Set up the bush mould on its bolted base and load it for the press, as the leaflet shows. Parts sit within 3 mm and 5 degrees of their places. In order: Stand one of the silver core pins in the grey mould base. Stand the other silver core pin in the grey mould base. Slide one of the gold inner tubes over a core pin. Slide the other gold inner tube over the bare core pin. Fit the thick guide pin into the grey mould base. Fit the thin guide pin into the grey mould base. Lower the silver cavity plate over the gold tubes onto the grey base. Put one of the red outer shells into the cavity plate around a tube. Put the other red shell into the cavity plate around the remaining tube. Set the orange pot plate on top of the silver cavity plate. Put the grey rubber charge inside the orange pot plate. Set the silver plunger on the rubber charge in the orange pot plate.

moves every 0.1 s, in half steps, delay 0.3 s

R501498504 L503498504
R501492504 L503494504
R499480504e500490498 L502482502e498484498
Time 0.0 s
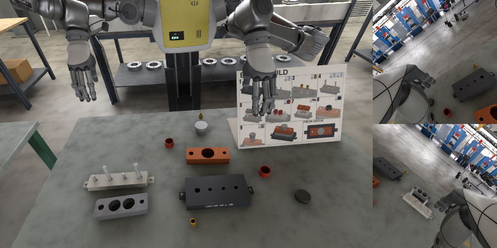C541 R418587400500600500515500401104t509490633i525612635m507613635r489613631e345530479 L544584373500600500485500599103t509510633i525388635m507387635r489387631e610570441

R499464504e500472498 L500466502e498468498
R499452504e500460498 L501450504e498456498
R501446506e500458498 L501446504e498452498
R501448506e500460498 L503448504e498452498
R501452504e500462498 L502452502e500456498
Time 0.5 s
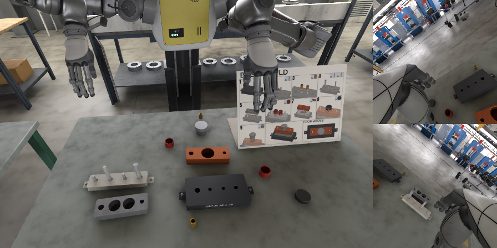C541 R418582400500600500515500401104t509490633i525612635m507613635r489613631e345526479 L543579373500600500485500599103t509510633i525388635m507387635r489387631e610567441

R499460504e499470496 L502460502e498462500
R499458504e497468496 L502460502e498462500
R499456504e499464496 L503456504e500458500
R501456504e499464496 L501456504e500458500
R501466506e497474494 L503466504e500464502
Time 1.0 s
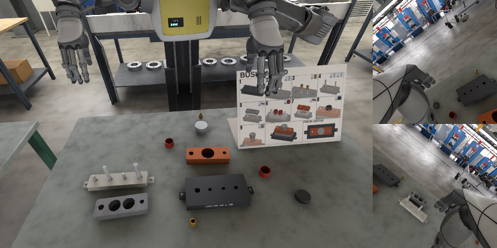C541 R418569400500600500515500401104t509490633i525612635m507613635r489613631e345512479 L544566373500600500485500599103t509510633i525388635m507387635r489387631e610553440

R501482506e497488494 Le500480502
R499494504e497502496
Re501506496
hold
L501496504
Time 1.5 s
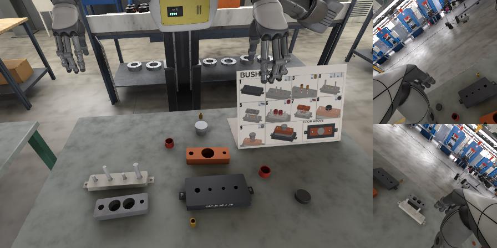C541 R418562401500600500515500401104t509490633i525612635m507613635r489613631e345505479 L544559373500600500485500599103t509510633i525388635m507387635r489387631e610545441

hold
Ri499500500m500496500
Ri497500500m499475496r499483501
Ri494500500m499446477r499454491
Ri493500499m500444458r500434460
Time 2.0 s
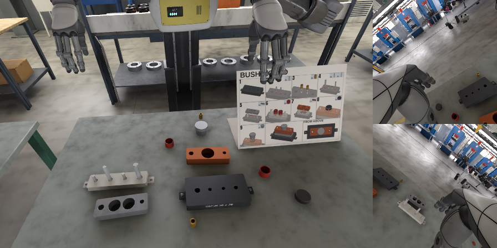C541 R418562401500600500515500401104t509490633i525612635m507613635r489613631e345504479 L543559373500600500485500599103t509510633i525388635m507387635r489387631e610545441

R501498504m501465454r501451443
Rm501487473r502479453 L503498504
Rm501497490r501498478
Rm500499494r501501493
hold
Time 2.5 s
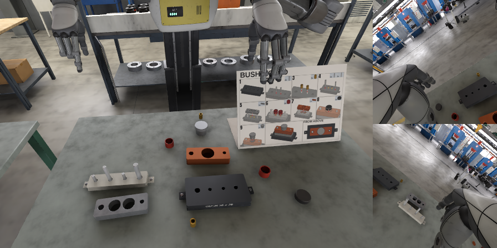C541 R418562400500600500515500401075t509490633i517612634m506549589r488543584e345504479 L543559373500600500485500599103t509510633i525388635m507387635r489387631e610545441

Rr500500499
hold
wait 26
R500498502t500502501i499498501
R500506486t501506501i500491502
R498518466t502509501i500487502
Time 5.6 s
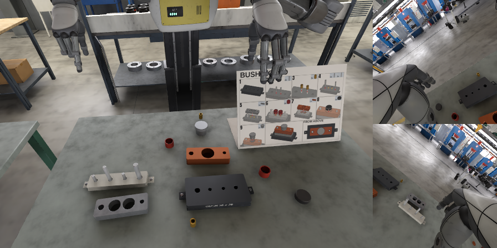C541 R418562400500600500515500401074t509490633i517612634m506547581r489543571e345504479 L543559373500600500485500599103t509510633i525388635m507387635r489387631e610545441

R499544449498500500500t502510500i500487500
R501566437496500501500t501507500i500490499
R502578433496500499500i500491500
R502582433494500499500t501502499i500491500
R503584435t501506500i500490500
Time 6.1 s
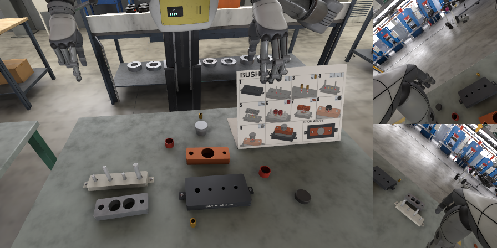C541 R417569392500600500515500401055t510501636i516597636m506547581r489543571e344516472 L543559373500600500485500599103t509510633i525388635m507387635r489387631e610545441

R503586437494500501500t502509500i500489500
R501588437494500501500t502510500i500489500
R499590435494500499500t502510500i500495500
R501590437494500499500t502509500i500495500
R501590439494502499500t502509500i500496500e538574473
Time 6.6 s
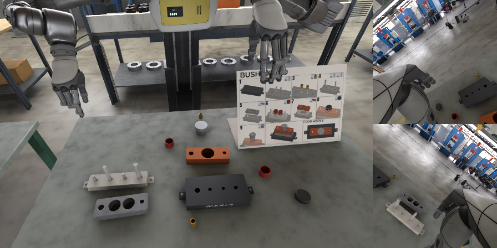C541 R418591373501600497516497401039t512509634i517582636m506547581r489543571e349539461 L544559373500600500485500599103t509510633i525388635m507387635r489387631e610545441

R499590439494502501500t501508500e542572472
R500590443t500499500e546566472
R499588449496500501500t500503499i500494498m500500499r500500499
R499582458t500501500i499500500m500500499r500500501
R497568474t501505500m501500500r500500501
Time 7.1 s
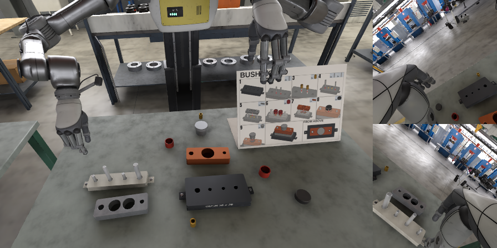C541 R417618354501600494515494401023t514522634i517575636m507547580r489543571e360560452 L543559373500600500485500599103t509510633i525388635m507387635r489387631e610545441

R498548490m500500501
R500526500t500505499i500495499m500500499r500500499
Rt500501500i500499500m499500500
Ri500501500
Rt500500501m500500501
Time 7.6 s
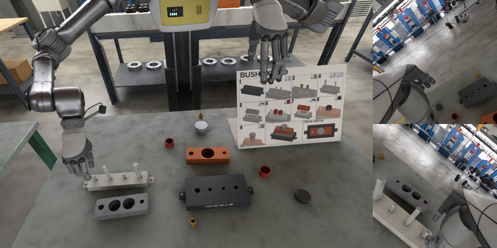C541 R417634348501600493515493401018t515526634i516574635m507547580r489543572e367568449 L543559373500600500485500599103t509510633i525388635m507387635r489387631e610545441

Rr500500501
hold
R501496504
R501494506
hold
hold
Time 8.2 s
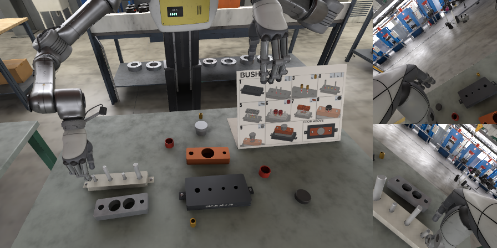C541 R417634348501600493515493401018t515527634i516575635m507547580r489543572e367568449 L543559373500600500485500599103t509510633i525388635m507387635r489387631e610545441

hold
R502508502t501504500i500497500
R502520502t501506500i500495500
R502524502i500495500
R502522500t501505500i500495500
R502518502t501505500i500495500e508500488
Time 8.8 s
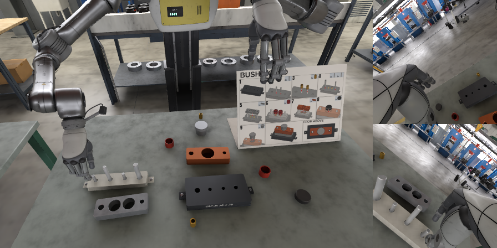C541 R417635348501600493515493401015t515529634i516573635m507547580r489543572e367569449 L543559373500600500485500599103t509510633i525388635m507387635r489387631e610545441

R502514502t501505500i501495500e504492487
Rt501505500i501494500
Rt501505500i501495500
Rt501504500i500495500
Rt500501499i500498499
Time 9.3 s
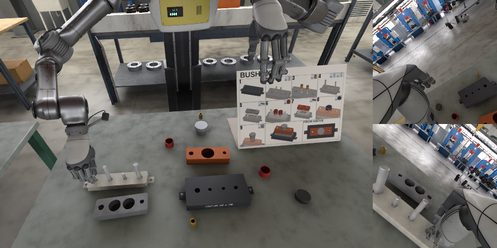C541 R417641348501600493515493401004t516537634i517566636m507547580r489543572e368569448 L543559373500600500485500599103t509510633i525388635m507387635r489387631e610545441

Rt501507497i501492497m500500499r500500498
Rt501513495i502487495m500500496r500500497
R503498504t501516494i502485494r500500497
Rt501515495m500500496r500500497
Rt501515495m500500497r500500497
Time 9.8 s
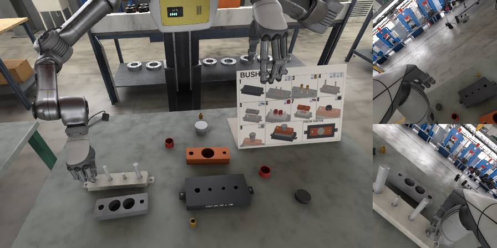C541 R417641348501600493515493401000t517539634i517562635m507547580r489543571e368569448 L543559373500600500485500599103t509510633i525388635m507387635r489387631e610545441

Rt501515495m500500497r500500497
R500484502t501515495m500500497r500500497
R500460502t501515495m500500497r500501497
R504430501t501515495m500500497r500501497
R513408502500498500500t501515495m500500497r500501497
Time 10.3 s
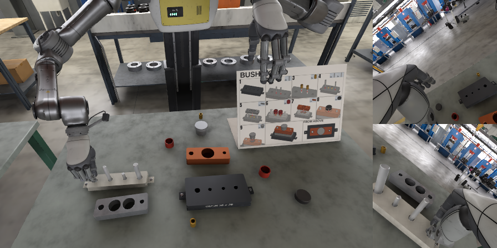C541 R417641348501600493515493401000t517540634i517561635m507547574r489543566e368569448 L543559373500600500485500599103t509510633i525388635m507387635r489387631e610545441

R525398502t501515495m500500497
R543398501500496500500t501515495m500501497r500501498
R563408499500496500500t501515495e518478464
R582424496502496500500t501515495r500502499e534492453
R598444493502496500500t501515495e549500445
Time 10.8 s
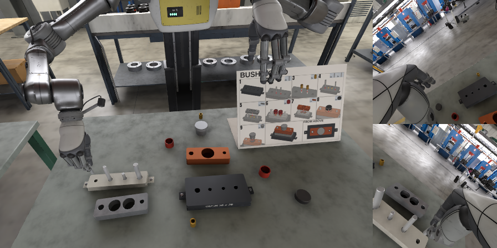C541 R419623348501600492516492402000t517540634i517561635m507547570r489545562e364560446 L543559373500600500485500599103t509510633i525388635m507387635r489387631e610545441

R606460493500494500500t501515495e559508443
R613476494t501515495
R613490494500496500500t501515495
R613498494500496500500t501515495
R613506494500496500500t501515495
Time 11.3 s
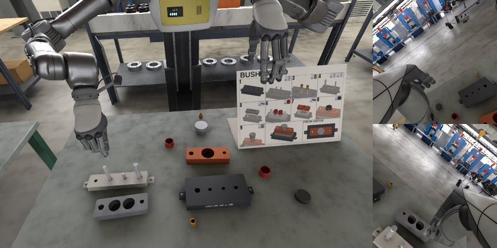C541 R444605345502600493520493402000t517540634i517561635m507548568r489547560e376558433 L544559373500600500485500599103t509510633i525388635m507387635r489387631e610545441

R613514494498496500500t501515495e590526456
R613520494498496500500t501515495e593528461
R610524493500496500500t501515495e596524467
R606526493500496500500t501515495e596518471
R605532496498496500500t500515495e595516475
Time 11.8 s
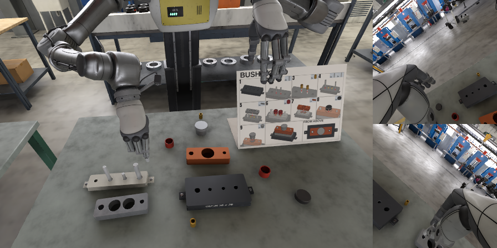C541 R474607343502600493524493403000t517540634i517561635m507548568r489547560e397563420 L544559373500600500485500599103t509510633i525388635m507387635r489387631e610545441

R605536496498496500500t500515495e598516481
R605540494498496498500t500515495e598502479
R602544492498496498500t500515495e598492481
R594546493498496498500t500515495e597494487
R584550495498496500500t500515495e594490492
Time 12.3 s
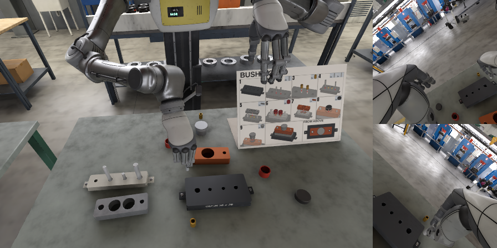C541 R499615340501600494527494404000t517540634i517561635m507548568r489547560e417567415 L544559373500600500485500599103t509510633i525388635m507387635r489387631e610545441

R560550497t500515495e577494497
R532546498t500515495e551500503
R508534501t500515495e527502503
R496516501t500515495
R496502503500500498500t500515495
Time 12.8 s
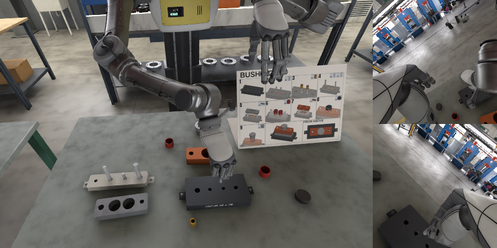C541 R523628338501600494530493405000t517540634i517561635m507548568r489547560e440565411 L544559373500600500485500599103t509510633i525388635m507387635r489387631e610545441

R496498503t500515494
Rt500515494
Rt500515495
Rt500515495
R496498503t500515495
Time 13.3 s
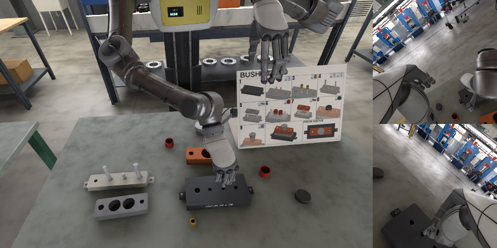C541 R525633338502600493530493405000t517540634i517561635m507548568r489547560e443565412 L544559373500600500485500599103t509510633i525388635m507387635r489387631e610545441

Rt500515495
Rt500515495
Rt500515495
Rt500515495
Rt500515495
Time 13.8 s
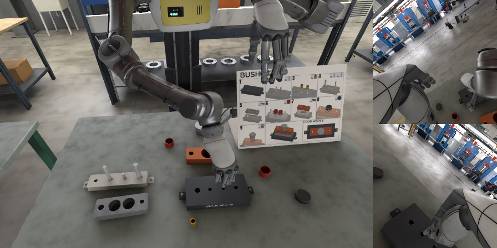C541 R524633338502600493530493405000t517540634i517561635m507548568r489547560e442565412 L544559373500600500485500599103t509510633i525388635m507387635r489387631e610545441

R498500502t500515495
R498502502t500515495
R499504504t500515494
R501504504t500515494
R500504502t500515495
R498504502t500515495
R496504503t500515495
R496504503t500515495
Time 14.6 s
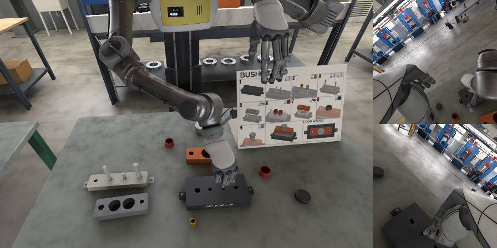C541 R525634338502600493530493405000t517540634i517561635m507548568r489547560e443565412 L544559373500600500485500599103t509510633i525388635m507387635r489387631e610545441

R498504502t500515495
R498506502t500515495
R498508502t500515495
R499508504t499515495
R499508504t499515495
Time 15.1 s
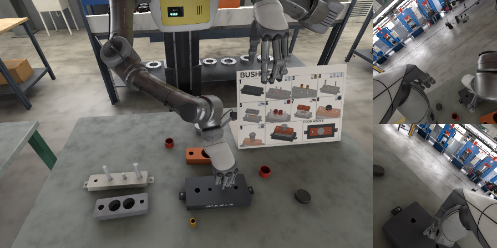C541 R525636338502600493530493405000t517540634i517561635m507548568r489547560e444566412 L544559373500600500485500599103t509510633i525388635m507387635r489387631e610545441

R499508504t499516494
R498508502t499516494
R496506503t499515494e510496498
Rt499515495
Rt499515495
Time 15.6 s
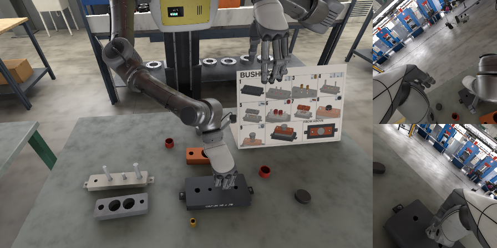C541 R525639338502600493530493405000t517540634i517561635m507548568r489547560e445567413 L544559373500600500485500599103t509510633i525388635m507387635r489387631e610545441

Rt499515495
Rt499515495
Rt499512496i502489496
R498500502t500504499i501496499
Rt500499500i500501500
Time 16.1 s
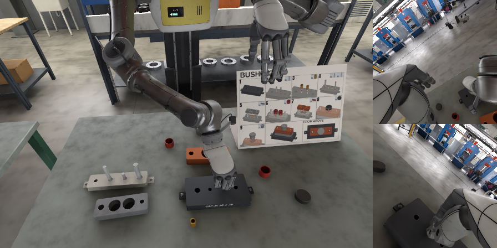C541 R524640338502600493530493405000t517540634i517561635m507548568r489547560e445567412 L544559373500600500485500599103t509510633i525388635m507387635r489387631e610545441

hold
R499498504t500499500i500501500
hold
Rt499497500i499503500
R498494502t499492500i499507500m500499503r500499503
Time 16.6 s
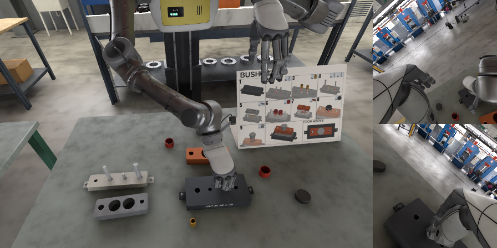C541 R524640338502600493530493405001t517538634i517563635m507548568r489547560e445567413 L544559373500600500485500599103t509510633i525388635m507387635r489387631e610545441

R498486502t498489500i499511500m500500505r500499505
R496466503m500497506r500499506
R491450506m500499507r500499506
R465440508500502500500m500500506r500499505
R437438511500504500500r500498504
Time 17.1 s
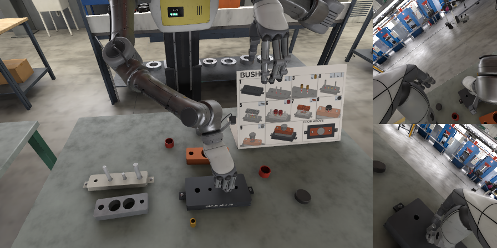C541 R525639338502600493530493405011t515531634i517570635m507548571r489546563e445566412 L544559373500600500485500599103t509510633i525388635m507387635r489387631e610545441

R411448514500504500500m499500502
R399460516502506500500m499500502e403490505
R393470517502506500500r500500501e403494513
R393476515502506500500e407490516
R391482515502506502500e408488522
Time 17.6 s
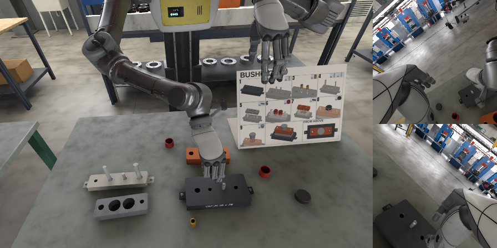C541 R513626340502600492528492404018t515527634i516575635m507547578r489544571e429561410 L544559373500600500485500599103t509510633i525388635m507387635r489387631e610545441

R391486517502506500500
R389492518500506500500
R389496518
R391498517502504502500
R391504515502506502500
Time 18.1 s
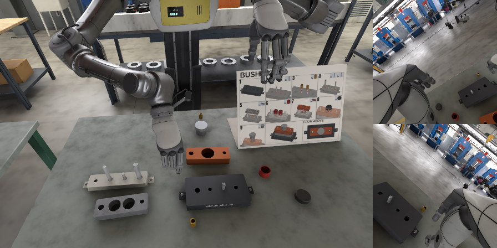C541 R486620344502600493523492403018t515527634i517575635m506547580r489544571e403558415 L544559373500600500485500599103t509510633i525388635m507387635r489387631e610545441

R395514515502506500500e435498544
R399524516500506500500e441500545
R413540515500506500500e456504538
R433550512500504500500e473512529
R463552507
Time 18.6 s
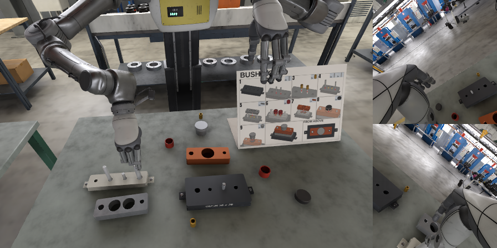C541 R457621348501600493518493402018t515527634i517575635m506547580r489544571e381554426 L544559373500600500485500599103t509510633i525388635m507387635r489387631e610545441

R487542504
R500524502
R503508504
hold
hold
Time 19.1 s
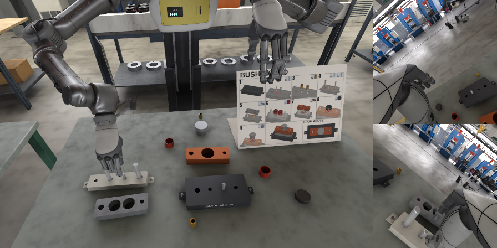C541 R442633350501600493516493401018t515527634i517575635m506547580r489544571e374557433 L543559373500600500485500599103t509510633i525388635m507387635r489387631e610545441

hold
hold
R504496501
R504496501500502500500
hold
hold
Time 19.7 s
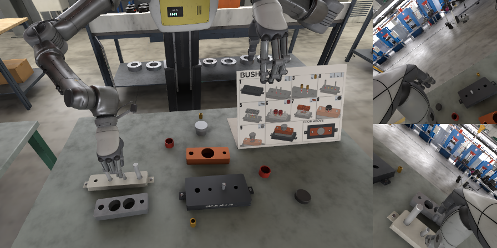C541 R442634350501600493515493401018t515527634i517575635m506547580r489544571e374558434 L543559373500600500485500599103t509510633i525388635m507387635r489387631e610545441

R502510502t501502500i500498500
R502520502t501505500i500495500
R502524502t501505500
R502522502t501505500i500495500
R502518502t501504500i500495500
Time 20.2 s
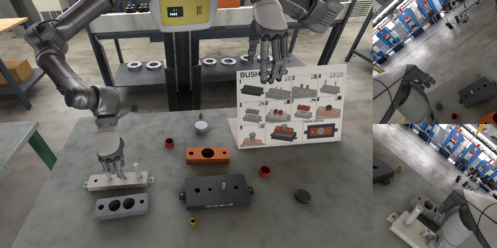C541 R442635350501600493515493401018t515527634i517575635m506547580r489544571e375558433 L544559373500600500485500599103t509510633i525388635m507387635r489387631e610545441

R500514502t501504500i500495500
Rt500504500i500494500
Rt500504500i500494500
Rt501504500i501494500
Rt501504500i501494500
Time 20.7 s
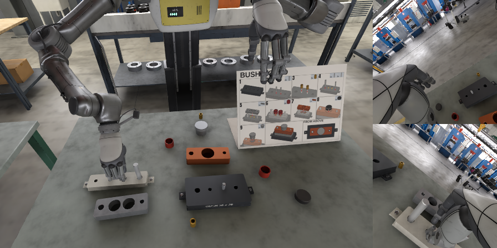C541 R442641349501600493515493401007t516534634i517567636m506547580r489544571e376561433 L544559373500600500485500599103t509510633i525388635m507387635r489387631e610545441

Rt500501500i500496500
Rt501506498i501493497m500500499r500500499
Rt501512496i502488495m501500497r500500497
Rt502517494i503485493
R502496502t501516494m500500497r500500497
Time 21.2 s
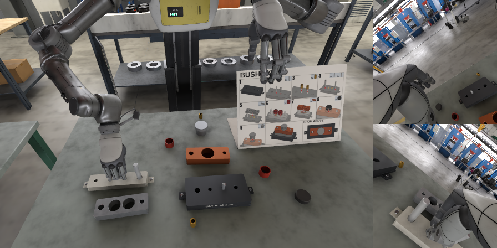C541 R442641349501600493515493401000t516538635i517561637m506547580r489544571e377562433 L544559373500600500485500599103t509510633i525388635m507387635r489387631e610545441

R503476504t501516494m500500497r500500497
R504454501t501515495m500500497r500500497
R514434487500496500500t501515495i502485494m500500497r500500497
R530426472500492500500t501515495m500500497r500501497
R554436458500490500500t501515495m500500497r500501497
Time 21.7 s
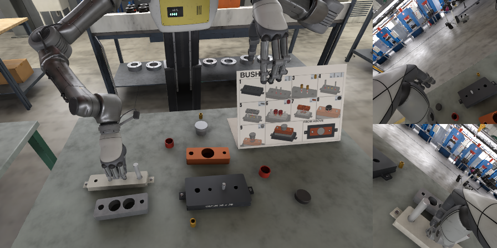C541 R443640350501600493515493401000t517540634i518560635m507547576r489544567e376561433 L544559373500600500485500599103t509510633i525388635m507387635r489387631e610545441

R572452449500490500500t502515495m500500497r500501497
R584468449500490502500t502515495m500500497
R590476456498488502500t502515495m500500497r500501498
R595484465498488500500t502515495m500501498
R599488472498488498500t502515495m500501498r500502499e585514463
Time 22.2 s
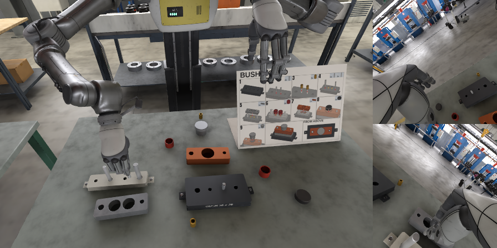C541 R452624341502600493521493402000t517539634i517559635m507547571r489545562e382554425 L543559373500600500485500599103t509510633i525388635m507387635r489387631e610545441

R602494482498488498500t502515495
R602500490498488500500t502515495
R603504498498490500500t502515495
R603508508500490500500t502515495
R601514519500488500500t502515495
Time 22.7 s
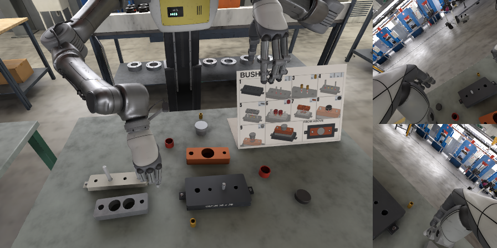C541 R480621331502600493533493406000t517539634i517559635m507548568r489547560e407555413 L544559373500600500485500599103t509510633i525388635m507387635r489387631e610545441

R596516526498488500500t502515495
R584524530498490498500t502515495e567524500
R570528530498492498500t502515495e558526504
R543534523t502515495e542524507
R517532513500498500500t502515495e527518505
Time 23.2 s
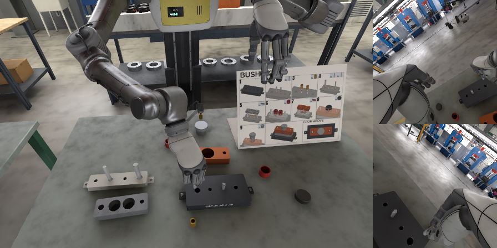C541 R504625333502600494541494409000t517539634i518559635m507548568r489547560e423557409 L544559373500600500485500599103t509510633i525388635m507387635r489387631e610545441

R501520506t502515495e515514505
Rt502515495
R498498502t502515495
Rt502515495
Rt502515495
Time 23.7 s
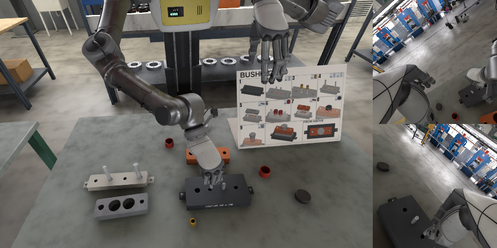C541 R515632337503600494545493411000t517539634i518559635m507548568r489547560e431562410 L544559373500600500485500599103t509510633i525388635m507387635r489387631e610545441

R499500504t502515495
R497504505t502515495
R494504503t502516495
R494504503t502516495
Rt502516495
R499502504t502515495
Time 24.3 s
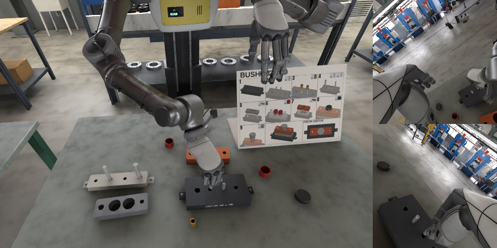C541 R515633337503600494545493411000t517539634i518559635m507548568r489547560e431563411 L544559373500600500485500599103t509510633i525388635m507387635r489387631e610545441

R498502502t502515495
R498504502t502516495
R498504502t502516495
R499506504t502516495
R499506504t502516495i503485495
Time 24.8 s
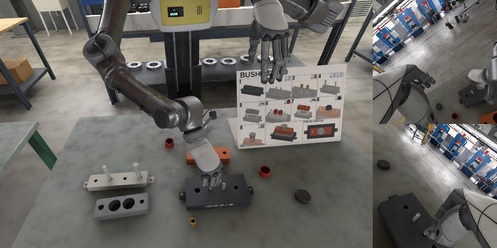C541 R514635337503600494545493411000t517539634i517559635m507548568r489547560e431563411 L544559373500600500485500599103t509510633i525388635m507387635r489387631e610545441

R498508502t502516494
R500508502t502515494
R500510502t502515495
R498510502t501514495
R499510504
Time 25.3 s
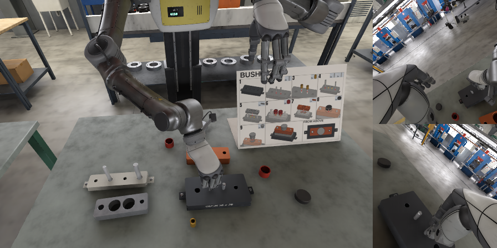C541 R514637337503600494545493411000t517540634i519560636m507548568r489547560e432564411 L544559373500600500485500599103t509510633i525388635m507387635r489387631e610545441

R499506504
hold
hold
hold
hold
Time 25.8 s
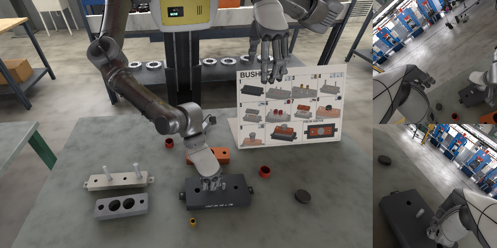C541 R514640337503600494545493411000t517540634i519560636m507548567r489547560e433566412 L544559373500600500485500599103t509510633i525388635m507387635r489387631e610545441

hold
R497496505
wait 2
R499498504
R499500504t501507498i500493497
Rt500499500i500501500
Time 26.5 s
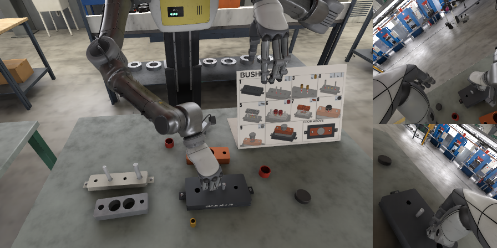C541 R514640337503600494545493411000t517540634i519560636m507548567r489547560e433566412 L544559373500600500485500599103t509510633i525388635m507387635r489387631e610545441

hold
R498498502t500499500
Rt500499500i500501500
Rt500499500
R499494504t499495500i499506500m500500501r500499501
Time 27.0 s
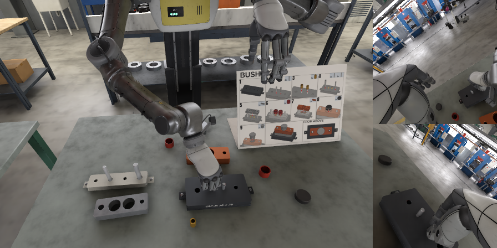C541 R514640337503600494545493411001t517538634i519562636m507548567r489547560e433566412 L544559373500600500485500599103t509510633i525388635m507387635r489387631e610545441

R499486504t499492500i499509499m500499506r500498505
R499468504t498489500i498511499m500500506r500497507
R498452511t498489500i498511500m500497505r500497507
R497448541500492500500m500500503r500499506
R497454574500484500500t499497500m500500506
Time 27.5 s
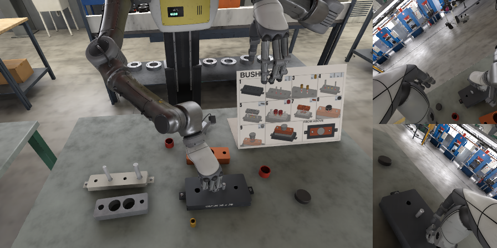C541 R514639337503600494545493411010t515532634i518569636m507548571r489545563e432565412 L544559373500600500485500599103t509510633i525388635m507387635r489387631e610545441

R495468596502480502500e443504510
R496480606502478502500m500500502r500500501e448508513
R497492610502476502500m500500502
R497496610504476501500
R496500612504476501500
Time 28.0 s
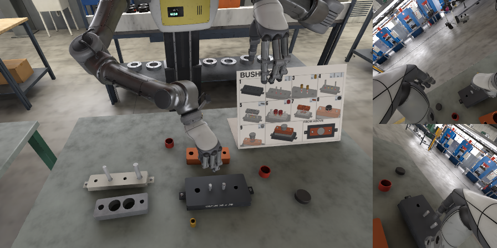C541 R514628353503600494554493416023t514523634i516578636m507547579r489544571e421562412 L544559373500600500485500599103t509510633i525388635m507387635r489387631e610545441

R496502612502476502500
R496504612502476500500e471514517
R497504612504476499500e475516517
R497508612502476502500e478516516
R495510611502476502500e482514513
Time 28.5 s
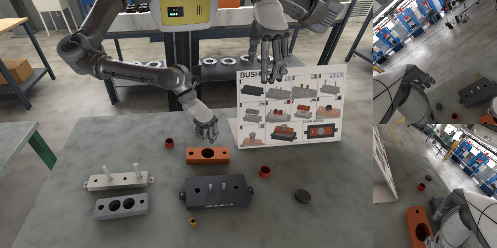C541 R513627381504600494571493430023t514523634i516578636m507547580r489543571e409563415 L544559373500600500485500599103t509510633i525388635m507387635r489387631e610545441

R497512610502476500500e484516515
R497514610502476500500e488518514
R497516610502476502500e493520516
R496520606502476502500e497524515
R497524598502478500500
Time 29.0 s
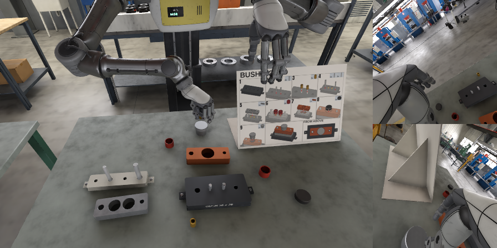C541 R512630410505600496584494446023t514523634i516578636m507547580r489543571e402568420 L544559373500600500485500599103t509510633i525388635m507387635r489387631e610545441

R497530584500482500500
R498534555500488500500
R499536527
R499524508
hold
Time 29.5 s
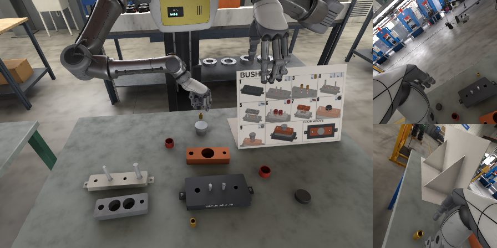C541 R512636434505600497593494463023t514523634i516578636m507547580r489543571e401575425 L544559373500600500485500599103t509510633i525388635m507387635r489387631e610545441

hold
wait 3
R500498500
hold
R500500500
hold
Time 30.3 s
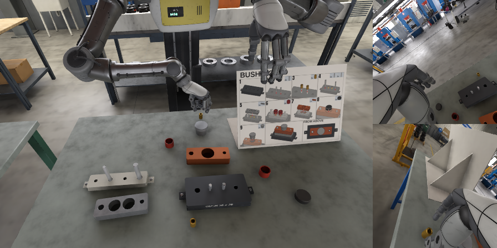C541 R512640436505600498593494464023t514523634i516578636m507547580r489543571e401578427 L544559373500600500485500599103t509510633i525388635m507387635r489387631e610545441

hold
R498508502t500502500i500496500
R498518502t501506500i500493500
R498522502
R500522500t501505500i500493500
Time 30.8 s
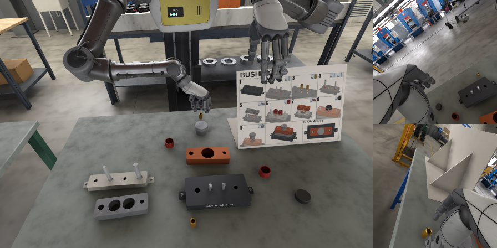C541 R512641435505600497593494464023t514524634i516578636m507547580r489543571e401578427 L544559373500600500485500599103t509510633i525388635m507387635r489387631e610545441

R500518502t501504500i501493500
R499514504t501504500i501493500
R498508502t501504500i501493499
Rt501504500i501493500
Rt501505500i500494500
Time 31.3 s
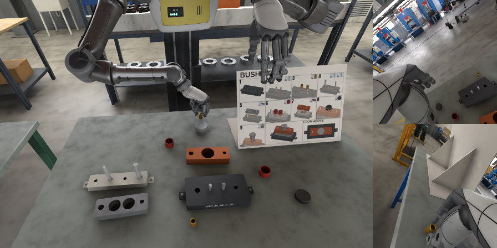C541 R512646435505600498593494464011t515530634i517568636m507547580r489543571e401580428 L544559373500600500485500599103t509510633i525388635m507387635r489387631e610545441

R500498502t500505499i500494498m499500499
Rt501511496i501489495m500500497r500500497
Rt502517494i503485493m500500496
Rt501516494r500500497
Rt501514496i502487496m500500497r500500497
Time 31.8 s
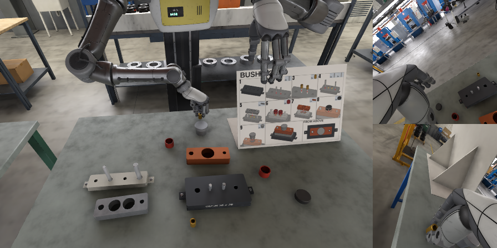C541 R512647435505600498593494464005t516533635i517562637m507547580r489543571e401580429 L544559373500600500485500599103t509510633i525388635m507387635r489387631e610545441

R500494502t500507498i500494498m500500497r500500497
R500476498500502500500t500507499i501493498m500500497r500500497
R500454490500504500500t500507499m500500497r500501497
R505438469500512500500t500507499m500500497r500501497
R510432441500518500500t500508498m500500497
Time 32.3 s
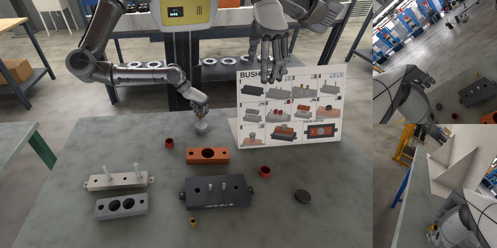C541 R512646435505600498593494464004t516535634i517562636m507547574r489544566e401580428 L544559373500600500485500599103t509510633i525388635m507387635r489387631e610545441

R512440421500520500500t501508498m500501497r500501499e512466474
R514450408500522500500e516468475
R515462402500522500500e520472474
R514468398498522500500e524474475
R514474396498524500500e526478477
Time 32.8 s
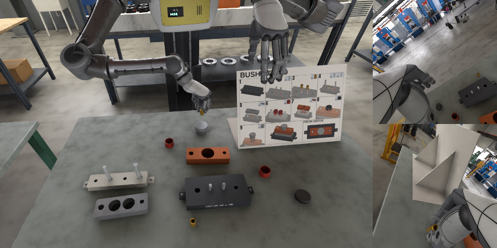C541 R513632424505600497588494453004t516534634i518561636m507548570r489545562e403573423 L544559373500600500485500599103t509510633i525388635m507387635r489387631e610545441

R516478396500524500500t501509498e531480478
R516482396498522500500t500510497i501491497r500501499e533484480
R516486396498522498500t501512496i502489496m500500499
R516490396498522498500t501513496i502487496r499501498
R516492394498522500500t501514496i502486495
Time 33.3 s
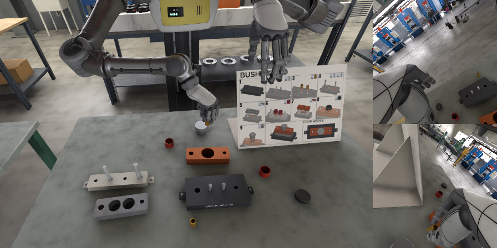C541 R517625396504600497577495436005t516534634i518561636m507548569r489545562e409566417 L544559373500600500485500599103t509510633i525388635m507387635r489387631e610545441

R514494394498522500500t501515495i502484494m500500499
R514498394498524498500t501515495e557494488
R516502396496524499500t501516495e565498490
R514508398496522501500t501515495e574496491
R514512404496520501500t501515495e578496492
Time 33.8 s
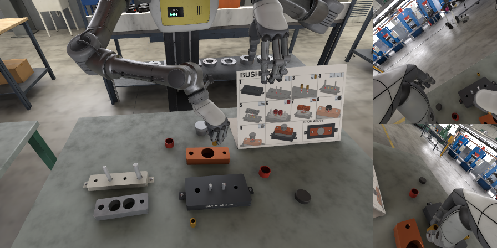C541 R521623367503600497562496422004t516535634i518561636m507548568r488547560e420562412 L544559373500600500485500599103t509510633i525388635m507387635r489387631e610545441

R512520417498518498500t501515495
R507530448t501515495
R502534477496504501500t501515495
R497524496t501515495
Rt501515495
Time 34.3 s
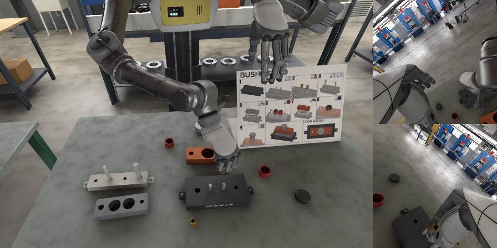C541 R525626341503600496546496411003t516535634i518561636m507549568r488547560e437560409 L544559373500600500485500599103t509510633i525388635m507387635r489387631e610545441

Rt500510497i501489496
Rt500506499i501493498
Rt500507499m500500501r500500501
Rt500507498
Rt500508498
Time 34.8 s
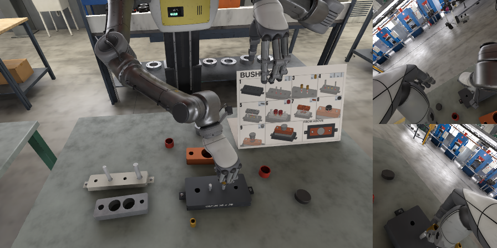C541 R525631338502600495545494411004t516535634i517561636m507549568r488547560e441562410 L544559373500600500485500599103t509510633i525388635m507387635r489387631e610545441

R499498504t500508498
Rt500507498
Rt500507498m500500501
Rt500507498
Rt500507498r501499501
R499498504t500507498
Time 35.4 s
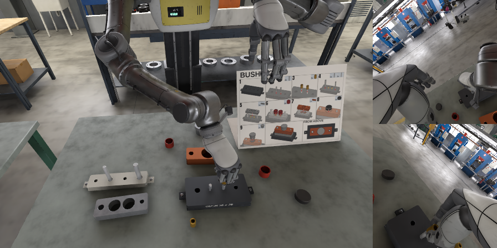C541 R525631338502600495545494411005t516534634i517561636m507548569r488547561e441562410 L544559373500600500485500599103t509510633i525388635m507387635r489387631e610545441

R499500504t500507498
R501502504t500507498
R501504504t500507498
R499504504t500507498
R499506504t500507498
R499506504t500507498
R498506502t500507498
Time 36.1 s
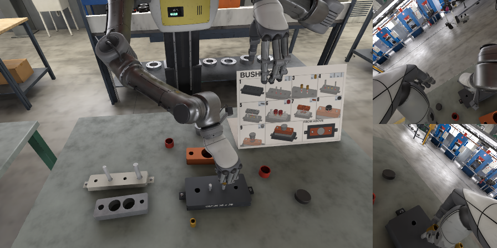C541 R526632338502600495545494411005t516534634i517561636m507548570r489546562e442562410 L544559373500600500485500599103t509510633i525388635m507387635r489387631e610545441

R496504503t500507498
R496504503t500507498
R498506502t500507498
R498508502t500507498
R499508504t499507498
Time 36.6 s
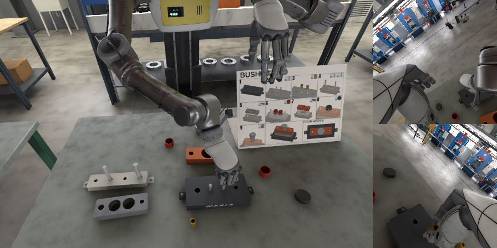C541 R526634338502600495545494411005t516534634i517561636m507548570r489546562e442563411 L544559373500600500485500599103t509510633i525388635m507387635r489387631e610545441

R499508504t499507498
R499508504t499507498
R498508502t499507498
R498508502t499507498
R499508504t499507498
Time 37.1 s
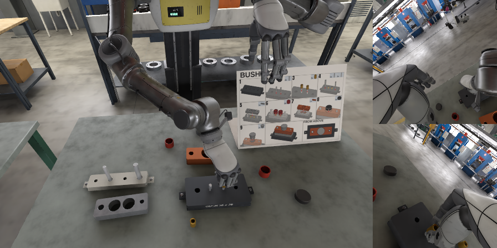C541 R526637338502600495545494411005t516534634i518561636m507548570r489546562e443564411 L544559373500600500485500599103t509510633i525388635m507387635r489387631e610545441

R499506504t499507498
Rt499507498
R496498503t499507498
Rt499507498
Rt499507498
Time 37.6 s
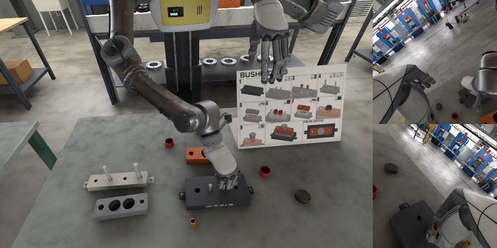C541 R526639338502600495545494411005t516534634i518561636m507548570r489546562e444565412 L544559373500600500485500599103t509510633i525388635m507387635r489387631e610545441

Rt499507498i501492497
Rt500505499i501494498
R499498504t500502500i500498500
R499500504t500500499i500501500
Rt500500499i500501500
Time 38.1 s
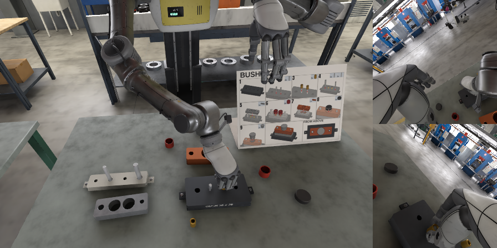C541 R526640338502600495545494411005t516534634i517561636m507549570r489546562e444565412 L544559373500600500485500599103t509510633i525388635m507387635r489387631e610545441

Rt500499500
Rt500499500i500501500
R498496502t500497500i500503499
R498492502t499494500i499508499m500500502r500499503
R498486502t499491500i499512500m500501504r500499505
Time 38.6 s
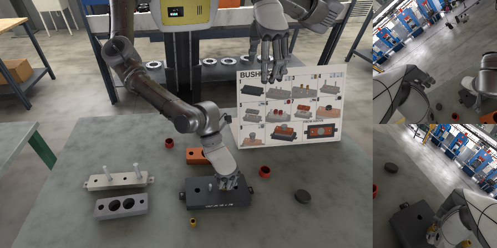C541 R526640338502600495545494411007t516533634i517563636m507549570r489546562e445565412 L544559373500600500485500599103t509510633i525388635m507387635r489387631e610545441

R497470505t499491500i499512500m500499506r500499506
R492454510t499495500m499500504r500499506
R474442525502508500500e456486492
R452440541502516500500t500501500m500500502e432490494
R437444556502520500500m500500502r500500501e420490498
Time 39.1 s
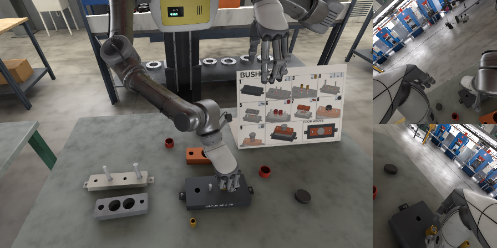C541 R526637338502600495545494411022t514524634i517574635m507549574r489544567e443564411 L544559373500600500485500599103t509510633i525388635m507387635r489387631e610545441

R430450561504522501500m500500502e419490504
R426454564504522501500m500500502
R426456566504524501500
R426460566505524503500
R426462566507524503500m500499501
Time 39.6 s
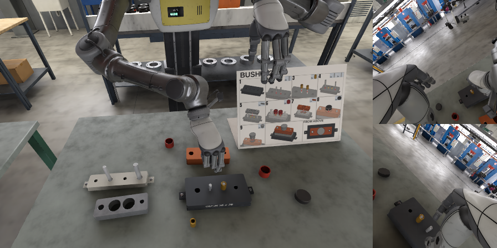C541 R514623348502600495532495406024t514523634i516578635m507548577r489544571e424561410 L544559373500600500485500599103t509510633i525388635m507387635r489387631e610545441

R424462566506524501500m500499501e440490515
R424464566504524501500m500499501e440492519
R424466566504522501500e445490520
R424466566505522503500e447486520
R423470568504524501500e447488522
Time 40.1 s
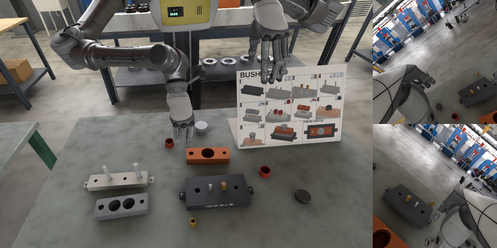C541 R494612365501600497511497401023t514523634i516578635m507547579r489544571e405557414 L544559373500600500485500599103t509510633i525388635m507387635r489387631e610545441

R422472567504524501500e447486524
R428480564502522502500e452490525
R437486558502520502500e457492524
R451498545502514502500e467498522
R467506530e477502518
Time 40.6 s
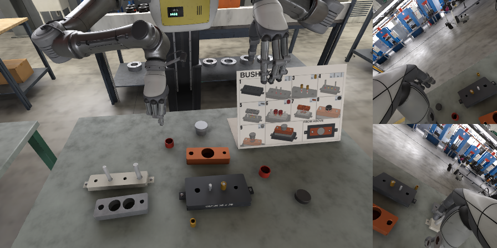C541 R472603384501600499489499401023t514523634i516578635m507547580r489544571e387554422 L544559373500600500485500599103t509510633i525388635m507387635r489387631e610545441

R484508515
hold
R500498502
hold
R501498504500502500500
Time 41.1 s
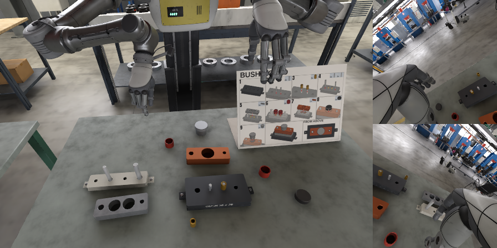C541 R463604392500600499481499402023t514523634i516578635m507547580r489544571e381554426 L544559373500600500485500599103t509510633i525388635m507387635r489387631e610545441

B505498500
B515494500
B526490500
B535487500
B541485500
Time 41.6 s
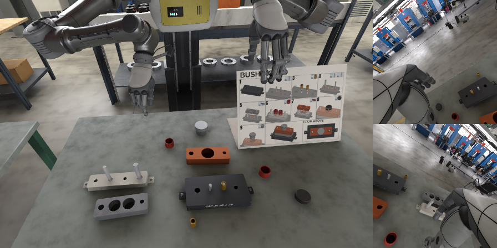C541 R463604392500600500480500402023t514523634i516578635m507547580r489544571e381554425 L544559373500600500485500599103t509510633i525388635m507387635r489387631e610545440

B545484500
B546483500
B545483500
B541485501
B534488501
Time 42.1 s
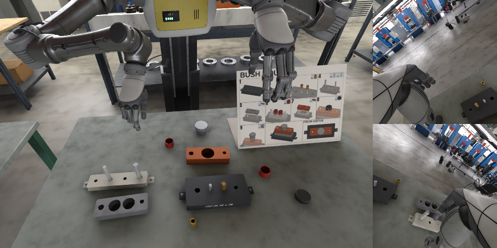C541 R459604372500600500480500402023t514523634i516578635m507547580r489544571e377554406 L539560353500600501485500599103t509510633i525388635m507387635r489387631e606545421

B525491500
B515494500
hold
hold
hold
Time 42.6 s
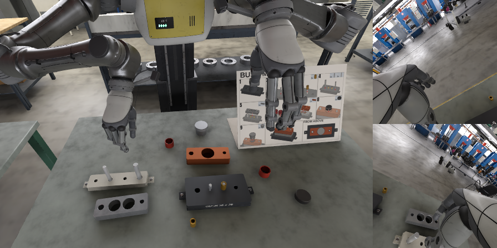C541 R454604350500600500480500402023t514523634i516578635m507547580r489544571e372554384 L535560331500600501485499599103t509510633i525388635m507387635r489387631e601545399

hold
hold
hold
hold
hold
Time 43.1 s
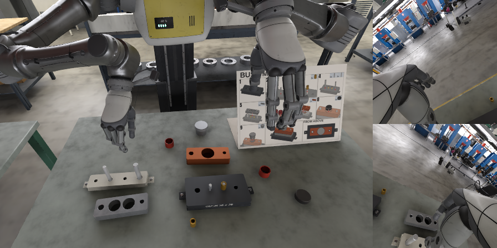C541 R455604351500600500480500402023t514523634i516578635m507547580r489544571e372554384 L535559333500600500485500599103t509510633i525388635m507387635r489387631e601545399

hold
hold
R500508502500494500500 L489512496500504500500t500499500i500501500m500501500r500501500
R500520502500486500500 L476528488500510500500t501496501i500504501m500505500r500505500
R500532502496478501500 L465550484500520500500t501493501i500507501m500508500r500508500
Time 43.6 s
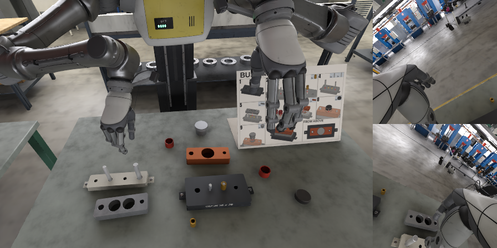C541 R454604351500600500480500402023t514523634i516578635m507547580r489544571e372554384 L535559332500600500485500599103t509510633i525388635m507387635r489387631e601545399

R501540504494472501500 L460566483498528500500t502491500i500510500m500510500r500510500
R501544504492468499500 L460580481498534500500t502490500i500511500m500510500r500510500
R501546504494468499500 L460586481498536502500t502490500i500509499m500511500r500510500
R501548504496468499500 L458588481500536502500t502490500i500509500m500511500r500511500
R500548502498466498500 L460590481500536500500t502490500i500510500m500511500r500511500
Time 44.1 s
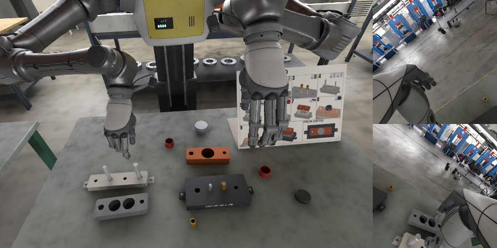C541 R455610350500600498495498400023t514523634i516578635m507547580r489544571e369554387 L529569328500600500498500600090t510503634i525396636m506395635r489395631e598550399

R500544502500468498500 L460588481498536500500t502490500i500511500m500511500r500511500
R498538502500474498500 L460590481498536502500t502490500i500511500m500511500r500511500e480532503
R498530502500480500500 L460590481498536502500t502490500i500511500m500511500r500511500e475526498
R501520504500486500500 L464588482498536502500t501491500i500505500m500505500r500505500
R502508502500492498500 L464590482498536502500t500498500i500504500m500504500r500504500
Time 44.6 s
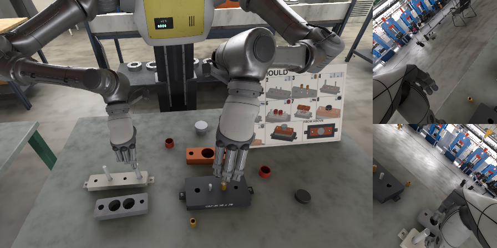C541 R455623350501600495524495403023t514523634i516578635m507547580r489544571e363555393 L518592322501600501530499595058t512487634i525412636m506413635r489412631e594561400

L464592482498536502500t500498500i500502500
R500498502 L465590484498536500500t500499500i500503500
L465588484498536500500t501491498i500506499m500503499
L469584487498532502500t500499500i500501500m500499500
L476576490498526502500i500499500m500499500
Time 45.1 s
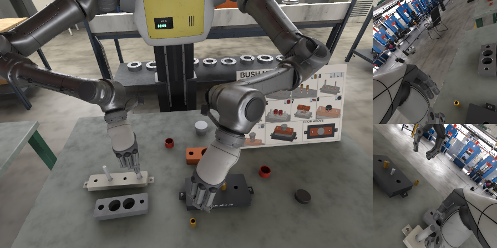C541 R455628350502600495535494407023t514523634i516578635m507547580r489544571e362555394 L507616317500600501560499580038t514477634i525423636m506423635r489423631e586567399

L487560494498514500500
L496544499
L500522502i500499500
L503506504
hold
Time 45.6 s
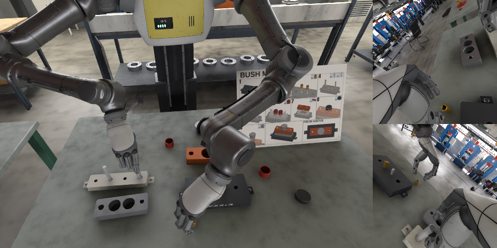C541 R455628350502600495535494407023t514523634i516578635m507547580r489544571e361555394 L500638313500600500578500563035t514475634i525424635m506423635r489423631e574571396

hold
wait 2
R502498502 L503496504
R504498501 L503496506
hold
hold
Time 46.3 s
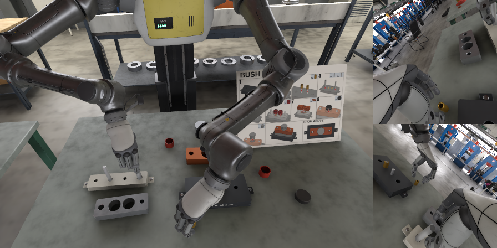C541 R455628350503600495535494407023t514523634i516578635m507547580r489544571e361555394 L500641313500600500578500563035t514475634i525424635m506423635r489423631e573572396

hold
R501508504t501502500i500497500 L500508502t501497500i500503500m500503500r500503500
R501518504t501504500i500496500 L500518502t501495500i500505500m500505500r500505500
R501522504i500496500 L498522502i500505500r500505500
R500520502t501503500i500496500 L500518500t501496500i500505500m500505500r500505500
R501516504t501503500i500496500 L500516500t501497500i500505500m500505500r500505500
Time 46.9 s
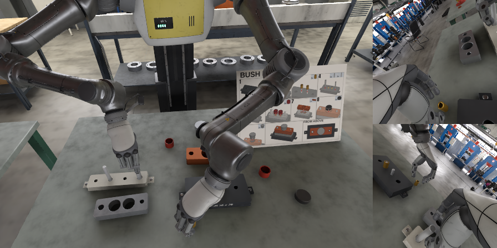C541 R455628350502600495535494407023t514524634i517578635m507547580r489544571e362555394 L500641313500600500578500563034t514475634i525424635m506424635r489424631e573573396

R503512504i499496500 L502514502t501497500i500505500m500505500r500505500
R503506504t501503500i500496500 Lt501497500i500505500m500505500r500505500
Ri500496500 Lt501497500i500505500m500505500r500505500
Rt500503500i500495500 Lt501497500i500505500m500505500r500505500
Ri500495500 Lt501496500i500505500m500505500r500505500
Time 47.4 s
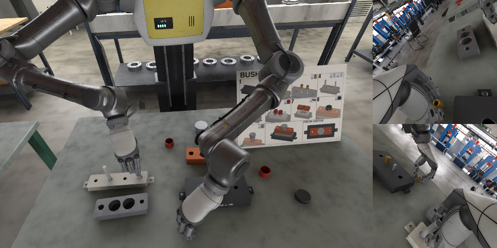C541 R455634350503600495535494407014t515529634i516571635m507547580r489544571e362559395 L500647313500600500578500563019t516468634i525433635m506433635r489433631e570575397

Rt500503500i500495500 Li500506500m500505500r500505500
Rt501503501i501495500 Lt500499500i500502500m500501500r500505500
Ri501495500 Lt501493498i499504498m500501499
Rt501504500i500499500 Lt501486496i498506497m500502498
Rt500504499i500496499 Lt502483495i498508497m500504498
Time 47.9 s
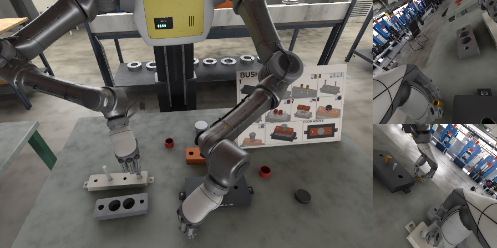C541 R455634351503600495535494407008t516532634i517565636m507547580r489544571e362559395 L500647313500600500578500563011t516466634i525439636m506439636r489440631e570575397

Rt501510497i502490496m500500498r500500498 Lt501485495i499508497m500504498
Rt501514495i503483494m500500496r500500497 L501496504500502500500t501490497r500502500
Rt501515495i503484494r500500497 L501488504500510500500t500491497i499508497m500505498
Rt501516495i502484494m500500497r500500497 L503478504500516500500t500491497
Rt501516495m500500497r500500497 L503466504500524500500t501489497
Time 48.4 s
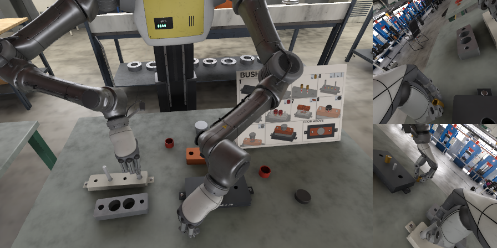C541 R455634350503600495535494407004t516535634i517563636m507547580r489544571e362559395 L500647313500600500578500563008t516463634i525439636m506438635r489443631e570575397

Rt501516495m500500497r500500497 L505460507500530500500t501489497i498506498
Rt502516495m500500497r500500497 L506454511500534500500t501488497
Rt502516495m500500497r500501497 L509454515500536500500t501487496i498508497
Rt502516495m500500497r500501497 L510456521500538502500t501486496i499509497e505464483
Rt502516495m500500497 L514458524502538502500t501485496m499506498
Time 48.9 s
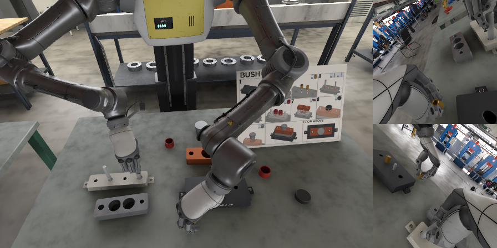C541 R455634350503600495535494407003t516535634i517561635m507547574r490544566e362559395 L500641313500600500587500549008t516464634i525440635m507439635r489445631e571569394

Rt502516495m500500497r500501498 L515462530502538500500t501485496
Rt502516495m500501498 L518466533502538500500t501486495
Rt502516495m500501498r499501499 L520472535502538500500t501486495i498510496m500506497
Rt502516495r499501499 L521476537500536500500t501486495
Rt502516495 L523482541502536500500t501486495
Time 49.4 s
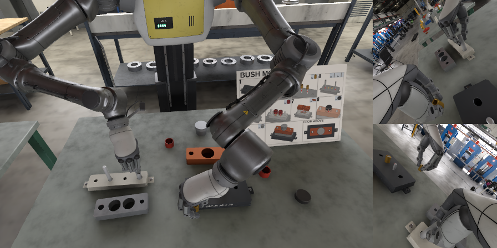C541 R455634350503600495535494407003t516535634i517561635m507547569r489545561e362559395 L503630319500600499599500513008t516463634i526439636m506439636r489445631e576561391

Rt502516495 L526484542502538500500t501486496i498509497
Rt502516495 L523488541502538500500t501486496
Rt502516495 L524494543502538500500t501486496
Rt502516495 L524502543502536500500t501486495
Rt502516495 L523508541502536500500t501485495
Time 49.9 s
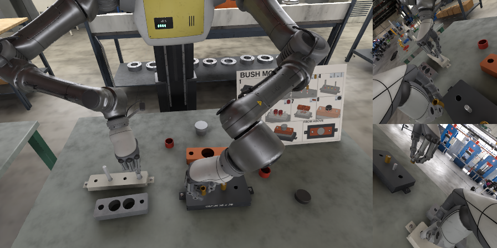C541 R455634350503600495535494407004t516535634i517561635m507548568r488546560e362559395 L508625328500600499598500480008t516463634i526440636m506439635r489445631e580558392

Rt502516495 L518516531500534500500t501485495
Rt502516495 L512522522500532500500t501486495e478502490
Rt502516495 L506524513502524500500t500488497i498508497m500505498
Rt502516495 L503518506502516500500t500490497i498507497
Rt502516495 L501508504500510500500t500491497m500504498
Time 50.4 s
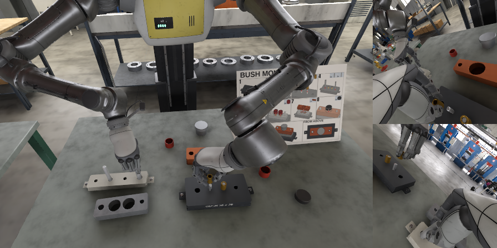C541 R455634351503600495535494407004t516535634i517561635m507548568r488546560e362559395 L513627336500600499588500452007t516463634i526440636m506439635r489445631e581559393

Rt502516495 Lt500490497i498506498
Rt501516495 L503498504t500489497
Rt501516495 Lt500489497i499506498
Rt501516495 Lt500490497
Rt501516495 Lt500490497
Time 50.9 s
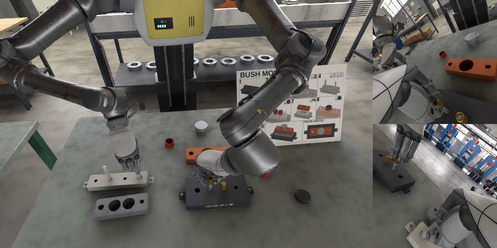C541 R455634350503600495535494407004t516535634i517561635m507548568r488546560e362559395 L514631338500600500580500440008t516464634i525439636m506439635r489445631e577560391

Rt501516495 L502500502t500490497
Rt501516495 L502502498t500490497
Rt501516495 L502504498t500490497
Rt501516495 L502504500t500490497
Rt501516495 L501506504t500490497
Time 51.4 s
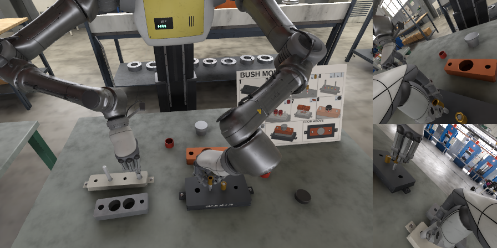C541 R455634350503600495535494407004t516535634i517561635m507548568r488546560e362559395 L514632338500600500580500440008t516464634i525440636m506439635r489445631e577560391

Rt501516495 L501506504t500490497
Rt501516495 L501506504t500490497
Rt501516495 L502506502t500490497
Rt501516495 L502506502t499490497
Rt501516495 L503508504t499490497
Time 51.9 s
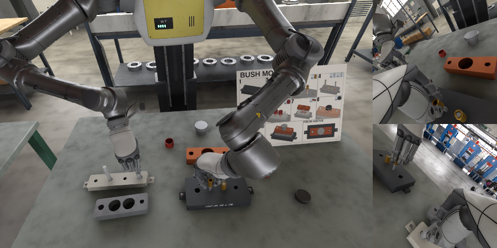C541 R455634350503600495535494407004t516535634i517561635m507548568r488546560e362559395 L514633337500600500580500440008t516464634i525440636m506439635r489445631e576561391

Rt501516495 L501508504t499490497
Rt501516495 L503510504t499490497
Rt501516495 L502510502t499490497
Rt501516495 L502510502t499490497
Rt501516495 L501508504t499490497
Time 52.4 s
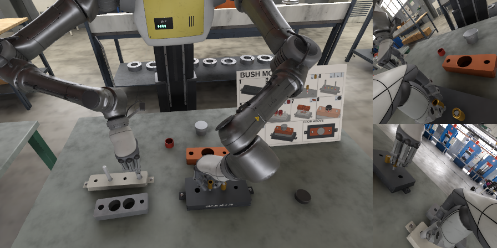C541 R455634350503600495535494407004t516535634i517561635m507548568r488546560e362559395 L514636337500600500580500440008t516464634i525440636m506439635r489445631e575562391

Rt501516495 L501508504t499490497
Rt501516495 L501506504t499490497
Rt501516495 Lt499490497
Rt501516495 Lt499490497
Rt501516495 Lt499490497
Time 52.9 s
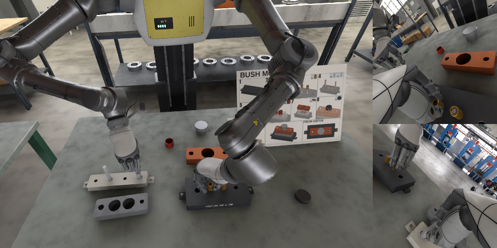C541 R455634350503600495535494407004t516535634i517561635m507548568r488546560e362559395 L514639337500600500580500440008t516464634i525440636m506439635r489445631e573563391

Rt501516495 Lt499490497
Rt501516495 Lt499495499i499503499m500502499
Rt501516495 L502500502t500499500i500501500m500501500
Rt501516495 Lt500501500i500499500m500499500r500499500
Rt501516495 L501500504
Rt501516495 Lt500501500i500499500m500498500r500498500
Rt501516495 Li500499500r500498500
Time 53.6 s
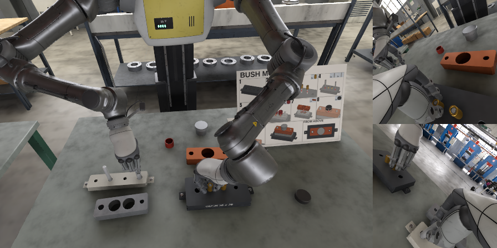C541 R455634351503600495535494407004t516535634i517561635m507548568r488546560e362559395 L514640337500600500580500440010t516465634i525439636m506439636r489445631e573564391

R502486502t501516495 L503496504t499505500i500494500m500494500r500494500
R502462502t501516495 L503492504t499507500i500489500m500491500r500492499
R518446497t501516495 L503476504r500486500
R547440490500498502500t501516495 L505456503t500502500i500495500r500488500
R578448482500494502500t501516495 L524442510500502500500t500499500
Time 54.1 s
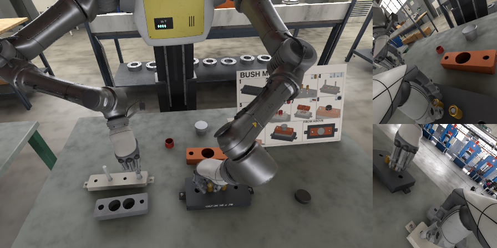C541 R455634350503600495535494406004t516535634i517561635m507548568r488546560e362558395 L514640337500600500580500440015t516467634i525436636m506436636r489442631e573564391

R595462477500494500500t501516495 L558438518500504500500e556464506
R605476473500494500500t501516495 L582440528500506500500
R605482473500494500500t501516495 L595444534502508500500
R605488473498494500500t501516495 L600452535502508500500
R603494474498494500500t501516495e597520461 L602456535502510500500
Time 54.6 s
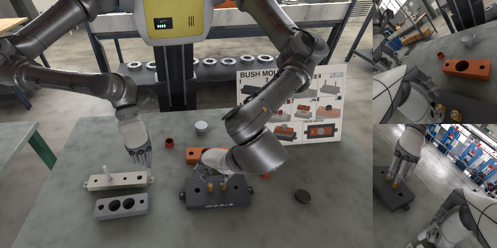C541 R468621346502600495538494408004t516535634i517561635m507548568r488546560e372556385 L519629339500600499579500439028t515472634i525427636m506428636r489427631e582558392

R597502477498494500500t501516495e592522469 L604462536502510500500
R588514478500494498500t501516495 L604466536502508500500
R566526484t501516495 L602472535502508500500e554472539
R533534492498498498500t501516495 L597480534502508500500e545474535
R508530499t501516495 L580492528502506500500
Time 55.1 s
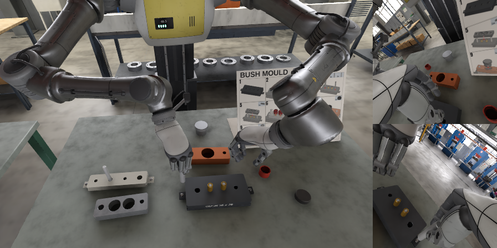C541 R498620338502600495543495410004t516535634i517561635m507548568r488546560e401561372 L548616348500600499574499433027t515471634i525427636m506428636r489427631e606549405

Rt501516495 L554506521500504500500
Rt501516495 L529510513
Rt501516495 L511506506
Rt501516495
Rt501516495
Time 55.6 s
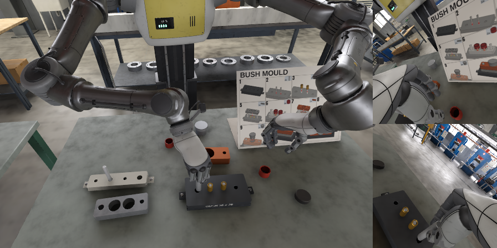C541 R505626336502600495545495411004t516535634i517561635m507548568r488546560e406565372 L568614354499600499570500429027t515471634i525427636m506428636r489427631e615546412

Rt501516495
Rt501516495
R496498503t501516495
R494498503t501516495 L496498503
Rt501516495
Rt501516495
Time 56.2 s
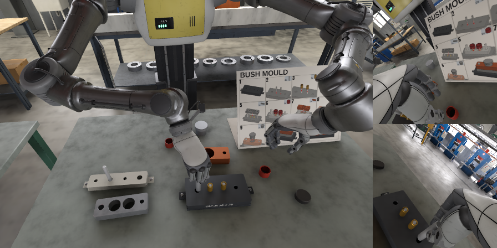C541 R505626336503600495545494411004t516535634i517561635m507548568r488546560e405565372 L570615354500600500570500429027t515471634i525427636m506428636r489427631e615546413

Rt501516495
Rt501516495
Rt501516495i502485495
R496498503t501516495
R496500503t501516495
R496504503t501516495i503485494
R496506503t501516495
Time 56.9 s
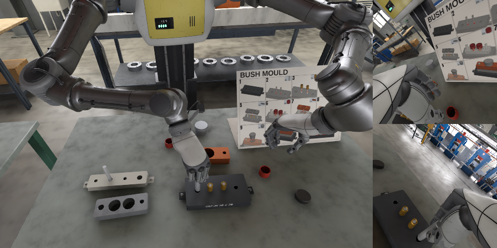C541 R505627336503600495545494411004t516535634i517561635m507548568r488546560e405565373 L569615354500600500570500429027t515471634i525427636m506428636r489427631e615546413

R498506502t501516495
R498504502t501516495
R498504502t501516495
R498504502t501516495
R498506502t502516495
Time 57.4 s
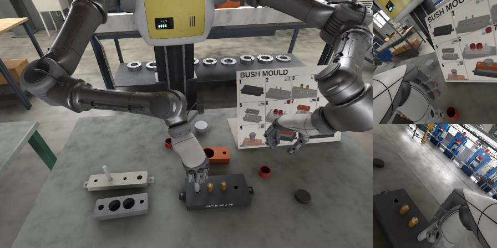C541 R504628336503600495545494411004t516535634i518561636m507548568r488546560e405565373 L569615354500600500570500429027t515471634i525427636m506428636r489427631e615546413

R498508502t502516495
R500510500t502516495
R500508500t502516495
R498508502t502516495
R496506503t502516495
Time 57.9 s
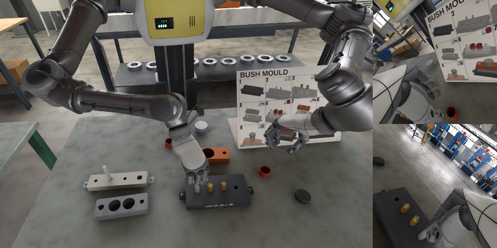C541 R504630336503600495545494411004t516535634i518561636m507548568r488546560e405566373 L569615354500600500570500429027t515471634i525427636m506428636r489427631e615546413

Rt502516495
Rt502516495
Rt502516495
hold
R498498502t501512496i501489496
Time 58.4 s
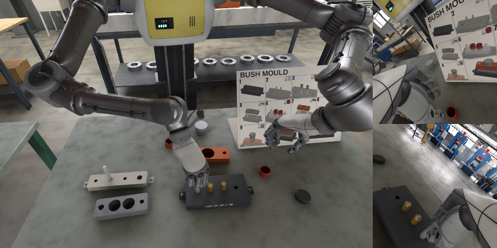C541 R504633336503600495545494411004t516535634i518561636m507548568r488546560e405568374 L569615354500600500570500429027t515471634i525427636m506428636r489427631e615546413

R498500502t500504499i500496499
Rt500499500i500501500
R498500502
Rt500499500
Ri500501500
Rt500497500i500503500
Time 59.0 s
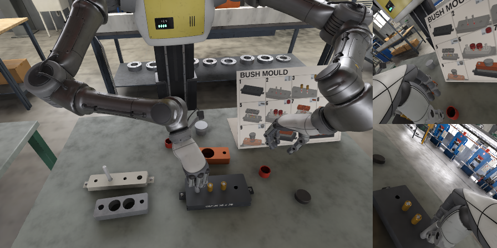C541 R504633336503600495545494411006t516533634i518563636m507548568r488546560e405568374 L569615354500600500570500429027t515471634i525427636m506428636r489427631e615546413

R498494502t499493500i499509500m500499503r500499503
R498486502t499491500i499512500m500499505r500499506
R498468502t499494500m500497506
R494452503t500498500m500500507r501499506
R477442506t500501500i499501500m500500507r501499505e477474494
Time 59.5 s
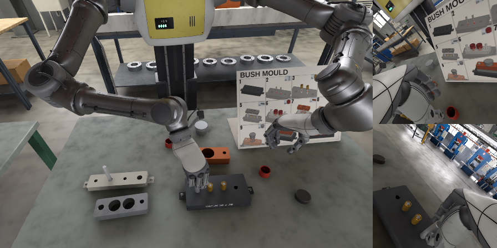C541 R504633336503600495545494411014t515529634i517569636m507548569r489546562e405568374 L569615354500600500570500429027t515471634i525427636m506428636r489427631e615546413

R453440508r500498504e455470500
R427452513r500499503e431470510
R405468517500500500500m499501502
R396480518
R396484518
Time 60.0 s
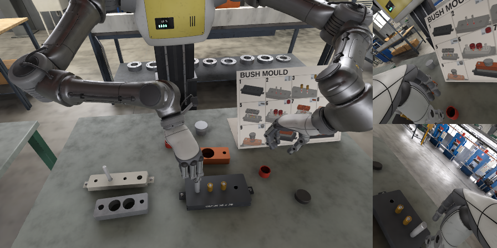C541 R498620337503600494545494411020t514526634i516576636m507546579r489544570e400562373 L570615354500600500570500429027t515471634i525427636m506428636r489427631e615546413

R398488518
R396492518 L498498502
R396494518
R396496518
R396500518
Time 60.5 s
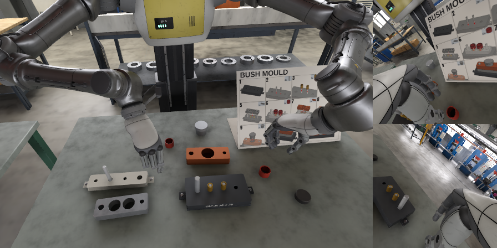C541 R472615341503600494545493411020t514526634i516576636m506547580r489543571e375553381 L569615354500600500570500429027t515471634i525427636m506428636r489427631e615546413

R398502518
R398506518
R403514517
R426534515
R451550511
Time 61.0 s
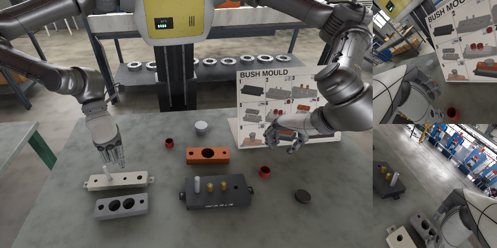C541 R444615346503600494545493411020t514526634i516576636m506547580r489543571e354541398 L569614354500600500570500429027t515471634i525427636m506428636r489427631e615546413

R476552504
R494542503
R500524502
hold
hold
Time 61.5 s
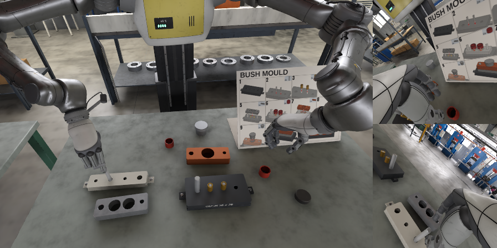C541 R430626348503600495545494411020t514526634i516576636m506547580r489543571e346537408 L569614354500600500570500429027t515471634i525427636m506428636r489427631e615546412

hold
hold
hold
R504498501
hold
hold
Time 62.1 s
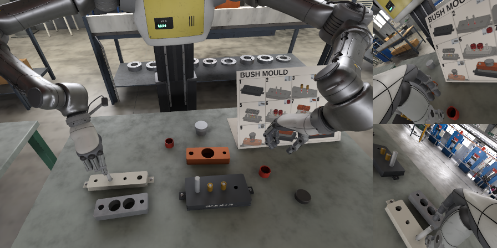C541 R430628349503600494545494411020t514526634i516576636m506547580r489543571e346540408 L569615354500600500570500429027t515471634i525427636m506428636r489427631e615546412

hold
R500510502t501504500i500495500
R500520502t501505500i500493500
R501522504t501505500i500493499
R499518504t501504500i501493499
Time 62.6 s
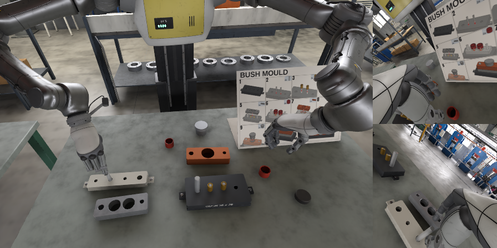C541 R430628348503600494545494411019t515526634i516575636m506547580r489543571e347540408 L569614354500600500570500429027t515471634i525427636m506428636r489427631e615546412

R501516504t501504500i501494500
R500514502i500496500
Rt501504500i500496500
Rt501504500i500495500
Rt501504500
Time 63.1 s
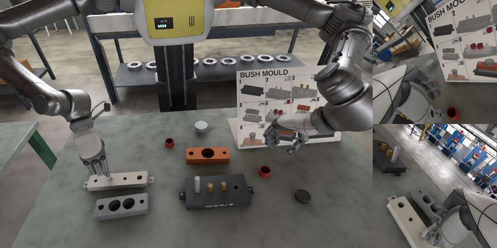C541 R430634349503600495545494411008t516533634i517566636m506547580r489543571e347544408 L569614354500600500570500429027t515471634i525427636m506428636r489427631e615546412

Rt501504500i501495500
Rt500504499i501496498m500500499
Rt501509497i502490496m500500497r500500497
Rt501515495i502485494
Rt501515494m500500497r500500497
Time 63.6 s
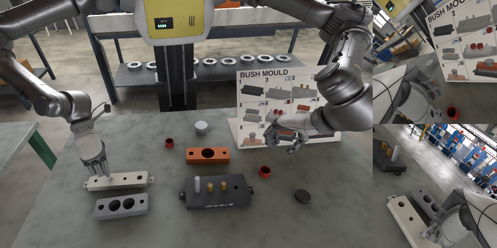C541 R430634349503600494545494411002t516536635i517561636m506547580r489543571e347544408 L569614354500600500570500429027t515471634i525427636m506428636r489427631e615546412

Rt501516495i502485495m500500497r500500497
Rt501515495m500500497r500500497
R501494504t501515495i503485494m500500497r500500497
R501474504t501515495m500500497r500501497
R506448501t501515495m500500497r500501497
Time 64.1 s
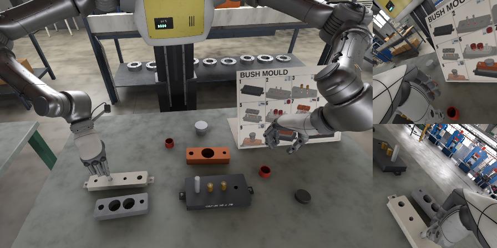C541 R430634348503600494545494411000t516538634i517560636m506548575r489544566e347544408 L569614354500600500570500429027t515471634i525427636m506428636r489427631e615546412

R528428499t501515495m501500497r500501497
R552422497t501515495m501500497r500501497
R581430496t501515495m500500497
R598444493t502515495m500500497r500501499
R606456491t502515495m500501498r500501499
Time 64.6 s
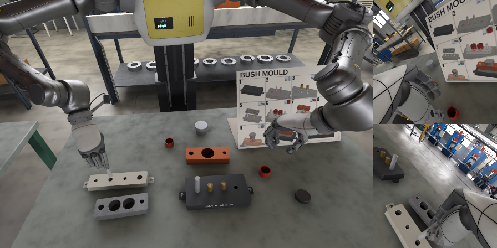C541 R433623348503600494545494411000t516537634i518560635m507548571r489545562e347540407 L569614354500600500570500429027t515471634i525427636m506428636r489427631e615546412

R608464493t502515495
R610470493
R612474492
R612480492
R612484492
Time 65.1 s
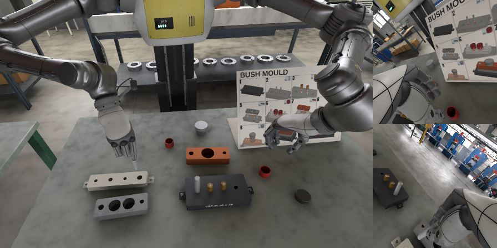C541 R459611345503600495545494411001t516537634i519560635m507549568r489546560e360544392 L569615354500600500570500429027t515471634i525427636m506428636r489427631e615546412

R612488492
R612492492
R612496492
R610500491e611522470
R610508493e610526480
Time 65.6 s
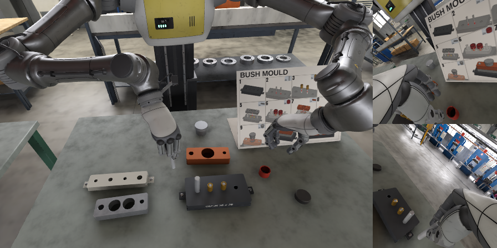C541 R489607342502600495545494411001t516537634i519560635m507549568r489546560e386552375 L569615354500600500570500429027t515471634i525427636m506428636r489427631e615546413

R608514491
R606526491
R600538492
R580554494
R558564496e562536517
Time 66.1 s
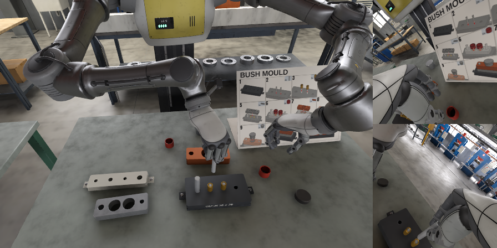C541 R519609339502600495545495411001t516538634i519560635m507549568r489546560e415557367 L569615354500600500570500429027t515471634i525427636m506428636r489427631e615546413

R528562499e534540520
R506550501
R496528501
R496508501498500498500
hold
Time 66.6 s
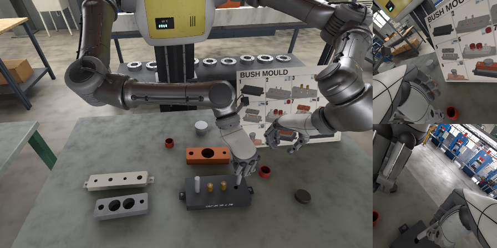C541 R536624338502600495545495411001t516538634i519560635m507549568r489546560e435564369 L569615354500600500570500429027t515471634i525427636m506428636r489427631e615546413

R496498501
R496498501
hold
R494498503
R492496501
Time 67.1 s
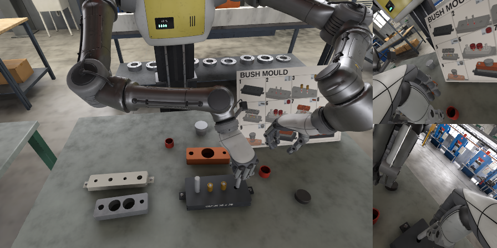C541 R536627338503600494545494411001t516537634i519560635m507549568r489546560e435566370 L569615354500600500570500429027t515471634i525427636m506428636r489427631e615546413

hold
hold
R498498502t504516495
hold
hold
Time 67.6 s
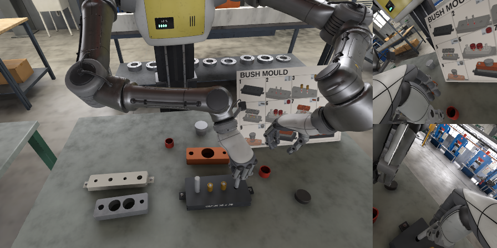C541 R535627338503600494545494411001t516537634i519560635m507549568r489546560e435566370 L569615354500600500570500429027t515471634i525427636m506428636r489427631e615546413

R497500505
R497502505
R497504505
R498506502
R498506502
R498506502t504516495
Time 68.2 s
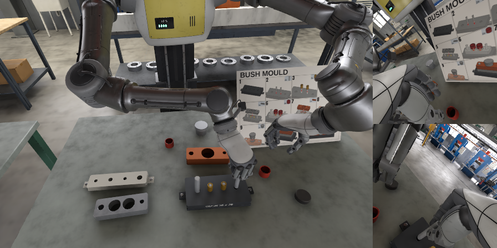C541 R535627338503600494545494411000t516538634i518560635m507549568r489546560e435566370 L569615354500600500570500429027t515471634i525427636m506428636r489427631e615546413

R496504503t504516495
R496506503t504516495
R498508502t504515495
R498508502t505515495
R498508502t505515495
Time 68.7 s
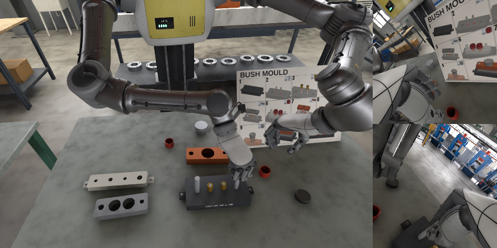C541 R535630338503600494545494411000t516538634i518560635m507549568r489546560e435567371 L569615354500600500570500429027t515471634i525427636m506428636r489427631e615546413

R496508503t505516495
R496508503t505516495
R498504502t505516495
R498500502t505515495
Rt505515495
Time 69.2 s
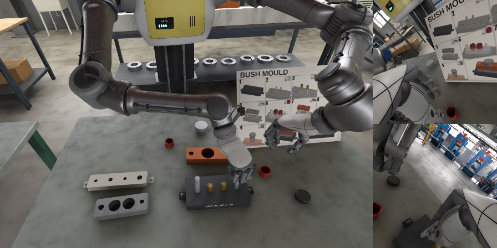C541 R535632338503600494545494411000t516538634i518560635m507549568r489546560e435568371 L569615354500600500570500429027t515471634i525427636m506428636r489427631e615546413

Rt505515495
Rt505515495
R498498502t503509497i500492497
R498500502t500501500i500499500
Rt500499500i500501500
R496500503
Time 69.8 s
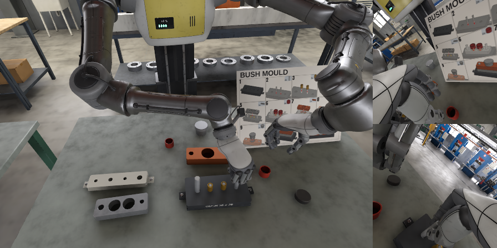C541 R535633338503600494545494411000t516538634i518560635m507549568r489546560e435569372 L569615354500600500570500429027t515471634i525427636m506428636r489427631e615546413

Rt500499500
Ri500501500
R498496500t499496500i500504500
R498492500t499492499i499511499m500498504r500498505
R498478502t498490500i498512500m500499504r500497507
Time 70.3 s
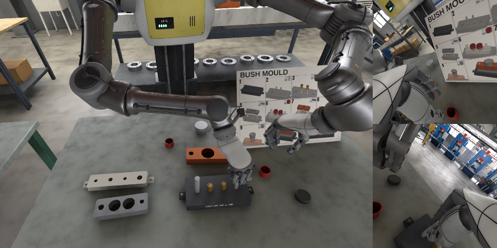C541 R535633338503600494545494411004t516536634i518562636m507549568r489546560e435569372 L569615354500600500570500429027t515471634i525427636m506428636r489427631e615546413

R498458502t498489500i498512500m500499508r500498508
R484446499500502500500t498489500i499511500m499500507r500499506e486480488
R453446496502504500500t498489500i500511500m499500506r500500504e459480487
R423460491504506501500t498489500i500511500m500499503e431482490
R400480485504510501500t498489500i500511500m500500502r500500501e418488496
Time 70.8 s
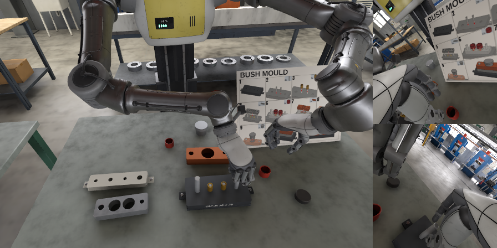C541 R535628338503600494545493411022t514524634i516576635m507547575r489543568e434565370 L569615354500600500570500429027t515471634i525427636m506428636r489427631e615546413

R387498483502512502500t498489500i500511500r500500501e410496506
R386506486502512502500t499491500i500509500e408496510
R386508486504512501500t499496500m500500501e409494514
R388512485504512501500e412494520
R388514485502512502500e415492523
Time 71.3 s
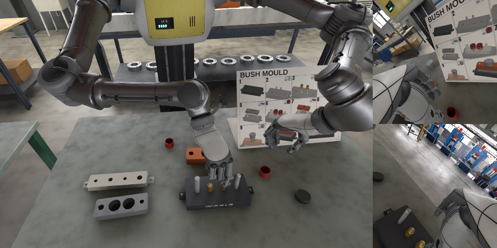C541 R515621335502600496538495408045t512508634i516592635m507547579r489543571e417563369 L569615354500600500570500429027t515471634i525427636m506428636r489427631e615546413

R388516485502512502500e419492526
R388518485504512501500e422492530
R388520485504512501500
R389522483502512502500
R390526485500512502500
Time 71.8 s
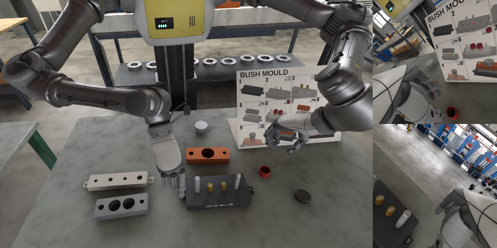C541 R486625331501600498528498404052t511504634i516598635m507547580r489543571e393561375 L569615354500600500570500429027t515471634i525427636m506428636r489427631e615546413

R394530486500512500500
R403534489500512500500
R425538491500508500500
R459540495500504500500
R484534499
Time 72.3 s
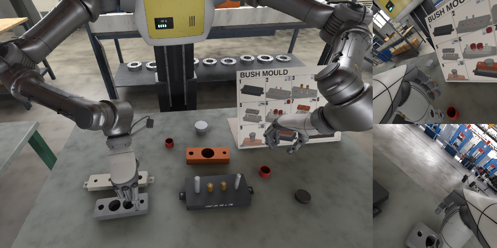C541 R457632327500600500518500402052t511504634i516598635m507547580r489543571e373558385 L569615354500600500570500429027t515471634i525427636m506428636r489427631e615546413

R496518503
hold
hold
hold
hold
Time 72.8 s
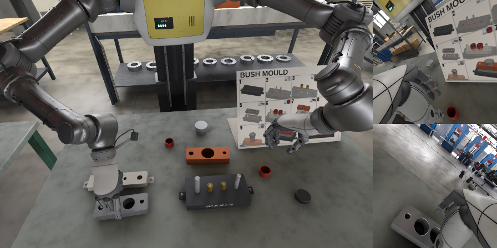C541 R446641326500600500514500401052t511504634i516598635m507547580r489543571e369559389 L569615354500600500570500429027t515471634i525427636m506428636r489427631e615546413

hold
R504498501
hold
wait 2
Ri500501500
Rt500497500i502504500m500501510r500499504
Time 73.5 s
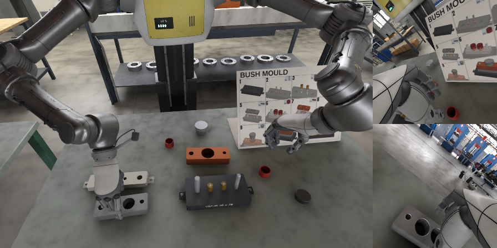C541 R447641326500600500514500401052t511504634i516598635m507547580r489543571e369559389 L569615354500600500570500429027t515471634i525427636m506428636r489427631e615546413

Rt499492500i505509500m499509531r499501524
Rt498488499i506509500m499538549r498527552
Rt498489499i506510500m500561542r498556554
Rm501554522r500566532
Rm501529504r501540508
Rm500510500r501519498
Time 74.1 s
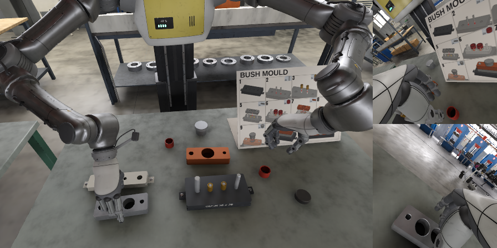C541 R447641326500600500514500401078t509494634i522607635m506568624r488554613e369559389 L569615354500600500570500429027t515471634i525427636m506428636r489427631e615546413

Ri501501500r501508499
Rt501505501i501495501m500497500r500499499
R498502502t501507501i500493501
R498506502
R499508504t501504500i500496500m500496500r500495500
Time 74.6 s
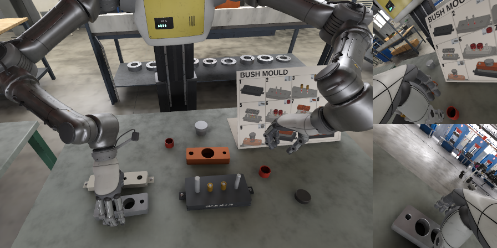C541 R447641326500600500514500401104t509490633i525612635m506612636r489612631e369559389 L569615354500600500570500429027t515471634i525427636m506428636r489427631e615546413

R499508504t501503500i500497500m500496500r500494500
R500508502t501503500i500497500m500496500r500494500
R500506502t501504500i500497500m500496500r500494500
R500506502t501504500i500497500m500495500r500494500
R498506502t501504500i500497500m500495500r500494500
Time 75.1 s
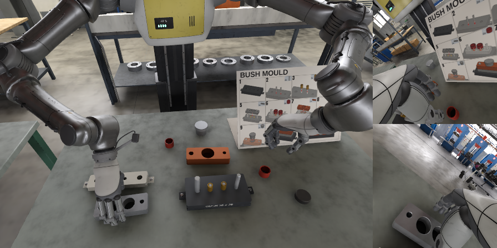C541 R446643326500600500514500401089t510499634i525603636m506605636r488602631e369560390 L569615354500600500570500429027t515471634i525427636m506428636r489427631e615546413

R498506502t501504500i500497500m500495500r500494500
R498506502t501504500i500497500m500495500r500494500
R500506502t501504500i500497500m500495500r500495500
R500504502t501504500i500497500m500495500r500495500
R500504502t501504500i500497500m500495500r500495500
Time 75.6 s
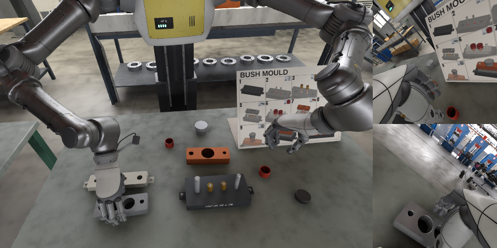C541 R446645326500600500514500401075t511506634i525598636m506597636r488592631e370562390 L569615354500600500570500429027t515471634i525427636m506428636r489427631e615546413

R501504504t501504500i500497500m500495500r500495500
R501502504t501504500i500497500m500495500r500495500
R500500502t501504500i500497500m500495500r500495500
Rt501504500i500496500m500495500r500501500
Rt501504500i500496500m500495500r500501500
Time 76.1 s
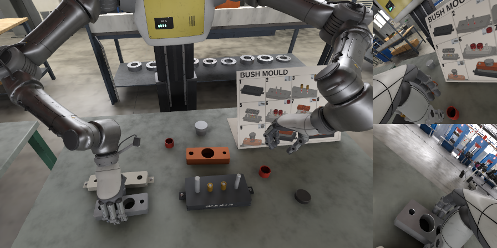C541 R446647326500600500514500401063t512512634i525593636m506589636r489585631e370563390 L569615354500600500570500429027t515471634i525427636m506428636r489427631e615546413

Rt501504500i500496500m500495500
Rt500499500i500496500m500499500
Ri500495499
Ri500495500
Ri500495500
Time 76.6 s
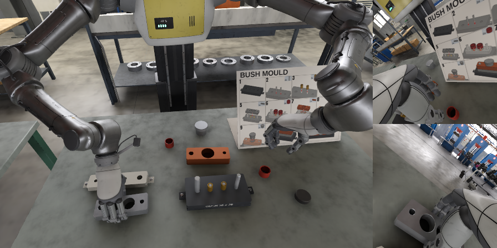C541 R446647326500600500514500401055t513515634i525588636m506584636r488585631e370563390 L569615354500600500570500429027t515471634i525427636m506428636r489427631e615546413

Rt501512499i500494500m500496499r500499500
Rt502527496i499487498m500491498r500497500
Rt503538490i499480495m500488496r500495499
Rt503536490i499479495r500495499
Rt503537490i498477495m500486497r500495499
R500494502t503537490m500486497 L498506502500502500500t500502500i500498500m500498500r500498500
R500486502t503537490 L493524505500506500500t499505500i500495500m500494500r500495500
R503472504t503537490 L485544507500512500500t499508500i500492500m500491500r500492500
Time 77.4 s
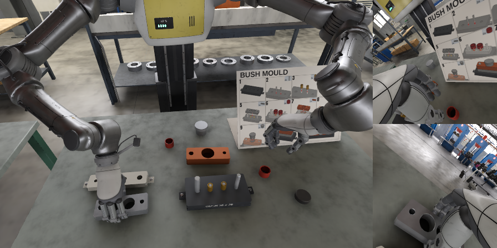C541 R446647326500600500514500401050t513517634i525583635m506584635r488584631e370563390 L569615354500600500570500429027t515471634i525427636m506428636r489427631e615546413

R507456503t503538489 L479562510500520500500t498510500i500490500m500490500r500490500
R517442503t503538489e502484489 L479570510500524500500t499509500i499491500m500491500r500491500
R528430507t503538489 L482570511500522500500
R542426509500502502500t503538489i499478495 L485562509498518500500
R557428510t503538489 L493548507
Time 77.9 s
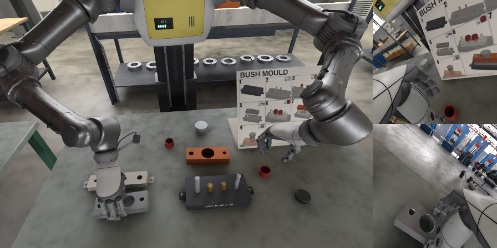C541 R447642326500600500513500401050t513517634i525583636m507583636r488584631e370561390 L566626355500600500562501422047t513480634i525418636m506417636r489417631e612551411

R571434514500502500500t503538489 L499530504
R584434516t503538489 L501512504e488502490
R595436518500502500500t503538489
R603442518t503538489
R605448520500502502500t503538489e592512457
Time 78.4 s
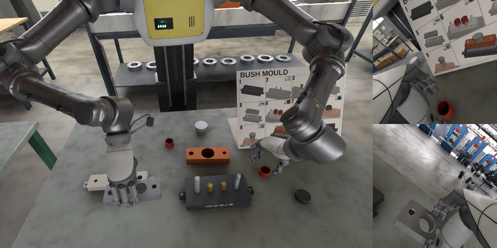C541 R461627328501600500512500401050t513517634i525582636m507583636r489584631e375558384 L563639356499600500554500416054t513484634i524414636m506413636r489413631e605560408

R607452522498504500500t503538489e599512462
R607458522t503538489
R607462520500502500500t503538489
R601470519500502500500t503538489
R595476518t503538489
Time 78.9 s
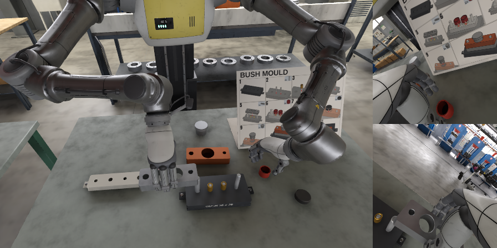C541 R488616332500600500509500400050t513517634i525582636m507583636r489584631e395559373 L563639356499600500554500416054t513484634i524414636m506413636r489413631e605559408

R584486518498502500500t503538489e588508493
R572494516t503538489e579506496
R555504513500502500500t503538489e564488493
R538512509t503538489e546486494
R521520506t503538489e527500501
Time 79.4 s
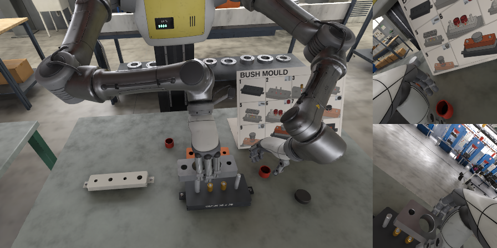C541 R513612336500600500507500400050t513517634i525582636m507583636r489584631e421559367 L564639356499600500554500416054t513484634i524414636m506413636r489413631e605559408

R505520503t503538489e511508504
R496512503t503538489e503508504
Rt503538489e502504502
Rt503538489
R499488504t503538489r501495500
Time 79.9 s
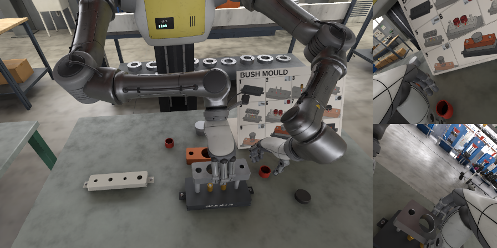C541 R521619337500600500507500400050t513517634i525582636m507583636r489584631e431559367 L564639356499600500554500416054t513484634i524414636m506413636r489413631e605559408

Rt503538489
Rt503538489
Rt503538489
R496492501t503538489
R494496503t503538489
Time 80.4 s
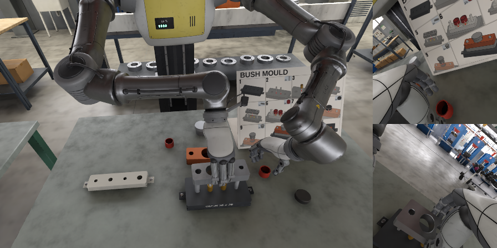C541 R521619337500600500507500400050t513517634i526582636m507583636r489584631e431560367 L564639356499600500554500416054t513484634i524414636m506413636r489413631e605559408

R494498503500502500500t503538489
R494496503t503538489
R496496503t503538489
R496496503t503538489
R498498502t503538489
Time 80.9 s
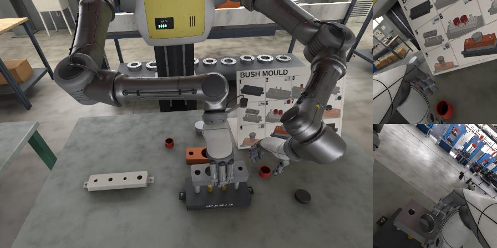C541 R521621337500600501506501400050t513517634i526582636m507583636r489584631e431561368 L564639356499600500554500416054t513484634i524414636m506413636r489413631e605559408

R498498502t503538489
R499496504t504538489e506496497
R497496505t504538489e505488495
R496498503t504538489e505484493
R496498501t504538489e507486495
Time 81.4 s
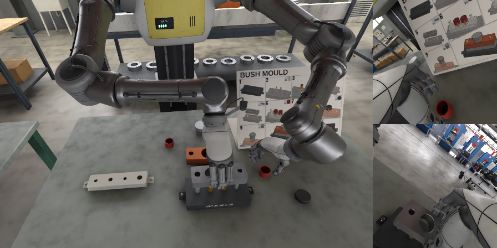C541 R521623337500600501506501400050t513517634i526582636m507583636r489584631e431562368 L564639356499600500554500416054t513484634i524414636m506413636r489413631e605559408

R496496503t504538489e505488495
R496494503t504538489e506494497
Rt504538489e504498499
Rt504538489
Rt504538489
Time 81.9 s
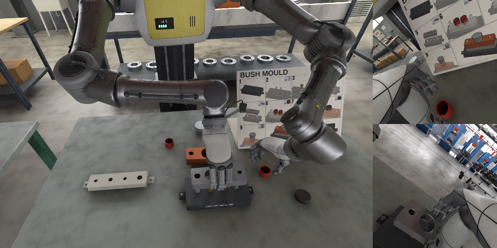C541 R520625337500600500506500400050t513517634i526582636m507583636r489584631e432559367 L564639356499600500554500416054t513484634i524414636m506413636r489413631e605559408

Rt504538489
Rt504538489
Rt504538489
R497488505t504538489r500494499
Rt504538489
Rt504538489
Rt504538489
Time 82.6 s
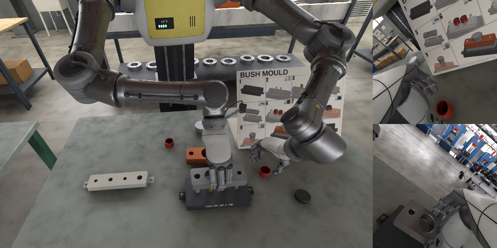C541 R520625337500600501506501400050t513517634i526582636m507583636r489584631e432559367 L564639356499600500554500416054t513484634i524414636m506413636r489413631e605559408

R496488503t504538489
Rt504538489
R496492503t504538489
R496502503t504538489
R496510503t504538489
R498518502t504538489
R499520504t505538489
R497524505t505538489
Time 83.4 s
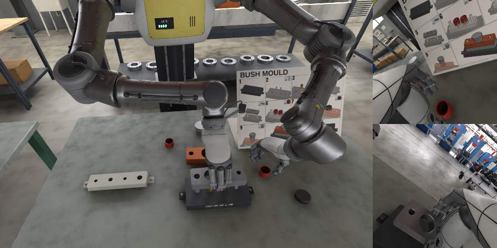C541 R520626337500600500506500400050t513517634i526582636m507583636r489584631e431560367 L564639356499600500554500416054t513484634i524414636m506413636r489413631e605559408

R496524503t505538489
R498520502t505538489e511508504
R498514502t505538489e512498500
R496508503t505538489e511490496
R496502503t505538489e509490494
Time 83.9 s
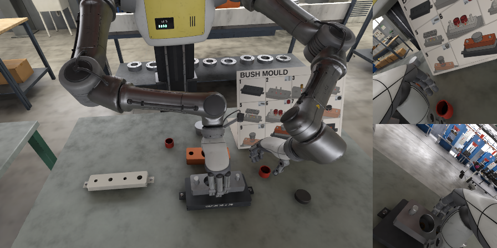C541 R520634337500600501506501400050t513517634i526582636m507583636r489584631e432563369 L564639356499600500554500416054t513484634i524414636m506413636r489413631e605559408

Rt505538489e508494497
Rt505538489i497478495
Rt505538489
Rt505538489
R496498503t502522496i499488498m499492498r500497500 L496502503t501495500i500504500m500504500r500503500
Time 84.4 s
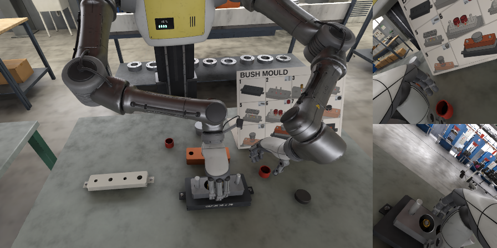C541 R520639337500600501506501400050t513517634i526582636m507583636r489584631e434563369 L564639356499600500554500416054t513484634i524414636m506413636r489413631e605559408

R496500503t500502500i500499500m500499500r500499500 L496512503t501493500i500505500m500506500r500505500
Rt500499500i501500500m500501500r500501500 L496518503i500505500
Ri500501500 L496520501t501495500i500506500m500506500r500505500
Rt500500499m500501500r500501500 L498518500t501496500i500507500m500506500r500505500
Ri500501500m500501500r500501500 L498516502500500498500t501496500i500507500m500506500r500505500
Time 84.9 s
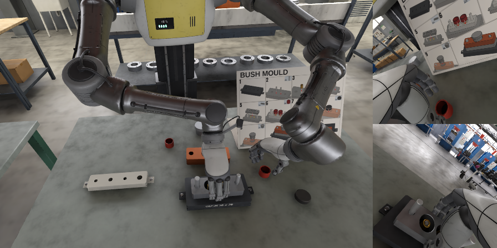C541 R520639337500600500506500400052t513516634i525583636m507584636r489584632e434563369 L564640356499600500554500416047t513481634i524417636m506417636r489416631e604560408

R496498503t499496500i500504500m500504500r500505500 L498510502t501496500i500507500m500506500r500505500
R496492503t499493500i500508499m500507499r500508500 Lt501496500i500507500m500506500r500505500
R496480503t499492500i500509499m500509499r500510500 Lt500500499i500502500m500503500r500505500
R498460502t499496500i500506500m500505500r500506500 Lt501493498i500504498m500501499r500506500
R493438507t500499500i500502500m500502500r500502500 Lt501486497i500506498m500502499r500506500
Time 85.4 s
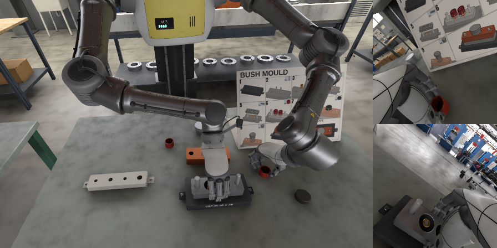C541 R520639337500600500506500400057t513514634i525586636m507587636r489587631e434563369 L563645356500600500554500416032t514474634i524426636m506426636r489424631e602562407

R485416519500496500500t500501500r500499500 Lt502481496i499509497m500503498
R473406533500492500500 Lt501483496m500504498
R462410549500490500500 Lt501484496i499510497m500505498r500502500
R452418561500490500500 Lt501485496i499511497m500506498
R445428571502490502500e446466493 Lt501485496
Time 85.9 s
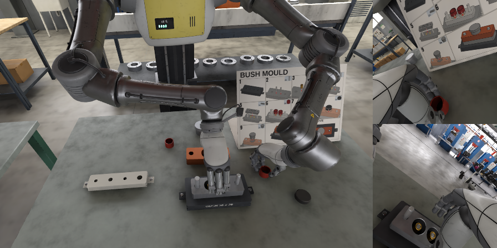C541 R519627339500600500507500400071t512507634i525594635m507594636r489595632e431556366 L564645356500600500554500416029t515473634i525428636m506427636r489432631e602563407

R441438578502492502500e445474498 Lt501485496
R435450583502492502500e447478501 Lt501485496
R432464585502490502500e450482505 Lt501485496
R430478587502490502500e448492507 Lt501485496
R429496590502490502500 Lt501485496
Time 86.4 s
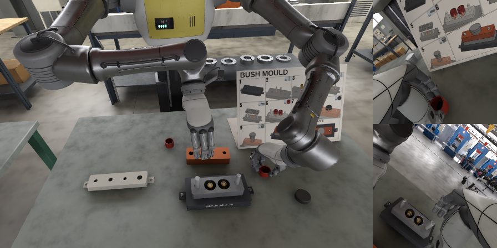C541 R507606354501600499515499401070t512508634i525594635m507594635r489595632e417545363 L563645356500600500554500416028t515472634i525428636m506427635r489434631e602562407

R431516589502490502500 Lt501485496
R436536584500490502500 Lt501485496
R442560575500492502500 Lt501485496
R452580561502492502500 Lt501485496
R463594545502490502500 Lt501485496
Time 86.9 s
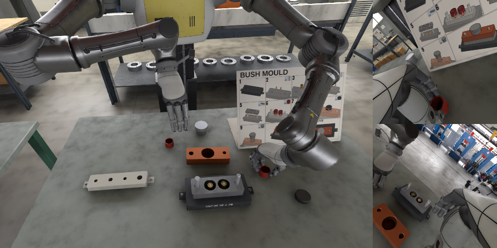C541 R490603377501600499524499403070t512508634i525594635m507594635r489595632e404544365 L563645356500600500554500416028t515472634i525428636m506427635r489434631e602562407

R475598531500490500500 Lt501485496
R483596521500492500500e471554533 L498498502t501485496
R492584514500494500500e493530516 Lt501485496
R497566507e540476475 Lt501485496
R498540502e565444454 Lt501485496
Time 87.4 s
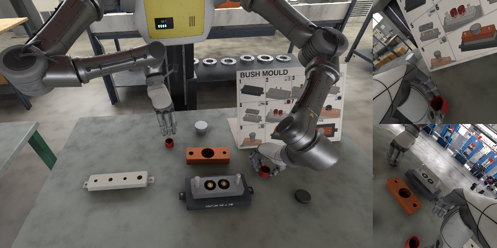C541 R479624391500600500532500405070t512508634i525594635m507594635r489595632e396557372 L563645356500600500554500416028t515472634i525428636m506427635r489434631e602562407

R500516498e543458470 Lt501485496
Lt501485496
Lt501485497
Lt501485497
R498500502t501504500i500496500m500497500r500497500e505490493 L496488501t501485496
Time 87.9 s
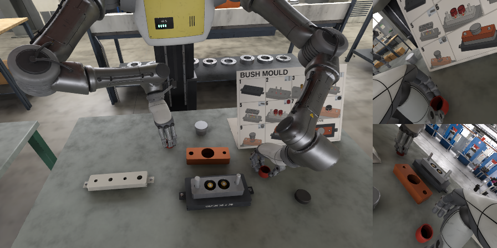C541 R478639392500600500535500406070t512508634i525594635m507594635r489595632e404555369 L564645356500600500554500416028t515472634i525428635m506427635r489434631e602562407

R499506504t501506500i500494500m500495500r500495500e524482488 L494468499t501484496
R499510504i500494500m500495500e533474482 L483446493500502500500t501484496
R499510504t501505500i500495500m500495500r499495500e538474483 L467430486500504500500t501485496
R498510502t501504500i500495500m500495500r499495500e538474485 L452420480500504500500t501485496
R496510503t501504500i500495500m500495500r500495500e536478487 L441416476500504500500t501485496
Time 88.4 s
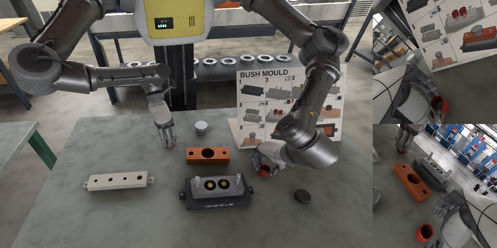C541 R478640392500600500535500406064t512511634i525591635m507592635r489592632e406553367 L563643356500600500554500416028t515473634i525428635m506427635r489434631e603561407

R498508502t501504500i500495500m500495499r500495500e533482490 L436420473500504500500t501484496
R498508502i500495500m500495499r500495500e531482490 L430424470500504500500t501484496
R500508500t501503500i500495500m500495500r500495500e527482491 L425432467500506500500t501485496
R498508500t500503500i500496500m500496500r500495500e528486495 L421442465500506502500t501485496
R498506500t500503500i500496500m500496500r500494500e521486494 L418468464500504500500t501485496
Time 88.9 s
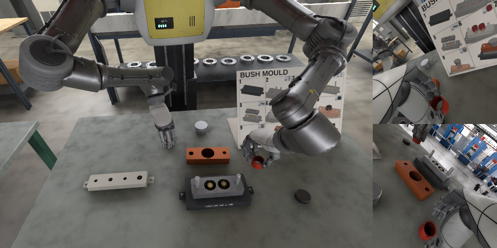C541 R478643393500600500535500406050t513518634i525583635m507584635r489584632e415548364 L550623350500600500551500414028t515473634i525428635m506427635r489434631e599553400

R498506502t501504500i500496500m500496500r500494500e520490497 L421510465500504500500t501485496
Ri500496500m500496500r500494500e514492498 L435546475500506500500t501484496
Rt501503500i500496500m500496500r500494500 L463568486t501485496
Rt500503500i500496500m500496500r500494500 L485572495498502500500t501485496
Rt500503500i500496500m500496500r500494500 L498560500t501485496
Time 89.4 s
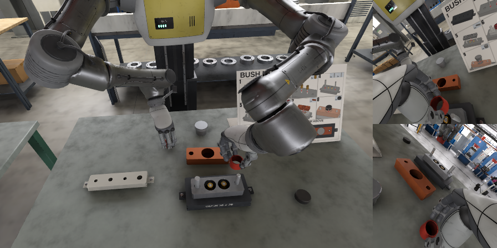C541 R478645392500600500535500406038t514522634i525576635m507577635r489576632e422545363 L530613340500600500547500412028t515473634i525428635m506427635r489434631e582548389

Rt500499500i500501500m500496500r500494500 L501538504t501485496
Rm500496500r500494500 L501518506t501485496i498511497
Rt500501500i499499500m500501500r500500499 Lt501485496
Rt501507499i499495499m500500499r500502500 Lt501485496
Rt501510499i499494499 L500496502t501484496
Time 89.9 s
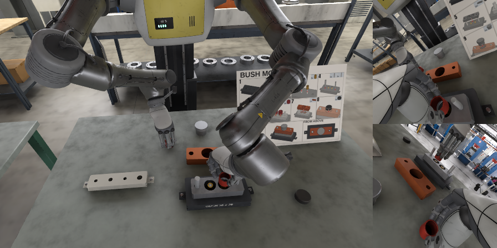C541 R478645392500600500535500406032t514524634i525572636m507571635r489566632e423545362 L525629338500600500545500411028t515473634i525428635m506427635r489434631e571556387

Rt500508499m500498500r500501500 Lt501484496
Rt500508499i500494499m500498500 Lt501484496
R502500502t500509498i499493498m500497499 L502496502t501485496
R502502502t500510498 Lt501485496
Rt501512498i499492498m500496499r500499500 Lt501485496
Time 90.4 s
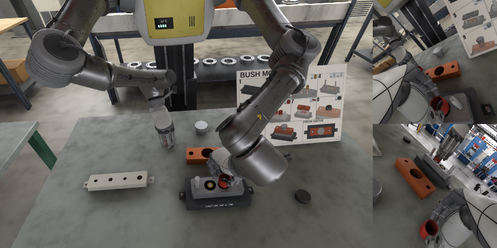C541 R478645392500600500535500406030t514525634i525572635m507571635r489566632e423545362 L525630338500600500545500411028t515473634i525428635m506427635r489434631e571557388

Rt501513497i499491498 Lt501484496
Rt501515497 Lt501484496
Rt501516497i499489498m500496499 Lt501485496
Rt501516497 L499502504t501485496
Rt501516496i499489497 L497504507t501485496
Rt501516496 L499506506t501484496
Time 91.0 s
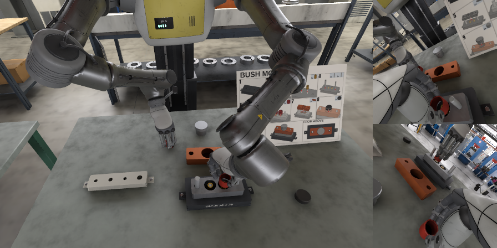C541 R478645392500600500535500406029t515526634i525572635m507570635r489565631e423545362 L525629338500600500545500411028t515473634i525428635m506427635r489434631e571556387

Rt501516496 L501506504t501484496
Rt501516496 L500506502t501485496
Rt501516496 L498506502t501485496
Rt501516496 L498504502t501485496
Rt500516496 L501506504t501484497m501505499
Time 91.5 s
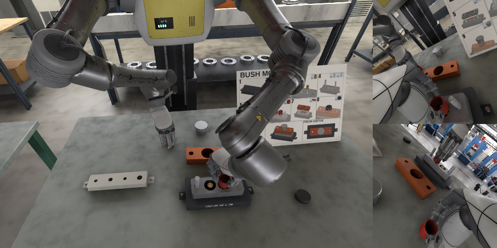C541 R478645392500600500535500406028t515526634i525571636m507570635r489565631e423545362 L525631338500600500545500411028t515473634i525428635m506427635r489434631e571557388

Rt500516496 L501508504t501484497
Rt500516496 L500508502t501484497
Rt500516496 L498506502t501484496
Rt500516496 L499502504t501484496
Rt500516496 Lt501484496
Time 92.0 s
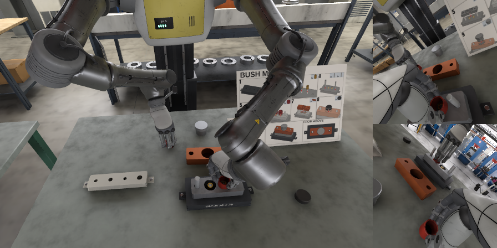C541 R478645392500600500535500406028t515526634i525571636m507570635r489565631e423545362 L525633338500600500545500411029t515473634i525429635m507427635r489434631e569558388

Rt500516496 L501498504t501484496
Rt500516496 Lt501484496i499510497
Rt500516496 Lt501484496
Rt500516496 Lt501484496
Rt500516496 Lt502484496
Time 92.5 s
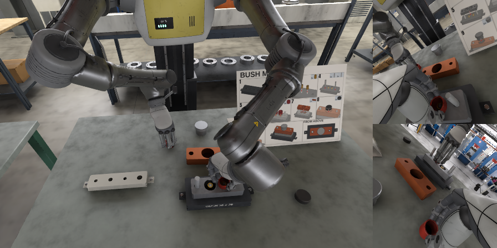C541 R478645392500600500535500406029t515526634i525571636m507570635r489565631e423545362 L525634338500600500545500411029t515473634i525429635m507427635r489434631e569559388

Rt500516496 L501498504t501491498i499505499m500503499
Rt500516496 L501500504t500499500i500501500m500501500
Rt500516496 Lt500501500i500499500m500499500r500499500
Rt500516496
Rt500516496 Li500499500m500499500r500498500
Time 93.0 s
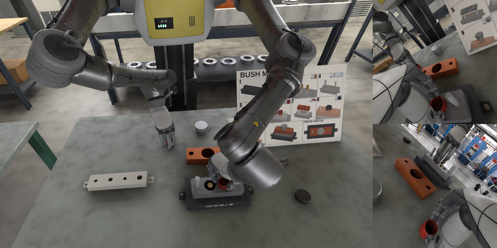C541 R478645392500600500535500406029t515526634i525571636m507570635r489565631e423545362 L525635338500600500545500411030t515474634i525428636m507427636r489434631e569559388

Rt500516496 Lt500501500i500499500m500498500r500498500
R504492501t500516496 L500496502t499504500i500495500m500495500r500494500
R514474498t500516496 L500492502t499507500i500491500m500492500r500489500
R531458490t500513497i499491498 L501480504t499505500i500492500r500488500
R555450480500502500500t500511498i499492498m499497499 L503462508r500490500e513478494
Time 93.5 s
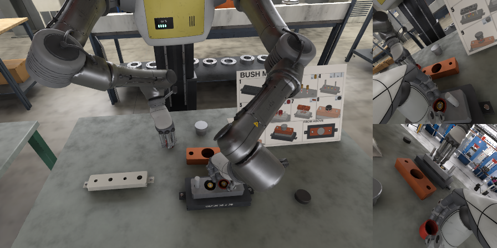C541 R478645392500600500535500406029t515526634i525571636m507570635r489565631e423545362 L525635338500600500545500411033t514475634i525427636m507425636r489432631e569559388

R574448469t500512498i499491498 L513444514m499499500
R580450457500502500500t500514497i498490497m500496499 L529432525
R580452449t500516496i498489497 L544428541
R577454440500502500500t500516496 L556432553
R569456431t500516496 L564442562
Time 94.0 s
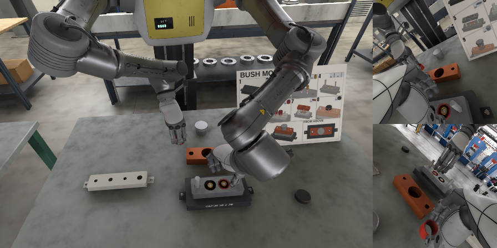C541 R490634387500600500534500406029t514526634i526571636m506570635r489565631e430536361 L526626340500600500545500411047t513481634i525418636m507418636r489417631e574555388

R559460422500502498500t500516496m500496498 L569454567e585474544
R550466414t500516496 L573466570
R541472408500502498500t500516496 L575476570
R532478403t500516496 L573488568
R521488401498502498500t500516496 L566504563
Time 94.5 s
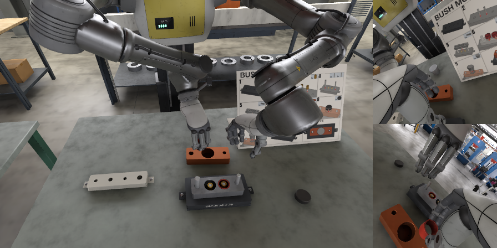C541 R509624368500600500532501405028t515526634i525571636m507570635r489565631e437523360 L543611354500600499545499411047t513481634i525418636m506418636r489417631e598548398

R510504405498502498500t500516496 L552520552
R500524417t500516496 L530530533
R493540440500502498500t500516496 L513526516
R491546471t500516496 L503514508
R493536493t499516496
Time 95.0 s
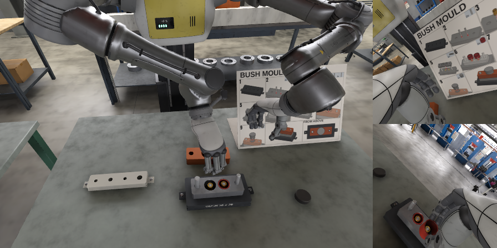C541 R516622343500600500531500405028t515526634i525571636m507570635r489565631e437519360 L560612369500600499545499411047t513481634i525418636m506418636r489417631e616546413

R497518505t499516496
R499502504t499513497i499490497m500497499
Rt499511498i499492498
Rt499511498
Rt499511498
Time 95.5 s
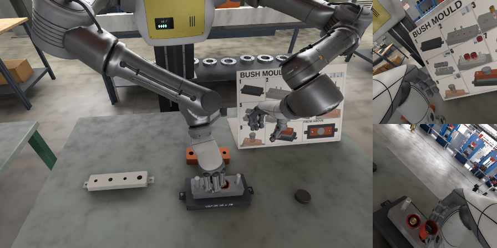C541 R515630336500600500530500405028t515526634i525571636m507570635r489565631e437526360 L561614370500600500545500411047t513481634i525418636m506418636r489417631e617547415

Rt499511498m500498500 L496498501
R494498501t499512498 L494498501
Rt499512497 L494498501
Rt499511497m500497499
Rt499511497
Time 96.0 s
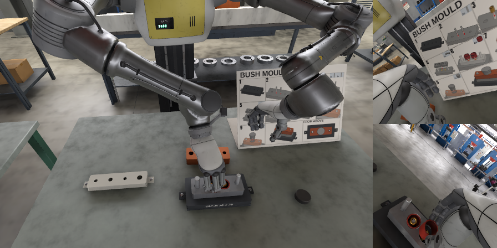C541 R515630336500600500530500405029t514526634i525571636m507570635r489565631e437526360 L561615370500600500545500411047t513481634i525418636m506418636r489417631e617547415

Rt499511498
Rt499511498
R494500503t499511498
R491502504t499511498
Rt499511498
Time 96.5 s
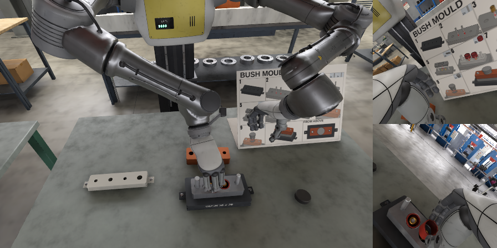C541 R515630336500600500530500405029t514526634i525571636m507570635r489565631e437526360 L560615370500600500545500411047t513481634i525418636m506418636r489417631e617547415

R494500503t499511498
R496502503t499511498
R498504502t499511498
R498506502t499511498
R498506502t498511497
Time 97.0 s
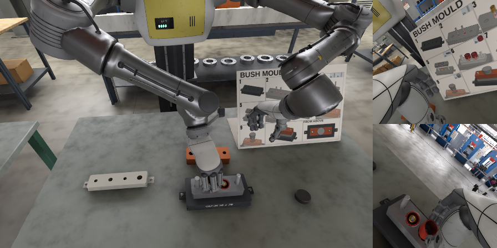C541 R514631336500600500530500405029t514526634i525571636m507570635r489565631e436526360 L560615370500600500545500411047t513481634i525418636m506418636r489417631e617547415

R498508502t499512497
R499510504t499514497i499492498
R499510504t499515497i499491498
R501508504t499517496i499490497m500496498
Rt499517496
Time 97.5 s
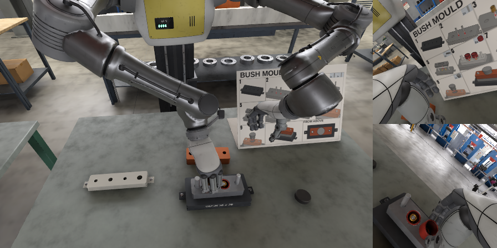C541 R513632336500600500530500405029t514525634i525571636m507570635r489565631e436528360 L560614370500600500545500411047t513481634i525418636m506418636r489417631e617547415

R500498502t499517496
R503496504t499517496i499491498m500497499
Rt499517496
Rt499516496
Rt499516496m500496499
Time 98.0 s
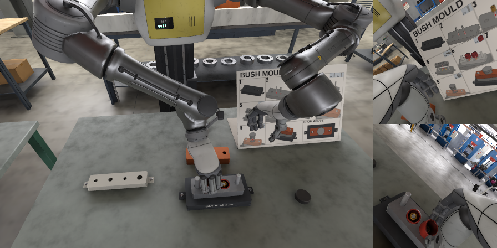C541 R513633336500600500530500405029t514525634i525571635m507569635r489565631e436528360 L560615370500600500545500411047t513481634i525418636m506418636r489417631e617547415

Rt499516496
R498498502t498513497i499491497m500497499
R499500504t498511498i499492498
R499502506t498511498
R497502505t498511498
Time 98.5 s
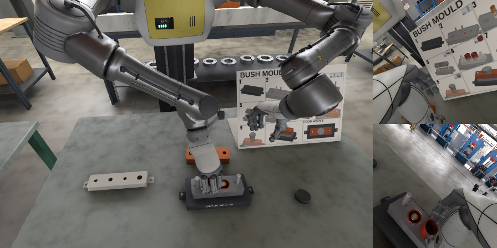C541 R514633337500600500530500405029t515526634i525571636m507570635r489565631e437528360 L560615370500600500545500411047t513481634i525418636m506418636r489417631e617547415

Rt498511498
Rt498512497i498491497
Rt498511498
Rt498508499i499494499m500498500 Li500499500m500499500r500499500
R498500502t500502500i500498500m500499500 Lt499504500i500495500m500495500r500495500
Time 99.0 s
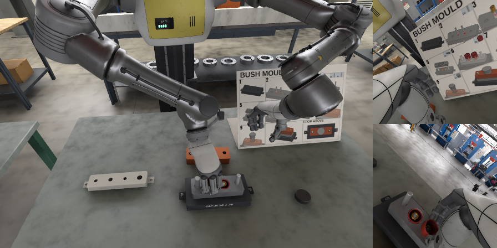C541 R514634337500600500530500405029t515526634i525572636m507570635r489565631e437529360 L560615370500600500545500411047t513481634i525418636m506418636r489417631e617547415

Rt500499500i501500500m500501500 Lt499507500i500492500m500492500r500492500
R498500502i500501500r500501500 Lt498510500i500490500m500490500r500490500
Rm500501500r500502500 Lt498511500i500489500m500489500r500489500
Rt500499500i500501500m500501500
Rt500497500i500503500m500503500r500504500 Lt499504499
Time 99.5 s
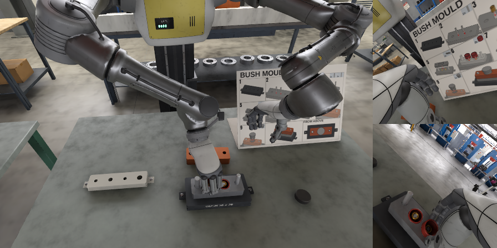C541 R514634337500600500530500405032t514524634i526573636m507571635r489565631e437529360 L560615370500600500545500411058t513486634i525412636m506412636r489411631e617547415

R496494503t499494500i500508500m500508500r500509500
R496484503t499492499i500510499m500511500r500511500 L492498503500502500500
R497464505500502500500t498491499i500511499m500512500r500516500 L477498506498508502500
R494446511500506498500t498490500i500511500m500512500r500517500 L457504508497516507500
R488434537503512491500t498489500i499511500m500511500r500515500 L435522510496524511500
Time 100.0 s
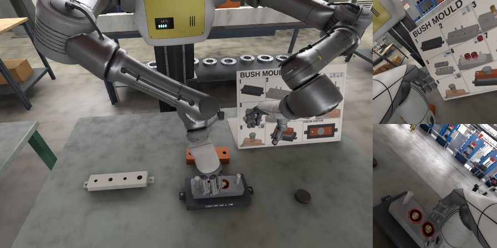C541 R514634337500600500530500405042t514520634i525579636m507577635r489573631e437529360 L560615370500600500545500411076t511495634i525403636m506402636r489402631e617547415

R481438562504516487500t498489500i499510500m500511500r500513500 L421542514494530513500
R473470586504520487500t499494500 L415556515494532513500
R467506601504522487500t500498500i500503500 L417564513496532513500
R468534605502522487500 L429566511497532515500
R471550599502520487500 L443564508498528513500
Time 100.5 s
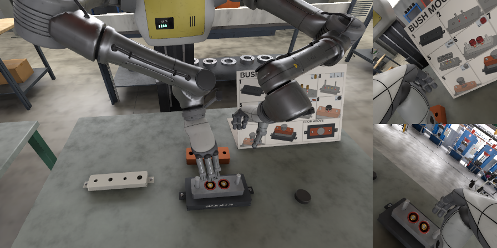C541 R511620348508600501519500402077t511504634i524597636m507597635r488597631e430521359 L543623373490599497524500403077t511495634i525402636m506402636r489402631e608556410

R475564588502518487500 L467554506498522511500
R480566571502516489500 L486540502497516507500
R489558543501510494500 L498522502499508504500
R495546519
R497526507
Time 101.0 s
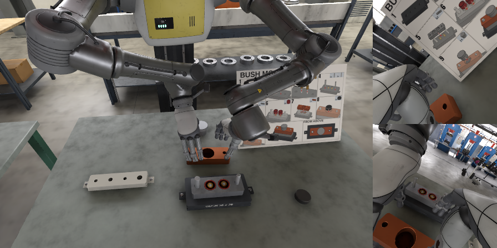C541 R505631370519598500503500400078t511504634i525597636m507598635r488598631e429535360 L531637374480598500502500400077t511495634i525402636m506402636r489402631e598566406

hold
hold
hold
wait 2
R500498502
hold
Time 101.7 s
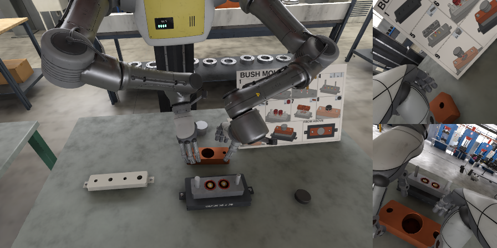C541 R504639374521598500500500400078t511504634i525597636m507598635r488598631e430545362 L531639374479598500500500400077t511495634i525402636m506402636r489402631e597568407

hold
R498500502 L499500504t500498501r500501500
R498512502t501504500i500497500m500496500r500496500 L499512504t501495501i500503500m500504500r500504500
R498526502t501505500i500496500m500495500r500495500 L500526502t501494500i500504500m500505500r500505500e489506496
R500530502t501505500i500496500m500495500r500495500 L500530500t500497500i500504500r500505500
R500528502t501505500i500496500m500495500r500495500 L500528500t500498500i500504500m500505500r500505500
R498524502t501504500i500496500m500495500r500495500 L498524502t501497500i500504500m500505500r500505500
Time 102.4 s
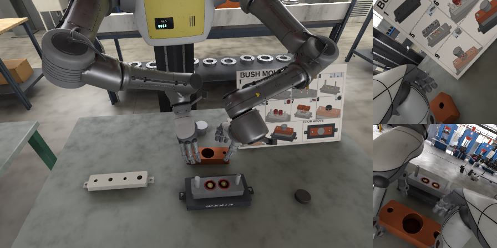C541 R504640374521598500500500400076t511505634i525597636m507597635r488598631e430546362 L531640374479598500500500400074t511494634i525403636m506403636r489403631e597568407

R498518502t501504500i500496500m500495500r500495500 L498518502i500504500m500505500r500505500
R498510502t501504500i500495500m500495500r500495500 Li500505500m500506500r500505500
Rt501504500i500495500m500495500r500495500 L498502502t501496500i500505500m500506500r500505500
Rt501504500i500495500m500495500r500495500 Li500505500m500506500r500505500
Rt500499500i500495500m500495500r500495500 Lt501496500i500505500m500501500r500505500
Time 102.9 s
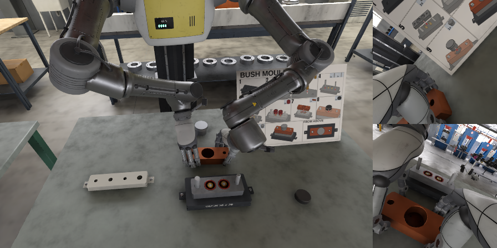C541 R504647374521598500500500400061t512512634i525590636m507589635r489589631e431551364 L531648374479598500500500400061t512488634i525410636m506411636r489411631e595571407

Ri500495500m499500500r501500500 Lt500501500i500505500m500500499r499500500
Rt500506500i500497500m500498500r500499500 Lt500494500m500503499r500501500
Rt502522497i500491498m500495498r500498500 Lt501480497i499510498m500508498r500503500
Rt503534492i499482496m500489497r500495499 Lt503466492i498518496m500512497r500505499
Rt503537490i498479495m500488496r500494499 Lt503463490i498521495m500513497r500506499
Rt503537490i498478495m499486497 Lt503462489i498522495m500514496r500506499
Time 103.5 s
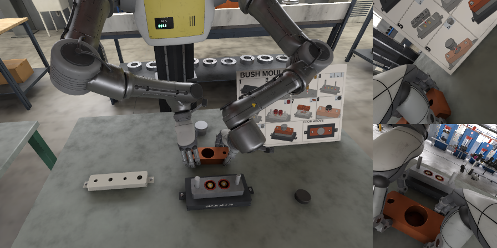C541 R504648374521598500500500400053t513515634i525583636m506584636r489584631e431551364 L531648374479598500500500400053t513485634i525416636m506416635r489416631e595571407

Rt503537490r500494499 Lt503463490m500514497
Rt503537490 Lt503463490
R498496500t503537490 L498496502t503463490
R498488502t503537490 L498488502t503463489
R500476500t503537490 L500478502t503463489
R500460498t503538489 L500462500t503462489
R499448496t503538489r500494499 L499448496t503463489
R500434488t503538489 L500434490500498500500t503462489r500506499
R500428478500498500500t503538489 L502430479t503462489
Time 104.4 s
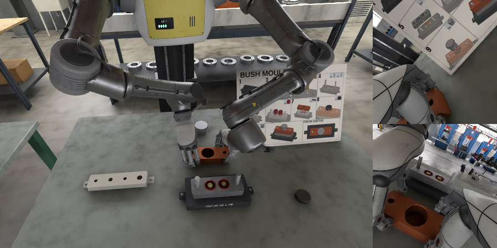C541 R504647374521598501500501400050t513517634i525582635m506583636r489583631e431550364 L531647374479598500500500400050t513483634i525417635m507417636r489416631e595570407

R503426461500496500500t503538489 L504428465500496500500t503462489
R505428448t502538489 L506430452t503462489
R505432436500496500500t502538489 L508434442500496500500t503462489
R506436430t502538489 L509440435500496500500t503462489
R505444426498496500500t502538489 L508446432500494500500t503462489e466458457
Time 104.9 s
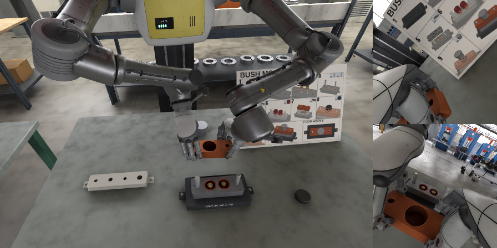C541 R505632369521598501501500400050t513516634i524582635m506583636r489583631e428537361 L532632369479598500501500400050t513483634i525417635m507417636r489417631e597563404

R507452426t502538489 L508454430t503462489e461444452
R508464430500498498500t502538489 L509464433500496498500t502462489e454456455
R507474436500498498500t502538489m500487496 L508476440498496498500t502462489e451474462
R503490449t502538489 L506492452t502462489e452490472
R502504463498498500500t502538489 L504504467t502462489e455500477
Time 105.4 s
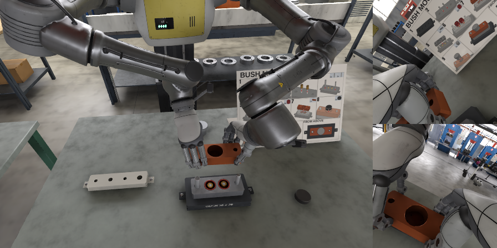C541 R507619350520598501505500400050t513517634i525582635m506583636r489583631e424523360 L534619351478598500505500400050t513483634i525417635m507417636r489417631e591552395

R501512482t502538489 L503514485t502462489e467506486
R500514498t502538489 L502514498t502462489
R497506505t501538489 L501506506t502462489
Rt501538489 Lt502462489
Rt501538489 Lt502462489
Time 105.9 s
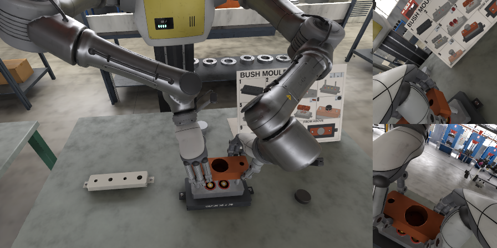C541 R509619337521598502507501400050t513517634i525582635m506583636r489583631e423522360 L536619339479598499506500400050t513483634i525417635m507417636r489417631e582549389

Rt501538489 L499494504t502462489
R496494503t501538489 Lt502462489
R496496503t501538489 L499496504500498500500t502462489
R496498503t501538489 L499498504t502462489
R496498503t501538489 L499500504t502462489
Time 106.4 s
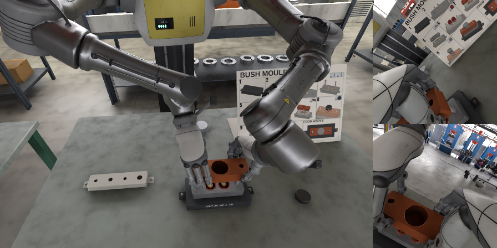C541 R509621337521598502507500400050t513517634i525582635m506583636r489583631e423523360 L536621339479598498506500400050t513483634i525417635m507417636r489417631e582550389

R494500503t501538489 L499500504t502462489
R494500503t501538489 L499500504t502462489
R496500503t501538489 L499500504t502462489
R497498505t501538489 L501500504t502462489
R497498505t501538489 L501500504t502462489r501506499
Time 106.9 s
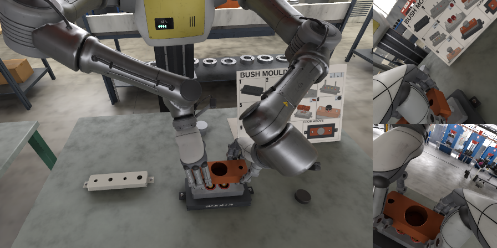C541 R509622336521598502507500400050t513516634i525582635m506583636r489583631e423525360 L535622339479598498507500400050t513483634i525417635m507417636r489417631e581551389

R497500505t500538489 L499500504t502462489i499521495
R497500505t500538489 L499500506t501462489
R497500505t500538489 L501502506t501462489r500506499
R498502502t500538489 L501502504t501462489
R496500503t500538489 L501500504t502462489
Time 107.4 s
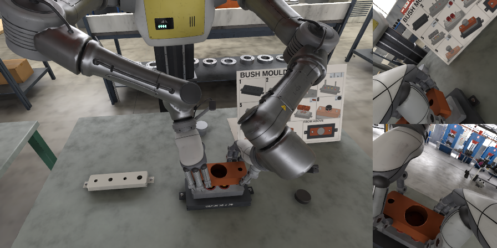C541 R508625336521598502507500400050t513516634i525582635m506583636r489583631e423527360 L535625338479598498507500400050t513483634i526417635m507417636r489417631e580552389

Rt500538489 L499496504t502462489
Rt500538489 Lt502462489
Rt500538489 Lt502462489
Rt500538489r501494499 L501492506t502462489
Rt500538489 Lt502462489
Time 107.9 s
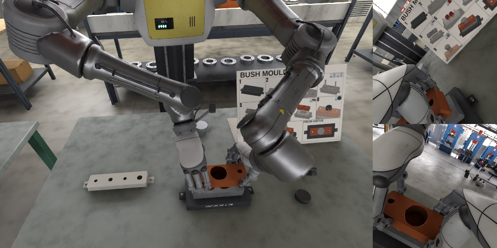C541 R508626336521598502507500400050t513516634i525582635m506583636r489583631e424528360 L535627338479598498507500400050t513483634i526417635m507417636r489417631e579553389

R498494502t500538489 L501494504t502462489
R498500502t500538489 L501502504t502462489
R497510505t500538489 L501510504t502462489
R497516505t500538489 L499516504t502462489
R496518503t500538489 L499518504t502462489
R496514503t500538489 L499516506t502462489
R497510505t499538489 L501510506t502462489
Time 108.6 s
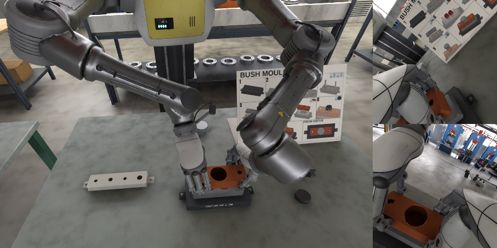C541 R509628336521598502507500400050t513516634i525582635m506583636r489583631e424529360 L535629338479598498507500400050t513483634i526417635m507417636r489417631e578554389

Rt499538489 L501502506t502462489
R499494504t499538489 Lt502462489
Rt499538489 Lt502462489
Rt499538489 Lt502462489
R498498502t499529493i499484497m500490497r500496499 L499498504t501471494i498516497m499510498r500505499
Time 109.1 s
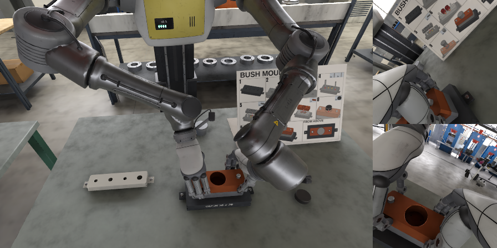C541 R508634336521598502507500400050t513516634i525582635m506583636r489583631e425533360 L535634339479598498507500400050t513483634i526418635m507417636r489417631e576557390

Rt499510499i500495500m500497500r500499500 Lt500490499i499505500m500503500r500502500
R499498504t500500501i500501500m500501500r500501500 L499500504t500501500i500499500m500499500r500499500
R498500502t500499500
Ri500501500m500501500r500501500 Li500499500m500499500r500499500
Rt500500499r500501500 Lt500499500i500499500m500499500r500499500
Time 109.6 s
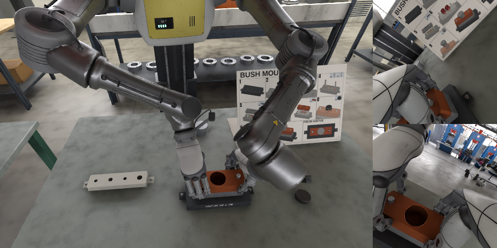C541 R509634336521598501507500400053t513515634i525583636m507584636r489584631e425534360 L535634339479598498507500400052t513485634i525417636m507416636r489416631e576557389

R499498504t500498500i500503500m500503500r500503500 Lt500502500i500497500m500497500r500497500
R499494504t499494500i500506500m500506500r500506500 L498494502t499506500i500494500m500494500r500493500
R498486502t499493500i500509500m500508500r500509500 L499486504t499508500i500491500m500492500r500491500
R498466502t499493500i500510500m500510500r500511500 L501464504t499505500m500493500r500492500
R499448508500498500500t499495500i500507500r499508500 L503448504500498500500i499497500r500496500e513470494
R502436532500492502500r499503500 L518448501502490498500t500499500m500499500r499500500
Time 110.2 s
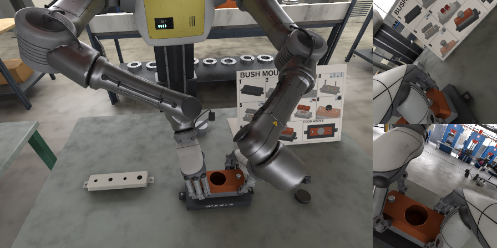C541 R508634337521598501507500400060t512512634i525587636m507588636r489588631e425534360 L535634339479598498507500400059t512488634i526413636m507412636r489412631e576557389

R502436559499484504500t500499500 L535458500501480496500
R503452587499476508500 L547474500501470496500
R504472605500472510500 L551490499501464496500
R504488613500470510500 L551500499501462496500
R504496615497470509500e536490500 L550502497501462496500
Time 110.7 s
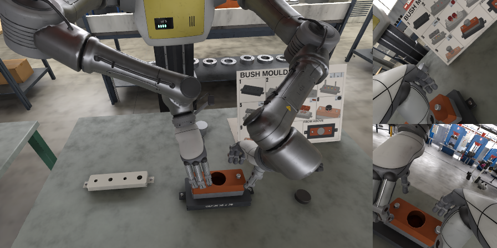C541 R509621342520598502512500401077t511504634i525597636m507597636r488598631e423524360 L539624338481598497514500401070t512492634i525406636m507406636r488406631e582551390

R504502615497470509500 L548504498503462495500e522500512
R504506615497470509500 L548504498503462495500
R504510615497470509500 L548504498503462493500
R502518613497470509500 L548510498503462495500
R503524611495470509500 L548510496503462495500
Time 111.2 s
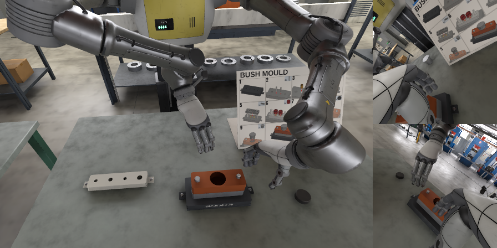C541 R510618371511599504538499407077t511504634i525597636m507597636r488598631e430520359 L552624337487599494547500412069t512492634i525407636m507406636r488406631e593551395

R503534607495470507500 L548510496503462495500
R503544595497472507500 L546510498503462495500
R501552577497476507500 L546512498503462495500
R498552547497486505500 L544514496504462497500
R497546519 L546514496506462497500e505504507
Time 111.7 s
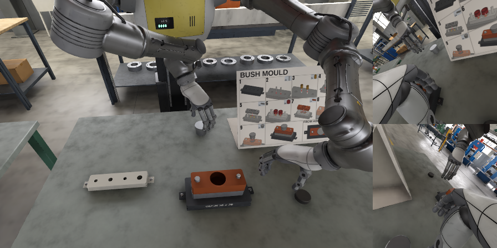C541 R511623400503600501562499421077t511504634i525597636m507597636r488597631e447528361 L566627335494600494574500433069t512492634i525407636m507406636r488406631e600552400

R496526503 L544518496506462497500e505502505
R496508501 L542520495506462497500e501504504
L540522497504464497500
L535524500504470497500
L521532502502482500500
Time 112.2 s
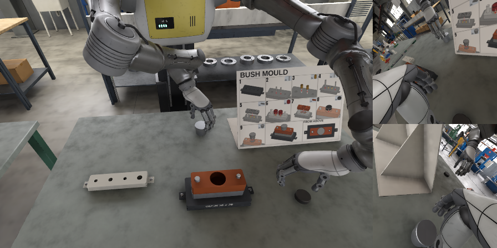C541 R511635410500600500570500429077t511504634i525597636m507597636r488597631e456540365 L580632333499600498594501467069t512492634i525407636m507406636r488406631e604553405

L509536503
L500524502
hold
hold
hold
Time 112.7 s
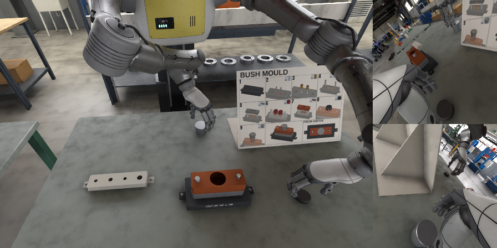C541 R511635411500600500570500429077t511504634i525597636m507597636r488597631e456540365 L587640333499600500599501484069t512492634i525407636m507406636r488406631e603557405

hold
hold
L494496501
hold
hold
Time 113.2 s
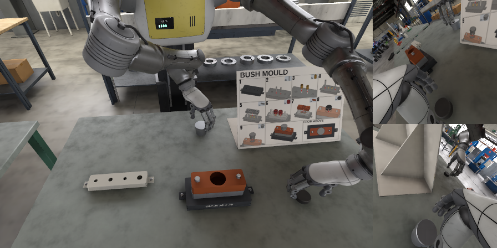C541 R511635411500600500570500429077t511504634i525597636m507597636r488597631e456540365 L587641333499600500599501484069t512492634i525407636m507406636r488406631e602557405

hold
L497504505t500498500i500503500m500504500r500503500
L497512505t501496500i500504500m500505500r500505500
L497514505i500504500m500505500r500505500
L497514505t501496500i500504500m500506500r500505500
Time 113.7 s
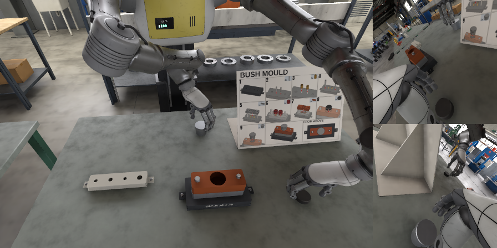C541 R511635410500600500570500428077t511504634i525597636m507597636r488597631e456540365 L587641332499600500599501484069t512492634i525407636m507406636r488406631e602557404

L497512505t501496500i500505500m500506499r500505500
L497512505t501496500i500505500m500506499r500505500
L497508505t501496500i500505500m500506500r500505500
L497506505t501496500i500505500m500505500r500505500
L497502505t501496500i500505500m500505500r500505500
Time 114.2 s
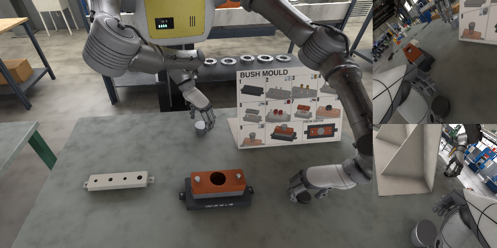C541 R511635410500600500570500428077t511504634i525597636m507597636r488597631e456540365 L587645333499600500599501484055t513486634i525414636m507416635r488414631e599560403

Lt501496500i500506500m500505500r500505500
Lt501496500i500506500m500505500r500505500
Lt501496500i500506500m500505500r500505500
Lt500501500i500506500m500500499r500505500
Lt500496499i500502499m500501499r500506500
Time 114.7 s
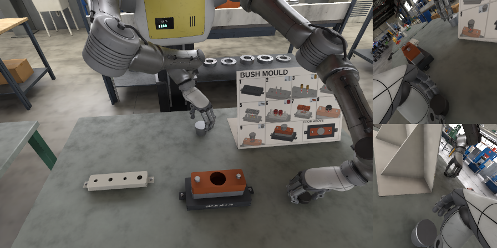C541 R511635410500600500570500429077t511504634i525597636m507597636r488597631e456540365 L587647333499600500599501484041t513480634i525422636m507423635r488422631e597561403

Lt501490498i500504498m500503499
Lt501486498i500505499
Lt501490499i499505499
Lt501489499i499506499m500504499
Lt500490499
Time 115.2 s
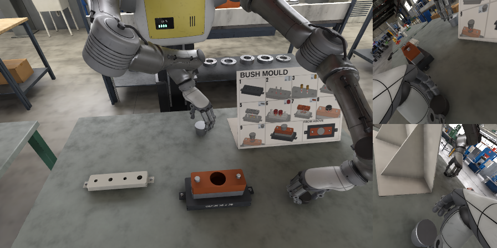C541 R511635410500600500570500429077t511504634i525597636m507597636r488597631e456540365 L587647333499600500599501484038t514479634i525425635m507425635r488430631e597561403

Lt501488498i499508498m500506498r500502500
Lt501489498m500506499
L497496505t501489498
Lt501488498
Lt501488498i500507499
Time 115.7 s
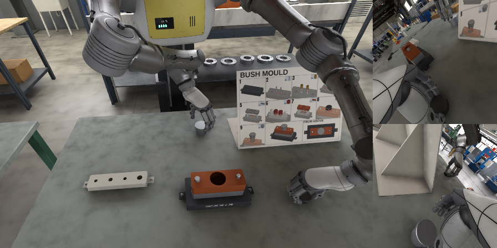C541 R511635410500600500570500429077t511504634i525597636m507597636r488597631e456540365 L587647333499600500599501484036t514478634i525426635m507425635r488431631e598561403

R498504502t500503500i500498500m500497500r500497500 L493486505t501488498
R498514502t501504500i500496500m500495500r500495500 L485466505500504498500t501488498
R499522504t501504500r500495500 L467448506500512498500t501488498
R497522505t501504500i500496500m500495500r500495500 L443438508500524500500t501488498e508468490
R496520503t501504500i500496500m500495500r500495500 L424438507500532502500t501487497
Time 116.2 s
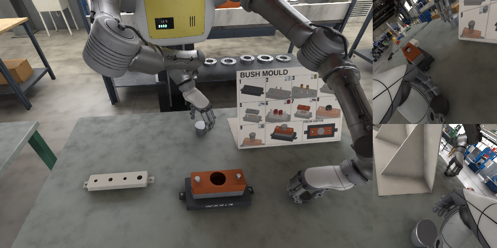C541 R511636410500600500570500429074t511506634i525596636m507596636r488596631e456540365 L586646333500600500599500484036t514478634i525426636m507426636r488432631e599560403

R496516501t501504500i500496500m500495500r500495500 L414438507500536500500t501485497i499507498m499505498
R496510501t501504500i500496500m500494500r500495500 L408442508500538500500t501484497i499508498m499506498
R498504500t501504500i500496500m500494499r500495500 L408444508500538500500t501484497i498509498
R498500502t501504500i500495500m500494499r500495500 L408448508502538502500t501484497
Rt501504500i500495500m500494500r500495500 L406452508502538502500t501484497i499509498e450480458
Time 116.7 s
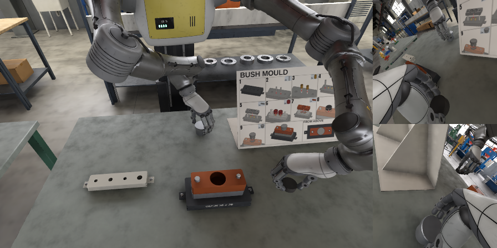C541 R511642411500600500570500428060t512512634i525589636m507587636r488587631e456545366 L567629335500600499590499456036t514478634i525426636m506426635r488432631e602552402

Rt500499500i500495500m500495500r500495500 L402456507500536500500t501485497i499508498
Ri500494500m500501500r500495500 L400460508500536500500t501487498i500507498m500505498
Ri500494500r500495500 L400466510500536500500t500489498i499506498
Rt500502500i500499500m500499500 L398472510500538500500t500489498
Rt501516498i499492498m500494499 L404492509500536500500t501487498i499507499e416496460
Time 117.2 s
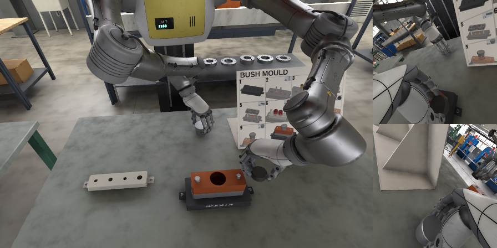C541 R511642411500600500570500428052t513514634i525583636m506581636r489580631e456545366 L545619336500600499572499431035t514478634i525426636m506426635r488432631e594548395

Rt502530494i499485496m500490497 L416516507502530500500t501486498
Rt503539490i498479494m500488496 L442532506500522500500t501484497i500508498m500506498
Rt503537491 L472540505t501484497
Rt503537490i498477494m499486497r500498500 L493532505t501484497i499509498
Rt503537490 L501516504t500489498i499506499m500505499
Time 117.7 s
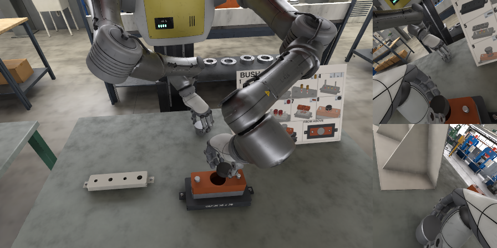C541 R511642411500600500570500428048t513516634i525581635m507581635r489576631e456545366 L521617338500600500547500412036t514478634i525426636m506426635r488432631e575547386

Rt503537490 Lt500489498
Rt503537490 L498496502500500500500t500488498
Rt503537490 Lt500488498m500505498
Rt503537490 L498498502t500488498
Rt503537490 L498500502t500488498
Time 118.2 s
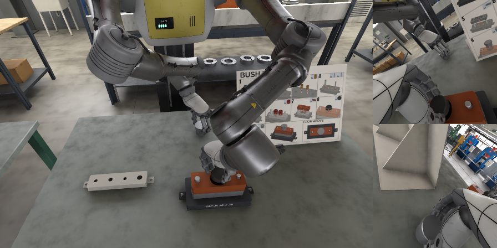C541 R511642411500600500570500428048t513517634i526580635m506580636r489574631e456545366 L519623338500600500545500411036t514478634i525426636m506426635r488432631e570551385

Rt503537490 L498504500t500488498
Rt503537490 L498506500t500488498
Rt503537490 L498506500t500488498
Rt503537490 L498504502t500488498
Rt503537490 L498506502t500488498
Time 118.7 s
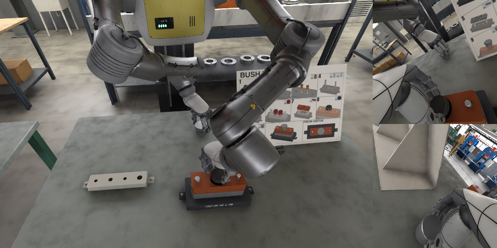C541 R511642411500600500570500428048t513517634i526580635m506580636r489574631e456545366 L519624338500600500545500411036t514478634i525426636m507426635r488432631e570551385

Rt503537490 Lt500488498
Rt503537490m500486496 L499502504t500488498
Rt503537490 L499500504t500488498
Rt503537490 Lt500488498
Rt502537490 Lt500488498
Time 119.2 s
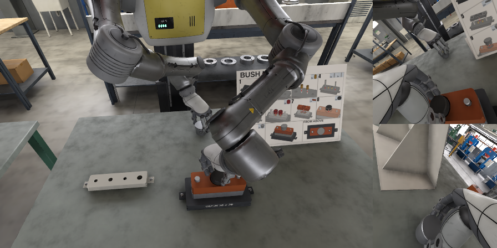C541 R511642411500600500570500428048t513517634i526580635m506580636r489574631e456545366 L519625338500600500545500411036t514478634i525426636m507426635r488432631e568552385

Rt502537490 L498498502t500488498
Rt502537490 Lt500488498
Rt502537490 L498500502t500494499i500503499m500503499
Rt502537490 Lt500501500i500501500m500501500
Rt502537490 L498500502i500499500m500499500r500499500
Rt502537490
Rt502537490 Lt500499500i500498500m500498500r500498500
Rt502537490 Lt500501500r500498500
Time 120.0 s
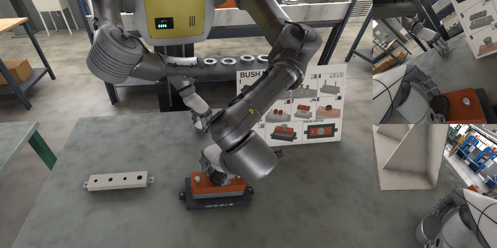C541 R511642411500600500570500428048t513517634i526580635m507580636r489574631e456545366 L519626338500600500545500411038t513480634i525426636m507426635r488432631e568553385

Rt502537490 L499496504t499504500i500495500m500495500r500494500
Rt502537490 L499492504t499506500i500490500m500491500r500489500
Rt502537490 L501480506t499508500i500488500m500489500r500485500
Rt502537490 L508466511t499509500i500488500m500488500r500486500
R499488496t502537490 L524458522t498510500i500489500m500489500r500485500
R500470488t502537490 L543458539t498510500i500490500m500489500r500485500e568478518
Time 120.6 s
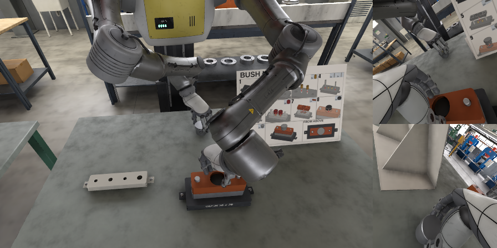C541 R511642411500600500570500428048t513517634i526580635m507580636r489574631e456545366 L519626338500600500545500411048t513484634i525419636m507419635r488425631e569553385

R505452469t502537490 L560462550t498510500i500490500m500489500r500486500e582478528
R508440444t502537490 L571466558t498511500i500490500m500489500r500488500e588482537
R511442423t502538490 L574472564t498510499i500489500m500489500r500489500e587486545
R511446411t502538490 L574478564t499508498i499491499m500490499r500491500e582486549
R510450407t502538490 L574482564i500494499m500493500r500493500
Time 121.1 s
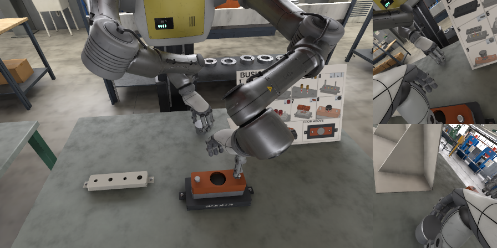C541 R511637407500600500570500429048t513517634i526580635m507580636r489574631e454539365 L528616344500600499545499411081t510499634i525401636m507401636r488401632e584548390

R510452405t502538489 L576486564
R510454405t502537489 L572494562t500501500i500499500
R511458403500500498500t502537489 L565502556
R511460403t502537489i497477494 L550508544
R509462401t502537490m500486495e491448506 L534516531
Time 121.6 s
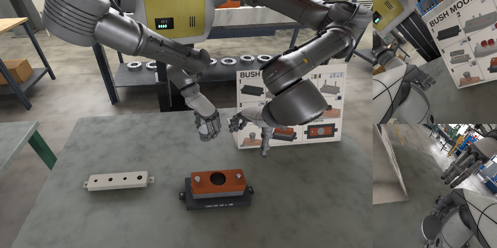C541 R515624381499600500570500429048t513517634i526580635m507580636r489574631e443515361 L550611362500600499545499411103t509510633i525387635m507387636r488387632e611543407

R509464401t502537490e497452507 L515516518
R509466399t502537490e508458509 L505508507
R510474405t502537490e520470509
R509484411t502537490
R507500434t502537490
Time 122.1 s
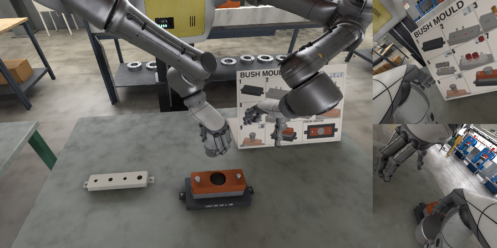C541 R518616358500600500570500429048t513517634i526580635m507580636r489574631e440504361 L560614370500600500545500411103t509510633i525388635m507387636r488386632e617543414

R502518465t502537490 L497498505
R499522492t502537490
R496510503t502537490
Rt502537490
Rt502537490
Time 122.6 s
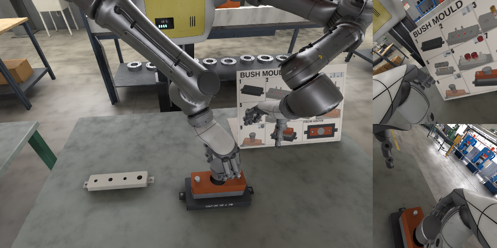C541 R520616337500600500570500429048t513517634i526580635m507580635r489574631e444501363 L560614370500600500545500411103t509510633i525388635m507387636r488386632e617543414

Rt502537490
Rt502537490
Rt502537490
R495494505t502537490 L498500500
Rt502537490
Rt502537490
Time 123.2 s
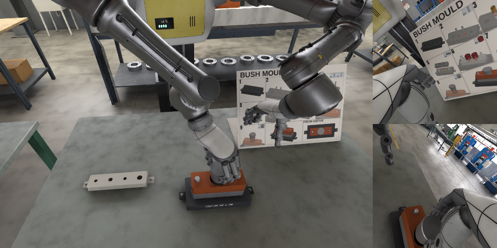C541 R520618337500600500570500429048t513517634i526580635m507580635r489574631e444503362 L560614370500600500545500411103t509510633i525388635m507387636r488386632e617543414

Rt502537490
Rt502537490
Rt502537490
R494500503t502537490
R494504503t502537490
R494504503t502537490
R496502503t502537490
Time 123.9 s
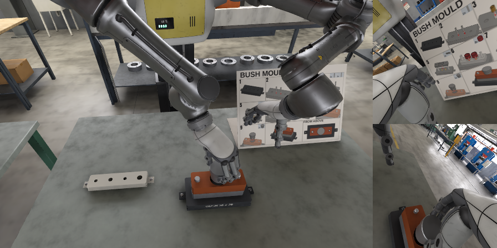C541 R520618337500600500570500429048t513517634i526580635m507580635r489574631e444503362 L560615370500600500545500411103t509510633i525388635m507387636r488386632e617544414

R497502505t502537490
R497502505t502537490
R497502505t502537490
R496502503t502537490
R496500503t502537490
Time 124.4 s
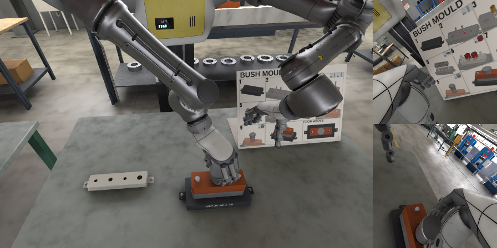C541 R520620337500600500570500429048t513517634i526580635m507580635r489574631e443505362 L560615370500600500545500411103t509510633i525388635m507387636r488386632e617544414

R496500503t502537490
Rt502537490
Rt502537490
Rt502537490
Rt502537490
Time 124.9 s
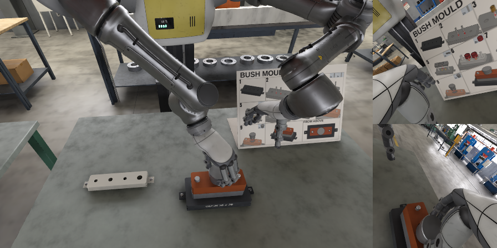C541 R520622337500600500570500429048t513517634i526580635m507580635r489574631e443507361 L560615370500600500545500411103t509510633i525388635m507387636r488386632e617544414

R497498505t501529494i498483497m500489497
R497500505t500510499i499494499m500496499
Rt500499500i500501500m500501500
Rr500501500
R496500503i500501500m500501500r500502500
Rt500499500
Rt500498500i500502500m500503500r500504500
R497494505t499495500i499507500m500507500r500508500
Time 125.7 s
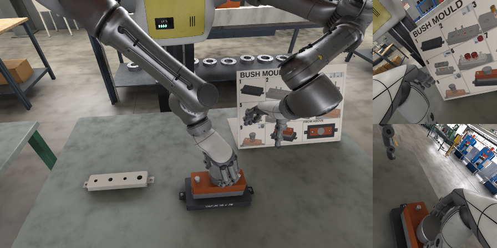C541 R520622337500600500570500429052t513515634i526583636m507582636r489575631e443507361 L560615370500600500545500411103t509510633i525388635m507387636r488386632e617544414

R497488505t499494500i499510500m500509500r500513500
R494470503t499494500i499510500m499510500r500515500
R489454504t499493500i500510500m499510500r500515500
R470442513t499492500i500510500m500510500r500513500
R447438524t498490500i500510500m500510500r500512500
R430438529t498490500i500509500m500510500r500511500
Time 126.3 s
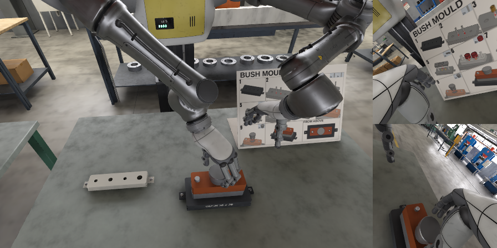C541 R519617337500600499570500429073t511507634i525595636m506595636r488593632e442502362 L560615370500600500545500411103t509510633i525388635m507387636r488386632e617544414

R422440532t498490499i500510499m500511499r500510500e436438515
R422450532t499493499r500508500
R428462531
R443482524
R460498517502500502500
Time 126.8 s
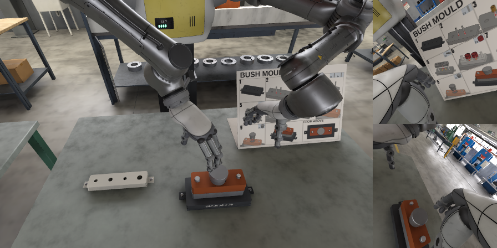C541 R504603343501600499570499429102t509492634i525611635m507610635r488610632e428490364 L560615370500600500545500411103t509510633i525388635m507387636r488386632e617544414

R477504510
hold
hold
hold
hold
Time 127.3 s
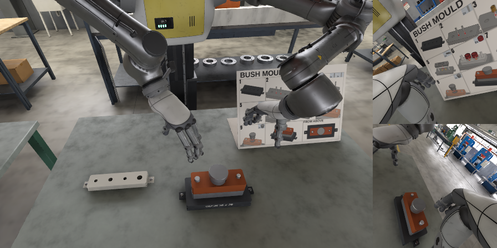C541 R494600347500600500570500429104t509490633i525612635m507612635r488613632e416486367 L560615370500600500545500411103t509510633i525388635m507387636r488386632e617544414

hold
hold
hold
hold
hold
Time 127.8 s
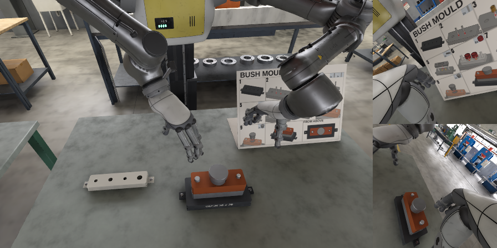C541 R494600347500600500570500429104t509490633i525612635m507612635r488613632e416485367 L560615370500600500545500411103t509510633i525388635m507387636r488386632e617544414

hold
hold
hold
hold
hold
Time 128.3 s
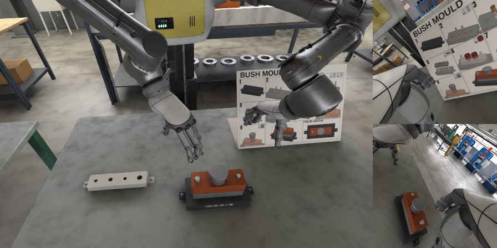C541 R494600347500600500570500429104t509490633i525612635m507612635r488613632e416485367 L560615370500600500545500411103t509510633i525388635m507387636r488386632e617544414

done
